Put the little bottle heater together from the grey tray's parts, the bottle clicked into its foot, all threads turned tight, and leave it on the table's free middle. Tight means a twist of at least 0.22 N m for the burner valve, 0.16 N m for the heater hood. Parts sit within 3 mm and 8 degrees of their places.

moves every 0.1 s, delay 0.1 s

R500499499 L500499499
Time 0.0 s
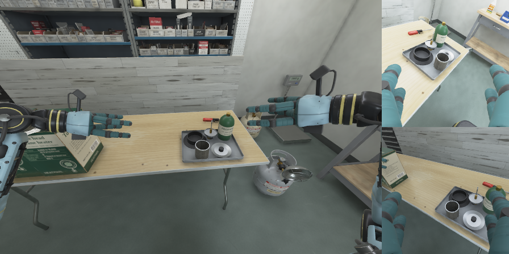C537 R552547331439540568577509563112t519434631i519566631m481566631r481434631e612592268 L442564337577543547561471427112t519566631i519434631m481434631r481566631e391590253 E488537

R500498499 L500498499
R500494499e500494500 L500494499e500494500
R500488499e500488500 L500488499e500488500
R500481498e500481500 L500481499e500481500
R500474498e501475501 L500475498e500476501
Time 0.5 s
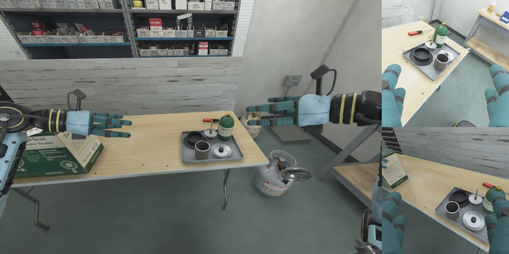C537 R552546331439540568577510563112t519434631i519566631m481566631r481434631e612591268 L442564337577543547561471427112t519566631i519434631m481434631r481566631e390590253 E488537

R500468498e503469502 L499468498e500472503
R500469499e502469501 L499469498e501472502
R500470499e501470500 L500470499e501472502
R499471499e500471500 L500471499e501472501
R499471499e500472500 L500471499e500471501
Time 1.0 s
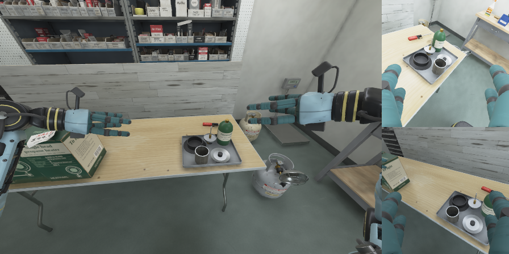C537 R552545331439540568577509563112t519434631i519566631m481566631r481434631e612590269 L442562337577543547561471427112t519566631i519434631m481434631r481566631e391589254 E488537

R500471498e500472500 L500471499e500472501
R500472498e500472500 L500471499e500472501
R500473498e500474500 L500473499e500473500
R500473499e500474500 L500473498e500474500
R500473499e500474500 L500473498e500474500
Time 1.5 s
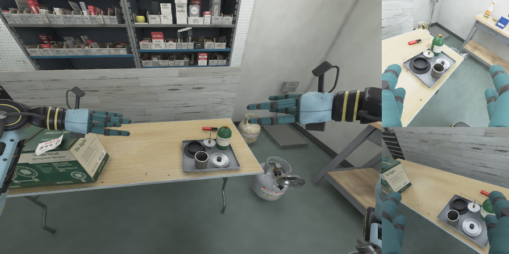C537 R552545331439540568577509563112t519434631i519566631m481566631r481434631e612590269 L442562337577543547561471427112t519566631i519434631m481434631r481566631e390589254 E488537

R500473499e500473500 L500473498e500474500
R500474498e500474500 L500474499e500474500
R500475498e500475500 L500475499e501475500
R500475498e500475500 L499475499e501475500
R499474499e500475500 L499474499e501475500
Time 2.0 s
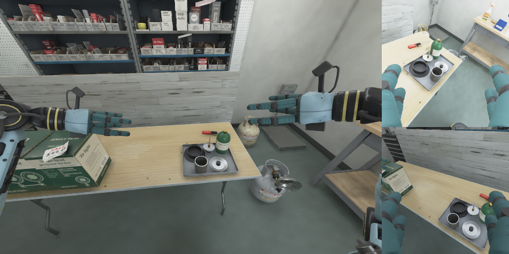C537 R552545331439540568577509563112t519434631i519566631m481566631r481434631e612590269 L442562337577543547561471427112t519566631i519434631m481434631r481566631e390589254 E488537

R499473499e500474500 L500473499e500474500
R500475499e499476499 L500475498e500474500
R500480498e497480497 L500480498e501477498
R500486498e497487498 L500486498e501484498
hold
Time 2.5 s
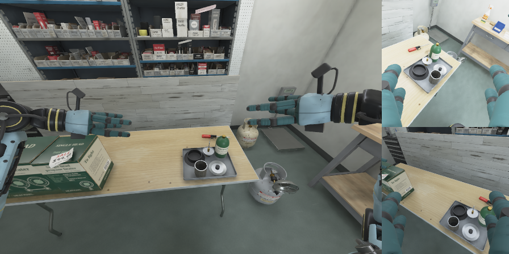C537 R552547331439540568577510563112t519434631i519566631m481566631r481434631e611592268 L442564336577543547561471427112t519566631i519434631m481434631r481566631e391590253 E488537

L500497499
hold
hold
hold
hold
hold
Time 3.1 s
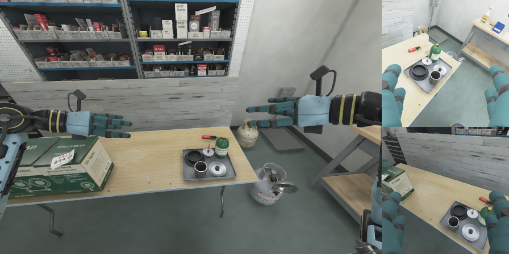C537 R552547331439540568577509563112t519434631i519566631m481566631r481434631e611592268 L442564336577543547561471427112t519566631i519434631m481434631r481566631e391590253 E488537

B505501499
B511502498
B518503497
B525504496
B532505494
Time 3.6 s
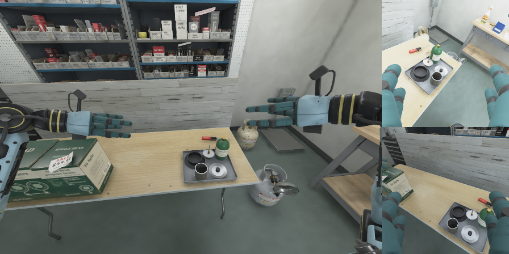C537 R552547331439540568577509563112t519434631i519566631m481566631r481434631e611592269 L442564337577543548561471427112t519566631i519434631m481434631r481566631e390590254 E488537

B538506493
B543506492
B548507492
B552508491
B555508490
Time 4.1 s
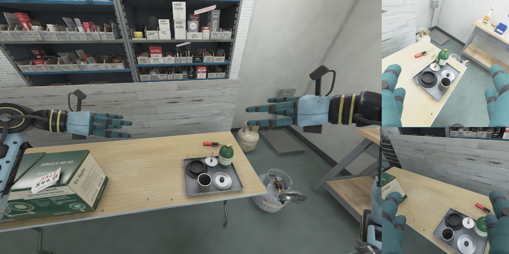C537 R552547331439540568577509563112t519434631i519566631m481566631r481434631e611592269 L442564337577543547561471427112t519566631i519434631m481434631r481566631e390590254 E488537

B558508490
B559509490
B560509490
B560509490
B559509490
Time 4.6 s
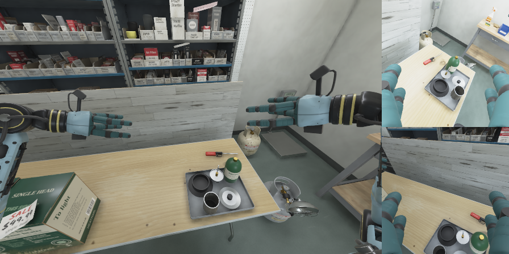C537 R552547331439540568577509563112t519434631i519566631m481566631r481434631e612592268 L442564337577543547561471427112t519566631i519434631m481434631r481566631e391590253 E488537

B556508490
B553508490
B550508491
B546507492
R500499498 B541506493
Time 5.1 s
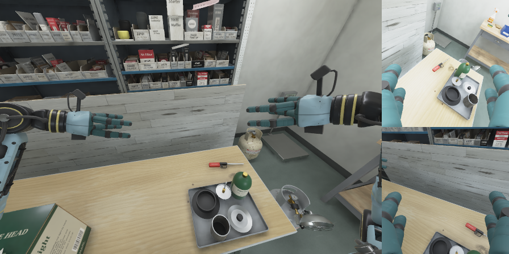C537 R552547331439540568577509563112t519434631i519566631m481566631r481434631e612592268 L442564336577543547561471427112t519566631i519434631m481434631r481566631e391590252 E488537

B535505494
B529504495
B522503496
B515503497
B508502498
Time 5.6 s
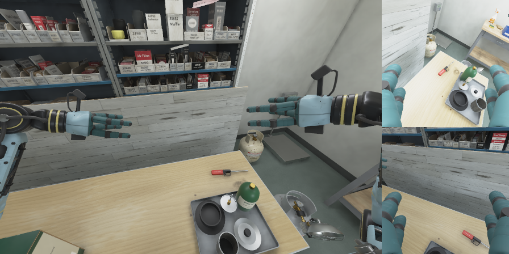C537 R552547330439540568577510563112t519434631i519566631m481566631r481434631e612592267 L442564336577543547561471427112t519566631i519434631m481434631r481566631e391590252 E488537

hold
hold
hold
hold
hold
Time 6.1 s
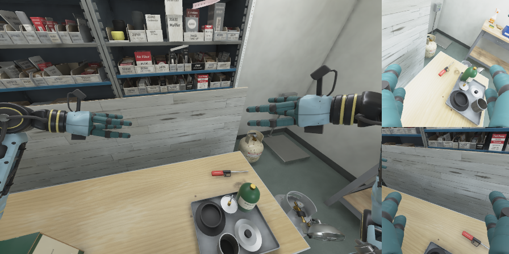C537 R552546331439540568577509563112t519434631i519566631m481566631r481434631e611592269 L442564337577543547561471427112t519566631i519434631m481434631r481566631e390590253 E488537

hold
hold
hold
E499502
E493516
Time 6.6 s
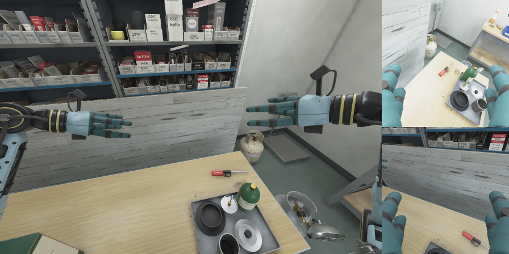C537 R552546331439540568577509563112t519434631i519566631m481566631r481434631e611592268 L442564336577543547561471427112t519566631i519434631m481434631r481566631e391590253 E488537

E485539
E478555
E480552
hold
hold
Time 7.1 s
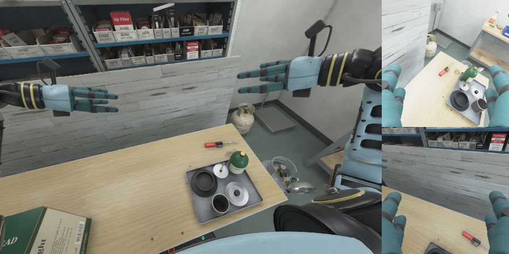C550 R543542337433540563571509570112t519434631i519566631m481566631r481434631e608587280 L433559333573543554567471432112t519566631i519434631m481434631r481566631e389586246 E483549

hold
hold
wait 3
R505510499499502499500
R510522501497504498500
R518535505496507497500
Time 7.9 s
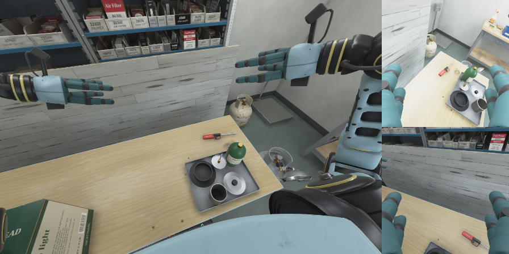C551 R543543338434541563571510569112t519434631i519566631m481566631r481434631e606589279 L432559333572543554568471433112t519566631i519434631m481434631r481566631e389585245 E483550

R524543509494508496500
R528550511493510495500
R530553511493511494500
R530556508493511493500
R530557505492511493500
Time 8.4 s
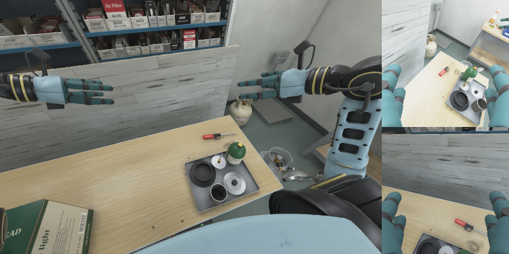C551 R554563343444550566580511559112t519434631i519566631m481566631r481434631e601601267 L432559333572543554568471433112t519566631i519434631m481434631r481566631e389585245 E483550

R528559502492512493500
R527559499492512494500
R525560495492512494500
R524560492492512493500
R523560488491512493500e484508459
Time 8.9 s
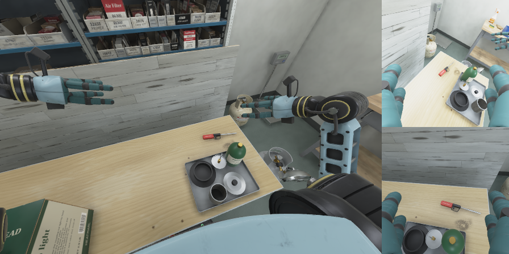C551 R566588343460561568589509544112t519434631i519566631m481566631r481434631e595608249 L432559333572543554568471433112t519566631i519434631m481434631r481566631e389585245 E483550

R522559485491512493500e482506459
R520559482491513494500e481504459
R517559480492512493500e480501459
R514559478492512494500
R509558478493511494500
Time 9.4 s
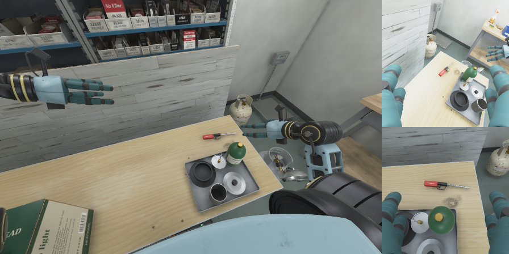C551 R575614337478572566596505527112t519434631i519566631m481566631r481434631e587610232 L432559333572543554568471433112t519566631i519434631m481434631r481566631e389585245 E483550

R501556477494509495500
R493554477495507496500e473497469
R484551477496505497500e470497471
R478546479497504498500e470497475
R478539485e475499483
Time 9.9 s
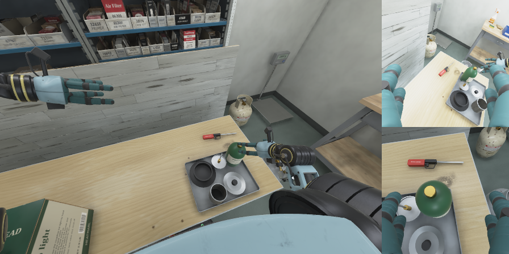C551 R574638328490578562599500515112t519434631i519566631m481566631r481434631e576608218 L432559333572543554568471433112t519566631i519434631m481434631r481566631e389585245 E483550

R482531492
R489520498
hold
hold
hold
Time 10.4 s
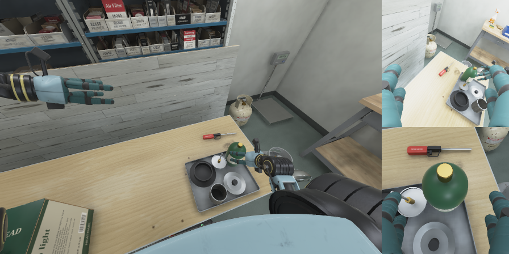C551 R568648326492579561599500514112t519434631i519566631m481566631r481434631e571609216 L432559333572543554568471433112t519566631i519434631m481434631r481566631e389585245 E483550

hold
hold
hold
R501500499
R502499499
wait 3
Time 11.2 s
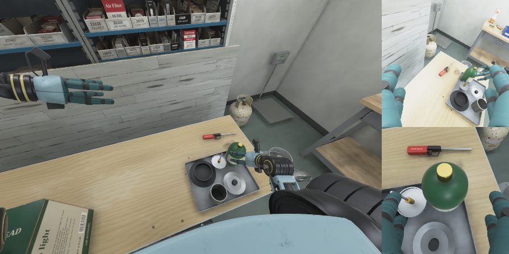C551 R568648326492579561599500514112t519434631i519566631m481566631r481434631e571608216 L432559333572543554568471433112t519566631i519434631m481434631r481566631e389585246 E483550

R499509506
R498518513
R497526519
R497528520
R497527520
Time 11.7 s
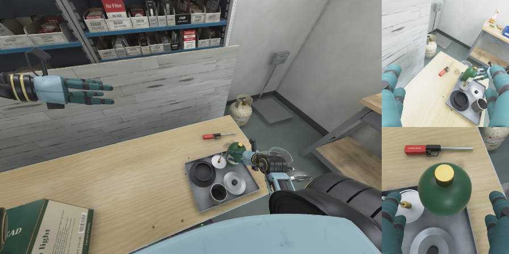C551 R567656331492579561599500514112t519434631i519566631m481566631r481434631e571612221 L432559333572543554568471433112t519566631i519434631m481434631r481566631e389585246 E483550

R498525519
R498522517e495509519
R498519514
R499512508
hold
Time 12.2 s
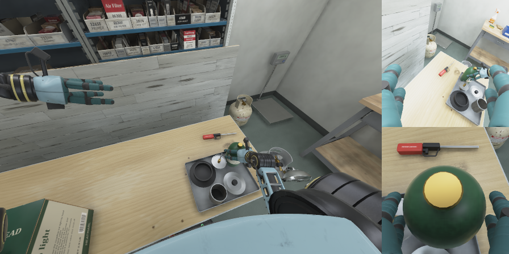C551 R566665338492579561599500514112t519434631i519566631m481566631r481434631e570615229 L432559333572543554568471433112t519566631i519434631m481434631r481566631e389585245 E483550

R500501500
hold
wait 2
Rt500505500i500495500m500495500r500505500
hold
Rt500505500r500505500
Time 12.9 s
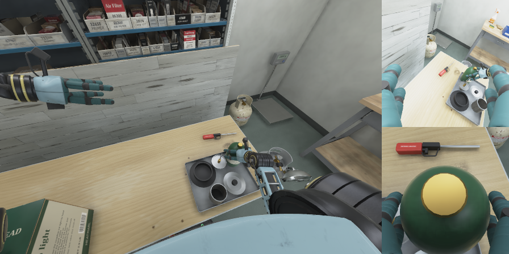C551 R566665339492579561599500514108t519438631i519562631m481562631r481438631e569615229 L432559333572543554568471433112t519566631i519434631m481434631r481566631e389585245 E483550

Rt500504500i500496500m500496500r500504500
Rt500505500i500496500m500496500r500504500
Rt500504500i500496500m500496500r500504500
Rt500504500i500496500m500496500r500504500
Rt500504500i500496500m500496500r500504500
Rt500499500i500496500m500496500r500504500
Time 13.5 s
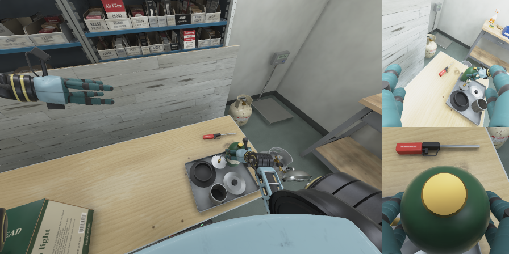C551 R566665339492579561599500514094t519445631i519556631m481556631r481445631e569616229 L432559333572543554568471433112t519566631i519434631m481434631r481566631e389585245 E483550

Ri500501500m500496500r500504500
Rt500499500m500496500r500504500
Rt500501500i500499500m500499500r500501500
Rt500517502i500473501m500475501r500525501
Rt500534499i500448493m500451493r500549493
Rt500545494i500435482m500436481r500565481
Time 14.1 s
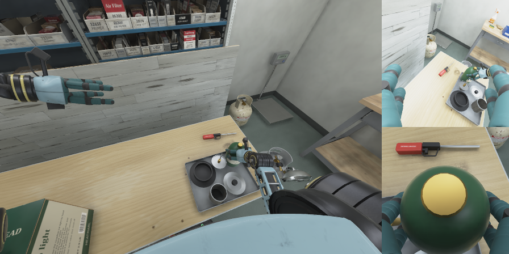C551 R566665339492579561599500514088t519448632i519552632m481551632r481449632e569615229 L432559333572543554568471433112t519566631i519434631m481434631r481566631e389585245 E483550

Rm500436480r500564480
R501492499t499541494i500436481
R501478499
R501461500
R500448500e505500502
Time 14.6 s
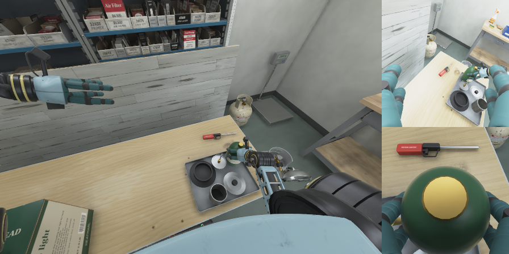C551 R566660338492579560599500514086t519450631i519552632m481551632r481450632e570615228 L432559333572543554568471433112t519566631i519434631m481434631r481566631e389585245 E483550

R500439499e505501506
R499436500e506503512
R498436504e509504521
R498438510e510506532
R490443513501496500500e510506538
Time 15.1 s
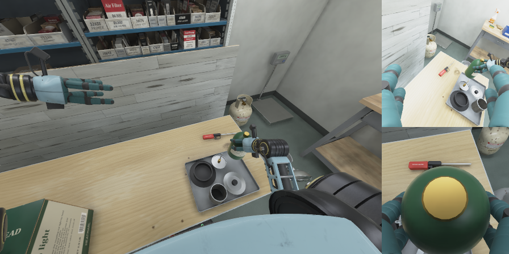C551 R566636340492579560599500514086t519450631i519552632m481551632r481450632e573616234 L432559333572543554568471433112t519566631i519434631m481434631r481566631e389585245 E483550

R477450510501491500500
R462463503501485500500
R451478495501480500500e505502520
R444489489500477500500e502502513
R442495485500476500500e500501508
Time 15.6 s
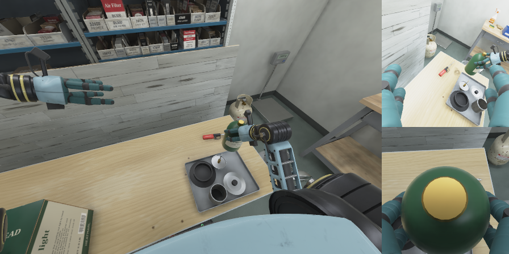C551 R550623341480579557594500534086t519450631i519552632m481551632r481450632e576617244 L432559333572543554568471433112t519566631i519434631m481434631r481566631e389585245 E483550

R442497482500476500500e500500507
R442498480501475501500e500501508
R443500478501475501500e499502507
R445504476501476501500e499502505
R455513475500480501500e500499496
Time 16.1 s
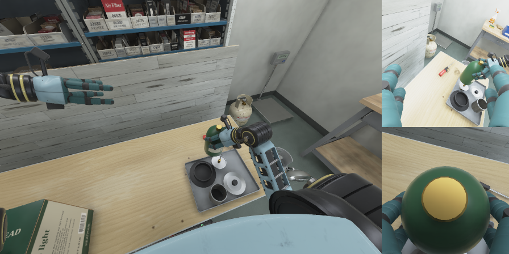C551 R526624333462579547577499564086t520450631i519552632m481551632r481450632e576618247 L432559333572543554568471433112t519566631i519434631m481434631r481566631e389585245 E483550

R469525474500486501500e503497482
R485535474500492501500e506493470
R496539473500496501500e508490462
R502540473e509488461
R504540474e508487464
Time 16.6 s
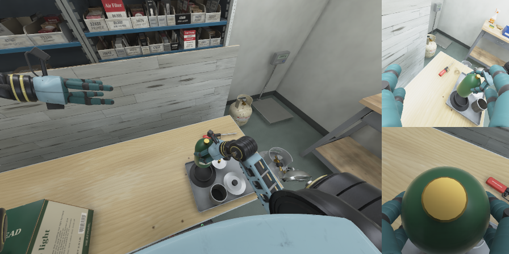C551 R518639323456579541568500573086t520450631i519552632m481551632r481450632e578615235 L432559333572543554568471433112t519566631i519434631m481434631r481566631e389585245 E483550

R504538478e506488471
R503533484e503491480
R502523490e502495489
Re501498495
hold
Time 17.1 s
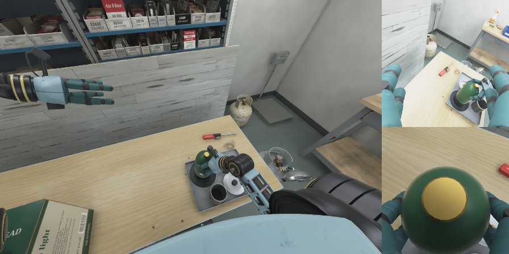C551 R518652317455579541568500574086t520449631i519552632m481551632r481450632e580612227 L432559333572543554568471433112t519566631i519434631m481434631r481566631e389585245 E483550

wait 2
Ri501436481m501436480r501563480
Ri501436481m501436480r501563480
Ri501436481m501436480r501563480
Ri501436481m501436480r501563480
Ri502436481m502436480r502563480
Ri502436481m502436480r502563480
Ri502436481m502436480r502563480
Ri502436481m502436480r502563480
Ri502436481m502436480r502563480
R501501498i502436481m502436480r502563480
R501507498500500500500i502436481m502436480r502563480
R501513498i502436481m502436480r502563480
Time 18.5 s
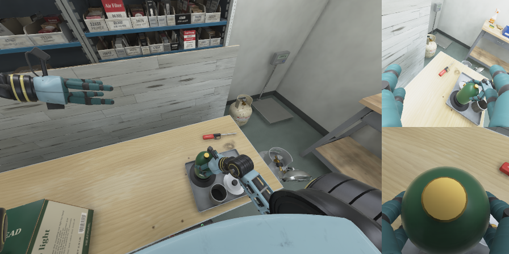C551 R518653317455579541568500574086t520449631i519552632m481551632r481450632e580611227 L432559333572543554568471433112t519566631i519434631m481434631r481566631e389585245 E483550

R501515498i502436481m502436480r502563480
R501515498t498541494i502437482m502436480r502563480
R501516498i502437482m502436480r502563480
R501514498500500499500i502437481m502436479r502563480
R501511499i502437481m502436479r502563480
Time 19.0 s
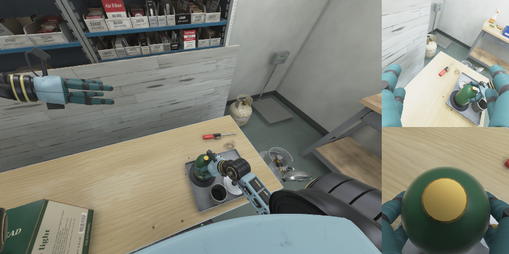C551 R518661317455580541568500574085t520450631i519551632m481551632r481450632e580612227 L432559333572543554568471433112t519566631i519434631m481434631r481566631e389585245 E483550

R501509499i502437481m502436479r502563480e496502501
R501508499i502437482m502436480r502563480e496502501
R501509498i502437482m502436480r502563480e497501500
R501512498i502437481m502437480r502563480e498501501
R501513498i503437481m502436480r503563480e499501501
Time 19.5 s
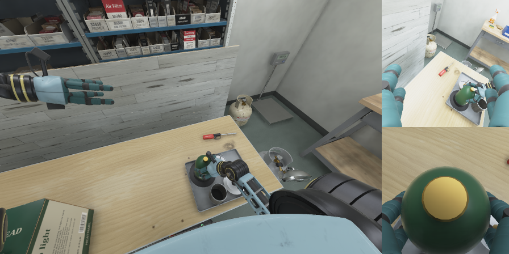C551 R518664318456579541568499574085t520450631i519551632m481551632r481450632e579612228 L432559333572542554568471433112t519566631i519434631m481434631r481566631e389585246 E483550

R502512498499500500500e499501501
R502509498
R501505498
R501500498
R501496498
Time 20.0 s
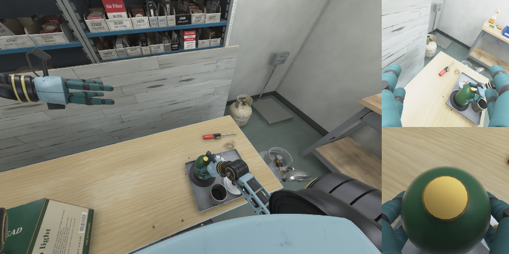C551 R519663318456580541568500574085t520450631i519551632m481551632r481450632e579612228 L432559333572543554568471433112t519566631i519434631m481434631r481566631e389585246 E483550

R501491498
R501487498
R501486498
R501489498
hold
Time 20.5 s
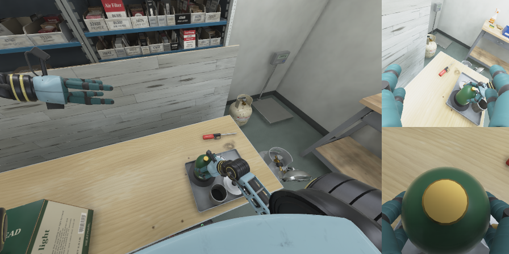C551 R518660317456580541568500574085t520450631i519551632m481551632r481450632e579612227 L432559333572543554568471433112t519566631i519434631m481434631r481566631e389585245 E483550

hold
hold
hold
R501489499 L504510493501498500500
R499482498 L507522486503497501500
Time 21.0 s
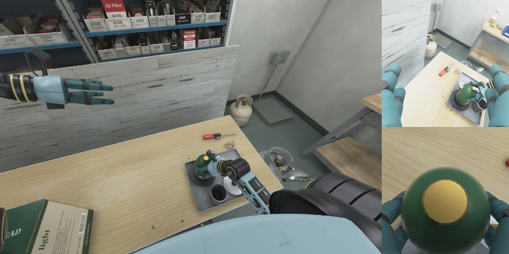C551 R518660317456580540568500574085t520450631i519551632m481551632r481450632e580612227 L432560333572542555568471433112t519566631i519434631m481434631r481566631e389586244 E483550

R489480496e491504500 L511537478504495502500
R476484494501499501500e491506506 L513546473505494502500
R465484493501496501500e526502541 L514550471505493502500
R461484492501492501500e558490581 L514549472505493502500
R459486490500489500500e562480609 L515550472505493502500
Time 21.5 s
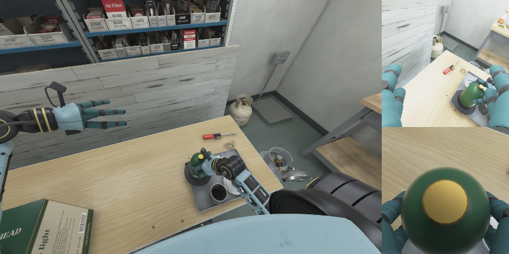C551 R508652316454579540565500576085t520450631i519551632m481551632r481450632e586613239 L437578324565540564575477438112t519566631i519434631m481434631r481566631e391597225 E483550

R456491488500487500500e536478610 L517553471505493502500
R451495487500485499500e504486593 L518557467506492502500
R444498486500485499500e478497569 L517559464506491502500
R439499485500484499500e460508547 L516560462506491503500e539509433
R435499485501484500500e450513531 L516560462506491503500e541503436
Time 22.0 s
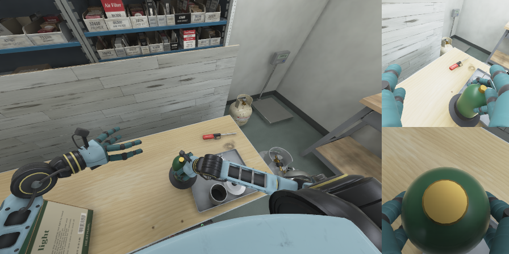C551 R485652310449580530549498587085t520450631i519551632m481551632r481450632e587610273 L444602311555536575583485446112t519566631i519434631m481434631r481566631e402604196 E483550

R441503487501486501500 L516560463506492503500e541496440
R455513490500489501500 L517560464506491502500e536488447
R473521493500493501500 L517560464506491502500e526482456
R488524496 L519559464506491502500e506477469
R496520498 L516554467505492503500e494480482
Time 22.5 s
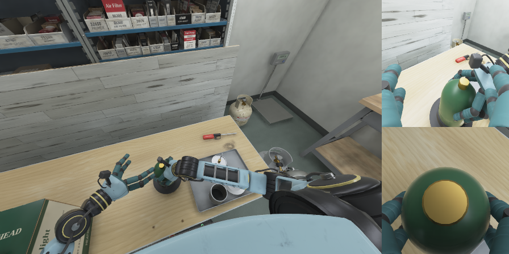C551 R467659307445580523536498593085t520450631i519551632m481551632r481450632e572614278 L451627296544529585590492456112t519566631i519434631m481434631r481566631e415599175 E483550

R500512499e499500502 L510541474503494503500e504490487
R501505499e500498504 L513529488500496502500e484496507
R501501499e501498505 L511520492500497501500e438483540
R502501499e500498503 L503516489502498501500e422473551
Re500499503 L494517484502498502500e445476536
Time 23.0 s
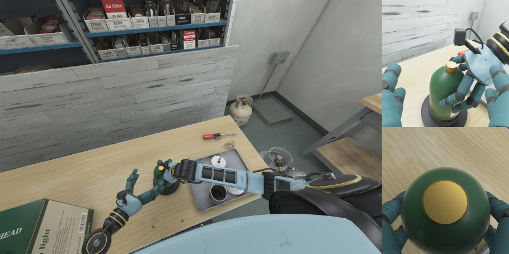C551 R466663307444580523535498594085t520450631i519551632m481551632r481450632e571614279 L455640290537527589593496463112t519566631i519434631m481434631r481566631e399593182 E483550

R501500500 L495515485503498501500
R502499498 L503516487502498501500
L509528487503497501500
L512542488503496501500
L512553493503496501500
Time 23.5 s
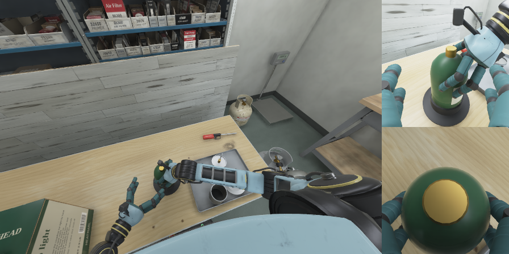C551 R467664307444580522535498594085t520450631i519551632m481551632r481450632e572614279 L455651285533524591594498467112t519566631i519434631m481434631r481566631e397594186 E483550

L512555499502497501500
L510549505501498501500
L508540508
L506525507
L503513504
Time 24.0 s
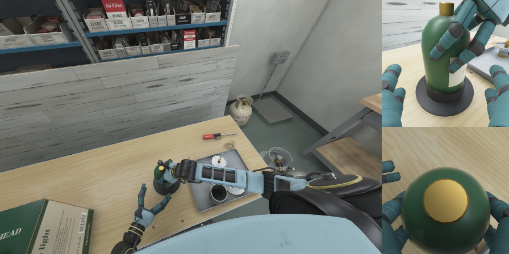C551 R467664307444580522535499594085t520450631i519551632m481551632r481450632e572614279 L459670286530522593595500469112t519566631i519434631m481434631r481566631e406606193 E483550

L501504501
hold
hold
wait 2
L501499498
hold
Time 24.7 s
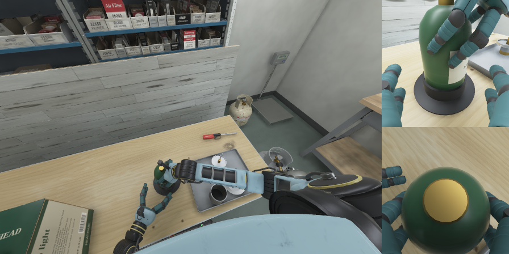C551 R467664307444580522535499594085t520450631i519551632m481551632r481450632e572614279 L459671287530523593595500469112t519566631i519434631m481434631r481566631e407606193 E483550

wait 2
R501500499t499534497i499447490m499447489r499553489
Rt500513500i500479500m500479500r500521500
Rt500499500i500501500m500501500r500499500
Rt499497500i500503500m500503500r500497500
Rt499495500i500504500m500504500r500496500
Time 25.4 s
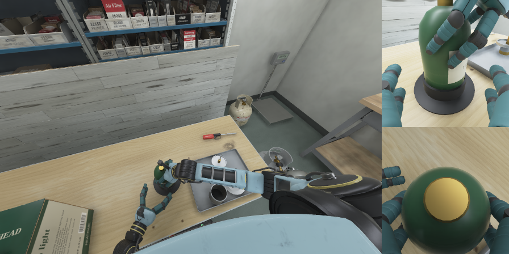C551 R467664307444580522535499594089t521448631i519554631m481553631r481448631e572614279 L459671286530523593595500469112t519566631i519434631m481434631r481566631e407606193 E483550

Rt499487500i500511500m500512500r500488500
Rt499489500i500511500m500512500
Rt499494500i500506500m500507500r500493500
R501498499
R506488497
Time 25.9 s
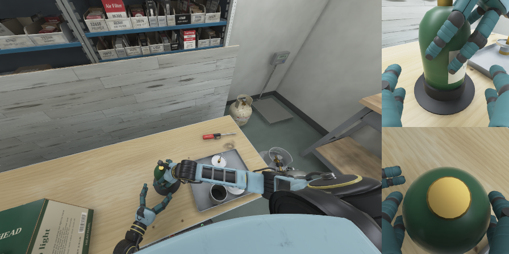C551 R467664307444580523535498594112t519436631i519565631m481565632r481436632e572614279 L459671287530523593595500470112t519566631i519434631m481434631r481566631e407606194 E483550

R514476494
R522463492500499499500
R528457491499498498500
R537459497498493494500
R545468504497487489500
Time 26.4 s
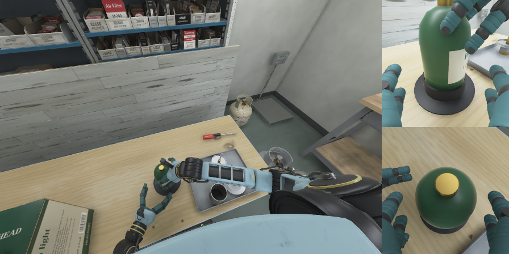C551 R474652305445581522534498594112t519436631i519564632m481565632r481436632e581609282 L459671287530523593595500469112t519566631i519434631m481434631r481566631e407606194 E483550

R550480513496482484500
R551489518495479481500
R551495522496477480500
R551497523497476479500 L500500500
R551498522499476479500 L503502508
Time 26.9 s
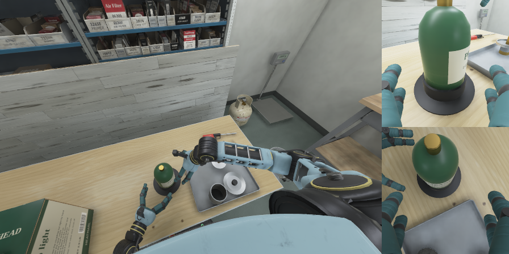C551 R495645310462592505507498600112t519436631i519564631m481565632r481436632e591596292 L459671287530523593595500469112t519566631i519434631m481434631r481566631e407606193 E483550

R551499521500476478500 L506504517
R551499521502477478500 L509505525
R551499522504477478500 L509506528
R551499522505477479500 L509506529
R550500521506477479500 L509507529
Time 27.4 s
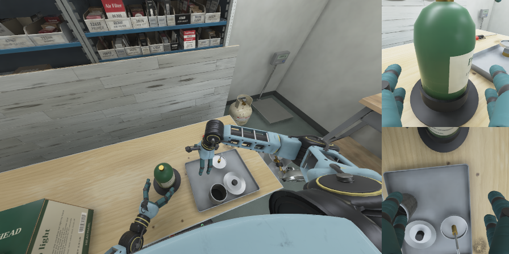C551 R516645320491600499472498596112t519436631i519564631m481565632r481436632e595587297 L462673295530522593595500469112t519566631i519434631m481434631r481566631e411611199 E483550

R550506520508477480500 L510507529
R548513519509478481500 L509507528
R539528515508482485500 L508506525
R526541510505488489500 L506504521
R514549505503493494500 L504503514
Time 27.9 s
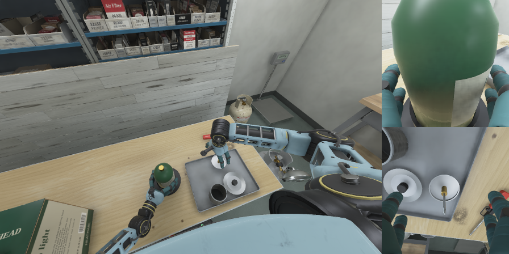C551 R536651328515598511444499583112t519436631i519564631m481565632r481436632e598583296 L465676307530522593595500469112t519566631i519434631m481434631r481566631e416615208 E483550

R506551501
R502544499
R500536498
R500522499
hold
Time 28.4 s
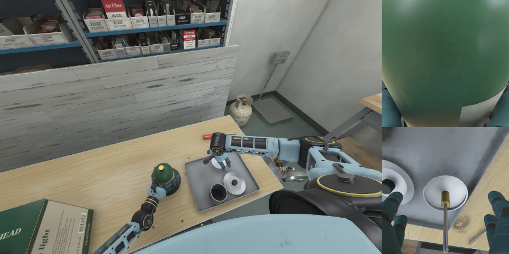C551 R538670329518598513441500581112t519436631i519564631m481565632r481436632e595589295 L466677310530523593595500469112t519566631i519434631m481434631r481566631e417616209 E483550

hold
hold
R500500499
hold
R500505499t500505500i500496500m500496500r500504500
R499517499500501500500e493510497
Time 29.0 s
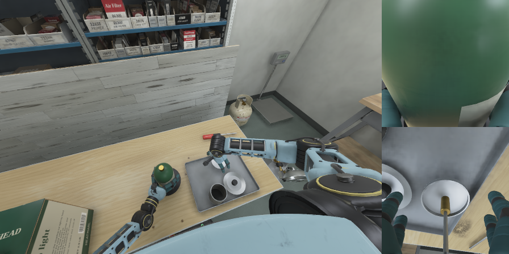C551 R538672329518597514441499581110t519437631i519563632m481564632r481437632e594590295 L466677310530523593595500469112t519566631i519434631m481434631r481566631e417616209 E483550

R499527499i500496499m500497499r500503499
R499531499t499500500i500501500m500501500r500499500
R500525499500500500500t500504500i500494501m500495501r500505501
R500515498t500500499i500499500m500498500r500501500
Rt500502501i500496501m500496501r500504501
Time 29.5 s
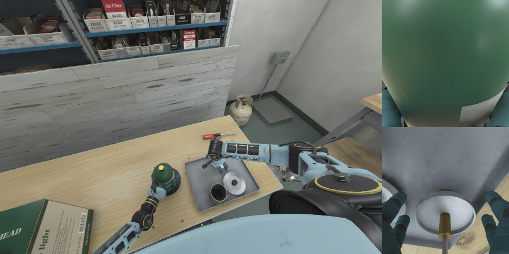C551 R538682329518598513442500581099t518443631i519558632m481559632r481442632e590595294 L466677310530523593595500469112t519566631i519434631m481434631r481566631e417616209 E483550

Rt500498500i500501499m500500499r500499499
Rm500501499
Rr500499499
Rt500504500i500496500m500497500r500503500 Lt500495500m500505500r500495500
Rt500512500i500488500m500489500r500511500
Ri500488500m500489500r500511500 Lt500495500m500505500r500495500
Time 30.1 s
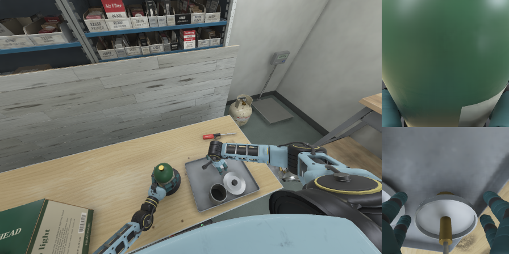C551 R538683329518598513441500581092t518446631i519554631m481555632r481445632e590595294 L466677310530523593595500469112t519562631i519434631m481438631r481562631e417616210 E483550

Rt500510500i500489500m500489500r500511500 Lt500495500m500504500r500495500
Rt500504500i500496500m500502500r500499500 Lt500495500m500505500r500495500
Rt500500499i500499500m500499500r500501500 Lt500496500r500496500
Rt500502500i500495500m500493501r500507501 Lt500501500m500501500r500496500
Rt500506500i500489500m500486501r500513501 L500499499t500495501i500509503m500508502r500492502
Rt500508501i500487500m500484501r500516501 Lt500477502i500536506m500535501r500467501
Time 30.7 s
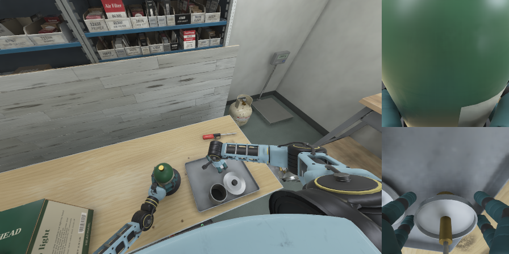C551 R538683329518598513441500581072t518455631i519543631m481550631r481450631e590595293 L466677310530523593595500470108t519558631i519434631m481442631r481556631e417616209 E483550

Rt500506500i500491500m500485500r500515500 Lt500460498i500560499m500558492r500444492
Rt500497500i500507500m500494500r500506500 Lt500455494i500566492m500567483r500435483
Rm500493499r500507499 Li500563492m500565484r500435483
R500497499m500491499r500509499 Li500560493
R500486499m500490500r500510500
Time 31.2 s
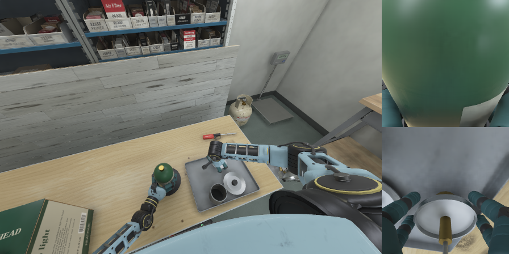C551 R538683329518598513441500581067t518458631i519541632m481550631r481450631e591595293 L466677310530523593595500469092t519553631i519445633m481447632r481553632e417616209 E483550

R500472499500499500500m500489500r500511500
R500458500500498499500m500488500r500512500 L500498499
R500449499500497499500m500487500r500514500 L500497499
R496443498500496499500m500486500r500515500 L500496499
R491442495500494500500m500485500r500516500 L500495499
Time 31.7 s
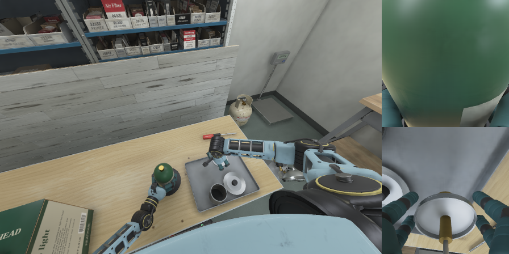C551 R538669329518597514439500580070t518457631i519544631m481549630r481451630e596588295 L466677310530523593595500469092t519553631i519445633m481447632r481553632e417616209 E483550

R480444492500491500500m500484500r500517500 L500494499
R469449488500488499500m500483500r500518500 L500493499
R458455484500485499500m500482500r500519500
R451460481500483499500m500481500r500520500
R447463480500482500500m500479500r500521500e463502524 L499496498
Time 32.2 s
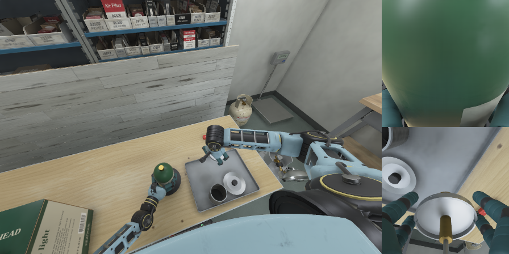C551 R527647325515597516428500569071t518457631i519544631m481549630r481451630e591586300 L466675310530522593595500470092t518553631i519445633m481447632r481553632e417616208 E483550

R446464480500481500500m500478500e459492530 Li500558493
R447465479500481500500m500477500r500522500e455480534 L500497498
R447465479500481500500m500476499r500524499e452471535
R448465480500481500500m500476499r500525499e450463533
R448466480499481500500m500475499r500526499e447460528
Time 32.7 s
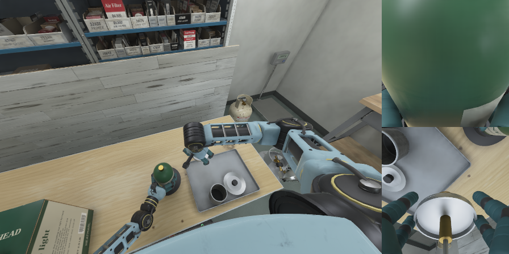C551 R504632317510597520412500547071t518457631i519544631m481548631r481451631e572578313 L466675310530522593595500470091t518553631i519445633m481447632r481553632e417616208 E483550

R448470480499482500500m500474499r500527499e447467520
R449475480499482500500m500473498r500528498e448473513
R450484480500482501500m500472498r500529498e450478507
R453492481500482501500m500471498e454485502
R457500483500484501500m500470498r500530497
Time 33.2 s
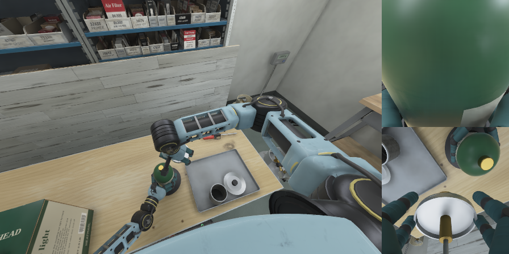C551 R482622309505597522402501521071t518457631i519544631m481549631r481451631e551567319 L467675310530522593595500470091t518553631i519445633m481447632r481553632e417616208 E483550

R461506484500485501500r500531497 Li500557494
R466508486500487501500m500468497r500532497
R472508488500489501500r500533497
R482505492500493501500m500467497r500534496
Rm500466496r500535496
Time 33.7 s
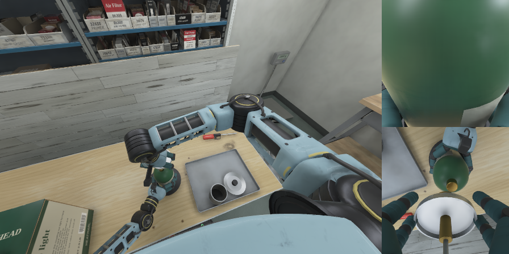C551 R467625303501598522400501501071t518457631i519544631m481548631r481452631e538567317 L467675310530522593595500470091t518553631i519445633m481447632r481553632e417616208 E483550

Rm500465496r500536495
Rm500464496
Rm500463495r500537495
Rr500538494
Rm500462495r500539494 Lt500456495i500556494
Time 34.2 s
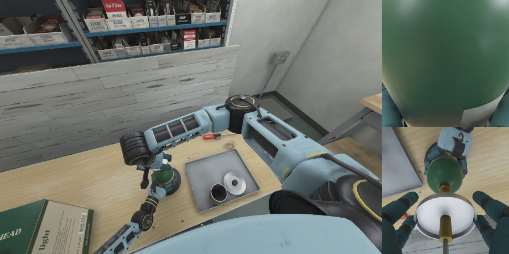C551 R465626303500598522400500500071t518457631i519544631m481548631r481452631e537567317 L467675310530522593595500469091t518553631i519445633m481447632r481553632e417616208 E483550

R501502498m500461494r500540493
R502508495m500460494
R502512494m500459493r500541493
R502513494
R501512496m500458493r500542493
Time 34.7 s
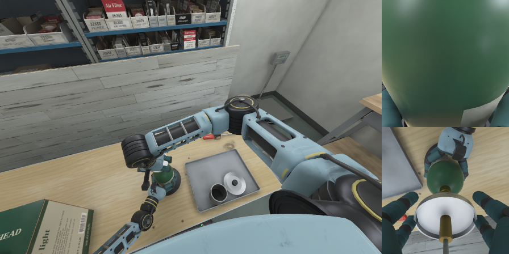C551 R466629302500598522400500500071t518457631i519544631m481548631r481452631e537569316 L467675310530522593595500469091t518553631i519445633m481447632r481553632e417616208 E483550

R501511498m500457492r500543492
R501508499
Rm500456492r500544492
hold
Rm500455492r500545492 Li500555495
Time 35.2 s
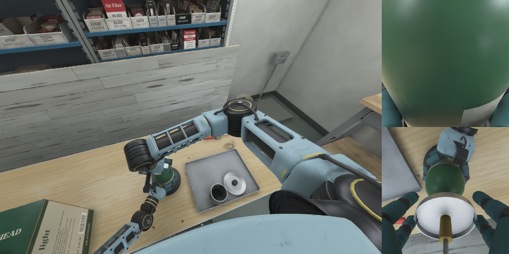C551 R465633302500598522400500500071t518457631i519544631m481548631r481452631e537570316 L467675310530522593595500469091t518553631i519445633m481447632r481553632e417616208 E483550

hold
Rm500454491r500546491
hold
R502500499
R502502499
R502503499
R501503498
hold
R501499498
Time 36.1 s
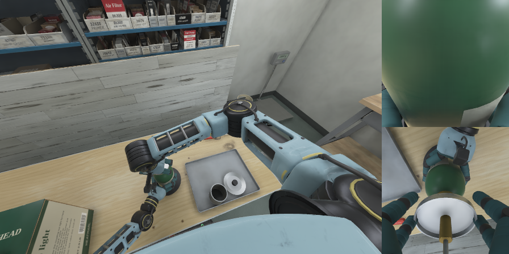C551 R466634302500598522400500500071t518457631i519544631m481548631r481452631e537571316 L467675310530522593595500470091t518553631i519445633m481447632r481553632e417616208 E483550

R500499499500507500500
R498499499500516500500 Li500554495
R496499500500528500500
R494499501501539500500e484511491
R493499502501550500500e481512489
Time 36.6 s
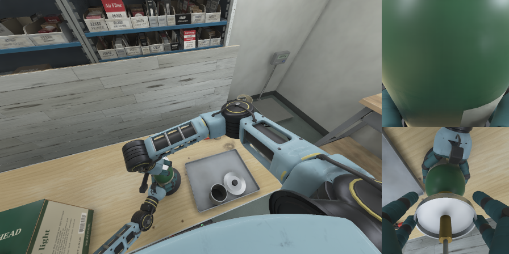C551 R464634302505598521402500521071t518457631i519544631m481548631r481452631e533572314 L467675310530522593595500469091t518553631i519445633m481447632r481553632e417616208 E483550

R492499504501557500500e481514487
R493499506500561500500e482511488
R495499507500563500500e485502492
R497499508500563500500
R498499509501563500500
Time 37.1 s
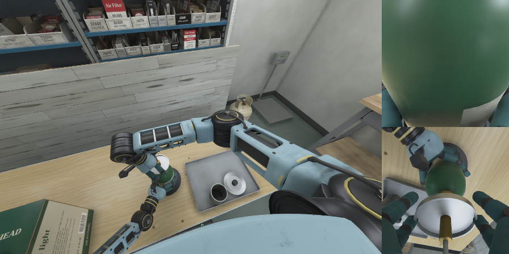C551 R462634304520598511451500587071t518457631i519544631m481548631r481452631e526575310 L467675310530522593595500469091t518553631i519445633m481447632r481553632e417616208 E483550

R500499510501563500500
R502499510500564500500 Lt500455495i500553495
R505499510500564501500
R507499509500564501500
R509499508500563501500
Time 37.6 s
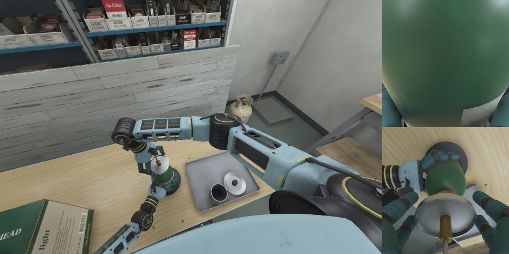C551 R461634308520598491542500591071t518457631i519544631m481548631r481452631e528579309 L467675310530523593595500469091t518552631i519445633m481447632r481553632e418616208 E483550

R510499506500563500500e523516502
R511499504500563500500e527519501
R512499503499564500500
R513499501500564500500
R513499499500564500500
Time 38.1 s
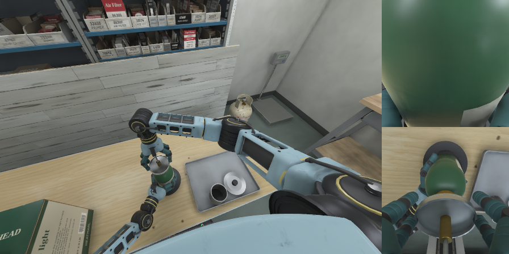C551 R465634311505598479598500520071t518457631i519544631m481548631r481452631e539586310 L467675310530522593595500469091t518552631i519445633m481447632r481553632e417616207 E483550

R513500497500563500500
R512500495499563501500e532521490 Li499552496
R511499492499563501500e528522487
R510499490499564500500
R508499489499564500500
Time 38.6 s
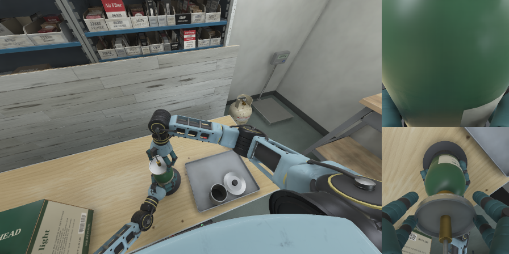C551 R469634310485598484574501433071t518457631i519544631m481548631r481452631e553595306 L467675310530522593595500469091t518552631i519445633m481447632r481553632e417616208 E483550

R506500488499564500500
R503500488499563500500
R501499487499563500500
R499499487499564500500e494504497
R497499487499564500500e491490510
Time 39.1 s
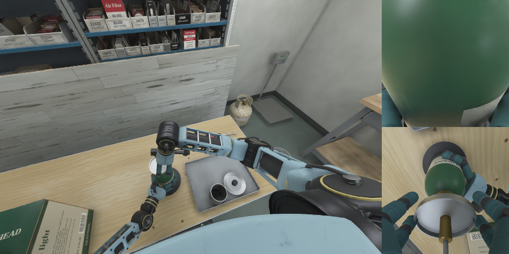C551 R470634306478597503490501401071t518457631i519544631m481548631r481452631e555602300 L467675310530522593595500469091t518552631i519445633m481447632r481553632e417616208 E483550

R495499488499564500500e484487512
R494499490499563501500e476497501 Li499551496m499565484r499435483
R493499492499559501500
R493499493500554501500
R494499495500544501500
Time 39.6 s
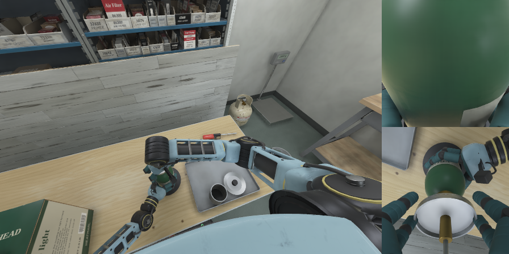C551 R468634302489597519415500447071t518457631i519544631m481548631r481452631e546601300 L467675310530522593595500469091t518552631i519445633m481447632r481553632e417616208 E483550

R495499496500533501500e479513479
R498499498500520500500e486512482
R500499498500510500500
hold
hold
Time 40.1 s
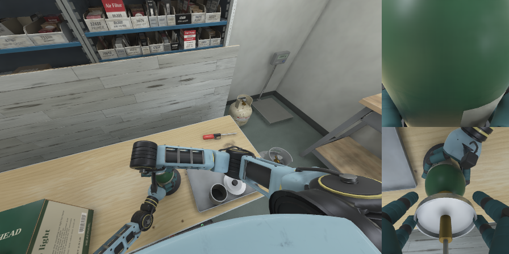C551 R466634302497598522401500483071t518457631i519544631m481548631r481452631e541605294 L467675310530522593595500469091t518552631i519445633m481447632r481553632e417616208 E483550

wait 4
R502499498
hold
hold
hold
Rt500487500i500512500m500464499r500536499
Rt500479500i500522499m500476506r500525506
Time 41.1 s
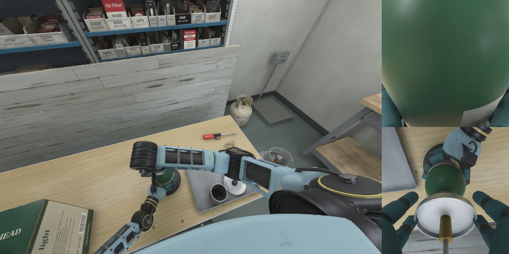C551 R466634302496597522401500483076t518454632i519546632m481548631r481452631e541605294 L467675310530522593595500469091t518552631i519445633m481447632r481553632e417616208 E483550

Rt500480499i500520499m500480507r500520507
Rt500489499m500483506r500517506
Rm500486504r500514504 Lt500458495i500563491m500564484r500436484
Rm500489502r500510502
Rm500493501r500507501
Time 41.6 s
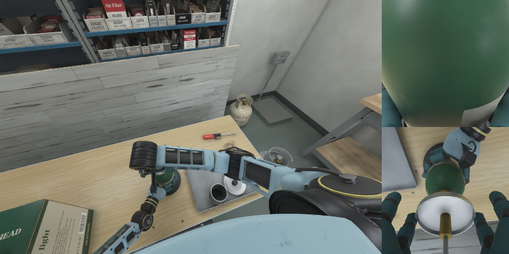C551 R466633302496597522401500483112t518434631i519566631m481550637r481450637e541605294 L467675310530522593595500469091t518553631i519446633m481447632r481553632e417616208 E483550

Rm500496500r500504500
R502503499499496500500m500499500r500501500
R504502500500488500500m500502499r500498499
R506501501500477500500m500505498r500496498
R508500502500464500500m500507498r500493498e524484523
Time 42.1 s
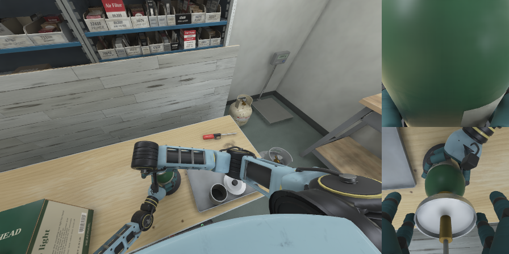C551 R467634302494597522404500472112t518434631i519566631m481553636r481447636e543604295 L467675310530522593595500470091t518553631i519446633m481447632r481553632e417616208 E483550

R509499503500452500500m500508497r500489496e529479527
R510499505500443500500m500510496r500489496e532477527
R509499507499437500500m500508497
R508499509499434500500
R506499510500433500500m500503499r500498499
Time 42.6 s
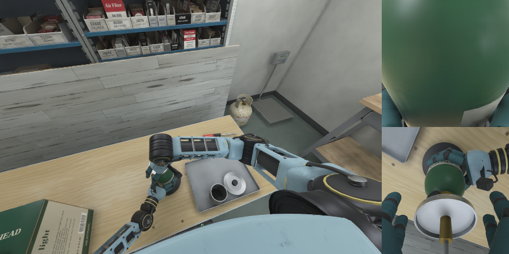C551 R470634304480598510455500411112t518434631i519566631m481565632r481435632e555596305 L467675310530522593595500469091t518553631i519446633m481447632r481553632e417616208 E483550

R503499511500432500500
R501499511500432500500
R498499510500432500500
R496499509500432501500
R494498508500432501500
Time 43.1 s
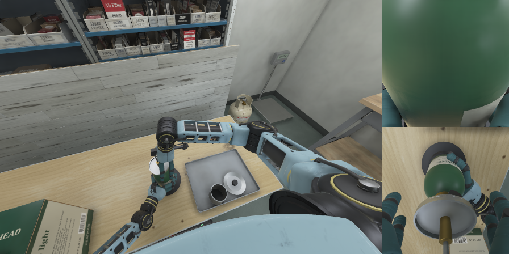C551 R470634308481598489550500414112t518434631i519566631m481566631r481434631e556587311 L467675310530522593595500470091t518553631i519446633m481447632r481553632e417616208 E483550

R492498507500433501500
R491499505500433500500
R490499503500433500500
R490499500500432500500
R490498498500432501500
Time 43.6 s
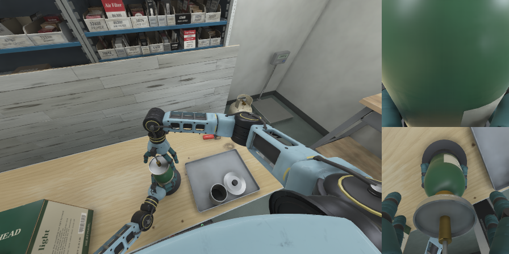C551 R466634311500597477600499495112t518434631i519566631m481566631r481434631e542580314 L467675310530522593595500470091t518553631i519446633m481447632r481553632e417616208 E483550

R490498496501432501500
R491498494501432501500
R492499492501433500500
R494499490500433500500
R495499489500433500500
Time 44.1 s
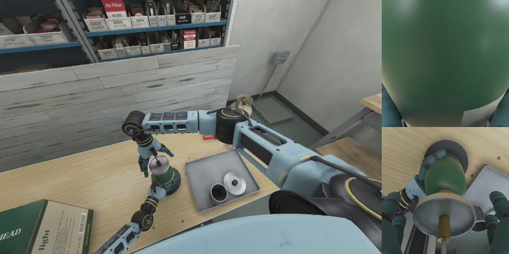C551 R462634309519597487558500581112t518434631i519566631m481566631r481434631e529574311 L467675310530522593595500470091t518553631i519446633m481447632r481553632e417616208 E483550

R497499488500434500500e486494495
R499499488500439500500
R501499490500448500500
R502499492500459500500
R503499494500472500500
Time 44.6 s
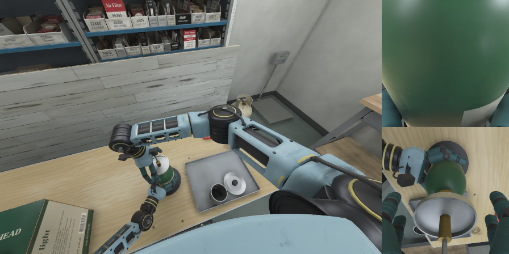C551 R461634305522597505478500597112t518434631i519566631m481566631r481434631e525571311 L467675310530522593595500469091t518553631i519446633m481447632r481553632e417616208 E483550

R503499496500484500500
R502499498
hold
hold
hold
Rt500511500i500488500m500490500r500511500
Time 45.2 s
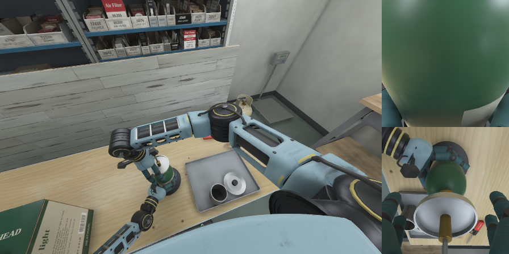C551 R462634305521597508464500593112t518434631i519566631m481566631r481434631e525570311 L467675310530522593595500469091t518553631i519446633m481447632r481553632e417616208 E483550

Rt500512500i500487500m500488500r500512500
Rt500511500i500488500m500489500r500511500
Rt500506500i500495500m500490500r500510500
Rt500505500i500495500m500497500r500504500
Rt500504500i500495500m500497500r500504500
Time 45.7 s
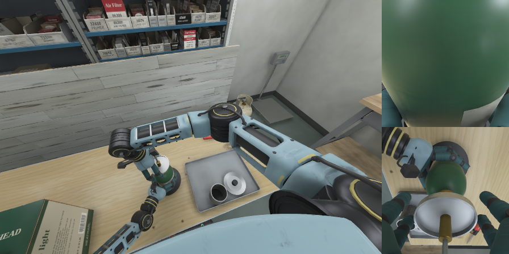C551 R462634305521597508464500593087t518449631i519552631m481551632r481449631e525570311 L467675310530522593595500469091t518553631i519446633m481447632r481553632e417616208 E483550

Rt500501500i500498500m500500499r500501500
Rt500503500i500494501m500494500r500506500
Rt500506501i500489501m500488501r500512501
Rt500508501i500487501m500486501r500514501
R501499499500504500500t500499500i500503500m500498500r500501500
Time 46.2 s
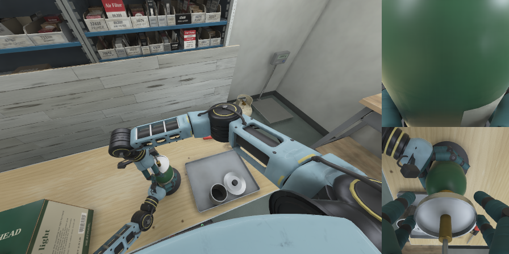C551 R462634305521597508464500593069t518456632i519541632m481550631r481451631e525570311 L467675310530522593595500469091t518553631i519446633m481447632r481553632e417616208 E483550

R501499501500512500500t500496499i500507499
R500499502500522500500m500497500
R500499504500534501500
R501499506500545501500m500496500r500503500
R502499508500555500500m500496500
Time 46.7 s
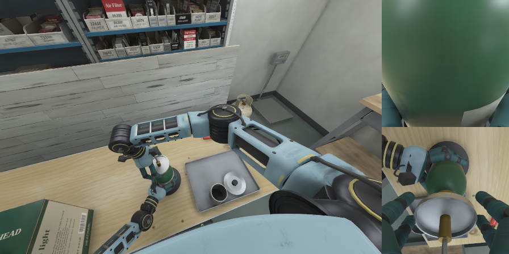C551 R461634306523597500499500600080t518452631i519548631m481550631r481450631e525571311 L467675310530522593595500469091t518553631i519446633m481447632r481553632e417616208 E483550

R504499509500561500500m500495500r500504500
R505499508500563500500
R507500507500564500500r500504500
R509500506500564500500m500495500r500505500e525514505
R510499505500564500500m500494500e529515505
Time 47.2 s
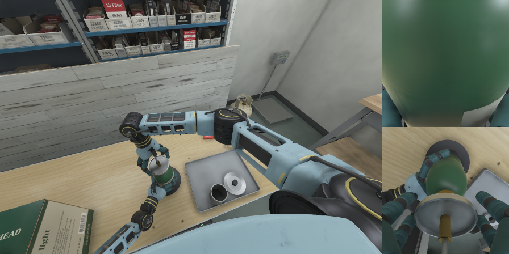C551 R463634309514597482579500562080t518452631i519548631m481550631r481450631e532576312 L467675310530522593595500469091t518552631i519446633m481447632r481553632e417616208 E483550

R511499504500565500500r500505500e533516504
R512499501500565500500m500493501
R512499499500565500500r500505500
R512499498500564500500m500492501r500506500
R511499496499564500500
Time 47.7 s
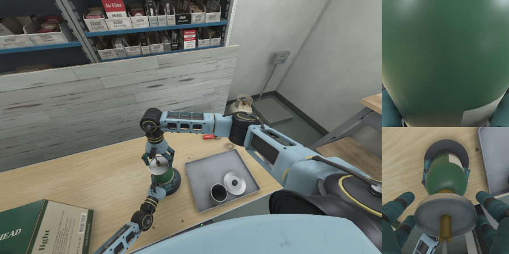C551 R466634310493598479596501472080t518452631i519548631m481550631r481451630e547582313 L467675310530522593595500469091t518552631i519446633m481447632r481553632e417616208 E483550

R510499494499564500500m500492501r500506501
R508499492499565500500m500491501
R507499490499565500500r500507501
R505500489499565500500e513518489
R504500488499564500500m500491501
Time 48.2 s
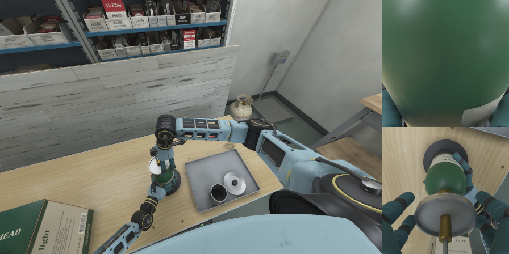C551 R469634308478597493533501406080t518452631i519548631m481550631r481451631e557588311 L467675310530523593595499469091t518552631i519446633m481447632r481553632e417616208 E483550

R502500489499564500500m500490501
R500499489499565500500r500508501
R498499489499565500500m500490500
R496499489499563500500
R495499491500558501500m500490500r500509501
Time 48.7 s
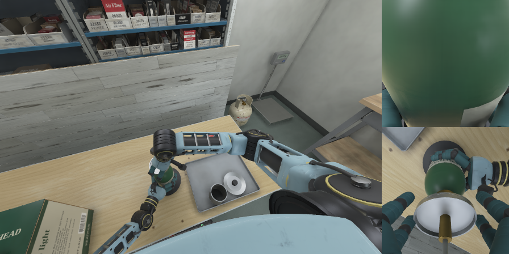C551 R469634304481597513443500418080t518452631i519548631m481549631r481450631e554596305 L467675310530523593595500469091t518552631i519446633m481447632r481553632e417616208 E483550

R495499492500550501500m500490500
R496499494500539501500
R497499496500527500500m500489500r500510501
R499499498500515500500
R500499498r500511501
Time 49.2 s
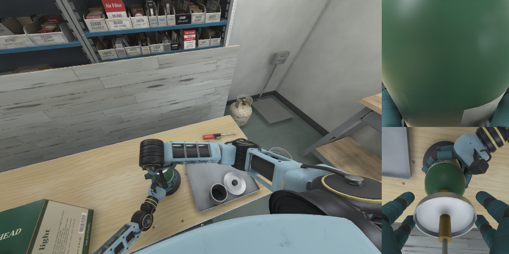C551 R467634303491597521409500460080t518452631i519548631m481549631r481450631e546601300 L467675310530523593595500469091t518553631i519446633m481447632r481553632e417616208 E483550

hold
hold
hold
Rt500489500i500511500m500501502r500500502
Rm500503502r500498502
Rm500504502r500497502
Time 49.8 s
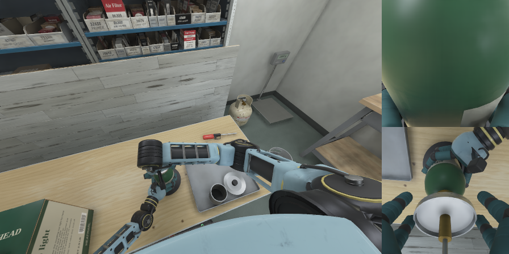C551 R467634303491597521408500461095t518443631i519555631m481551632r481449632e545601300 L467675310530523593595500469091t518553631i519446633m481447632r481553632e417616208 E483550

Rm500504501r500495501
Rm500506499r500494499
Rm500505498r500495498
R502500499500496500500m500504498r500496498
R503500500500488500500
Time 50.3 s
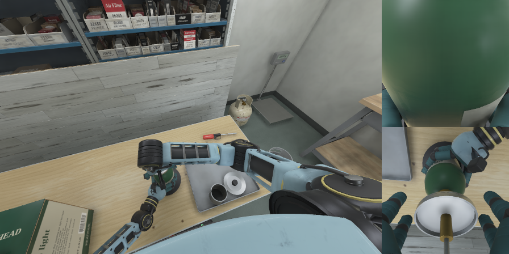C551 R467634303491597521408500460101t518441631i519559631m481558631r481442632e546601300 L467675310530522593595500469091t518553631i519446633m481447632r481553632e417616208 E483550

R504499501500477500500
R506499502500464500500m500501500
R507499504500452500500
R508500506500442500500
R506499508500436500500
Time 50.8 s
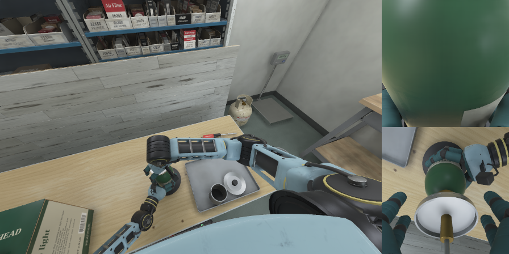C551 R469634304482597513442500418102t518441631i519559631m481559631r481441631e553596305 L467675310530522593595500469091t518553631i519446633m481447632r481553632e417616208 E483550

R505499509500433500500
R503499510500432500500
R500499510500432501500
R498499510500432501500
R496499509500431501500
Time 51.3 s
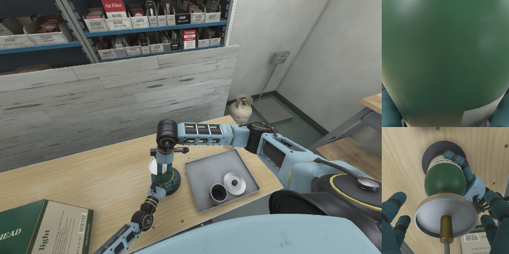C551 R469635308479597492537500407102t518441631i519559631m481559631r481441631e557588311 L467675310530522593595500469091t518553631i519446633m481447632r481553632e417616208 E483550

R494499507500431500500
R492498506500431500500
R490498504500432500500
R489498502500432501500
R489499499501432501500
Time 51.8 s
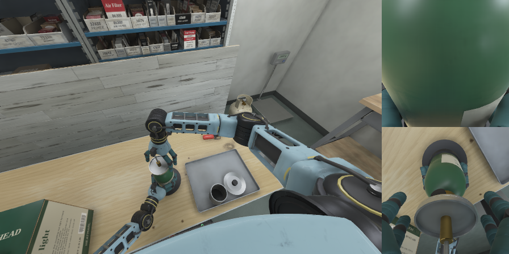C551 R466635311496597477598499482102t518441631i519559631m481559631r481441631e544580314 L467675310530522593595500470091t518553631i519446633m481447632r481553632e417616208 E483550

R490499497501431501500
R491499495501431501500
R491498493501431500500
R492498491500432500500
R494498490500432500500e476492492
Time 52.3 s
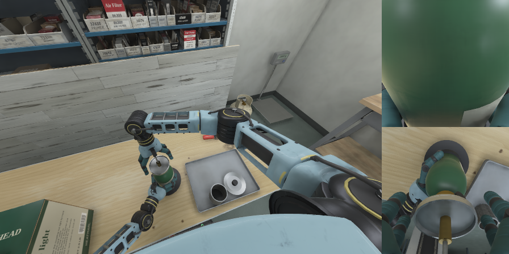C551 R462634309517597485568500574102t518441631i519559631m481559631r481441631e529574312 L467675310530522593595500470091t518553631i519446633m481447632r481553632e417616208 E483550

R496499489500432501500
R499499488500431501500
R501499488501434500500
R503499488501439500500
R504499490500448500500
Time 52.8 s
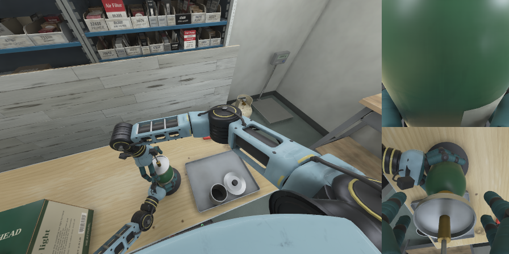C551 R461634305522597506476499597102t518441631i519559631m481559631r481441631e525570311 L467675310530522593595500469091t518553631i519446633m481447632r481553632e417616208 E483550

R504499492500458500500
R504500494500471500500
R503499497500484500500
R502499498
hold
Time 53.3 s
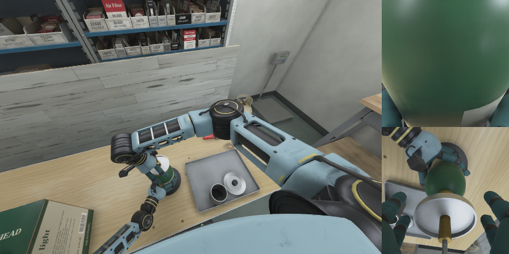C551 R462634304517597514439499579102t518441631i519559631m481559631r481441631e526568312 L467675310530522593595500469091t518553631i519446633m481447632r481553632e417616208 E483550

hold
Rt500505500i500495500m500495500r500505500
Ri500498501m500498501r500502501
Rt500505501i500493502m500492502r500508502
Rt500505500i500496500m500495500r500505500
Ri500498499m500497499r500503499
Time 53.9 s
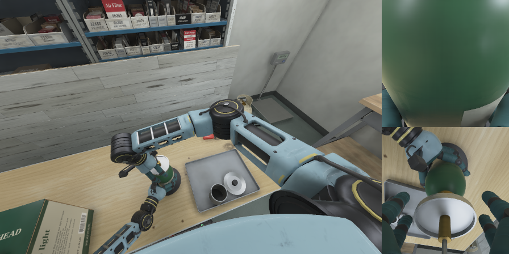C551 R462634304517597514439500579091t518446632i519554632m481554632r481446632e526568312 L467675310530522593595500469091t518553631i519446633m481447632r481553632e417616208 E483550

Rt500503500i500499499m500499499r500502499
Rt500503499i500497499m500497499r500503499
Rt500502500i500496500m500496500r500504500
Rt500501500i500499500m500499500r500502500
Rt500503501i500495501m500494501r500507501
R501499499500501500500t500507500i500489501m500488501r500513501
R501499500500508500500t500508500i500487501m500486501r500515501
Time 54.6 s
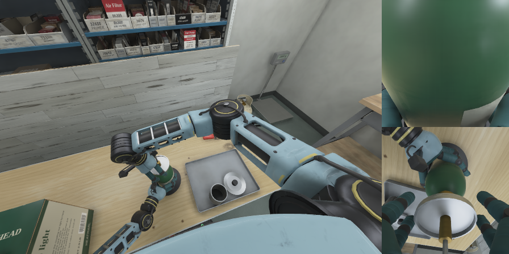C551 R462634304517597514439500580075t518455632i519546632m481550631r481450631e526568312 L467675310530522593595500469091t518552631i519446633m481447632r481553632e417616208 E483550

R500499502500517500500t500497500i500502499m500498500r500502500
R499500504500530500500t500494500
R499500506500541500500r500502500
R500499508500553500500r500504500
R501499509500561500500m500497500
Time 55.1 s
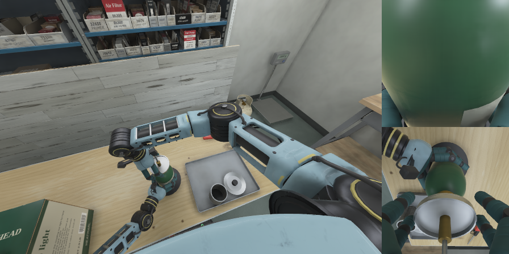C551 R461634306522597504480500598079t518452631i519547631m481550631r481450631e525570311 L467675310530522593595500469091t518552631i519446633m481447632r481553632e417616208 E483550

R503499509501565500500e506513499
R505500509501567500500m500496500r500504500
R507500508501567500500r500505500
R509500508500568500500m500495500
R511499506500568500500r500505501
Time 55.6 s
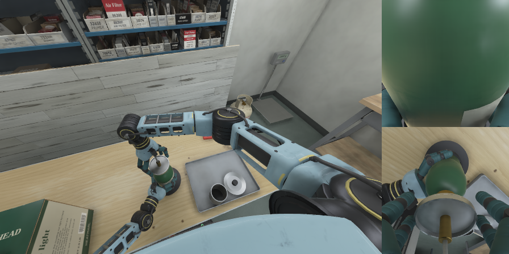C551 R462634309516597485570500571080t518452631i519548631m481550631r481450630e530575312 L467675310530522593595500469091t518553631i519446633m481447632r481553632e417616208 E483550

R512499504500568500500
R513499502501568500500m500494500r500506501
R513500500500568500500
R513500497500568500500e537516500
R512500495500567500500m500494501r500507501e536517497
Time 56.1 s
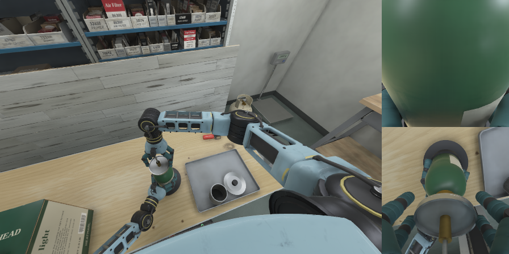C551 R466634310495598479598500479080t518452631i519548631m481549630r481450631e545581314 L467675310530522593595500469091t518553631i519446633m481447632r481553632e417616208 E483550

R511499493500567500500m500493501e532517494
R510499491499568500500
R508500489499568500500r500508501
R506500488499568500500m500493501
R503500487499568500500
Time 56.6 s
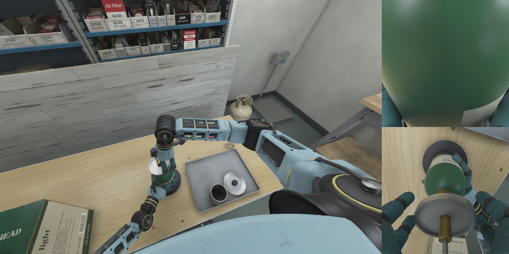C551 R470635308479598493536501407080t518452631i519548631m481549631r481450631e557588311 L467675310530522593595500469091t518553631i519446633m481447632r481553632e417616208 E483550

R501500487499568500500m500492501
R498500487499568500500r500509500
R496500488499567500500
R495499489499563500500
R494499491500557500500r500510501
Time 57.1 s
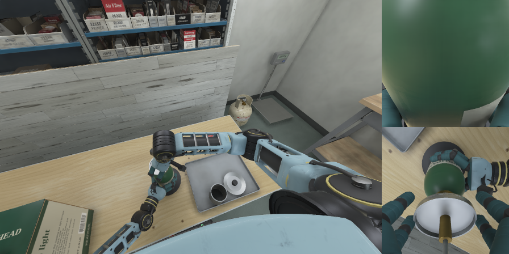C551 R469635304482598513442500418080t518452631i519548631m481549631r481450631e553596305 L467675310530522593595500469091t518553631i519446633m481447632r481553632e417616208 E483550

R495500493500547500500m500491500
R496500495500536500500
R498500497500522501500r500511501
R499499498500511501500
R501499498
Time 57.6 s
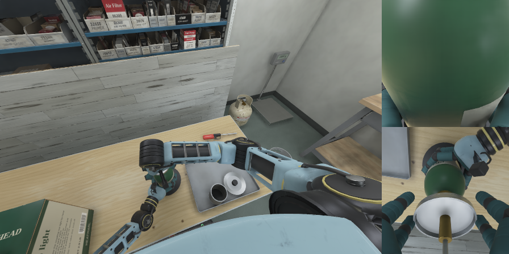C551 R467635302490598520410500456080t518452631i519548631m481549631r481450631e546600301 L467675310530522593595500469091t518553631i519446633m481447632r481553632e417616208 E483550

hold
Rm500491500r500512501
Rm500490500
Rt500489500i500511500m500502502r500500503
Rm500504502r500498503
Rm500506502r500497502
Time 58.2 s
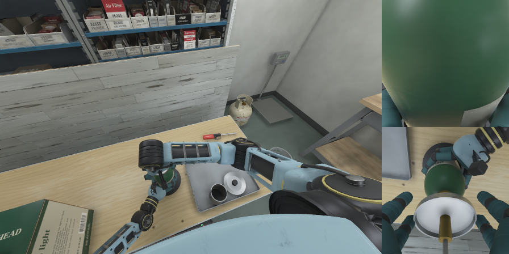C551 R467635302490597520410500456095t518443632i519555631m481551632r481449633e546600301 L467675310530522593595500469091t518553631i519446633m481447632r481553632e417616208 E483550

Rm500506500r500496501
R501500499500496500500m500506499r500494499
R503500500500488500500r500494498
R505499501500476500500m500503499
R507499503500464500500
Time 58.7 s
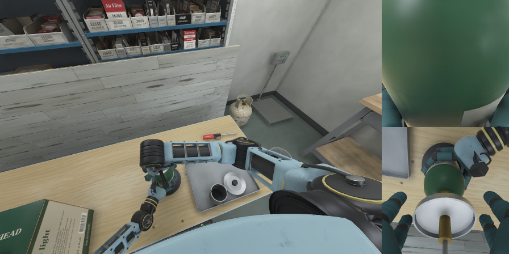C551 R468635302488598519416500446101t518441631i519558631m481558632r481442632e548599302 L467675310530522593595500469091t518553631i519446633m481447632r481553632e417616208 E483550

R507499505500452500500r500499499
R507500507500442500500
R506500508500436500500
R505499510500433500500
R502498511500432501500
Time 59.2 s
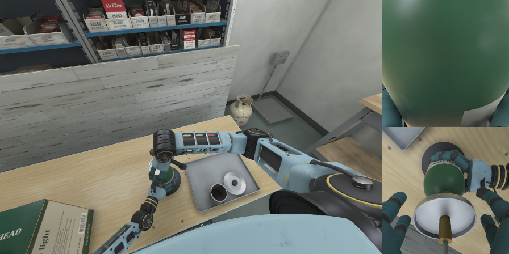C551 R470635305479598504483500402101t518441631i519558631m481559631r481441631e557592308 L467675310530522593595500469091t518553631i519446633m481447632r481553632e417616208 E483550

R500498511500432501500
R497499510500432501500
R495499509500431500500
R493499508500431500500
R492498506500431500500
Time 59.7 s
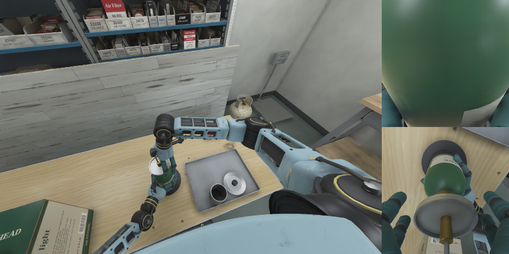C551 R468635309486598483574499433101t518441631i519558631m481559631r481441631e552584313 L467675310530522593595500470091t518553631i519446633m481447632r481553632e417616208 E483550

R491499504500432501500
R490498501500432501500
R489499499500432501500
R489499496500431500500
R490499495501431500500
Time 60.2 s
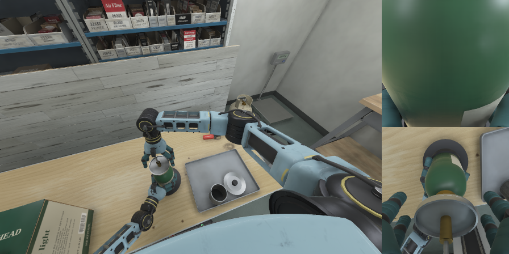C551 R464635310507597478596500527101t518441631i519558631m481559631r481441631e537577313 L467675310530522593595500470091t518553631i519446633m481447632r481553632e417616208 E483550

R491498492501431501500
R493498491500432501500
R495499489500432500500e478492493
R497499488500432500500e485492495
R499499487500431500500e490493497
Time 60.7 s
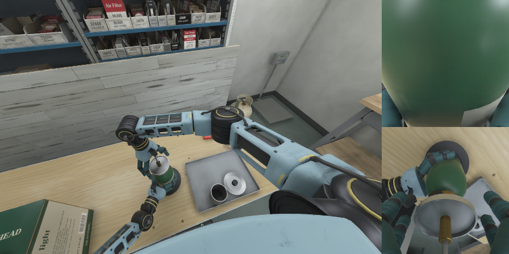C551 R461635307522597494529500596101t518441631i519558631m481559631r481441631e526572311 L467675310530522593595500470091t518553631i519446633m481447632r481553632e417616208 E483550

R501499488500434500500
R503499489500439500500
R505499491500448500500
R505499492500458500500
R504499494500471500500
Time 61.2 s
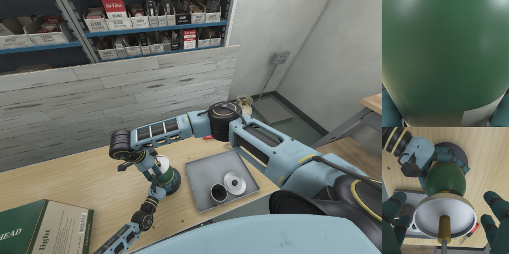C551 R462635304519597513446500584101t518441631i519558631m481559631r481441631e525569312 L467675310530522593595500469091t518553631i519446633m481447632r481553632e417616208 E483550

R503499496500484500500
hold
hold
hold
Rt500504500i500495500m500496500r500505500
Rt500507500m500494500
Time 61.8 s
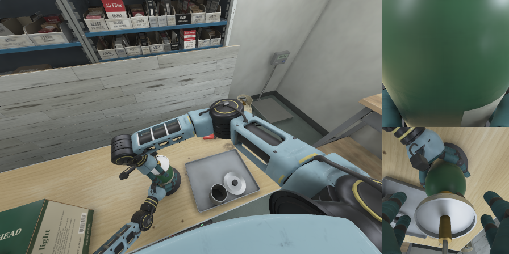C551 R462635303517597515435500576101t518441631i519558631m481559631r481441631e526568312 L467675310530522593595500469091t518553631i519446633m481447632r481553632e417616208 E483550

Rt500504500i500493501m500494501r500507501
Rt500502500i500497500m500498500r500503500
Rt500504500i500495500m500497500r500504500
Rm500498499r500504499
Rt500504500i500497500m500497500r500504500
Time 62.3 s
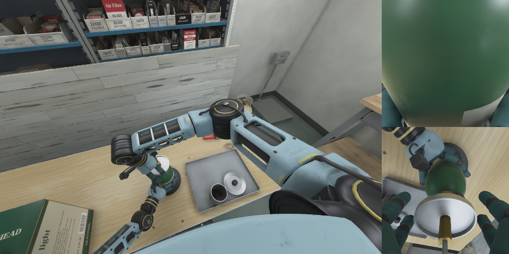C551 R462635303517597515435500576086t518449631i519551631m481553632r481448631e526568312 L467675310530522593595500469091t518553631i519446633m481447632r481553632e417616208 E483550

Rm500497500r500499500
Rt500501500i500497500m500498500r500504501
Rt500504500i500492501m500492501r500510501
Rt500508501i500487501m500487501r500516501
Rt500507500i500488500m500486501r500516500
R501500499500501500500t500497499i500506499m500498499r500501499
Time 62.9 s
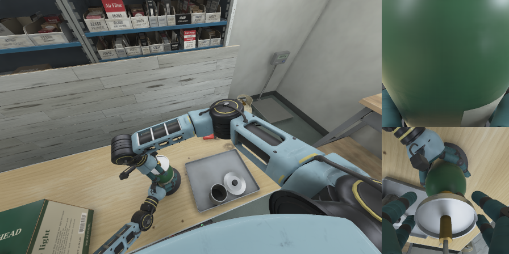C551 R462635303517597515435500576064t518458632i519538632m481550632r481451631e526568312 L467675310530522593595500470091t518553631i519446633m481447632r481553632e417616208 E483550

R501500500500508500500i500510499
R500499502500517500500m500497499r500502499
R499499504500530500500t500498500m500496500r500503500
R498499506500541500500r500504501
R498500507500553500500
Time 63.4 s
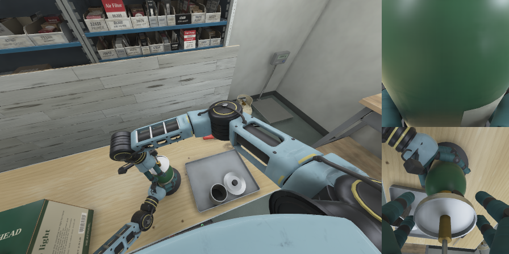C551 R461635305521597509460500592080t518452631i519548631m481550630r481450630e525569311 L467675310530522593595500469091t518553631i519446633m481447632r481553632e417616208 E483550

R500499509500561500500m500496501r500505501
R502500510501565500500e505514498
R504499511501567500500m500495501r500505501e510513501
R507500510501567500500r500505501
R509500509501568500500r500506501
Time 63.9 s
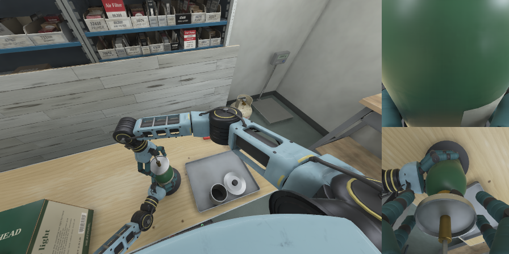C551 R462635309520597489550500586080t518452631i519548631m481550631r481450631e527574311 L467675310530522593595500469091t518553631i519446633m481447632r481553632e417616208 E483550

R511500507500568500500
R512499505500568500500m500494501
R513500503500568500500r500507500
R513500501500567500500
R513500498500568500500m500493500
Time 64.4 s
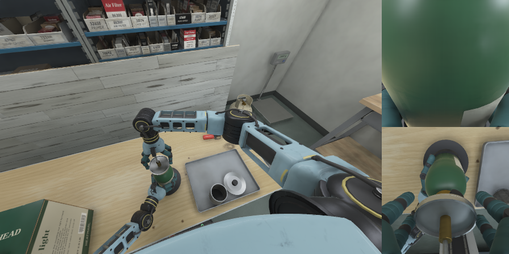C551 R465635311501597477600500504080t518452631i519548631m481550631r481451631e541579314 L467675310530522593595500469091t518553631i519446633m481447632r481553632e417616208 E483550

R513500496500568500500r500507501e538516498
R512500493500568499500e535516496
R511499491499567499500m500492500e531516494
R509500490499567500500r500508501e525516492
R507500488499568500500
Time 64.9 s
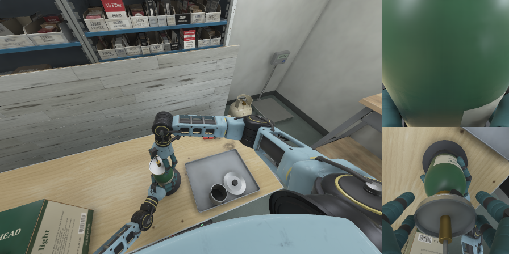C551 R469635309482597487558500419080t518452631i519548631m481549631r481450631e556585312 L467675310530523593595500469091t518553631i519446633m481447632r481553632e417616208 E483550

R504500487500568500500m500492501
R502500486499568499500r500509501
R499500486499568500500
R497500487499567500500m500491501
R496499489500563500500r500510501
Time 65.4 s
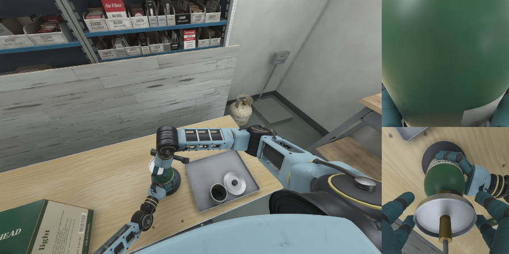C551 R470635305479597508463500407080t518452631i519548631m481549631r481450631e556593308 L467675310530523593595500469091t518553631i519446633m481447632r481553632e417616208 E483550

R495499490500558500500
R495499492500547500500
R496500494500536500500r500510500
R498500496500522500500m500490500r500511500
hold
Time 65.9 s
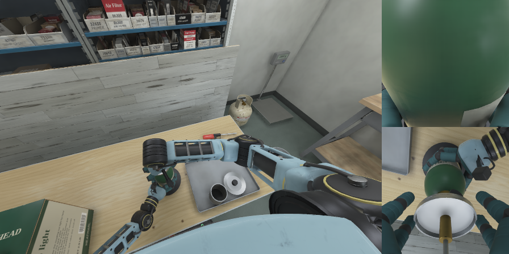C551 R468635302489597520414500449080t518452631i519548631m481549631r481451631e548599302 L467675310530522593595500469091t518553631i519446633m481447632r481553632e417616208 E483550

hold
Rm500489500
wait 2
Rt500489500i500511500m500500502r500500502
Rm500503502r500497502
Rm500504502r500496502
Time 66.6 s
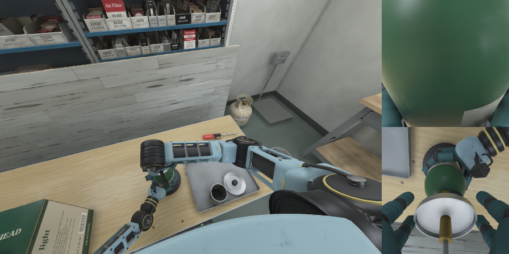C551 R468635302490597520412501452091t518446631i519553631m481550631r481450631e547599302 L467675310530522593595500469091t518553631i519446633m481447632r481553632e417616208 E483550

Rm500504501r500495501
Rm500506499r500494499
Rr500495499
R501499499500496501500m500504499
R503499500500488501500r500498499
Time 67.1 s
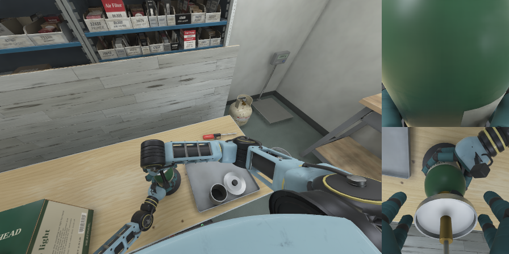C551 R468635302489597520413500451101t518441631i519559631m481557632r481443632e547599302 L467675310530522593595500469091t518553631i519446633m481447632r481553632e417616208 E483550

R504499502500477500500
R506499504500464500500
R507500506500453500500
R507500507500443500500
R506499509500437500500
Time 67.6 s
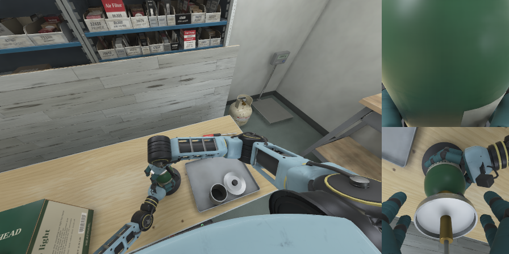C551 R469635304482597513443500418101t518441631i519559631m481559632r481441631e555594307 L467675310530522593595500469091t518553631i519446633m481447632r481553632e417616208 E483550

R504499510500434500500
R501499510499433500500
R499499510500432500500
R497499510500432501500
R494498509500432501500
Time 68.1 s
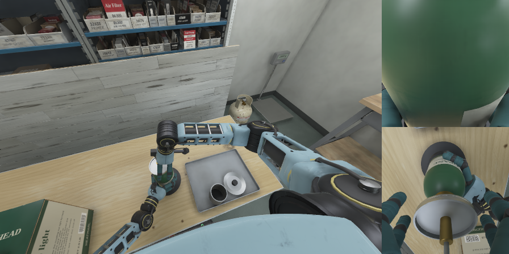C551 R470635308480598492536499407102t518441631i519559631m481559632r481441631e557586312 L467675310530522593595500470091t518553631i519446633m481447632r481553632e417616208 E483550

R493499507500432501500
R491499505500432501500
R490499503500432501500
R490498501500432500500
R490498499500432500500
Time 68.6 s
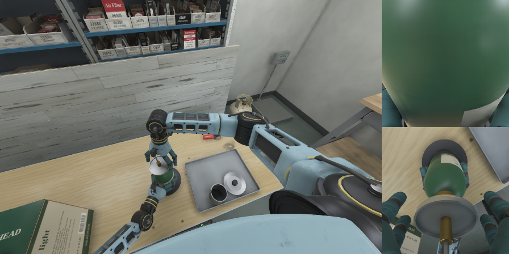C551 R466635311496597477598500480102t518441631i519559631m481559632r481441631e543579314 L467675310530522593595500470091t518553631i519446633m481447632r481553632e417616208 E483550

R490498496500432501500
R490499494500433501500
R491499492501433501500
R493499491501433501500
R495499489500432501500
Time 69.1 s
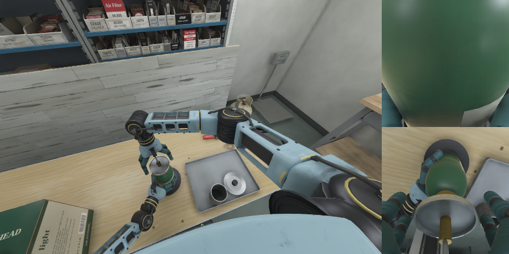C551 R462635309516597484570500571102t518441631i519559631m481559632r481441631e529573311 L467675310530522593595500470091t518553631i519446633m481447632r481553632e417616208 E483550

R497499489500432500500
R499499488500432500500e490493497
R502499488500432500500
R504499487500432500500
R506499489500435500500
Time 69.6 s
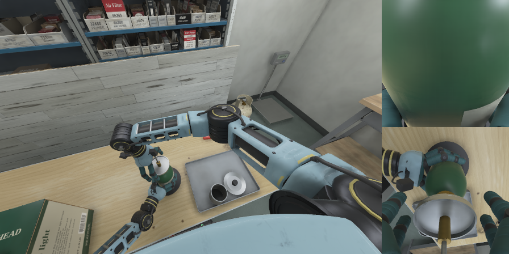C551 R461635305522597505478500597102t518441631i519559631m481559632r481441631e525570311 L467675310530522593595500469091t518553631i519446633m481447632r481553632e418616208 E483550

R507499490500440500500
R507499492499448500500
R507499494499459500500
R506499496499472500500
R504499497500485500500
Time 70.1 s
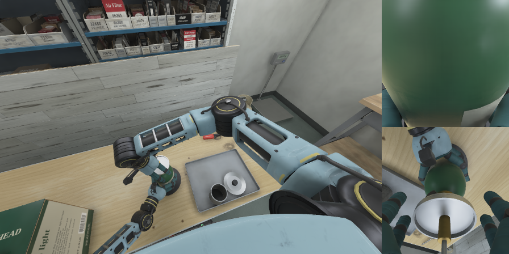C551 R463635303512597519415500553102t518441631i519559631m481559632r481441631e529565314 L467675310530522593595500469091t518553631i519446633m481447632r481553632e417616208 E483550

hold
hold
hold
hold
R502500499500500500500t500511500i500490500m500491499r500511500
Rt500512500i500488500m500490499r500512500
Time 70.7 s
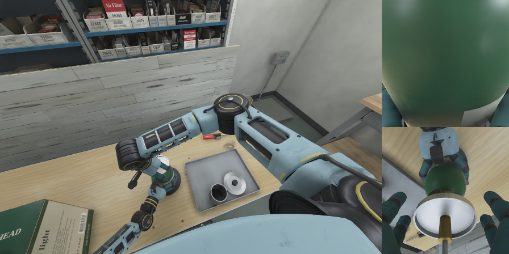C551 R464635302510597520411500545101t518441631i519558631m481558632r481442631e529565314 L467675310530522593595500469091t518553631i519446633m481447632r481553632e417616208 E483550

Rt500512500i500489500m500490500r500511500
R501499499t500505500i500491500m500490500r500504500
Rt500505500i500496500m500501500r500498500
Rt500501500i500501500m500499500r500501500
Rt500503500i500496500m500494501r500508501
Rt500506500i500490500m500487501r500514501
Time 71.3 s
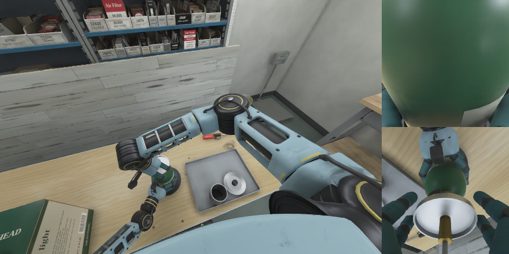C551 R464635302510597520411500545073t518456631i519546631m481550631r481449631e529565314 L467675310530522593595500470091t518553631i519446633m481447632r481553632e417616208 E483550

Rt500508500i500486500m500484501r500517501
hold
R501499499500504500500t500496500i500505500m500493500r500507500
R500499500500511500500i500508500m500492500r500509500
R498499501500522500500i500509499m500491499r500510499
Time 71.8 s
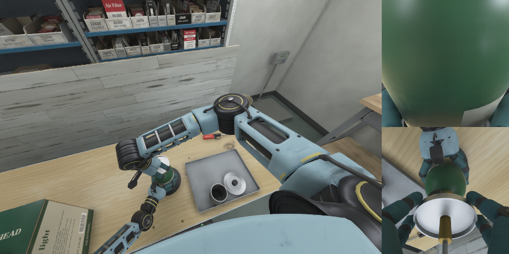C551 R463635302511597520412500547061t518460631i519538632m481549631r481450631e529565314 L467675310530522593595500470091t518553631i519446633m481447632r481553632e417616208 E483550

R497499502500533500500i500504500m500489500r500512500
R496499504500544500500i500501500m500488500r500513500e491511493
R496499506500553500500m500487500r500514500e491514492
R497499507500559500500m500485500r500516500
R499499508501561500500m500484500r500517500
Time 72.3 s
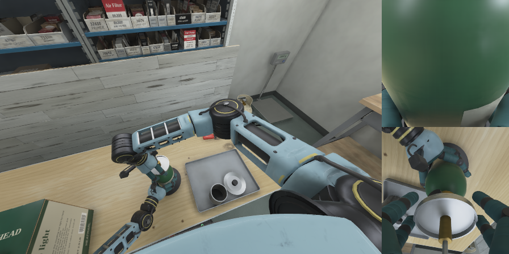C551 R462635304520598510451501587070t518457631i519543631m481549630r481451631e525570311 L467675310530522593595500469091t518553631i519446633m481447632r481553632e417616208 E483550

R500499509501562500500m500483500r500518499
R502499509501562500500m500482500r500519499
R504499509500563500500m500480500r500520499
R506499508500563500500m500479499r500521499
R508499508500563500500m500478499r500522499
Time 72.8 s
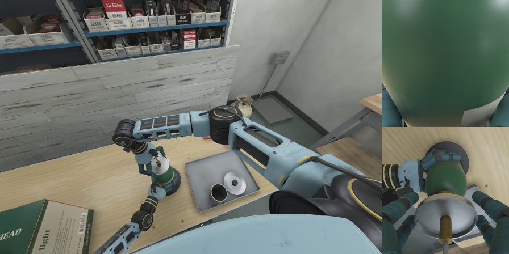C551 R462635308521597491540500592070t518457631i519543631m481549630r481451630e527573311 L467675310530523593595500469091t518553631i519446633m481447632r481553632e417616208 E483550

R509499506500563500500m500476499r500523499
R510499505500563500500m500475499r500524498
R511499503500563500500m500474499r500525498
R512499501500563500500m500473498r500526498e535515504
R512499499500562500500m500472498r500527498e536516502
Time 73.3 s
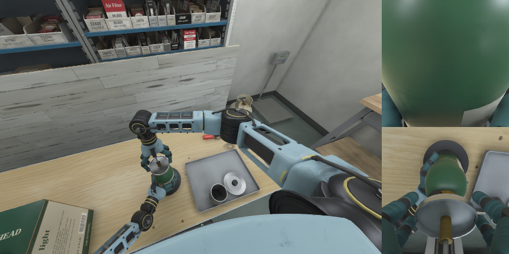C551 R465635310505598479597500523070t518457631i519543631m481549630r481452630e539578314 L467675310530522593595500469091t518553631i519446633m481447632r481553632e417616208 E483550

R512499498500563500500m500471498r500528498
R511499496500563500500m500469497r500529497
R511499493500563500500m500468497r500530497
R509499492499563500500m500467497r500532497
R508499490499563500500m500466497
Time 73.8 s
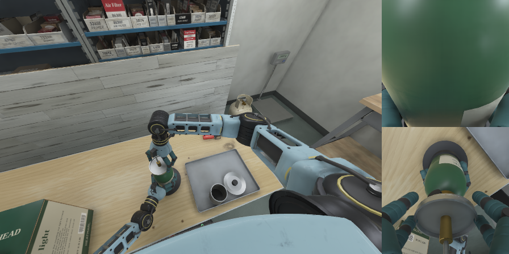C551 R468635309486598484577501436070t518457631i519543631m481549630r481452630e554583313 L467675310530522593595500469091t518553631i519446633m481447632r481553632e417616208 E483550

R506499489499563500500m500465496r500534496
R504499489500560500500m500464496r500535496
R502499490500554500500m500463495r500536496
R501499491499545500500r500537495
R500499492499535501500m500461494r500538495
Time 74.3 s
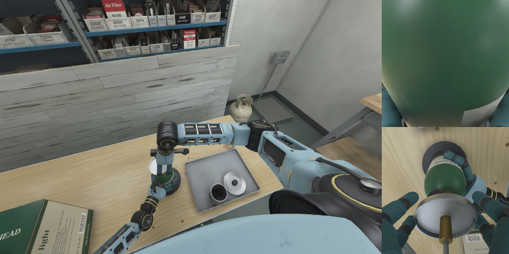C551 R470635306478598501500501400070t518457631i519543631m481548631r481452630e558589310 L467675310530522593595500469091t518553631i519446633m481447632r481553632e417616208 E483550

R500499494499527500500r500539495
R500499494500523500500m500460493r500540494
R500499495500522500500m500459493r500541494
R499499495500522500500m500458492r500542493
R499499495500522501500m500457492r500543493
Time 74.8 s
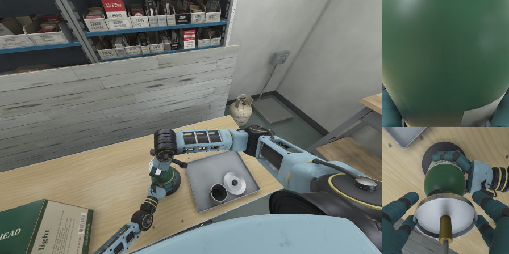C551 R470635305480598509461501408070t518457631i519543631m481548631r481452631e556592308 L467675310530522593595500469091t518553631i519446633m481447632r481553632e417616208 E483550

R499499495500522501500m500456492r500544492
R499499496500519501500r500545492
R500499497500513500500m500455491r500545491
Rr500546491
Rm500454491r500547491
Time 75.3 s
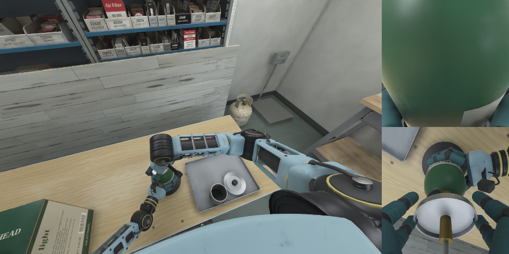C551 R469635304483597514439501421070t518457631i519543631m481548631r481452631e553594307 L467675310531522593595500469091t518553631i519446633m481447632r481553632e417615208 E483550

hold
hold
R500499498500507500500
R500499497500511500500
R500499497500511501500
hold
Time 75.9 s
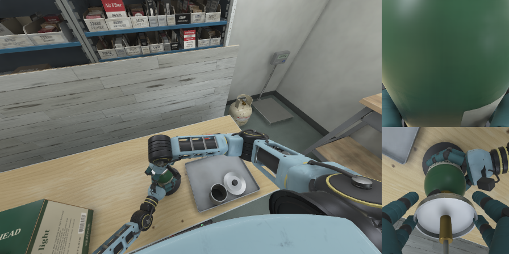C551 R469635303484598515433501425070t518457631i519543631m481548631r481452631e552595306 L467675310531522593595500468091t518553631i519446633m481447632r481553632e417615208 E483550

hold
hold
hold
Rt500486500i500513500m500465499r500535499
Rt500478500i500523499m500476506r500524506
Ri500521499m500480507r500520507
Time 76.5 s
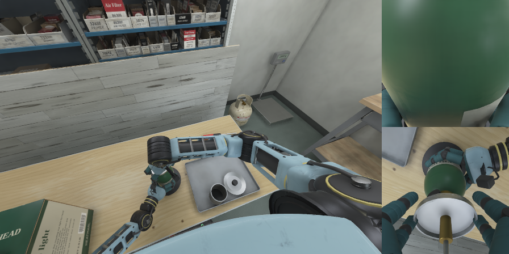C551 R469635303484597516431501428083t518449632i519549632m481548632r481452632e552595306 L467675310531522592595500468091t518553631i519446633m481447632r481553632e417615208 E483550

R501500499t500489499m500484506r500517506
Rm500487504r500514504
Ri500501500m500491503r500510503
R501502499499501499500m500494501r500507501
Rm500497501r500504501
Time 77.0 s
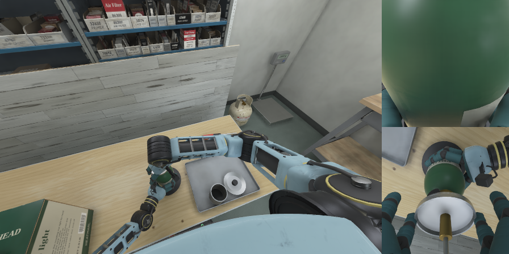C551 R469634303483597516430500428112t518434631i519566631m481550637r481450637e552595306 L467675310530522593595499469091t518553631i519446633m481447632r481553632e417616208 E483550

R501494499m500499500r500501500
R501480499m500502499r500498499
R501464499m500504498r500495498
R501450499m500509496r500492496
R503444498500497500500m500512495r500488495e490473516
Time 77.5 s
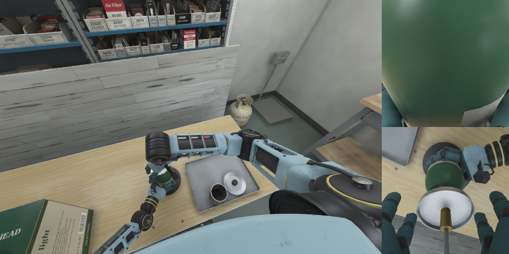C551 R469627303484598516430500429112t518434631i519566631m481553636r481447636e550592308 L467675310530522593595500469091t518553631i519446633m481447632r481553632e417616208 E483550

R506442497500493499500m500511496r500489496e495458524
R515456495499482497500e510451527
R528479493497467495500e528454523
R538501492496455493500r500498499e541468514
R544513490496449492500
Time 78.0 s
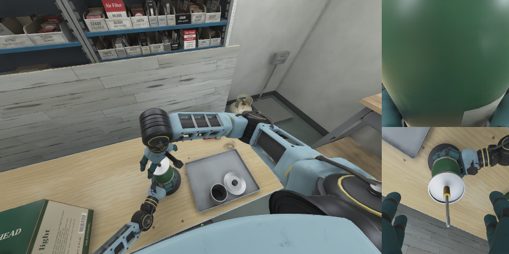C551 R474610302484598511450501413112t518434631i519566631m481565632r481435632e556576317 L467675310530522593595500469091t518553631i519446633m481447632r481553632e418616208 E483550

R545519489497447491500
R544521489498446491500
R543522489500446490500
R543522489502446490500
R542522491503446491500
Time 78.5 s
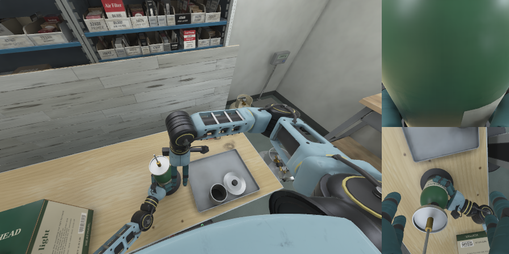C551 R492618298494600499525501403112t518434631i519566631m481566631r481434631e570574316 L467675310530522593595500469091t518553631i519446633m481447632r481553632e417616208 E483550

R540522495504446492500
R538523501505446493500
R535525507507447494500
R533527512508447495500
R531527516508447496500
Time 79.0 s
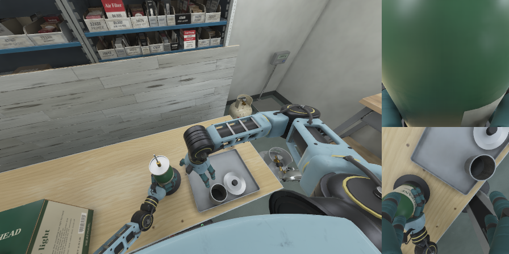C551 R509629298502600506587501450112t518434631i519566631m481566631r481434631e583572312 L466675310530522593595500469091t518553631i519446633m481447632r481553632e417616208 E483550

R531527518508446497500
R531527518509446499500
R533527515509446501500
R535526510509447503500
R536526503509448505500
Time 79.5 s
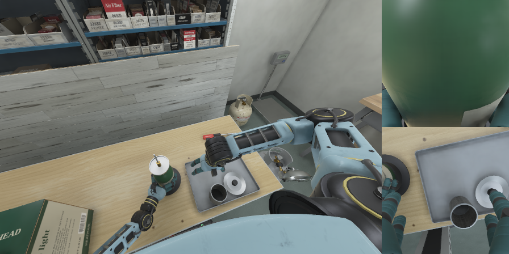C551 R522641306494598518596501527112t518434631i519566631m481566631r481434631e601568301 L466675310530522593595500469091t518553631i519446633m481447632r481553632e417616208 E483550

R536526495509449507500
R535526484509451509500
R534526472509453510500
R533524461508458511500
R531521453507464511500
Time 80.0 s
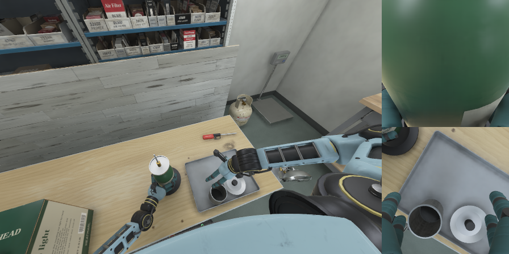C551 R535652302470594517554502584112t518434631i519566631m481566631r481434631e617560280 L466675310530522593595500469091t518553631i519446633m481447632r481553632e417616208 E483550

R526518454506471510500
R520515461504477509500
R513512473502484507500
R507507485501491504500
R502503493
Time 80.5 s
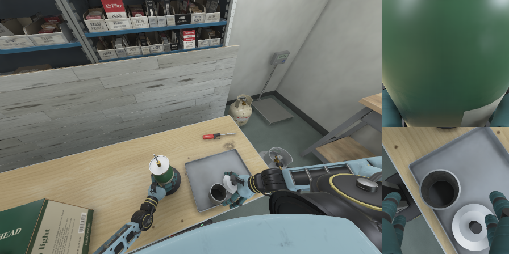C551 R544659287453588509519500598112t518434631i519566631m481566631r481434631e621555270 L466675310530522593595500469091t518553631i519446633m481447632r481553632e417616209 E483550

hold
hold
hold
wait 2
R499500498
R498500498
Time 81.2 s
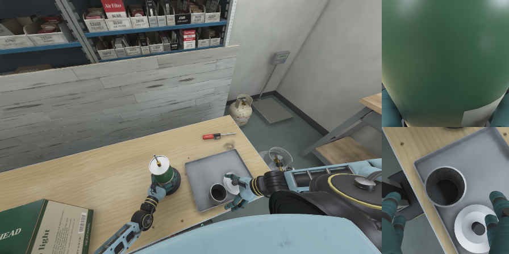C551 R545660286452587508517500599112t518434631i519566631m481566631r481434631e621555270 L466675310530522593595500469091t518553631i519446633m481447632r481553632e417616208 E483550

hold
hold
hold
R494509500t500506500i500494500m500495499r500505500
R490517501 L500498498499500500500
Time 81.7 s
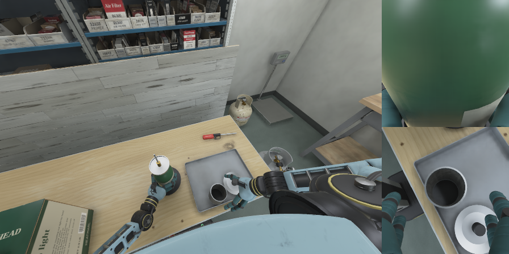C551 R544661285452587508517500599112t518435631i519565631m481565631r481435631e621556271 L466675310530522593595500469091t518553631i519446633m481447632r481553632e417616208 E483550

R488521502500499499500t500505500i500495500m500496500r500505500
R489518501t500504501i500494502m500494502r500507502e491518517
R491515500500500500500t500515502i500477503m500477503r500523503e494519506 L499498499
R491514499t500505501i500492502m500492502r500508502e497519500
R490516499t500496499i500505498m500505498r500495498e496523498 L499498498499500500500
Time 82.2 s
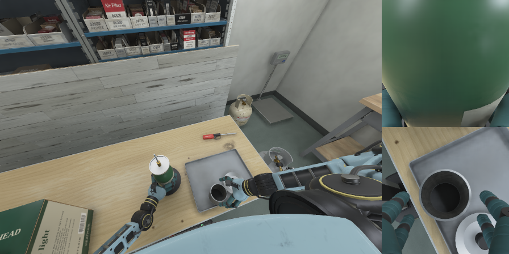C551 R540669286452588508517500599082t518449633i519547634m481548634r481453634e618564277 L466675310530523593595500470091t518553631i519446633m481447632r481553632e417616208 E483550

R488519500e494525500 L500498498
R488521501t500495499m500508498e493526500
R489520501e492524500 L500498499499500500500
R493514500
hold
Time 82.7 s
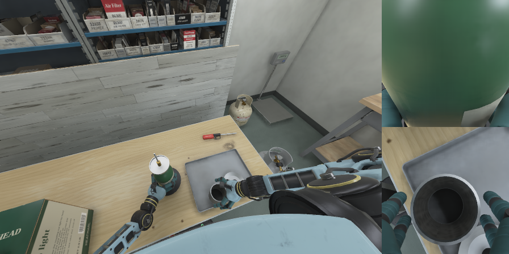C551 R535677287452587508517500599101t518441631i519558631m481559631r481442631e615575277 L466675310530524592595499469091t518553631i519446633m481447632r481553632e417616208 E483550

hold
hold
Rt500503500i500496500m500497500r500504500
Rt500504500i500495500m500496500r500505500
Rt500504500i500495500r500505500
Rt500504500i500495500m500496500r500505500
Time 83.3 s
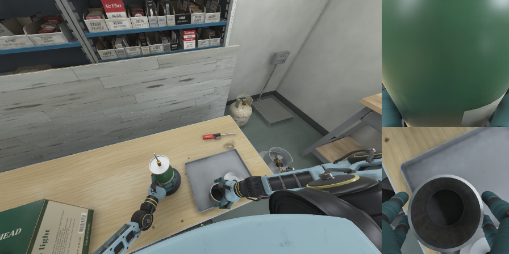C551 R535677287452588508517500599092t518445631i519554631m481555632r481446631e615575277 L466675310530524592595499469091t518553631i519446633m481447632r481553632e417616208 E483550

Rt500504500i500495500m500496500r500505500
Rt500504500i500495500r500505500
Rt500504500i500495500m500496500r500505500
Rt500504500i500495500m500496500r500505500
Rt500504500i500495500r500505500
Rt500504500i500495500m500496500r500505500
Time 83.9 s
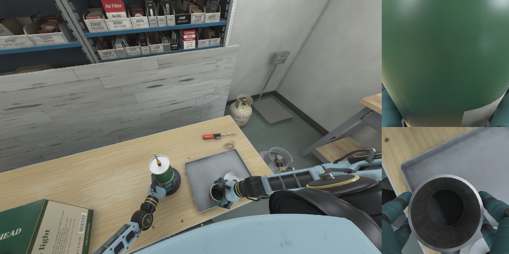C551 R535677287452588508517500599079t518452631i519547631m481549631r481453631e615575277 L466675310530524592595499469091t518553631i519446633m481447632r481553632e417616208 E483550

Rt500504500i500495500m500496500r500505500
Rt500504500i500495500m500496500r500505500
Rt500504500i500501500m500496500r500501500
Rt500499500m500496500
Rm500501500
Rt500504500i500492500m500495500r500507500
Rt500510500i500485500m500487500r500514500
Rt500513499i500480499m500481499r500520499
Rr500519498
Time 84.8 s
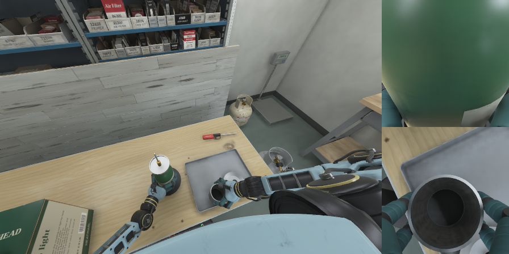C551 R535677287452588508517500599069t519457631i519543631m481543631r481458631e615575277 L466675310530524592595499469091t518553631i519446633m481447632r481553632e417616208 E483550

R499487499
R499472500
R496458507
R491450515500499500500
R485447525500498500500
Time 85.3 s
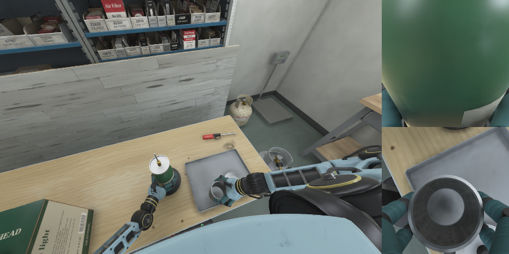C551 R534666290453588508517500599069t519458631i519543631m481543631r481459631e617568277 L466675310530524592595499469091t518553631i519446633m481447632r481553632e417616208 E483550

R481447532500497500500
R478447535500497501500
R477446535500497501500
R477444532500497501500
R478442529500497500500
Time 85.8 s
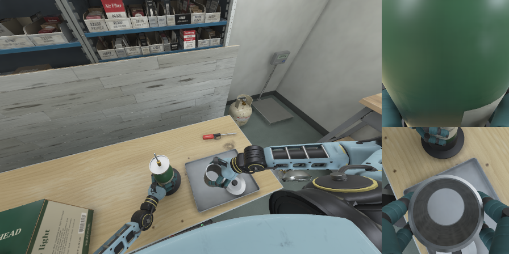C551 R525644304452588506513501599069t519458631i519543631m481543631r481459631e617562280 L466675310530524592595499469091t518553631i519446633m481447632r481553632e417616208 E483550

R478440525501496500500
R479438522501496500500
R479437517500496501500
R480436512500496501500
R480435507
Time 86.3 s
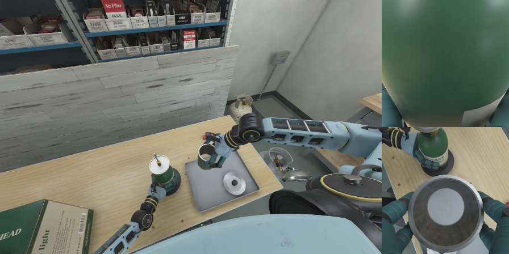C551 R516618313452588503508501600069t519458631i519543631m481543631r481459631e614561285 L466675310530524592595499469091t518553631i519446633m481447632r481553632e417616208 E483550

R479435502501497500500
R472439497500497500500
R463445493500497500500e465511543
R452459487500498501500e451511549
R444473482
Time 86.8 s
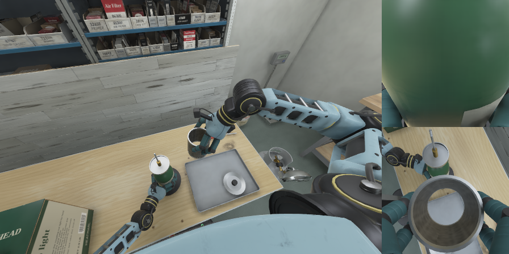C551 R504593313452588501503501600069t519458631i519543631m481543631r481459631e603565300 L466675310530524592595499469091t518553631i519446633m481447632r481553632e417616208 E483550

R439486477
R437494476
R435498482
R435501492
R445511500
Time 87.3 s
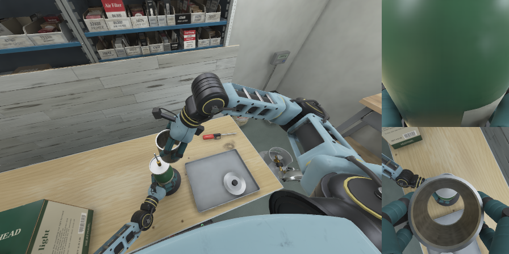C551 R477590305452588501503501600069t519458631i519543631m481543632r481459631e574568316 L467675310530524592595499470091t518553631i519446633m481447632r481553632e417616207 E483550

R459523504501500501500
R476535504
R490543502
R498542500
R502536499500500501500
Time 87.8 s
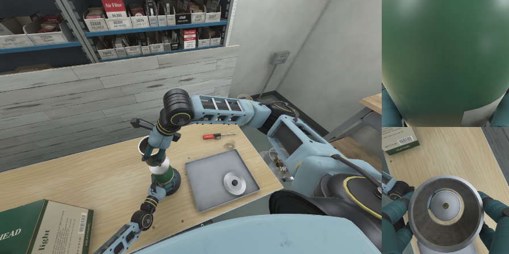C551 R466604307452588501503500600069t519458631i519543631m481543632r481459631e566574316 L467675310530524592595499469091t518553631i519446633m481447632r481553632e417616207 E483550

R502523499
hold
R501504499
hold
hold
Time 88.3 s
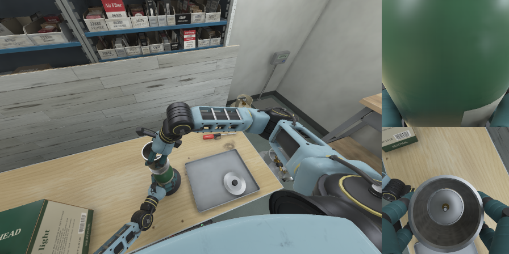C551 R466610307452588501502500600069t519458631i519543631m481543632r481459631e567577315 L467675310530524592595499469091t518553631i519446633m481447632r481553632e417616207 E483550

hold
hold
hold
R502498499
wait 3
R501504497
R500510497501500501500
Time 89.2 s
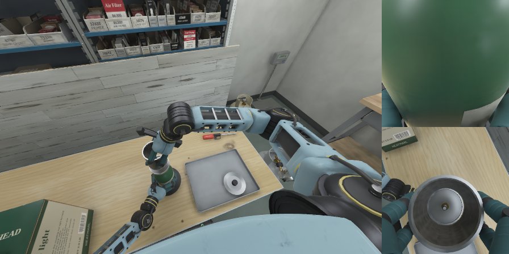C551 R466610307452588501503500600069t519458631i519543631m481543632r481459631e567577315 L467675310530524592595499469091t518553631i519446633m481447632r481553632e417616207 E483550

R501516497501500504500
R502517498501500507500
R504515497501500507500
R504511498501500506500
R504507498
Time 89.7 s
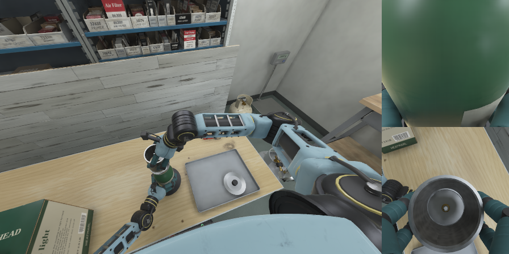C551 R467616307446584502503500600069t519458631i519543631m481543632r481459631e572581312 L467675310530524592595499469091t518553631i519446633m481447632r481553632e417616207 E483550

R504504499
R505501498
R505500498
R502501499500500497500
R499502499499500493500
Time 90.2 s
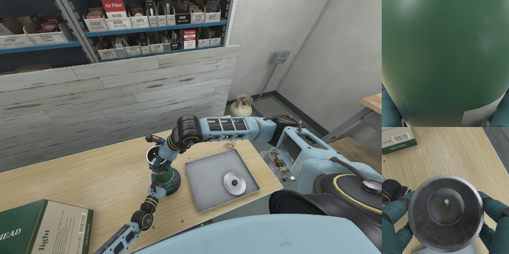C551 R468618307444583502503499600069t519458631i519543631m481543632r481459631e574581311 L467675310530524592595499469091t518553631i519446633m481447632r481553632e417616207 E483550

R495503499499500491500
R494503498500500491500
R495502498500500493500
R497501498
R499500498
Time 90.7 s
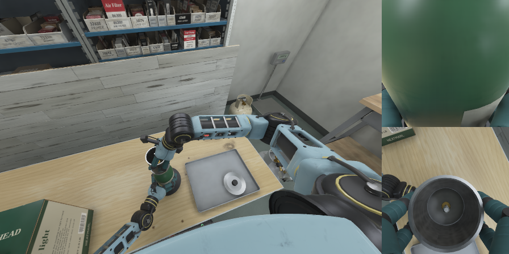C551 R467619307454589501502500600069t519458631i519543631m481543632r481459631e567580314 L467675310530524592595499469091t518553631i519446633m481447632r481553632e417616207 E483550

R500500499
hold
hold
Rt500509500i501482499m501484499
Rt500500501i500492501m501494501r500507501
Rt500480499i500516500m500517499r500483500
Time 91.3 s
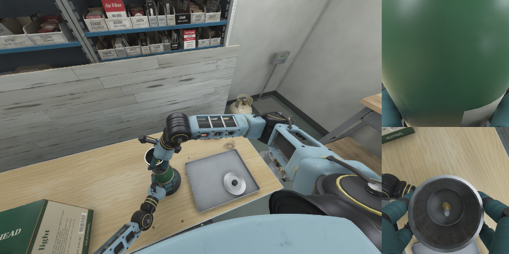C551 R466620307455589501502500600070t519457631i519543631m481543632r481458631e566580314 L467675310530524592595499469091t518553631i519446633m481447632r481553632e417616207 E483550

Rt500463493i500535493m500537492r500464493
Rt500456484i500548483m500544485r500452483
Rt500469484i500537482m500537481r500463482
Rt500484488i500521486r500478486
Rt500493494i500509492m500510492
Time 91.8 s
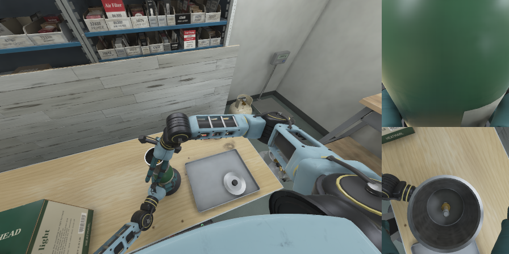C551 R466620307455589501502500600112t519409615i519591616m481591616r481410616e567580314 L467675310530524592595499469091t518553631i519446633m481447632r481553632e417616207 E483550

hold
R501497498t500507505i500495503m500493505r500506504
R501484498t500513509i500487508m500487509r500513508
R502468498t500512508m500487508
R506455498501500499500t500512507i500489506m500488507r500511506
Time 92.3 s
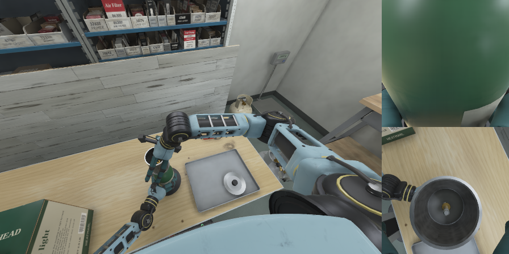C551 R466615307454589501503500600112t519417621i519584620m481583621r481416620e566579315 L467675310530524592595499469091t518553631i519446633m481447632r481553632e417616207 E483550

R515452497500500498500t500510506i500489507m500489506r500511507
R533465497500500496500t500512508i500489508m500488508r500512508
R552483497500500495500t500512506i500488507m500489507r500512507
R565498498500500493500t500513504i500487505m500489505r500512505
R571504500500500493500t500513502i500486503m500488503r500512503
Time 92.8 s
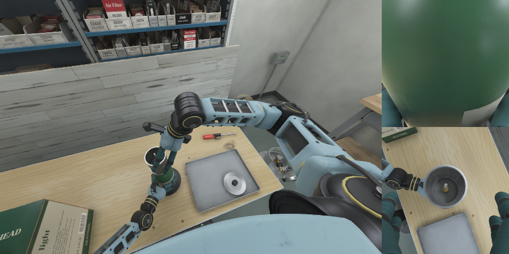C551 R481603306459591502503499600112t519435631i519568630m481568630r481432630e577572314 L467675310530524592595499469091t518553631i519446633m481447632r481553632e417616207 E483550

R571507503499500492500t500513500m500489501r500510501
R570508507499500492500t500511500i500487501m500488500r500513501
R568511511499500491500t500511500i500488500m500489500r500512500
R567514512499500491500t500512500i500489500m500489500r500512500
R565522510499500491500t500511500i500489500m500489500r500511500
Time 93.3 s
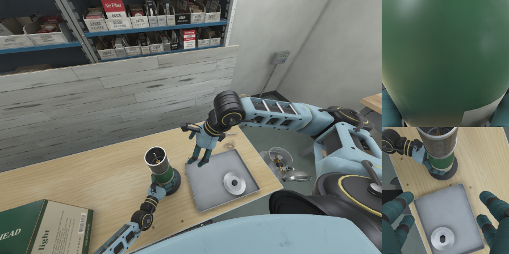C551 R510607310468595502503499600079t519455631i519550631m481550631r481450631e602565300 L466675310530524592595499469091t518553631i519446633m481447632r481553632e417616208 E483550

R562530507500500492500t500511500i500489500m500489500r500512500
R557539503500500492500t500510500i500489500m500489500r500512500
R551546499500500493500t500505500i500489500m500489500r500512500
R543553493500500494500t500501500i500499500m500499500r500501500
R537557488500500494500t500511498i500484498m500485498r500515498
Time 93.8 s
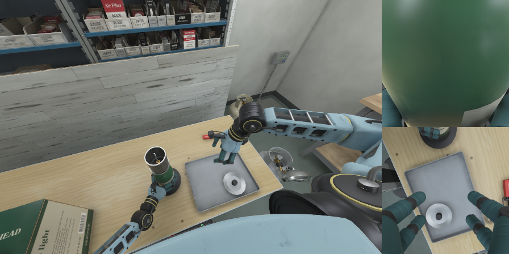C551 R533624312478598501503500600053t519467631i519536631m481536631r481465631e615559284 L466675310530524592595499469091t518553631i519446633m481447632r481553632e417616208 E483550

R532559483500500495500t500502500i500495500m500495500r500504500
R530559481500500495500t500503499i500495499m500495499r500505499
R529560481500500495500t500496500i500502500m500501500r500498500
R528561483500500495500t500498500
R527562488501500496500
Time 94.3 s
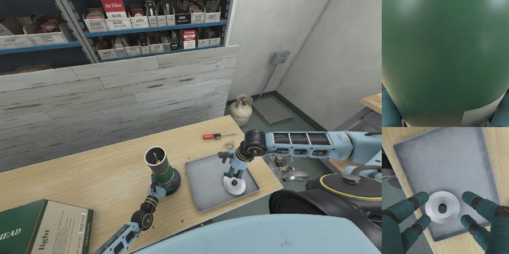C551 R546650306485599500503500600044t519470631i519530631m481530631r481470631e617560280 L466675310530524592595499469091t518553631i519446633m481447632r481553632e417616208 E483550

R526562493501500496500
R523557496501500496500
R520549497500500496500m500501500
R515537497
R511526498
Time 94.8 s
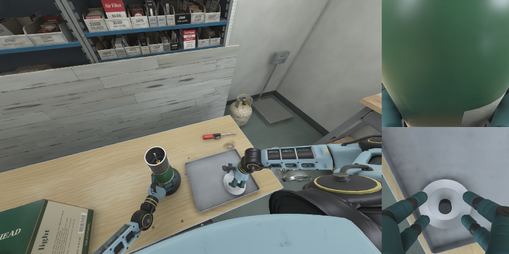C551 R556673304490599500502500600045t519469631i519531631m481531631r481469631e615569282 L466675310530524592595499469091t518553631i519446633m481447632r481553632e417616208 E483550

R506514498501500499500
hold
R501501499
hold
hold
hold
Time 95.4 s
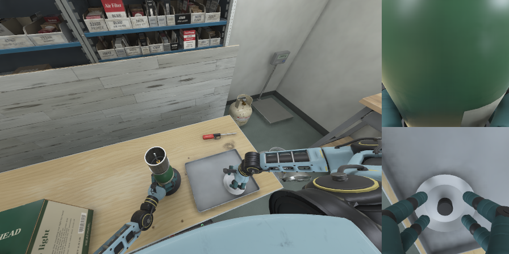C551 R557677304491600501502499600045t519469631i519531631m481531631r481469631e614571282 L466675310530524592595499469091t518553631i519446633m481447632r481553632e417616208 E483550

hold
hold
R499499498
hold
hold
R499499499
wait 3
R500509498500500499500
R500519498
R500523498e491514507
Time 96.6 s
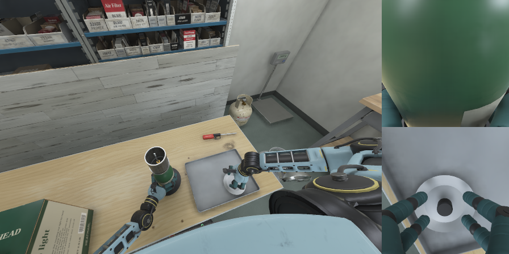C551 R557679304491600501502499600045t519469631i519531631m481531631r481469631e613573283 L466675310530524592595499469091t518553631i519446633m481447632r481553632e417616208 E483550

R501521499
R501517499500500500500
R500515498
R500509498
hold
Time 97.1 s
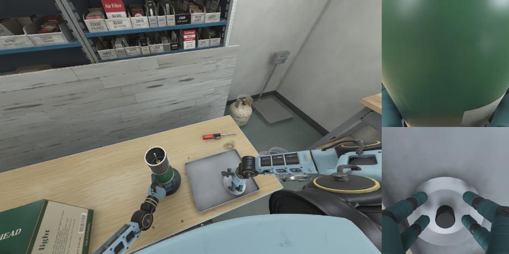C551 R557688304491600500503500600045t519469631i519531631m481531631r481469631e610577284 L466675310530524592595499469091t518553631i519446633m481447632r481553632e417616208 E483550

hold
hold
Rt500505500i500494500m500494500r500505500
Rt500512500i500488500m500488500r500511500
Rt500512500i500488500m500488500r500511500
Rt500502499i500496499m500496499r500504499
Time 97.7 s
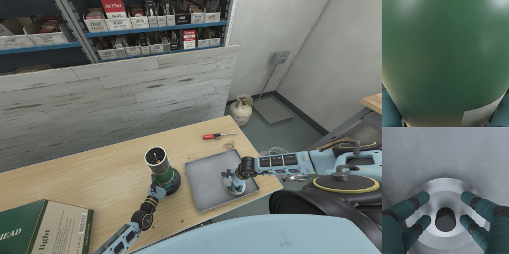C551 R557688304491600500503500600030t519477631i519524631m481524631r481476631e610577284 L466675310530524592595499469091t518553631i519446633m481447632r481553632e417616208 E483550

Rt500505498i500490497m500490497r500510497
Rt500509497i500485495m500484495r500517495
Rt500511497i500483494m500481494r500519494
hold
Ri500495498
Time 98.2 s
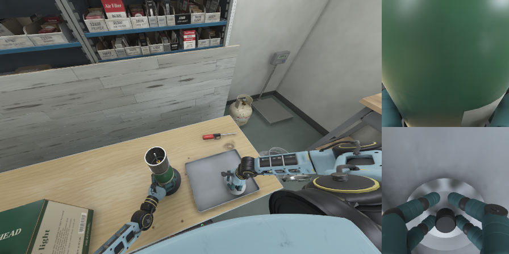C551 R557688304491600500503500600001t519489628i519506626m481520630r481480630e610577284 L466675310530524592595499469091t518553631i519446633m481447632r481553632e417616208 E483550

Rt500492504i500513506m500498501r500502501
Rt500492504i500514506
hold
R500496499m500496500r500504500
R500485499500497500500m500495499r500505499
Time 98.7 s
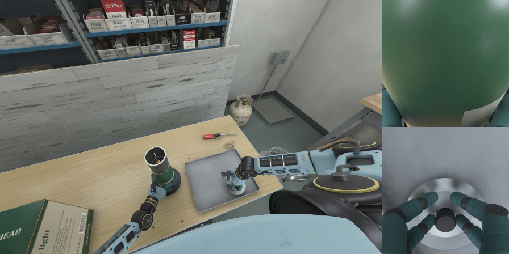C551 R557688304491600500503500600018t519482631i519516631m481521632r481479632e610577284 L466675310530524592595499469091t518553631i519446633m481447632r481553632e417616208 E483550

R498470499500494500500
R494456499500492500500m500494498r500506499
R488447498500490500500m500493498
R481442498500490500500r500507498
R476440498500489500500m500493498
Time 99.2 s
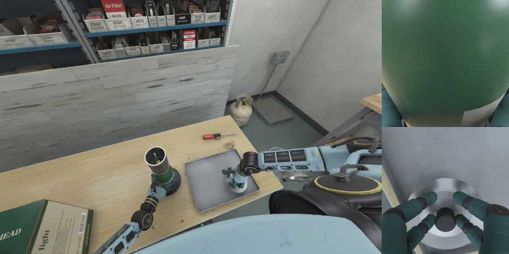C551 R555673304491600500493500600019t519482631i519518631m481520632r481479632e614568282 L466675310530524592595499469091t518553631i519446633m481447632r481553632e417616208 E483550

R473439498500490499500m500492497r500508497
R472439499500490500500r500508497
R471440501499490500500r500509497
R470440503499489500500m500491497
R469441506499489500500r500509497
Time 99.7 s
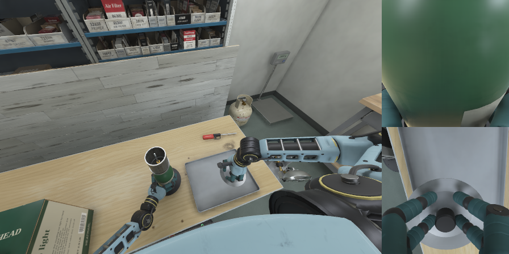C551 R544648305491600499478499598020t519482631i519518631m481520631r481480632e615563284 L466675310530524592595499469091t518553631i519446633m481447632r481553632e417616208 E483550

R469441508500490500500r500510497
R469441507500490500500m500490497
R469440505500490500500
R470439501500489500500r500511497e476501531
R471439498500489499500m500489497e473498534
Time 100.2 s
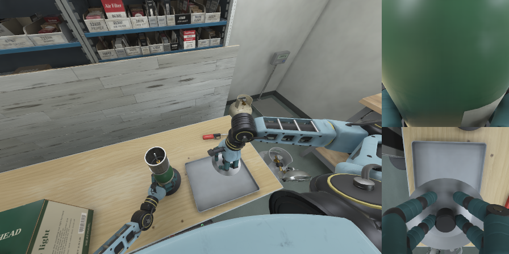C551 R531623308492600497464500593020t519482631i519518631m481520631r481480632e609565293 L466675310530524592595499469091t518553631i519446633m481447632r481553632e417616208 E483550

R468442493500486499500r500511496
R464446490500483500500r500511496
R456456487499478500500m500488496r500512496
R449466487499474500500
R443479489499470500500m500487496e435492539
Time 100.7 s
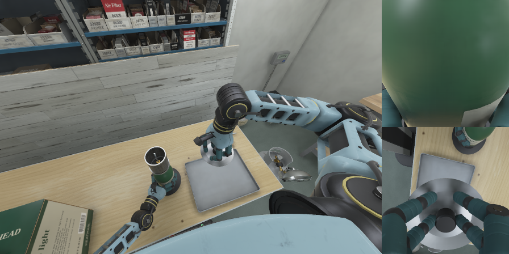C551 R516601305493600495443500582020t519482631i519518631m481520632r481480631e591564309 L466675310530524592595499469091t518553631i519446633m481447632r481553632e417616208 E483550

R440489493500468500500r500512496e434489532
R439496495500468500500e437484525
R439500496500467501500m500486496r500513496e437485518
R439501497501467501500 L500498498
R440502497501467501500m500486495
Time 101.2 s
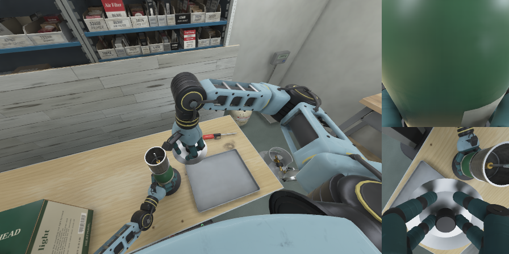C551 R491597303497600492412501548020t519482631i519518631m481520632r481480631e563558320 L467675310530524592595499469091t518553631i519446633m481447632r481553632e417616207 E483550

R440501497501468501500m500485495r500514496
R443503497500470501500
R455508498500476501500r500514495
R470513498501484502500m500485495r500515495
R486512498501491502500
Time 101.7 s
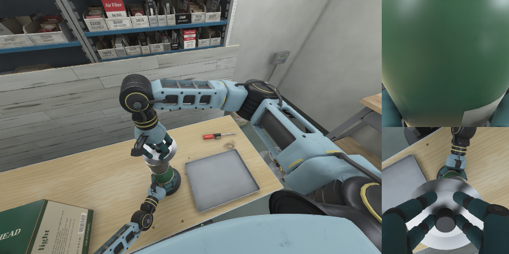C551 R468599303501600491400502507020t519482631i519518631m481520632r481480632e541558319 L467675310530524592595499470091t518553631i519446633m481447632r481553632e418616207 E483550

Rm500484494
R500502499
Rr500516494
R501499499m500484494
Rm500483494
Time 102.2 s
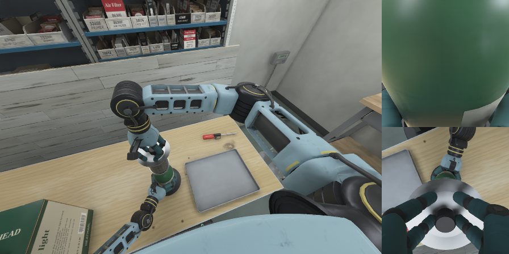C551 R465602302500600491400501502020t519482631i519518631m481519631r481480632e540558319 L467675310530524592595499469091t518553631i519446633m481447632r481553632e417616207 E483550

hold
Rr500517494
R503499499
hold
Rm500482493r500517493
Rr500518493
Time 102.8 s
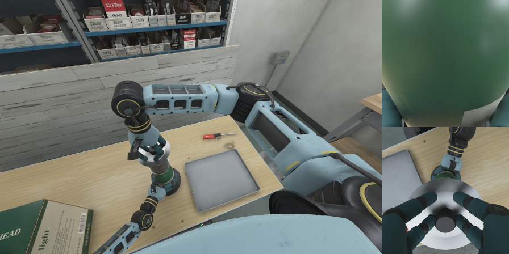C551 R466601303500600491400500502020t519482631i519518631m481519631r481480631e540558319 L467675310530524592595499469091t518553631i519446633m481447632r481553632e417616207 E483550

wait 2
R501501497m500481493r500518493
R501504496
R500506496r500519493
R500506497
R500506497
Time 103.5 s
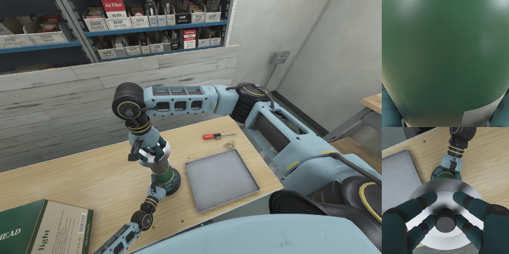C551 R465603302500600491400500502020t519482631i519518631m481519631r481481631e540559319 L467675310530524592595499469091t518553631i519446633m481447632r481553632e417616207 E483550

R501506498m500480492r500519492
hold
Rr500520492
hold
Rm500479492
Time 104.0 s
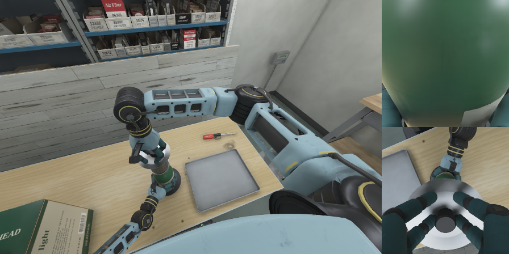C551 R465605302500600491400500502020t519482631i519518631m481519631r481481631e540560318 L467675310530524592595499469091t518553631i519446633m481447632r481553632e417616207 E483550

hold
Rr500520492
R502500498
R502502498r500521492
R501503499m500478491
R501504499
R501504499
R501504498r500521491
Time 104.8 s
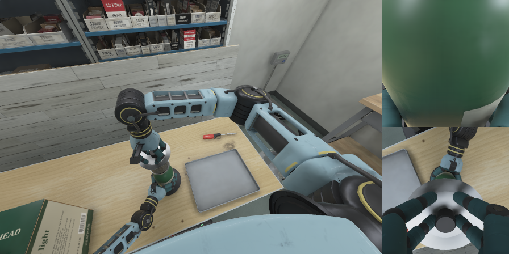C551 R465607302500600491400500502020t519482631i519518631m481519631r481481631e540561318 L467675310530524592595499469091t518553631i519446633m481447632r481553632e417616207 E483550

hold
Rm500477491r500522491
R501499499500504500500
R500499499500512500500
R498499499500524500500m500477490
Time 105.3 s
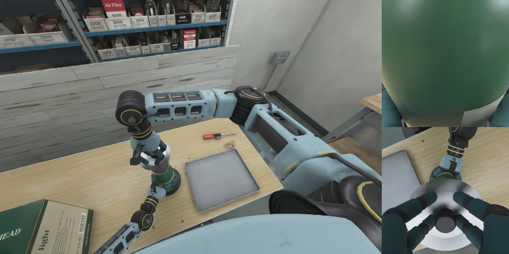C551 R465607302500600491400501506020t519482631i519518631m481519631r481481631e540561318 L467675310530524592595499469091t518553631i519446633m481447632r481553632e417616207 E483550

R496500500500536500500
R494500501500546500500m500476490
R494500503500555500500r500523491
R494500505500560500500
R495499506500563500500
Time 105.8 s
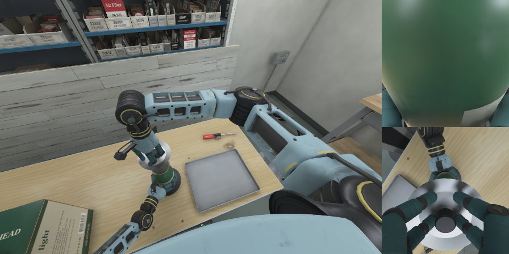C551 R462607303495600493426501567020t519482631i519518631m481519631r481481631e540562318 L467675310530524592595499469091t518553631i519446633m481447632r481553632e417616207 E483550

R496499507500564500500
R498499508500565500500m500476490
R500500508501565500500r500524490e500505499
R502500508501565500500
R504500508501564500500m500475490
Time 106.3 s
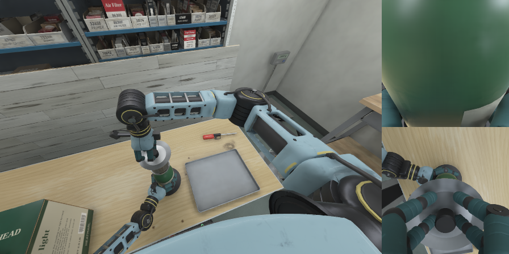C551 R461608307492600500511501599020t519482631i519518631m481519631r481481631e540563318 L467675310530524592595500469091t518553631i519446633m481447632r481553632e417616207 E483550

R505499508501564501500
R507499507500564500500
R509499505500565500500m500475489r500525489
R510500503500565500500
R510500502501564500500
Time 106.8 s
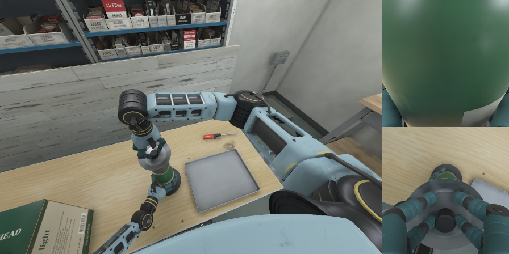C551 R463608311496600506587501549020t519482631i519518631m481519631r481481631e541564318 L467675310530524592595500469091t518553631i519446633m481447632r481553632e417616207 E483550

R511500500501564500500e501496501
R511499499500564500500r500526489e502491502
R511499497500565500500e500487502
R510499495500565500500e499491501
R510500493500564499500e501486502
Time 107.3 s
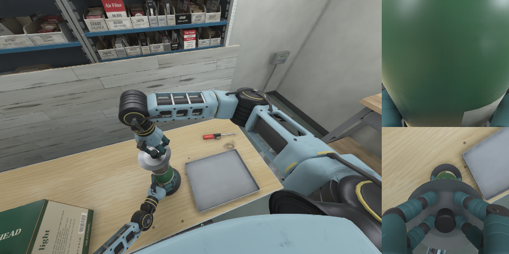C551 R468608311503600507591501458020t519482631i519518631m481519631r481481631e541562318 L467676310530524592595499469091t518553631i519446633m481447632r481553632e417616208 E483550

R509500492500564499500r500526488
R508499491500564499500
R506499490500565500500r500527488e499498500
R504500489500565500500m500474488e498494500
R502500489500565500500e498495500
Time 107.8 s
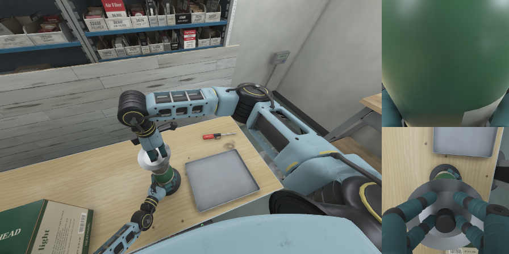C551 R470608307508600502520500402020t519482631i519518631m481519631r481481631e541559319 L467675310530524592595499469091t518553631i519446633m481447632r481553632e417616207 E483550

R500500489500564500500e499497500
R498500489500564500500e497504499
R497499490500562500500e497504499
R496499491499557500500r500528487
R496500493499549500500
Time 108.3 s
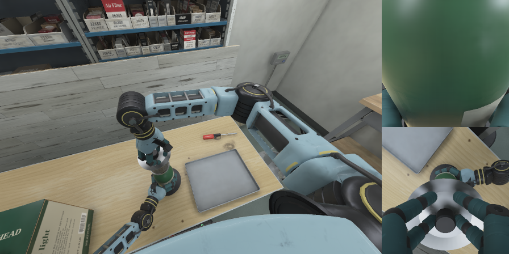C551 R469608303507600495434501425020t519482631i519518631m481519631r481481631e541559319 L467675310530524592595499469091t518553631i519446633m481447632r481553632e417616208 E483550

R497500495499538500500
R498500496500526500500
R500499497500514500500
hold
Rm500473487
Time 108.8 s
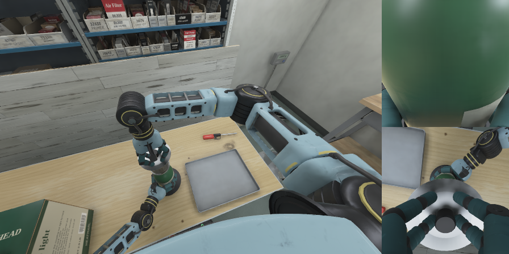C551 R468608302504600492411500454020t519482631i519518631m481519631r481481631e540560319 L467675310530524592595499469091t518553631i519446633m481447632r481553632e417616208 E483550

Rr500529487
hold
Rt500494500i500506500m500479489r500523489
Rt500482500i500518500m500491493r500511493
R501499499t500472500i500529500m500506498r500496498
Rt500466500i500536500m500524503r500477503
Rt500461496i500538496m500540502r500461502
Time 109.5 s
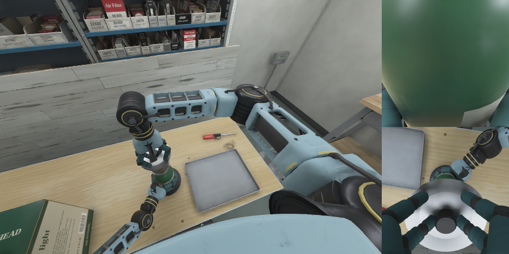C551 R468608302505600492411500454060t519462632i519538632m481522629r481478630e540560319 L467675310530524592595500469091t518553631i519446633m481447632r481553632e417616208 E483550

Rt500466492i500532494m500543498r500456498
Rt500484495i500517496m500531495r500467495
Rt500498500i500506499m500524494r500475494
Rm500515495r500484494
Rm500505498r500493497
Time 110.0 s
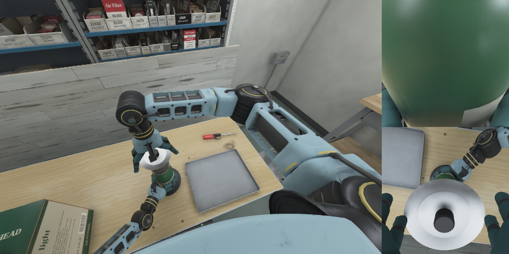C551 R468608302504600492411500454112t519427627i519572628m481570629r481430629e540560319 L467675310530524592595499469091t518553631i519446633m481447632r481553632e417616208 E483550

Rt500502500i500499500m500499500r500500499
Rt500501500r500503501
hold
R501498498
R501498499500499500500
R502498500501492501500
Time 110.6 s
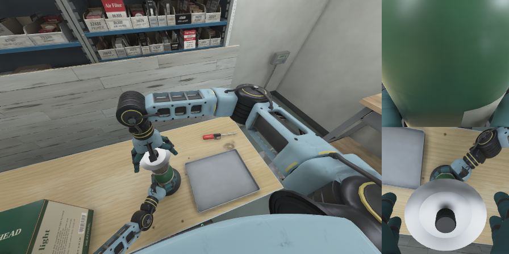C551 R468608302504600492411500454112t519429628i519571628m481571628r481429628e540560319 L467675310530524592595499469091t518553631i519446633m481447632r481553632e417616208 E483550

R502500502502482501500
R503500504502469502500
R503499505502457502500
R502498506501446502500
R501498506501439502500
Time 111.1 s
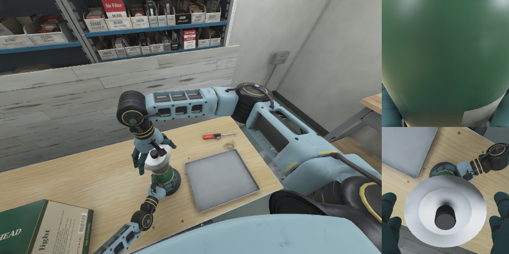C551 R468608305504600496442500419112t519429628i519571628m481571628r481429628e541558319 L467675310530524592595499469091t518553631i519446633m481447632r481553632e417616208 E483550

R499498505501435502500
R498498504501433503500
R497498502500433503500
R497498501500432503500
R497498499499432503500
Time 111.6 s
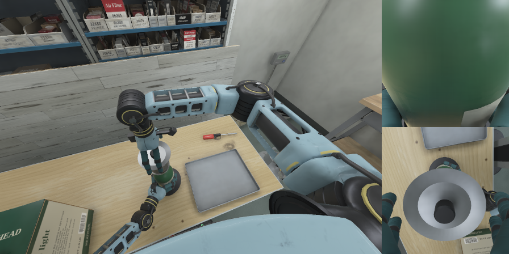C551 R467607307502600500535499406112t519429628i519571628m481571628r481429628e541557319 L467675310530524592595499469091t518553631i519446633m481447632r481553632e417616208 E483550

R497498498499432502500
R499499497499433502500
R500499498500433501500
R501499498500433501500
R501499498500433501500
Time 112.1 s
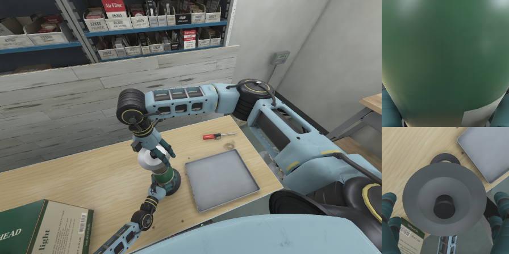C551 R466607307500600500598500478112t519429628i519571628m481571628r481429628e541556319 L467675310530524592595499469091t518553631i519446633m481447632r481553632e417616208 E483550

R501499498500433500500
R501499499500432500500
R501499499500432500500
R501500499500432501500
R502501498500433501500
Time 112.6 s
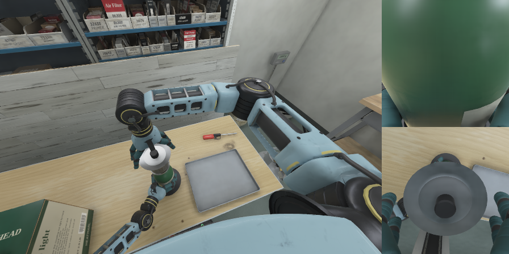C551 R465607307500600499571500570112t519429628i519571628m481571628r481429628e541555319 L467675310530524592595499469091t518553631i519446633m481447632r481553632e417616208 E483550

R502503498500434501500
R502504499500438501500
R501504499500444500500
R501504499500455500500
R501504498500466500500
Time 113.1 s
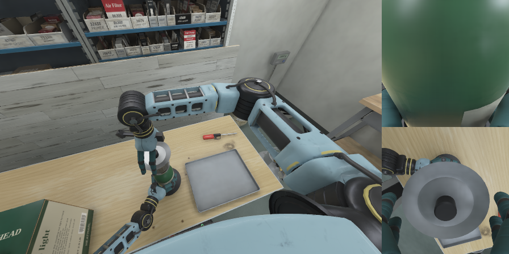C551 R465609307500600499492501600112t519429628i519571628m481571628r481429628e541556319 L467675310530524592595499469091t518553631i519446633m481447632r481553632e417616208 E483550

R501503498500479501500
hold
hold
hold
hold
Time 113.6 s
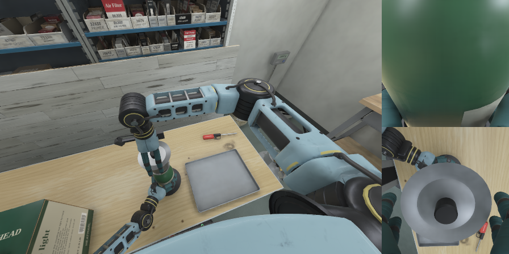C551 R465610306500600499474501597112t519429628i519571628m481571628r481429628e541556319 L467675310530524592595499469091t518553631i519446633m481447632r481553632e417616208 E483550

Rt500510503i500490503m500490503r500510503
Rt500503501i500496502m500496502r500504502
Rt500502502
Rt500504502i500496502m500495502r500505502
R502499499501505500500t500508502i500490503m500490503r500511503
R501499499501513500500t500505500i500495501m500495501r500505501
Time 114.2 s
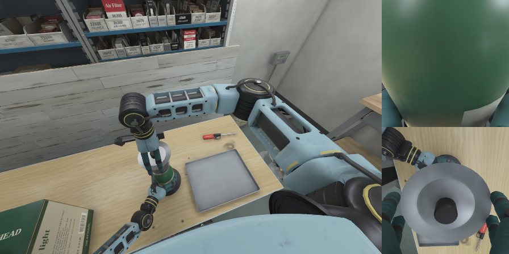C551 R465610307500600499474501597112t519436631i519565631m481565631r481435631e541556319 L467675310530524592595499469091t518553631i519446633m481447632r481553632e417616208 E483550

R501500499500524500500t500502501i500495502m500494502r500504502
R501500498500536500500t500503502i500493502m500492502r500506502
R501499498500548500500
R501499498500557500500i500494502m500494502
R501500498500563500500
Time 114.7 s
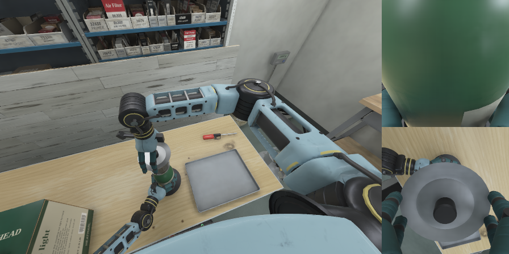C551 R465610307500600500520500598111t519436631i519563631m481563631r481436631e541556319 L467676310530524592595499469091t518553631i519446633m481447632r481553632e417616208 E483550

R501500498500566500500
R501500498501567500500
R501500499501567500500
R501500499501566501500
R501499499500566501500
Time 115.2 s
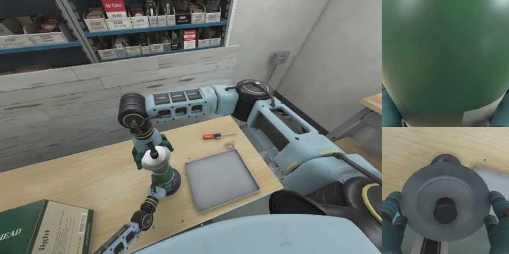C551 R465610307500600500592500539112t519436631i519564631m481564631r481436631e541557319 L467676310530524592595499469091t518553631i519446633m481447632r481553632e417616208 E483550

R501499499500566500500
R501500499500567500500
R501500499501567500500
R501500499501567500500
R501500499500567500500
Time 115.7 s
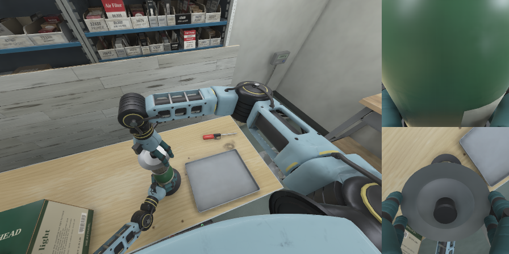C551 R465610307500600501584500445112t519436632i519564631m481564631r481437631e541558319 L467676310530524592595499469091t518553631i519446633m481447632r481553632e417616208 E483550

R502500499500567500500
R502500499500567501500
R502499499500566501500
R502499498500566500500
R501500498500567500500
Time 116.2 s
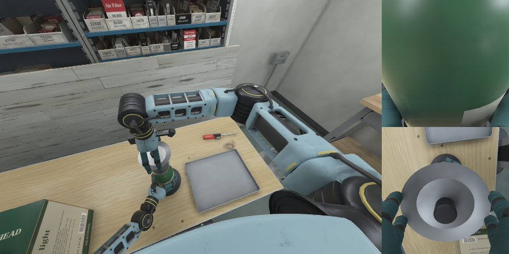C551 R465610307500600501501501400112t519436632i519564631m481564631r481437631e541560319 L467676310530524592595499469091t518553631i519446633m481447632r481553632e417616208 E483550

R501500498500564500500
R501500499500559500500e499508499
R502500499500550500500
R502500499500540500500
R502500498500527500500
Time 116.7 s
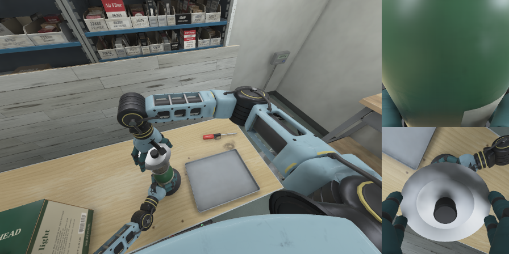C551 R465609307501600500424501435112t519436632i519564631m481564631r481436631e540562318 L467675310530524592595499469091t518553631i519446633m481447632r481553632e417616207 E483550

R502500498500515500500
hold
hold
hold
R501499499
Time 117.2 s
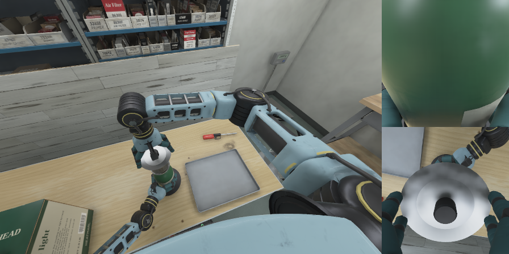C551 R466609307501600500413501450112t519436632i519564631m481564631r481436631e540562318 L467675310530524592595499469091t518553631i519446633m481447632r481553632e417616207 E483550

Rt499503501i500495502m500495502r500504502
Rt500501501i500498501m500498501r500501501
Rt500499500i500501500m500501500r500499500
Rt500497498i500503499m500503499r500497499
Rt500495497i500505498m500505498r500495498
Rt500494497i500506497m500506497r500494497
hold
Rm500502499
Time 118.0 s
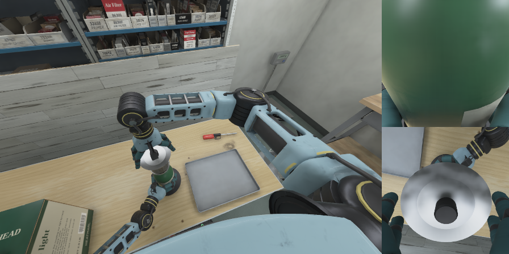C551 R465609307501600500414501450112t519429628i519570629m481570628r481430629e540562318 L467675310530524592595499469091t518553631i519446633m481447632r481553632e417616207 E483550

R501500498501498501500i500501500
R501500498501491501500
R501499498500482500500
R501499499500469500500
R501499499500458500500
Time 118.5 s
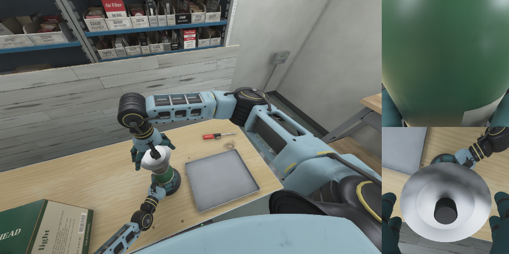C551 R465609307501600500424501435112t519429628i519571628m481571628r481429628e540562318 L467675310530524592595499469091t518553631i519446633m481447632r481553632e417616207 E483550

R501499499500446500500
R502499498500439500500
R501499498500435500500
R501499498500433500500
R501499498500433500500
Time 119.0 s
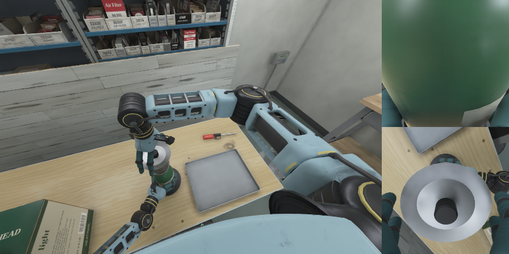C551 R465609307500600500501500400112t519429628i519571629m481571628r481429628e540560319 L467675310530524592595499469091t518553631i519446633m481447632r481553632e417616207 E483550

R502500498500432500500
R502500498500432500500
R502499499500432500500
R501499499500433500500
R501499499500433500500
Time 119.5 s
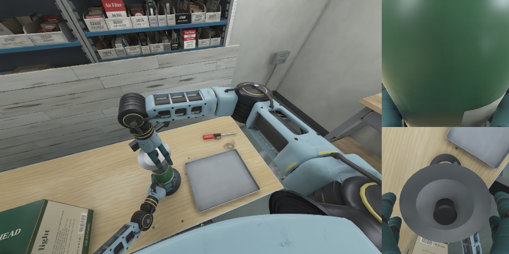C551 R465610307500600500584500446112t519429628i519571629m481571628r481429628e541558319 L467675310530524592595499469091t518553631i519446633m481447632r481553632e417616207 E483550

R501499498500433500500
R501499498500433500500
R502499498500433500500
R502499499500432500500
R502499499500432500500
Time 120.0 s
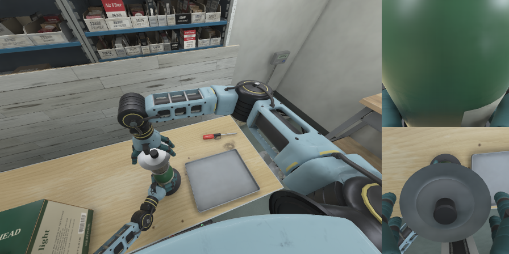C551 R465610307501600500591499541112t519429628i519571629m481571628r481429628e541557319 L467675310530524592595499469091t518553631i519446633m481447632r481553632e417616207 E483550

R501499499500432500500
R501499498500433500500
R501499498500434500500
R501499498500438500500
R501499499500444500500
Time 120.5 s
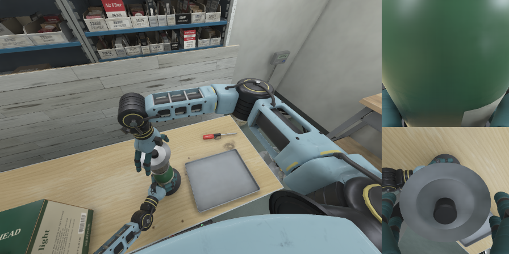C551 R465609307500600501517499599112t519429628i519571629m481571628r481429628e541556319 L467675310530524592595499469091t518553631i519446633m481447632r481553632e417616207 E483550

R501500499500455500500
R502500499500466500500
R502499499500479500500
hold
R501499498
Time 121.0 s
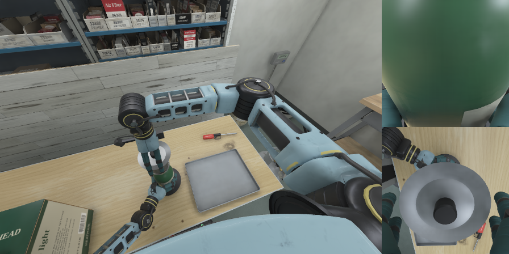C551 R465610307500600500469500595112t519429628i519571629m481571628r481429628e541555319 L467675310530524592595499469091t518553631i519446633m481447632r481553632e417616207 E483550

hold
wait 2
Rt500505503i500493503m500495503r500505503
Rm500490503r500510503
Rt500506502i500493502m500493502
Rt500506501i500495501m500495501r500503501
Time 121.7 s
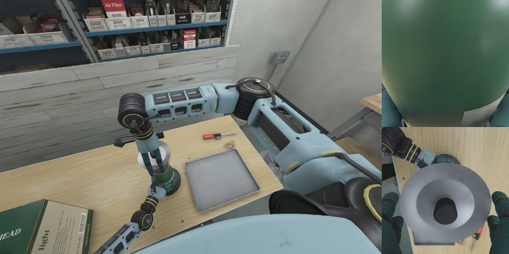C551 R465610307500600500469500595112t519433631i519567631m481566630r481434630e541555319 L467675310530524592595499469091t518553631i519446633m481447632r481553632e417616207 E483550

Rt500503501i500496501m500494502r500506502
Rt500504502i500494503m500491504r500509504
R501499499500501500500
R501499499500508500500m500492503
R501500499500518500500r500508502
R502500498500531500500
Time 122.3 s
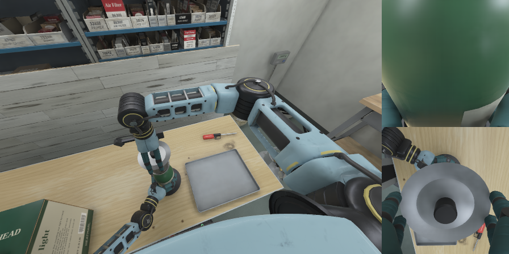C551 R465609307500600500477500597112t519435631i519566631m481565631r481435631e541555319 L467675310530524592595499469091t518553631i519446633m481447632r481553632e417616207 E483550

R502500498500542500500
R502500498500553500500
R501500499500560500500
R501500499500565500500
R501500498500566500500
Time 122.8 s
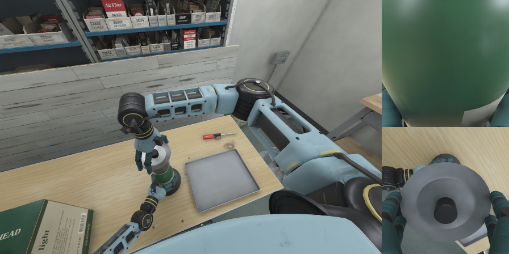C551 R465610307501600500550500586112t519435631i519566631m481565631r481435631e541556319 L467675310530524592595499469091t518553631i519446633m481447632r481553632e417616207 E483550

R501500498500567500500
R501500498500567500500
R501500498501567500500
R501500498501566500500
R501499499500566500500
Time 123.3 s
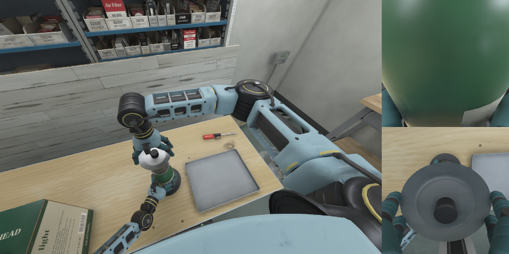C551 R465610307501600500600499506112t519435631i519566631m481565631r481435631e540557319 L467675310530524592595499469091t518553631i519446633m481447632r481553632e417616207 E483550

R501499499500566500500
R501500499500567500500
R501500499501567500500
R502500498501567500500e500508499
R502500498500567500500
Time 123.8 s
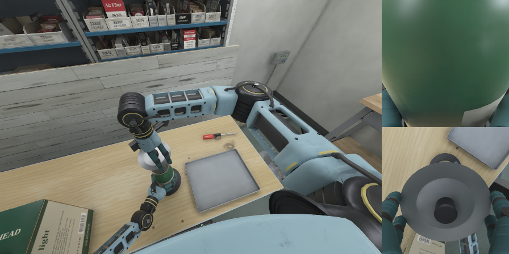C551 R465610307501600500560499420112t519435631i519566631m481565631r481435631e540558319 L467675310530524592595499469091t518553631i519446633m481447632r481553632e417616207 E483550

R501500498500567501500
R501500499500567500500
R501500499500566500500
R501500499500565500500
R501500499500561500500
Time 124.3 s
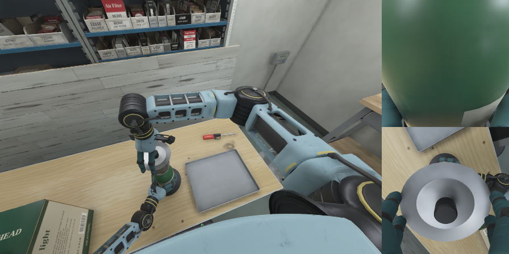C551 R465610307500600500467500405112t519435631i519566631m481565631r481435631e541562318 L467676310530524592595499469091t518553631i519446633m481447632r481553632e417616208 E483550

R502500498500556500500
R502500498500545500500
R502500498500534500500
R501500499500520500500
hold
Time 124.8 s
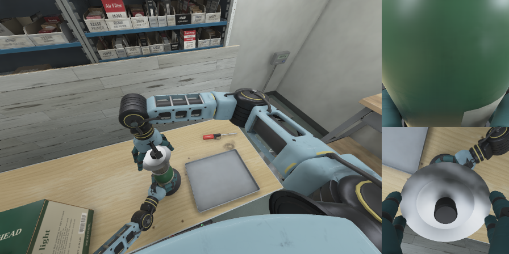C551 R465610307500600500418500443112t519435631i519566631m481565631r481435631e541563318 L467676310530524592595499469091t518553631i519446633m481447632r481553632e417616208 E483550

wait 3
Rt500502501i500497501m500497501r500504502
Rt500501500i500499500m500499500r500501500
Rt500498499i500502499m500502500r500498500
Rt500496498i500504498m500504499r500496499
Rt500495497i500505497m500504498r500496498
Rt500497498i500503498m500504498r500495498
Rt500498499r500497498
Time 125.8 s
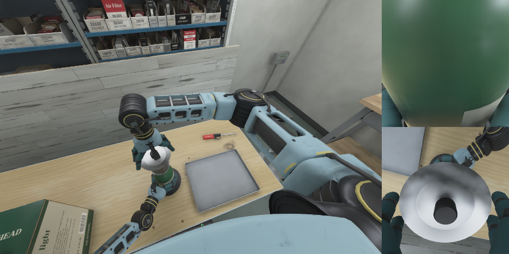C551 R465610307500600500417500445112t519430629i519570629m481569630r481431629e541563318 L467676310530524592595499469091t518553631i519446633m481447632r481553632e417616208 E483550

hold
R502499498500496500500
R502499498500488500500
R501499498501475500500r500500501
R501499499501463500500
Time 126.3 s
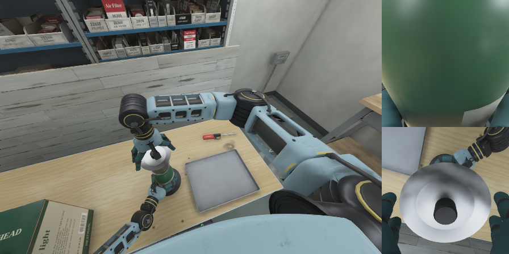C551 R465610307500600499421500438112t519429628i519571628m481571629r481428628e541563318 L467676310530524592595499469091t518553631i519446633m481447632r481553632e417616208 E483550

R501499499500451500500
R501499498500442500500r500501500
R501499498500436500500
R501499498500433500500
R502499498500432500500
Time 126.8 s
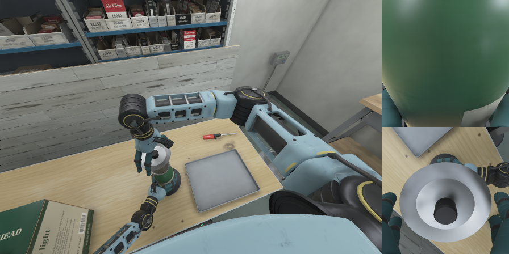C551 R465610307500600500487500401112t519429628i519571628m481571629r481429628e540561318 L467676310530524592595499469091t518553631i519446633m481447632r481553632e417616208 E483550

R502499499500432500500
R502499499500432500500
R501499499500432500500
R501499498500432501500
R501499498500432501500
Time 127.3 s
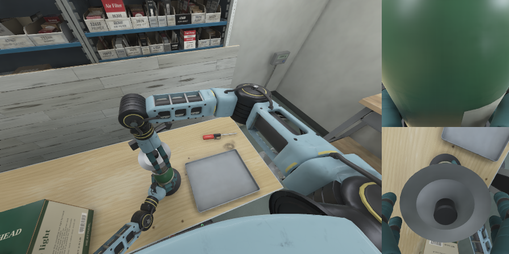C551 R465610307501600500577499436112t519429628i519571628m481571629r481429628e541559319 L467676310530524592595499469091t518553631i519446633m481447632r481553632e417616208 E483550

R502499498500432501500
R502499499500432500500
R501499499500432500500
R501499499500432500500
R501499498500432500500
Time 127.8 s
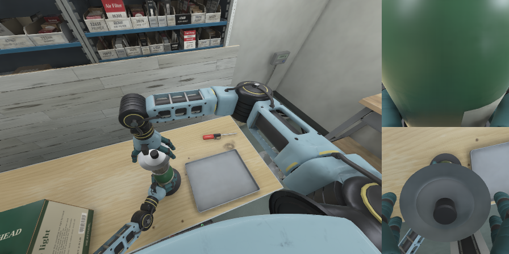C551 R465610307500600500595500530112t519429628i519571628m481571629r481429628e541557319 L467676310530524592595499469091t518553631i519446633m481447632r481553632e417616208 E483550

R501499498500432501500
R501499498500432501500
R502499499500432501500
R502499499500432500500
R502499499500432500500
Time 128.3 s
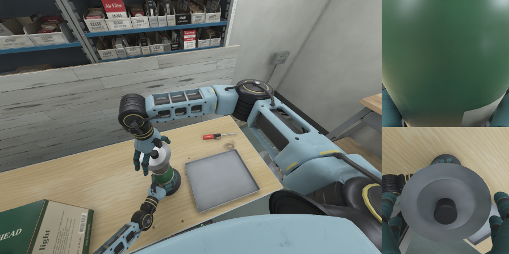C551 R465610307500600500526500597112t519429628i519571628m481571629r481429628e541556319 L467676310530524592595499469091t518553631i519446633m481447632r481553632e417616208 E483550

R501500499500435500500
R501500499500440500500
R501499499500449500500
R501499498500460500500
R501499498500473500500
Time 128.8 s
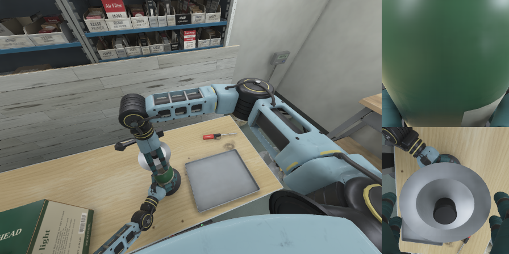C551 R465610307500600500442500581112t519429628i519571628m481571629r481429628e541556319 L467676310530524592595499469091t518553631i519446633m481447632r481553632e417616208 E483550

R501499498500485500500
hold
hold
hold
hold
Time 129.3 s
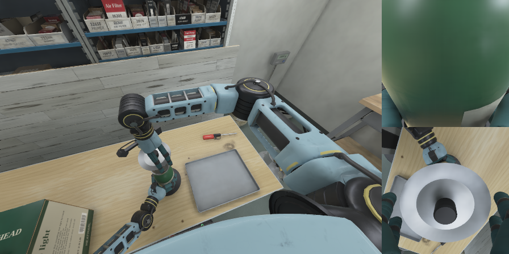C551 R465610307501600500428501569112t519429628i519571628m481571629r481429628e541555319 L467676310530524592595499469091t518553631i519446633m481447632r481553632e417616208 E483550

Rt500511503i500489503m500493503r500511503
hold
Rm500494502
Rt500501501i500498501m500496501r500502501
Rt500504502i500493503m500495502r500505502
Rt500508502i500488503m500491503r500511503
R502500499500505501500
R502500499500513501500i500489503
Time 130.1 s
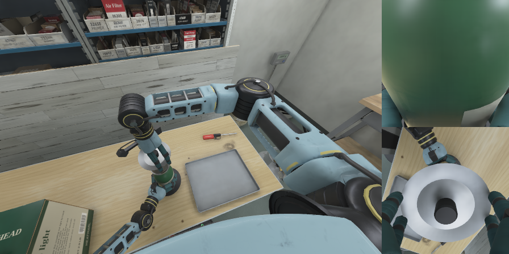C551 R465610307500600500428501569110t519438631i519564631m481565631r481437631e541555319 L467676310530524592595499469091t518553631i519446633m481447632r481553632e417616208 E483550

R501500499500525500500
R501500499500537500500
R501500498500548500500
R501500498500558500500
R502500498500564500500
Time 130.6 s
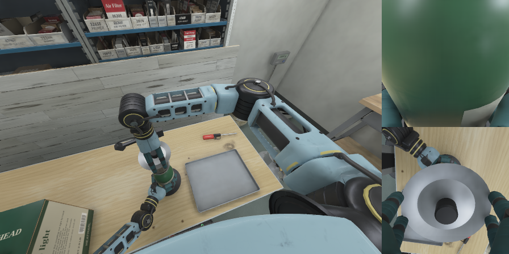C551 R465610307500600499467501595110t519438631i519564630m481565631r481438631e541556319 L467676310530524592595499469091t518553631i519446633m481447632r481553632e417616208 E483550

R502500499500567500500
R502500499500567500500
R502500499500567500500
R502500498500567501500
R501500498500568501500
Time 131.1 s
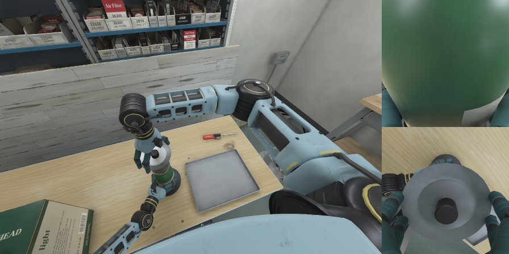C551 R465610307500600499560501580110t519438631i519564630m481565631r481438631e541557319 L467676310530524592595499469091t518553631i519446633m481447632r481553632e418616208 E483550

R501499498500568501500
R501499498500568500500
R501500498500567500500
R501500498500567500500
R501500499500567501500
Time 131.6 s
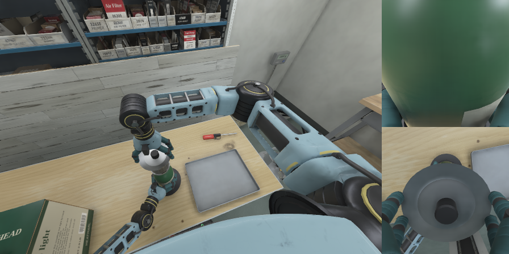C551 R465610307500600500600501493110t519438631i519564630m481565631r481438631e541558319 L467676310530524592595500469091t518553631i519446633m481447632r481553632e418616208 E483550

R501500499500568501500
R502500498500568501500
R502500498500568500500
R501500498500564500500
R501500499500557500500
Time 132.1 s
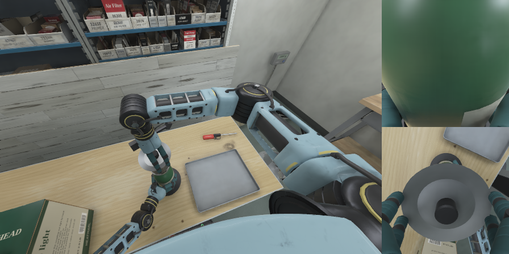C551 R465610307500600501548501412110t519438631i519564630m481565631r481438631e541559319 L467676310530524592595500469091t518553631i519446633m481447632r481553632e417616208 E483550

R501500499500547501500
R501500499500536501500
R501500498500528501500
R501500498500523500500
R501500498500522500500
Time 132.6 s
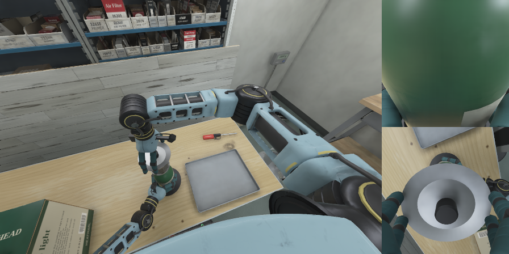C551 R465610307499600501489501401110t519438631i519564630m481565631r481438631e541560319 L467676310530524592595499469091t518553631i519446633m481447632r481553632e417616208 E483550

R501500498500522500500
R501500498500522500500t499506502m500491503r500508502
R501500499500522500500
R501500499500518500500 L501497499499499501500
R501500499500512500500
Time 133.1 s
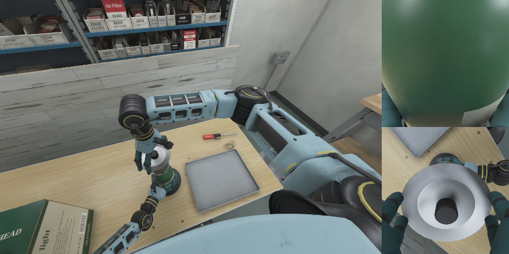C551 R465610307500600501459501409111t518437631i519564630m481565631r481437631e541561319 L467676309531524592595499469091t518553631i519446633m481447632r481553632e417616208 E483550

hold
L500497499
hold
hold
hold
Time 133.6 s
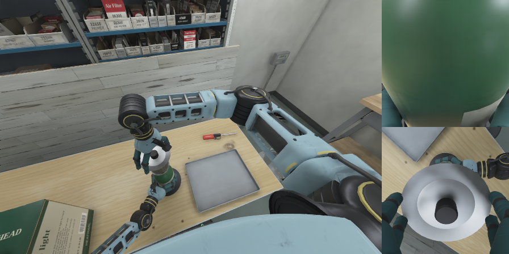C551 R465610307500600501453500412112t518437631i519565630m481566631r481437631e541561318 L467676310531524592595499468091t518553631i519446633m481447632r481553632e416615208 E483550

Rt500504501i500494502m500495502r500505501
Rt500501500i500501500m500501500r500501500
Rt500498500i500502500m500502499r500498500
Rt500496500i500504499m500504498r500496500
Rt500490496i500509496m500509494r500489496
R502499498t501488494i500509495m500509494r500488494
Rt501493496i500506496m500505497r500492496
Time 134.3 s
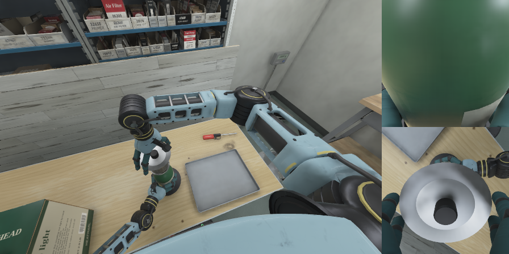C551 R465611307500600501452501412112t518429628i519572628m481573627r481429628e541561318 L467675310530524592595499470091t518553631i519446633m481447632r481553632e418616207 E483550

Ri500502498r500497498
Rt500501500
Rm500499500
R501493499
R501481499
R506471499500497500500
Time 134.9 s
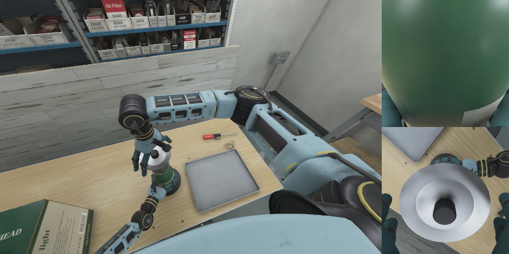C551 R465609307500600501452501412112t519425625i519575625m481575625r481424625e541560319 L467676310529524592595499470091t518553631i519446633m481447632r481553632e418616207 E483550

R515466499500493500500e510491503
R528473500500486500500e524493505 L501498499
R541485501500480500500e537499505 L501499499
R550497502500475500500 L501501499
R555503503500473500500 L501501499
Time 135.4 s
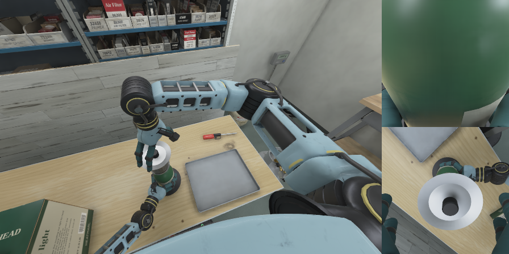C551 R475599307499600501467501405112t519425625i519575625m481575625r481424625e552557320 L467675310529524592595499470091t518553631i519446633m481447632r481553632e418616208 E483550

R554506503500473499500 L501502498
R550505502500475499500 L501501498
R541505500500479499500 L501501498
R532504500500484499500
R521503500500489499500
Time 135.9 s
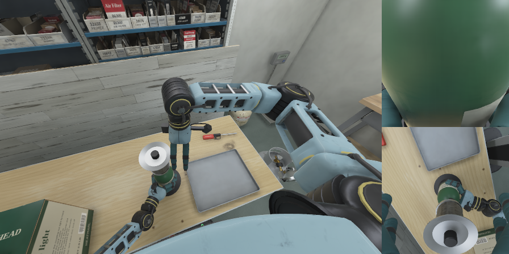C551 R494601309498600501503501400112t519425625i519575625m481575625r481424625e571559319 L466677310529524593595500470091t518553631i519446633m481447632r481553632e418616208 E483550

R511501500
hold
hold
hold
hold
hold
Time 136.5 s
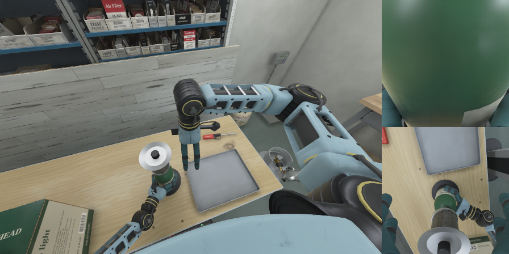C551 R498602309499600501510501400112t519425625i519575625m481575625r481424625e573559318 L466677310529525592595500470091t518553631i519446633m481447632r481553632e418616209 E483550

R500500499 L500499499
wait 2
L500501499t500478501i500533501m500534499r500465499
Lt500499500i500499500m500499500r500499500
Lt500502500i500498500m500498500r500502500
Lt500503500i500497500m500497500r500503500
Lt500511501i500496501m500491501r500509501
Lt500513500i500494500m500490500r500510500
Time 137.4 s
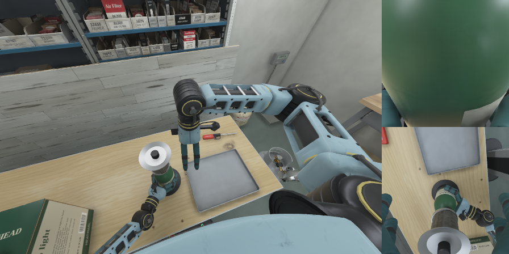C551 R498602309499600501510501400112t519425625i519575625m481575625r481424625e573559318 L466677310529525592595499470104t518560631i519439632m481441631r481559632e418616209 E483550

Li500494499r500508499
Lt501503500i500495499r500503500
L499497494t501499501i500496499m500500499
L495493484t501497501m500501500r500499500
L492489472t500497501r500499500
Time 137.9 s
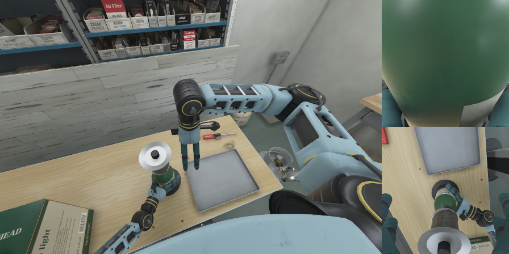C551 R498602309499600501510501400112t519425625i519575625m481575625r481424625e573559318 L466677308529525592595499470112t519568631i519431631m481434631r481566632e417616207 E483550

L489486463i500502500
L487484460501500500500i500503500
L487483458
L487483459i500501500
L488484460
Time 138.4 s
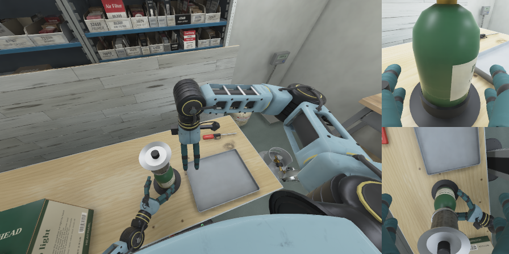C551 R498602310499600501510501400112t519425625i519575625m481575625r481424625e573559318 L461670292529525592595500470112t519567631i519434631m481434631r481566631e409608194 E483550

L490486465
L491489472
L494492481
hold
hold
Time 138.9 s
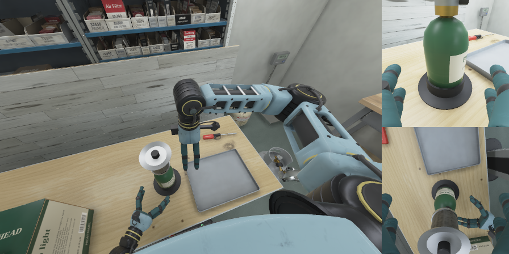C551 R498602310499600501510501400112t519425625i519575625m481575625r481424625e573559319 L457666282529525592595499470112t519567631i519434631m481434631r481566631e404601188 E483550

hold
hold
hold
hold
hold
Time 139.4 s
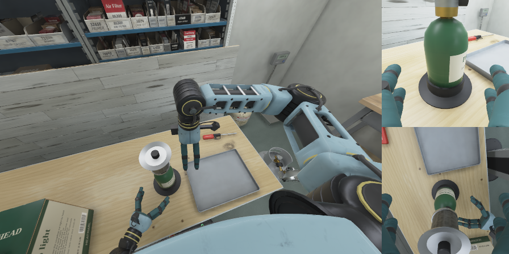C551 R498602310499600501510501400112t519425625i519575625m481575625r481424625e573559318 L457666281529524592595500470112t519567631i519434631m481434631r481566631e403601188 E483550

hold
hold
hold
hold
hold
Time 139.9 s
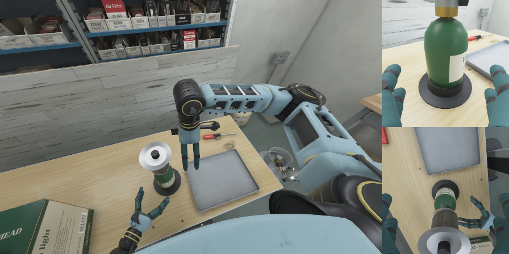C551 R498602310499600501510501400112t519425625i519575625m481575625r481424625e573559318 L457666281529524592595500470112t519567631i519434631m481434631r481566631e403601188 E483550

done
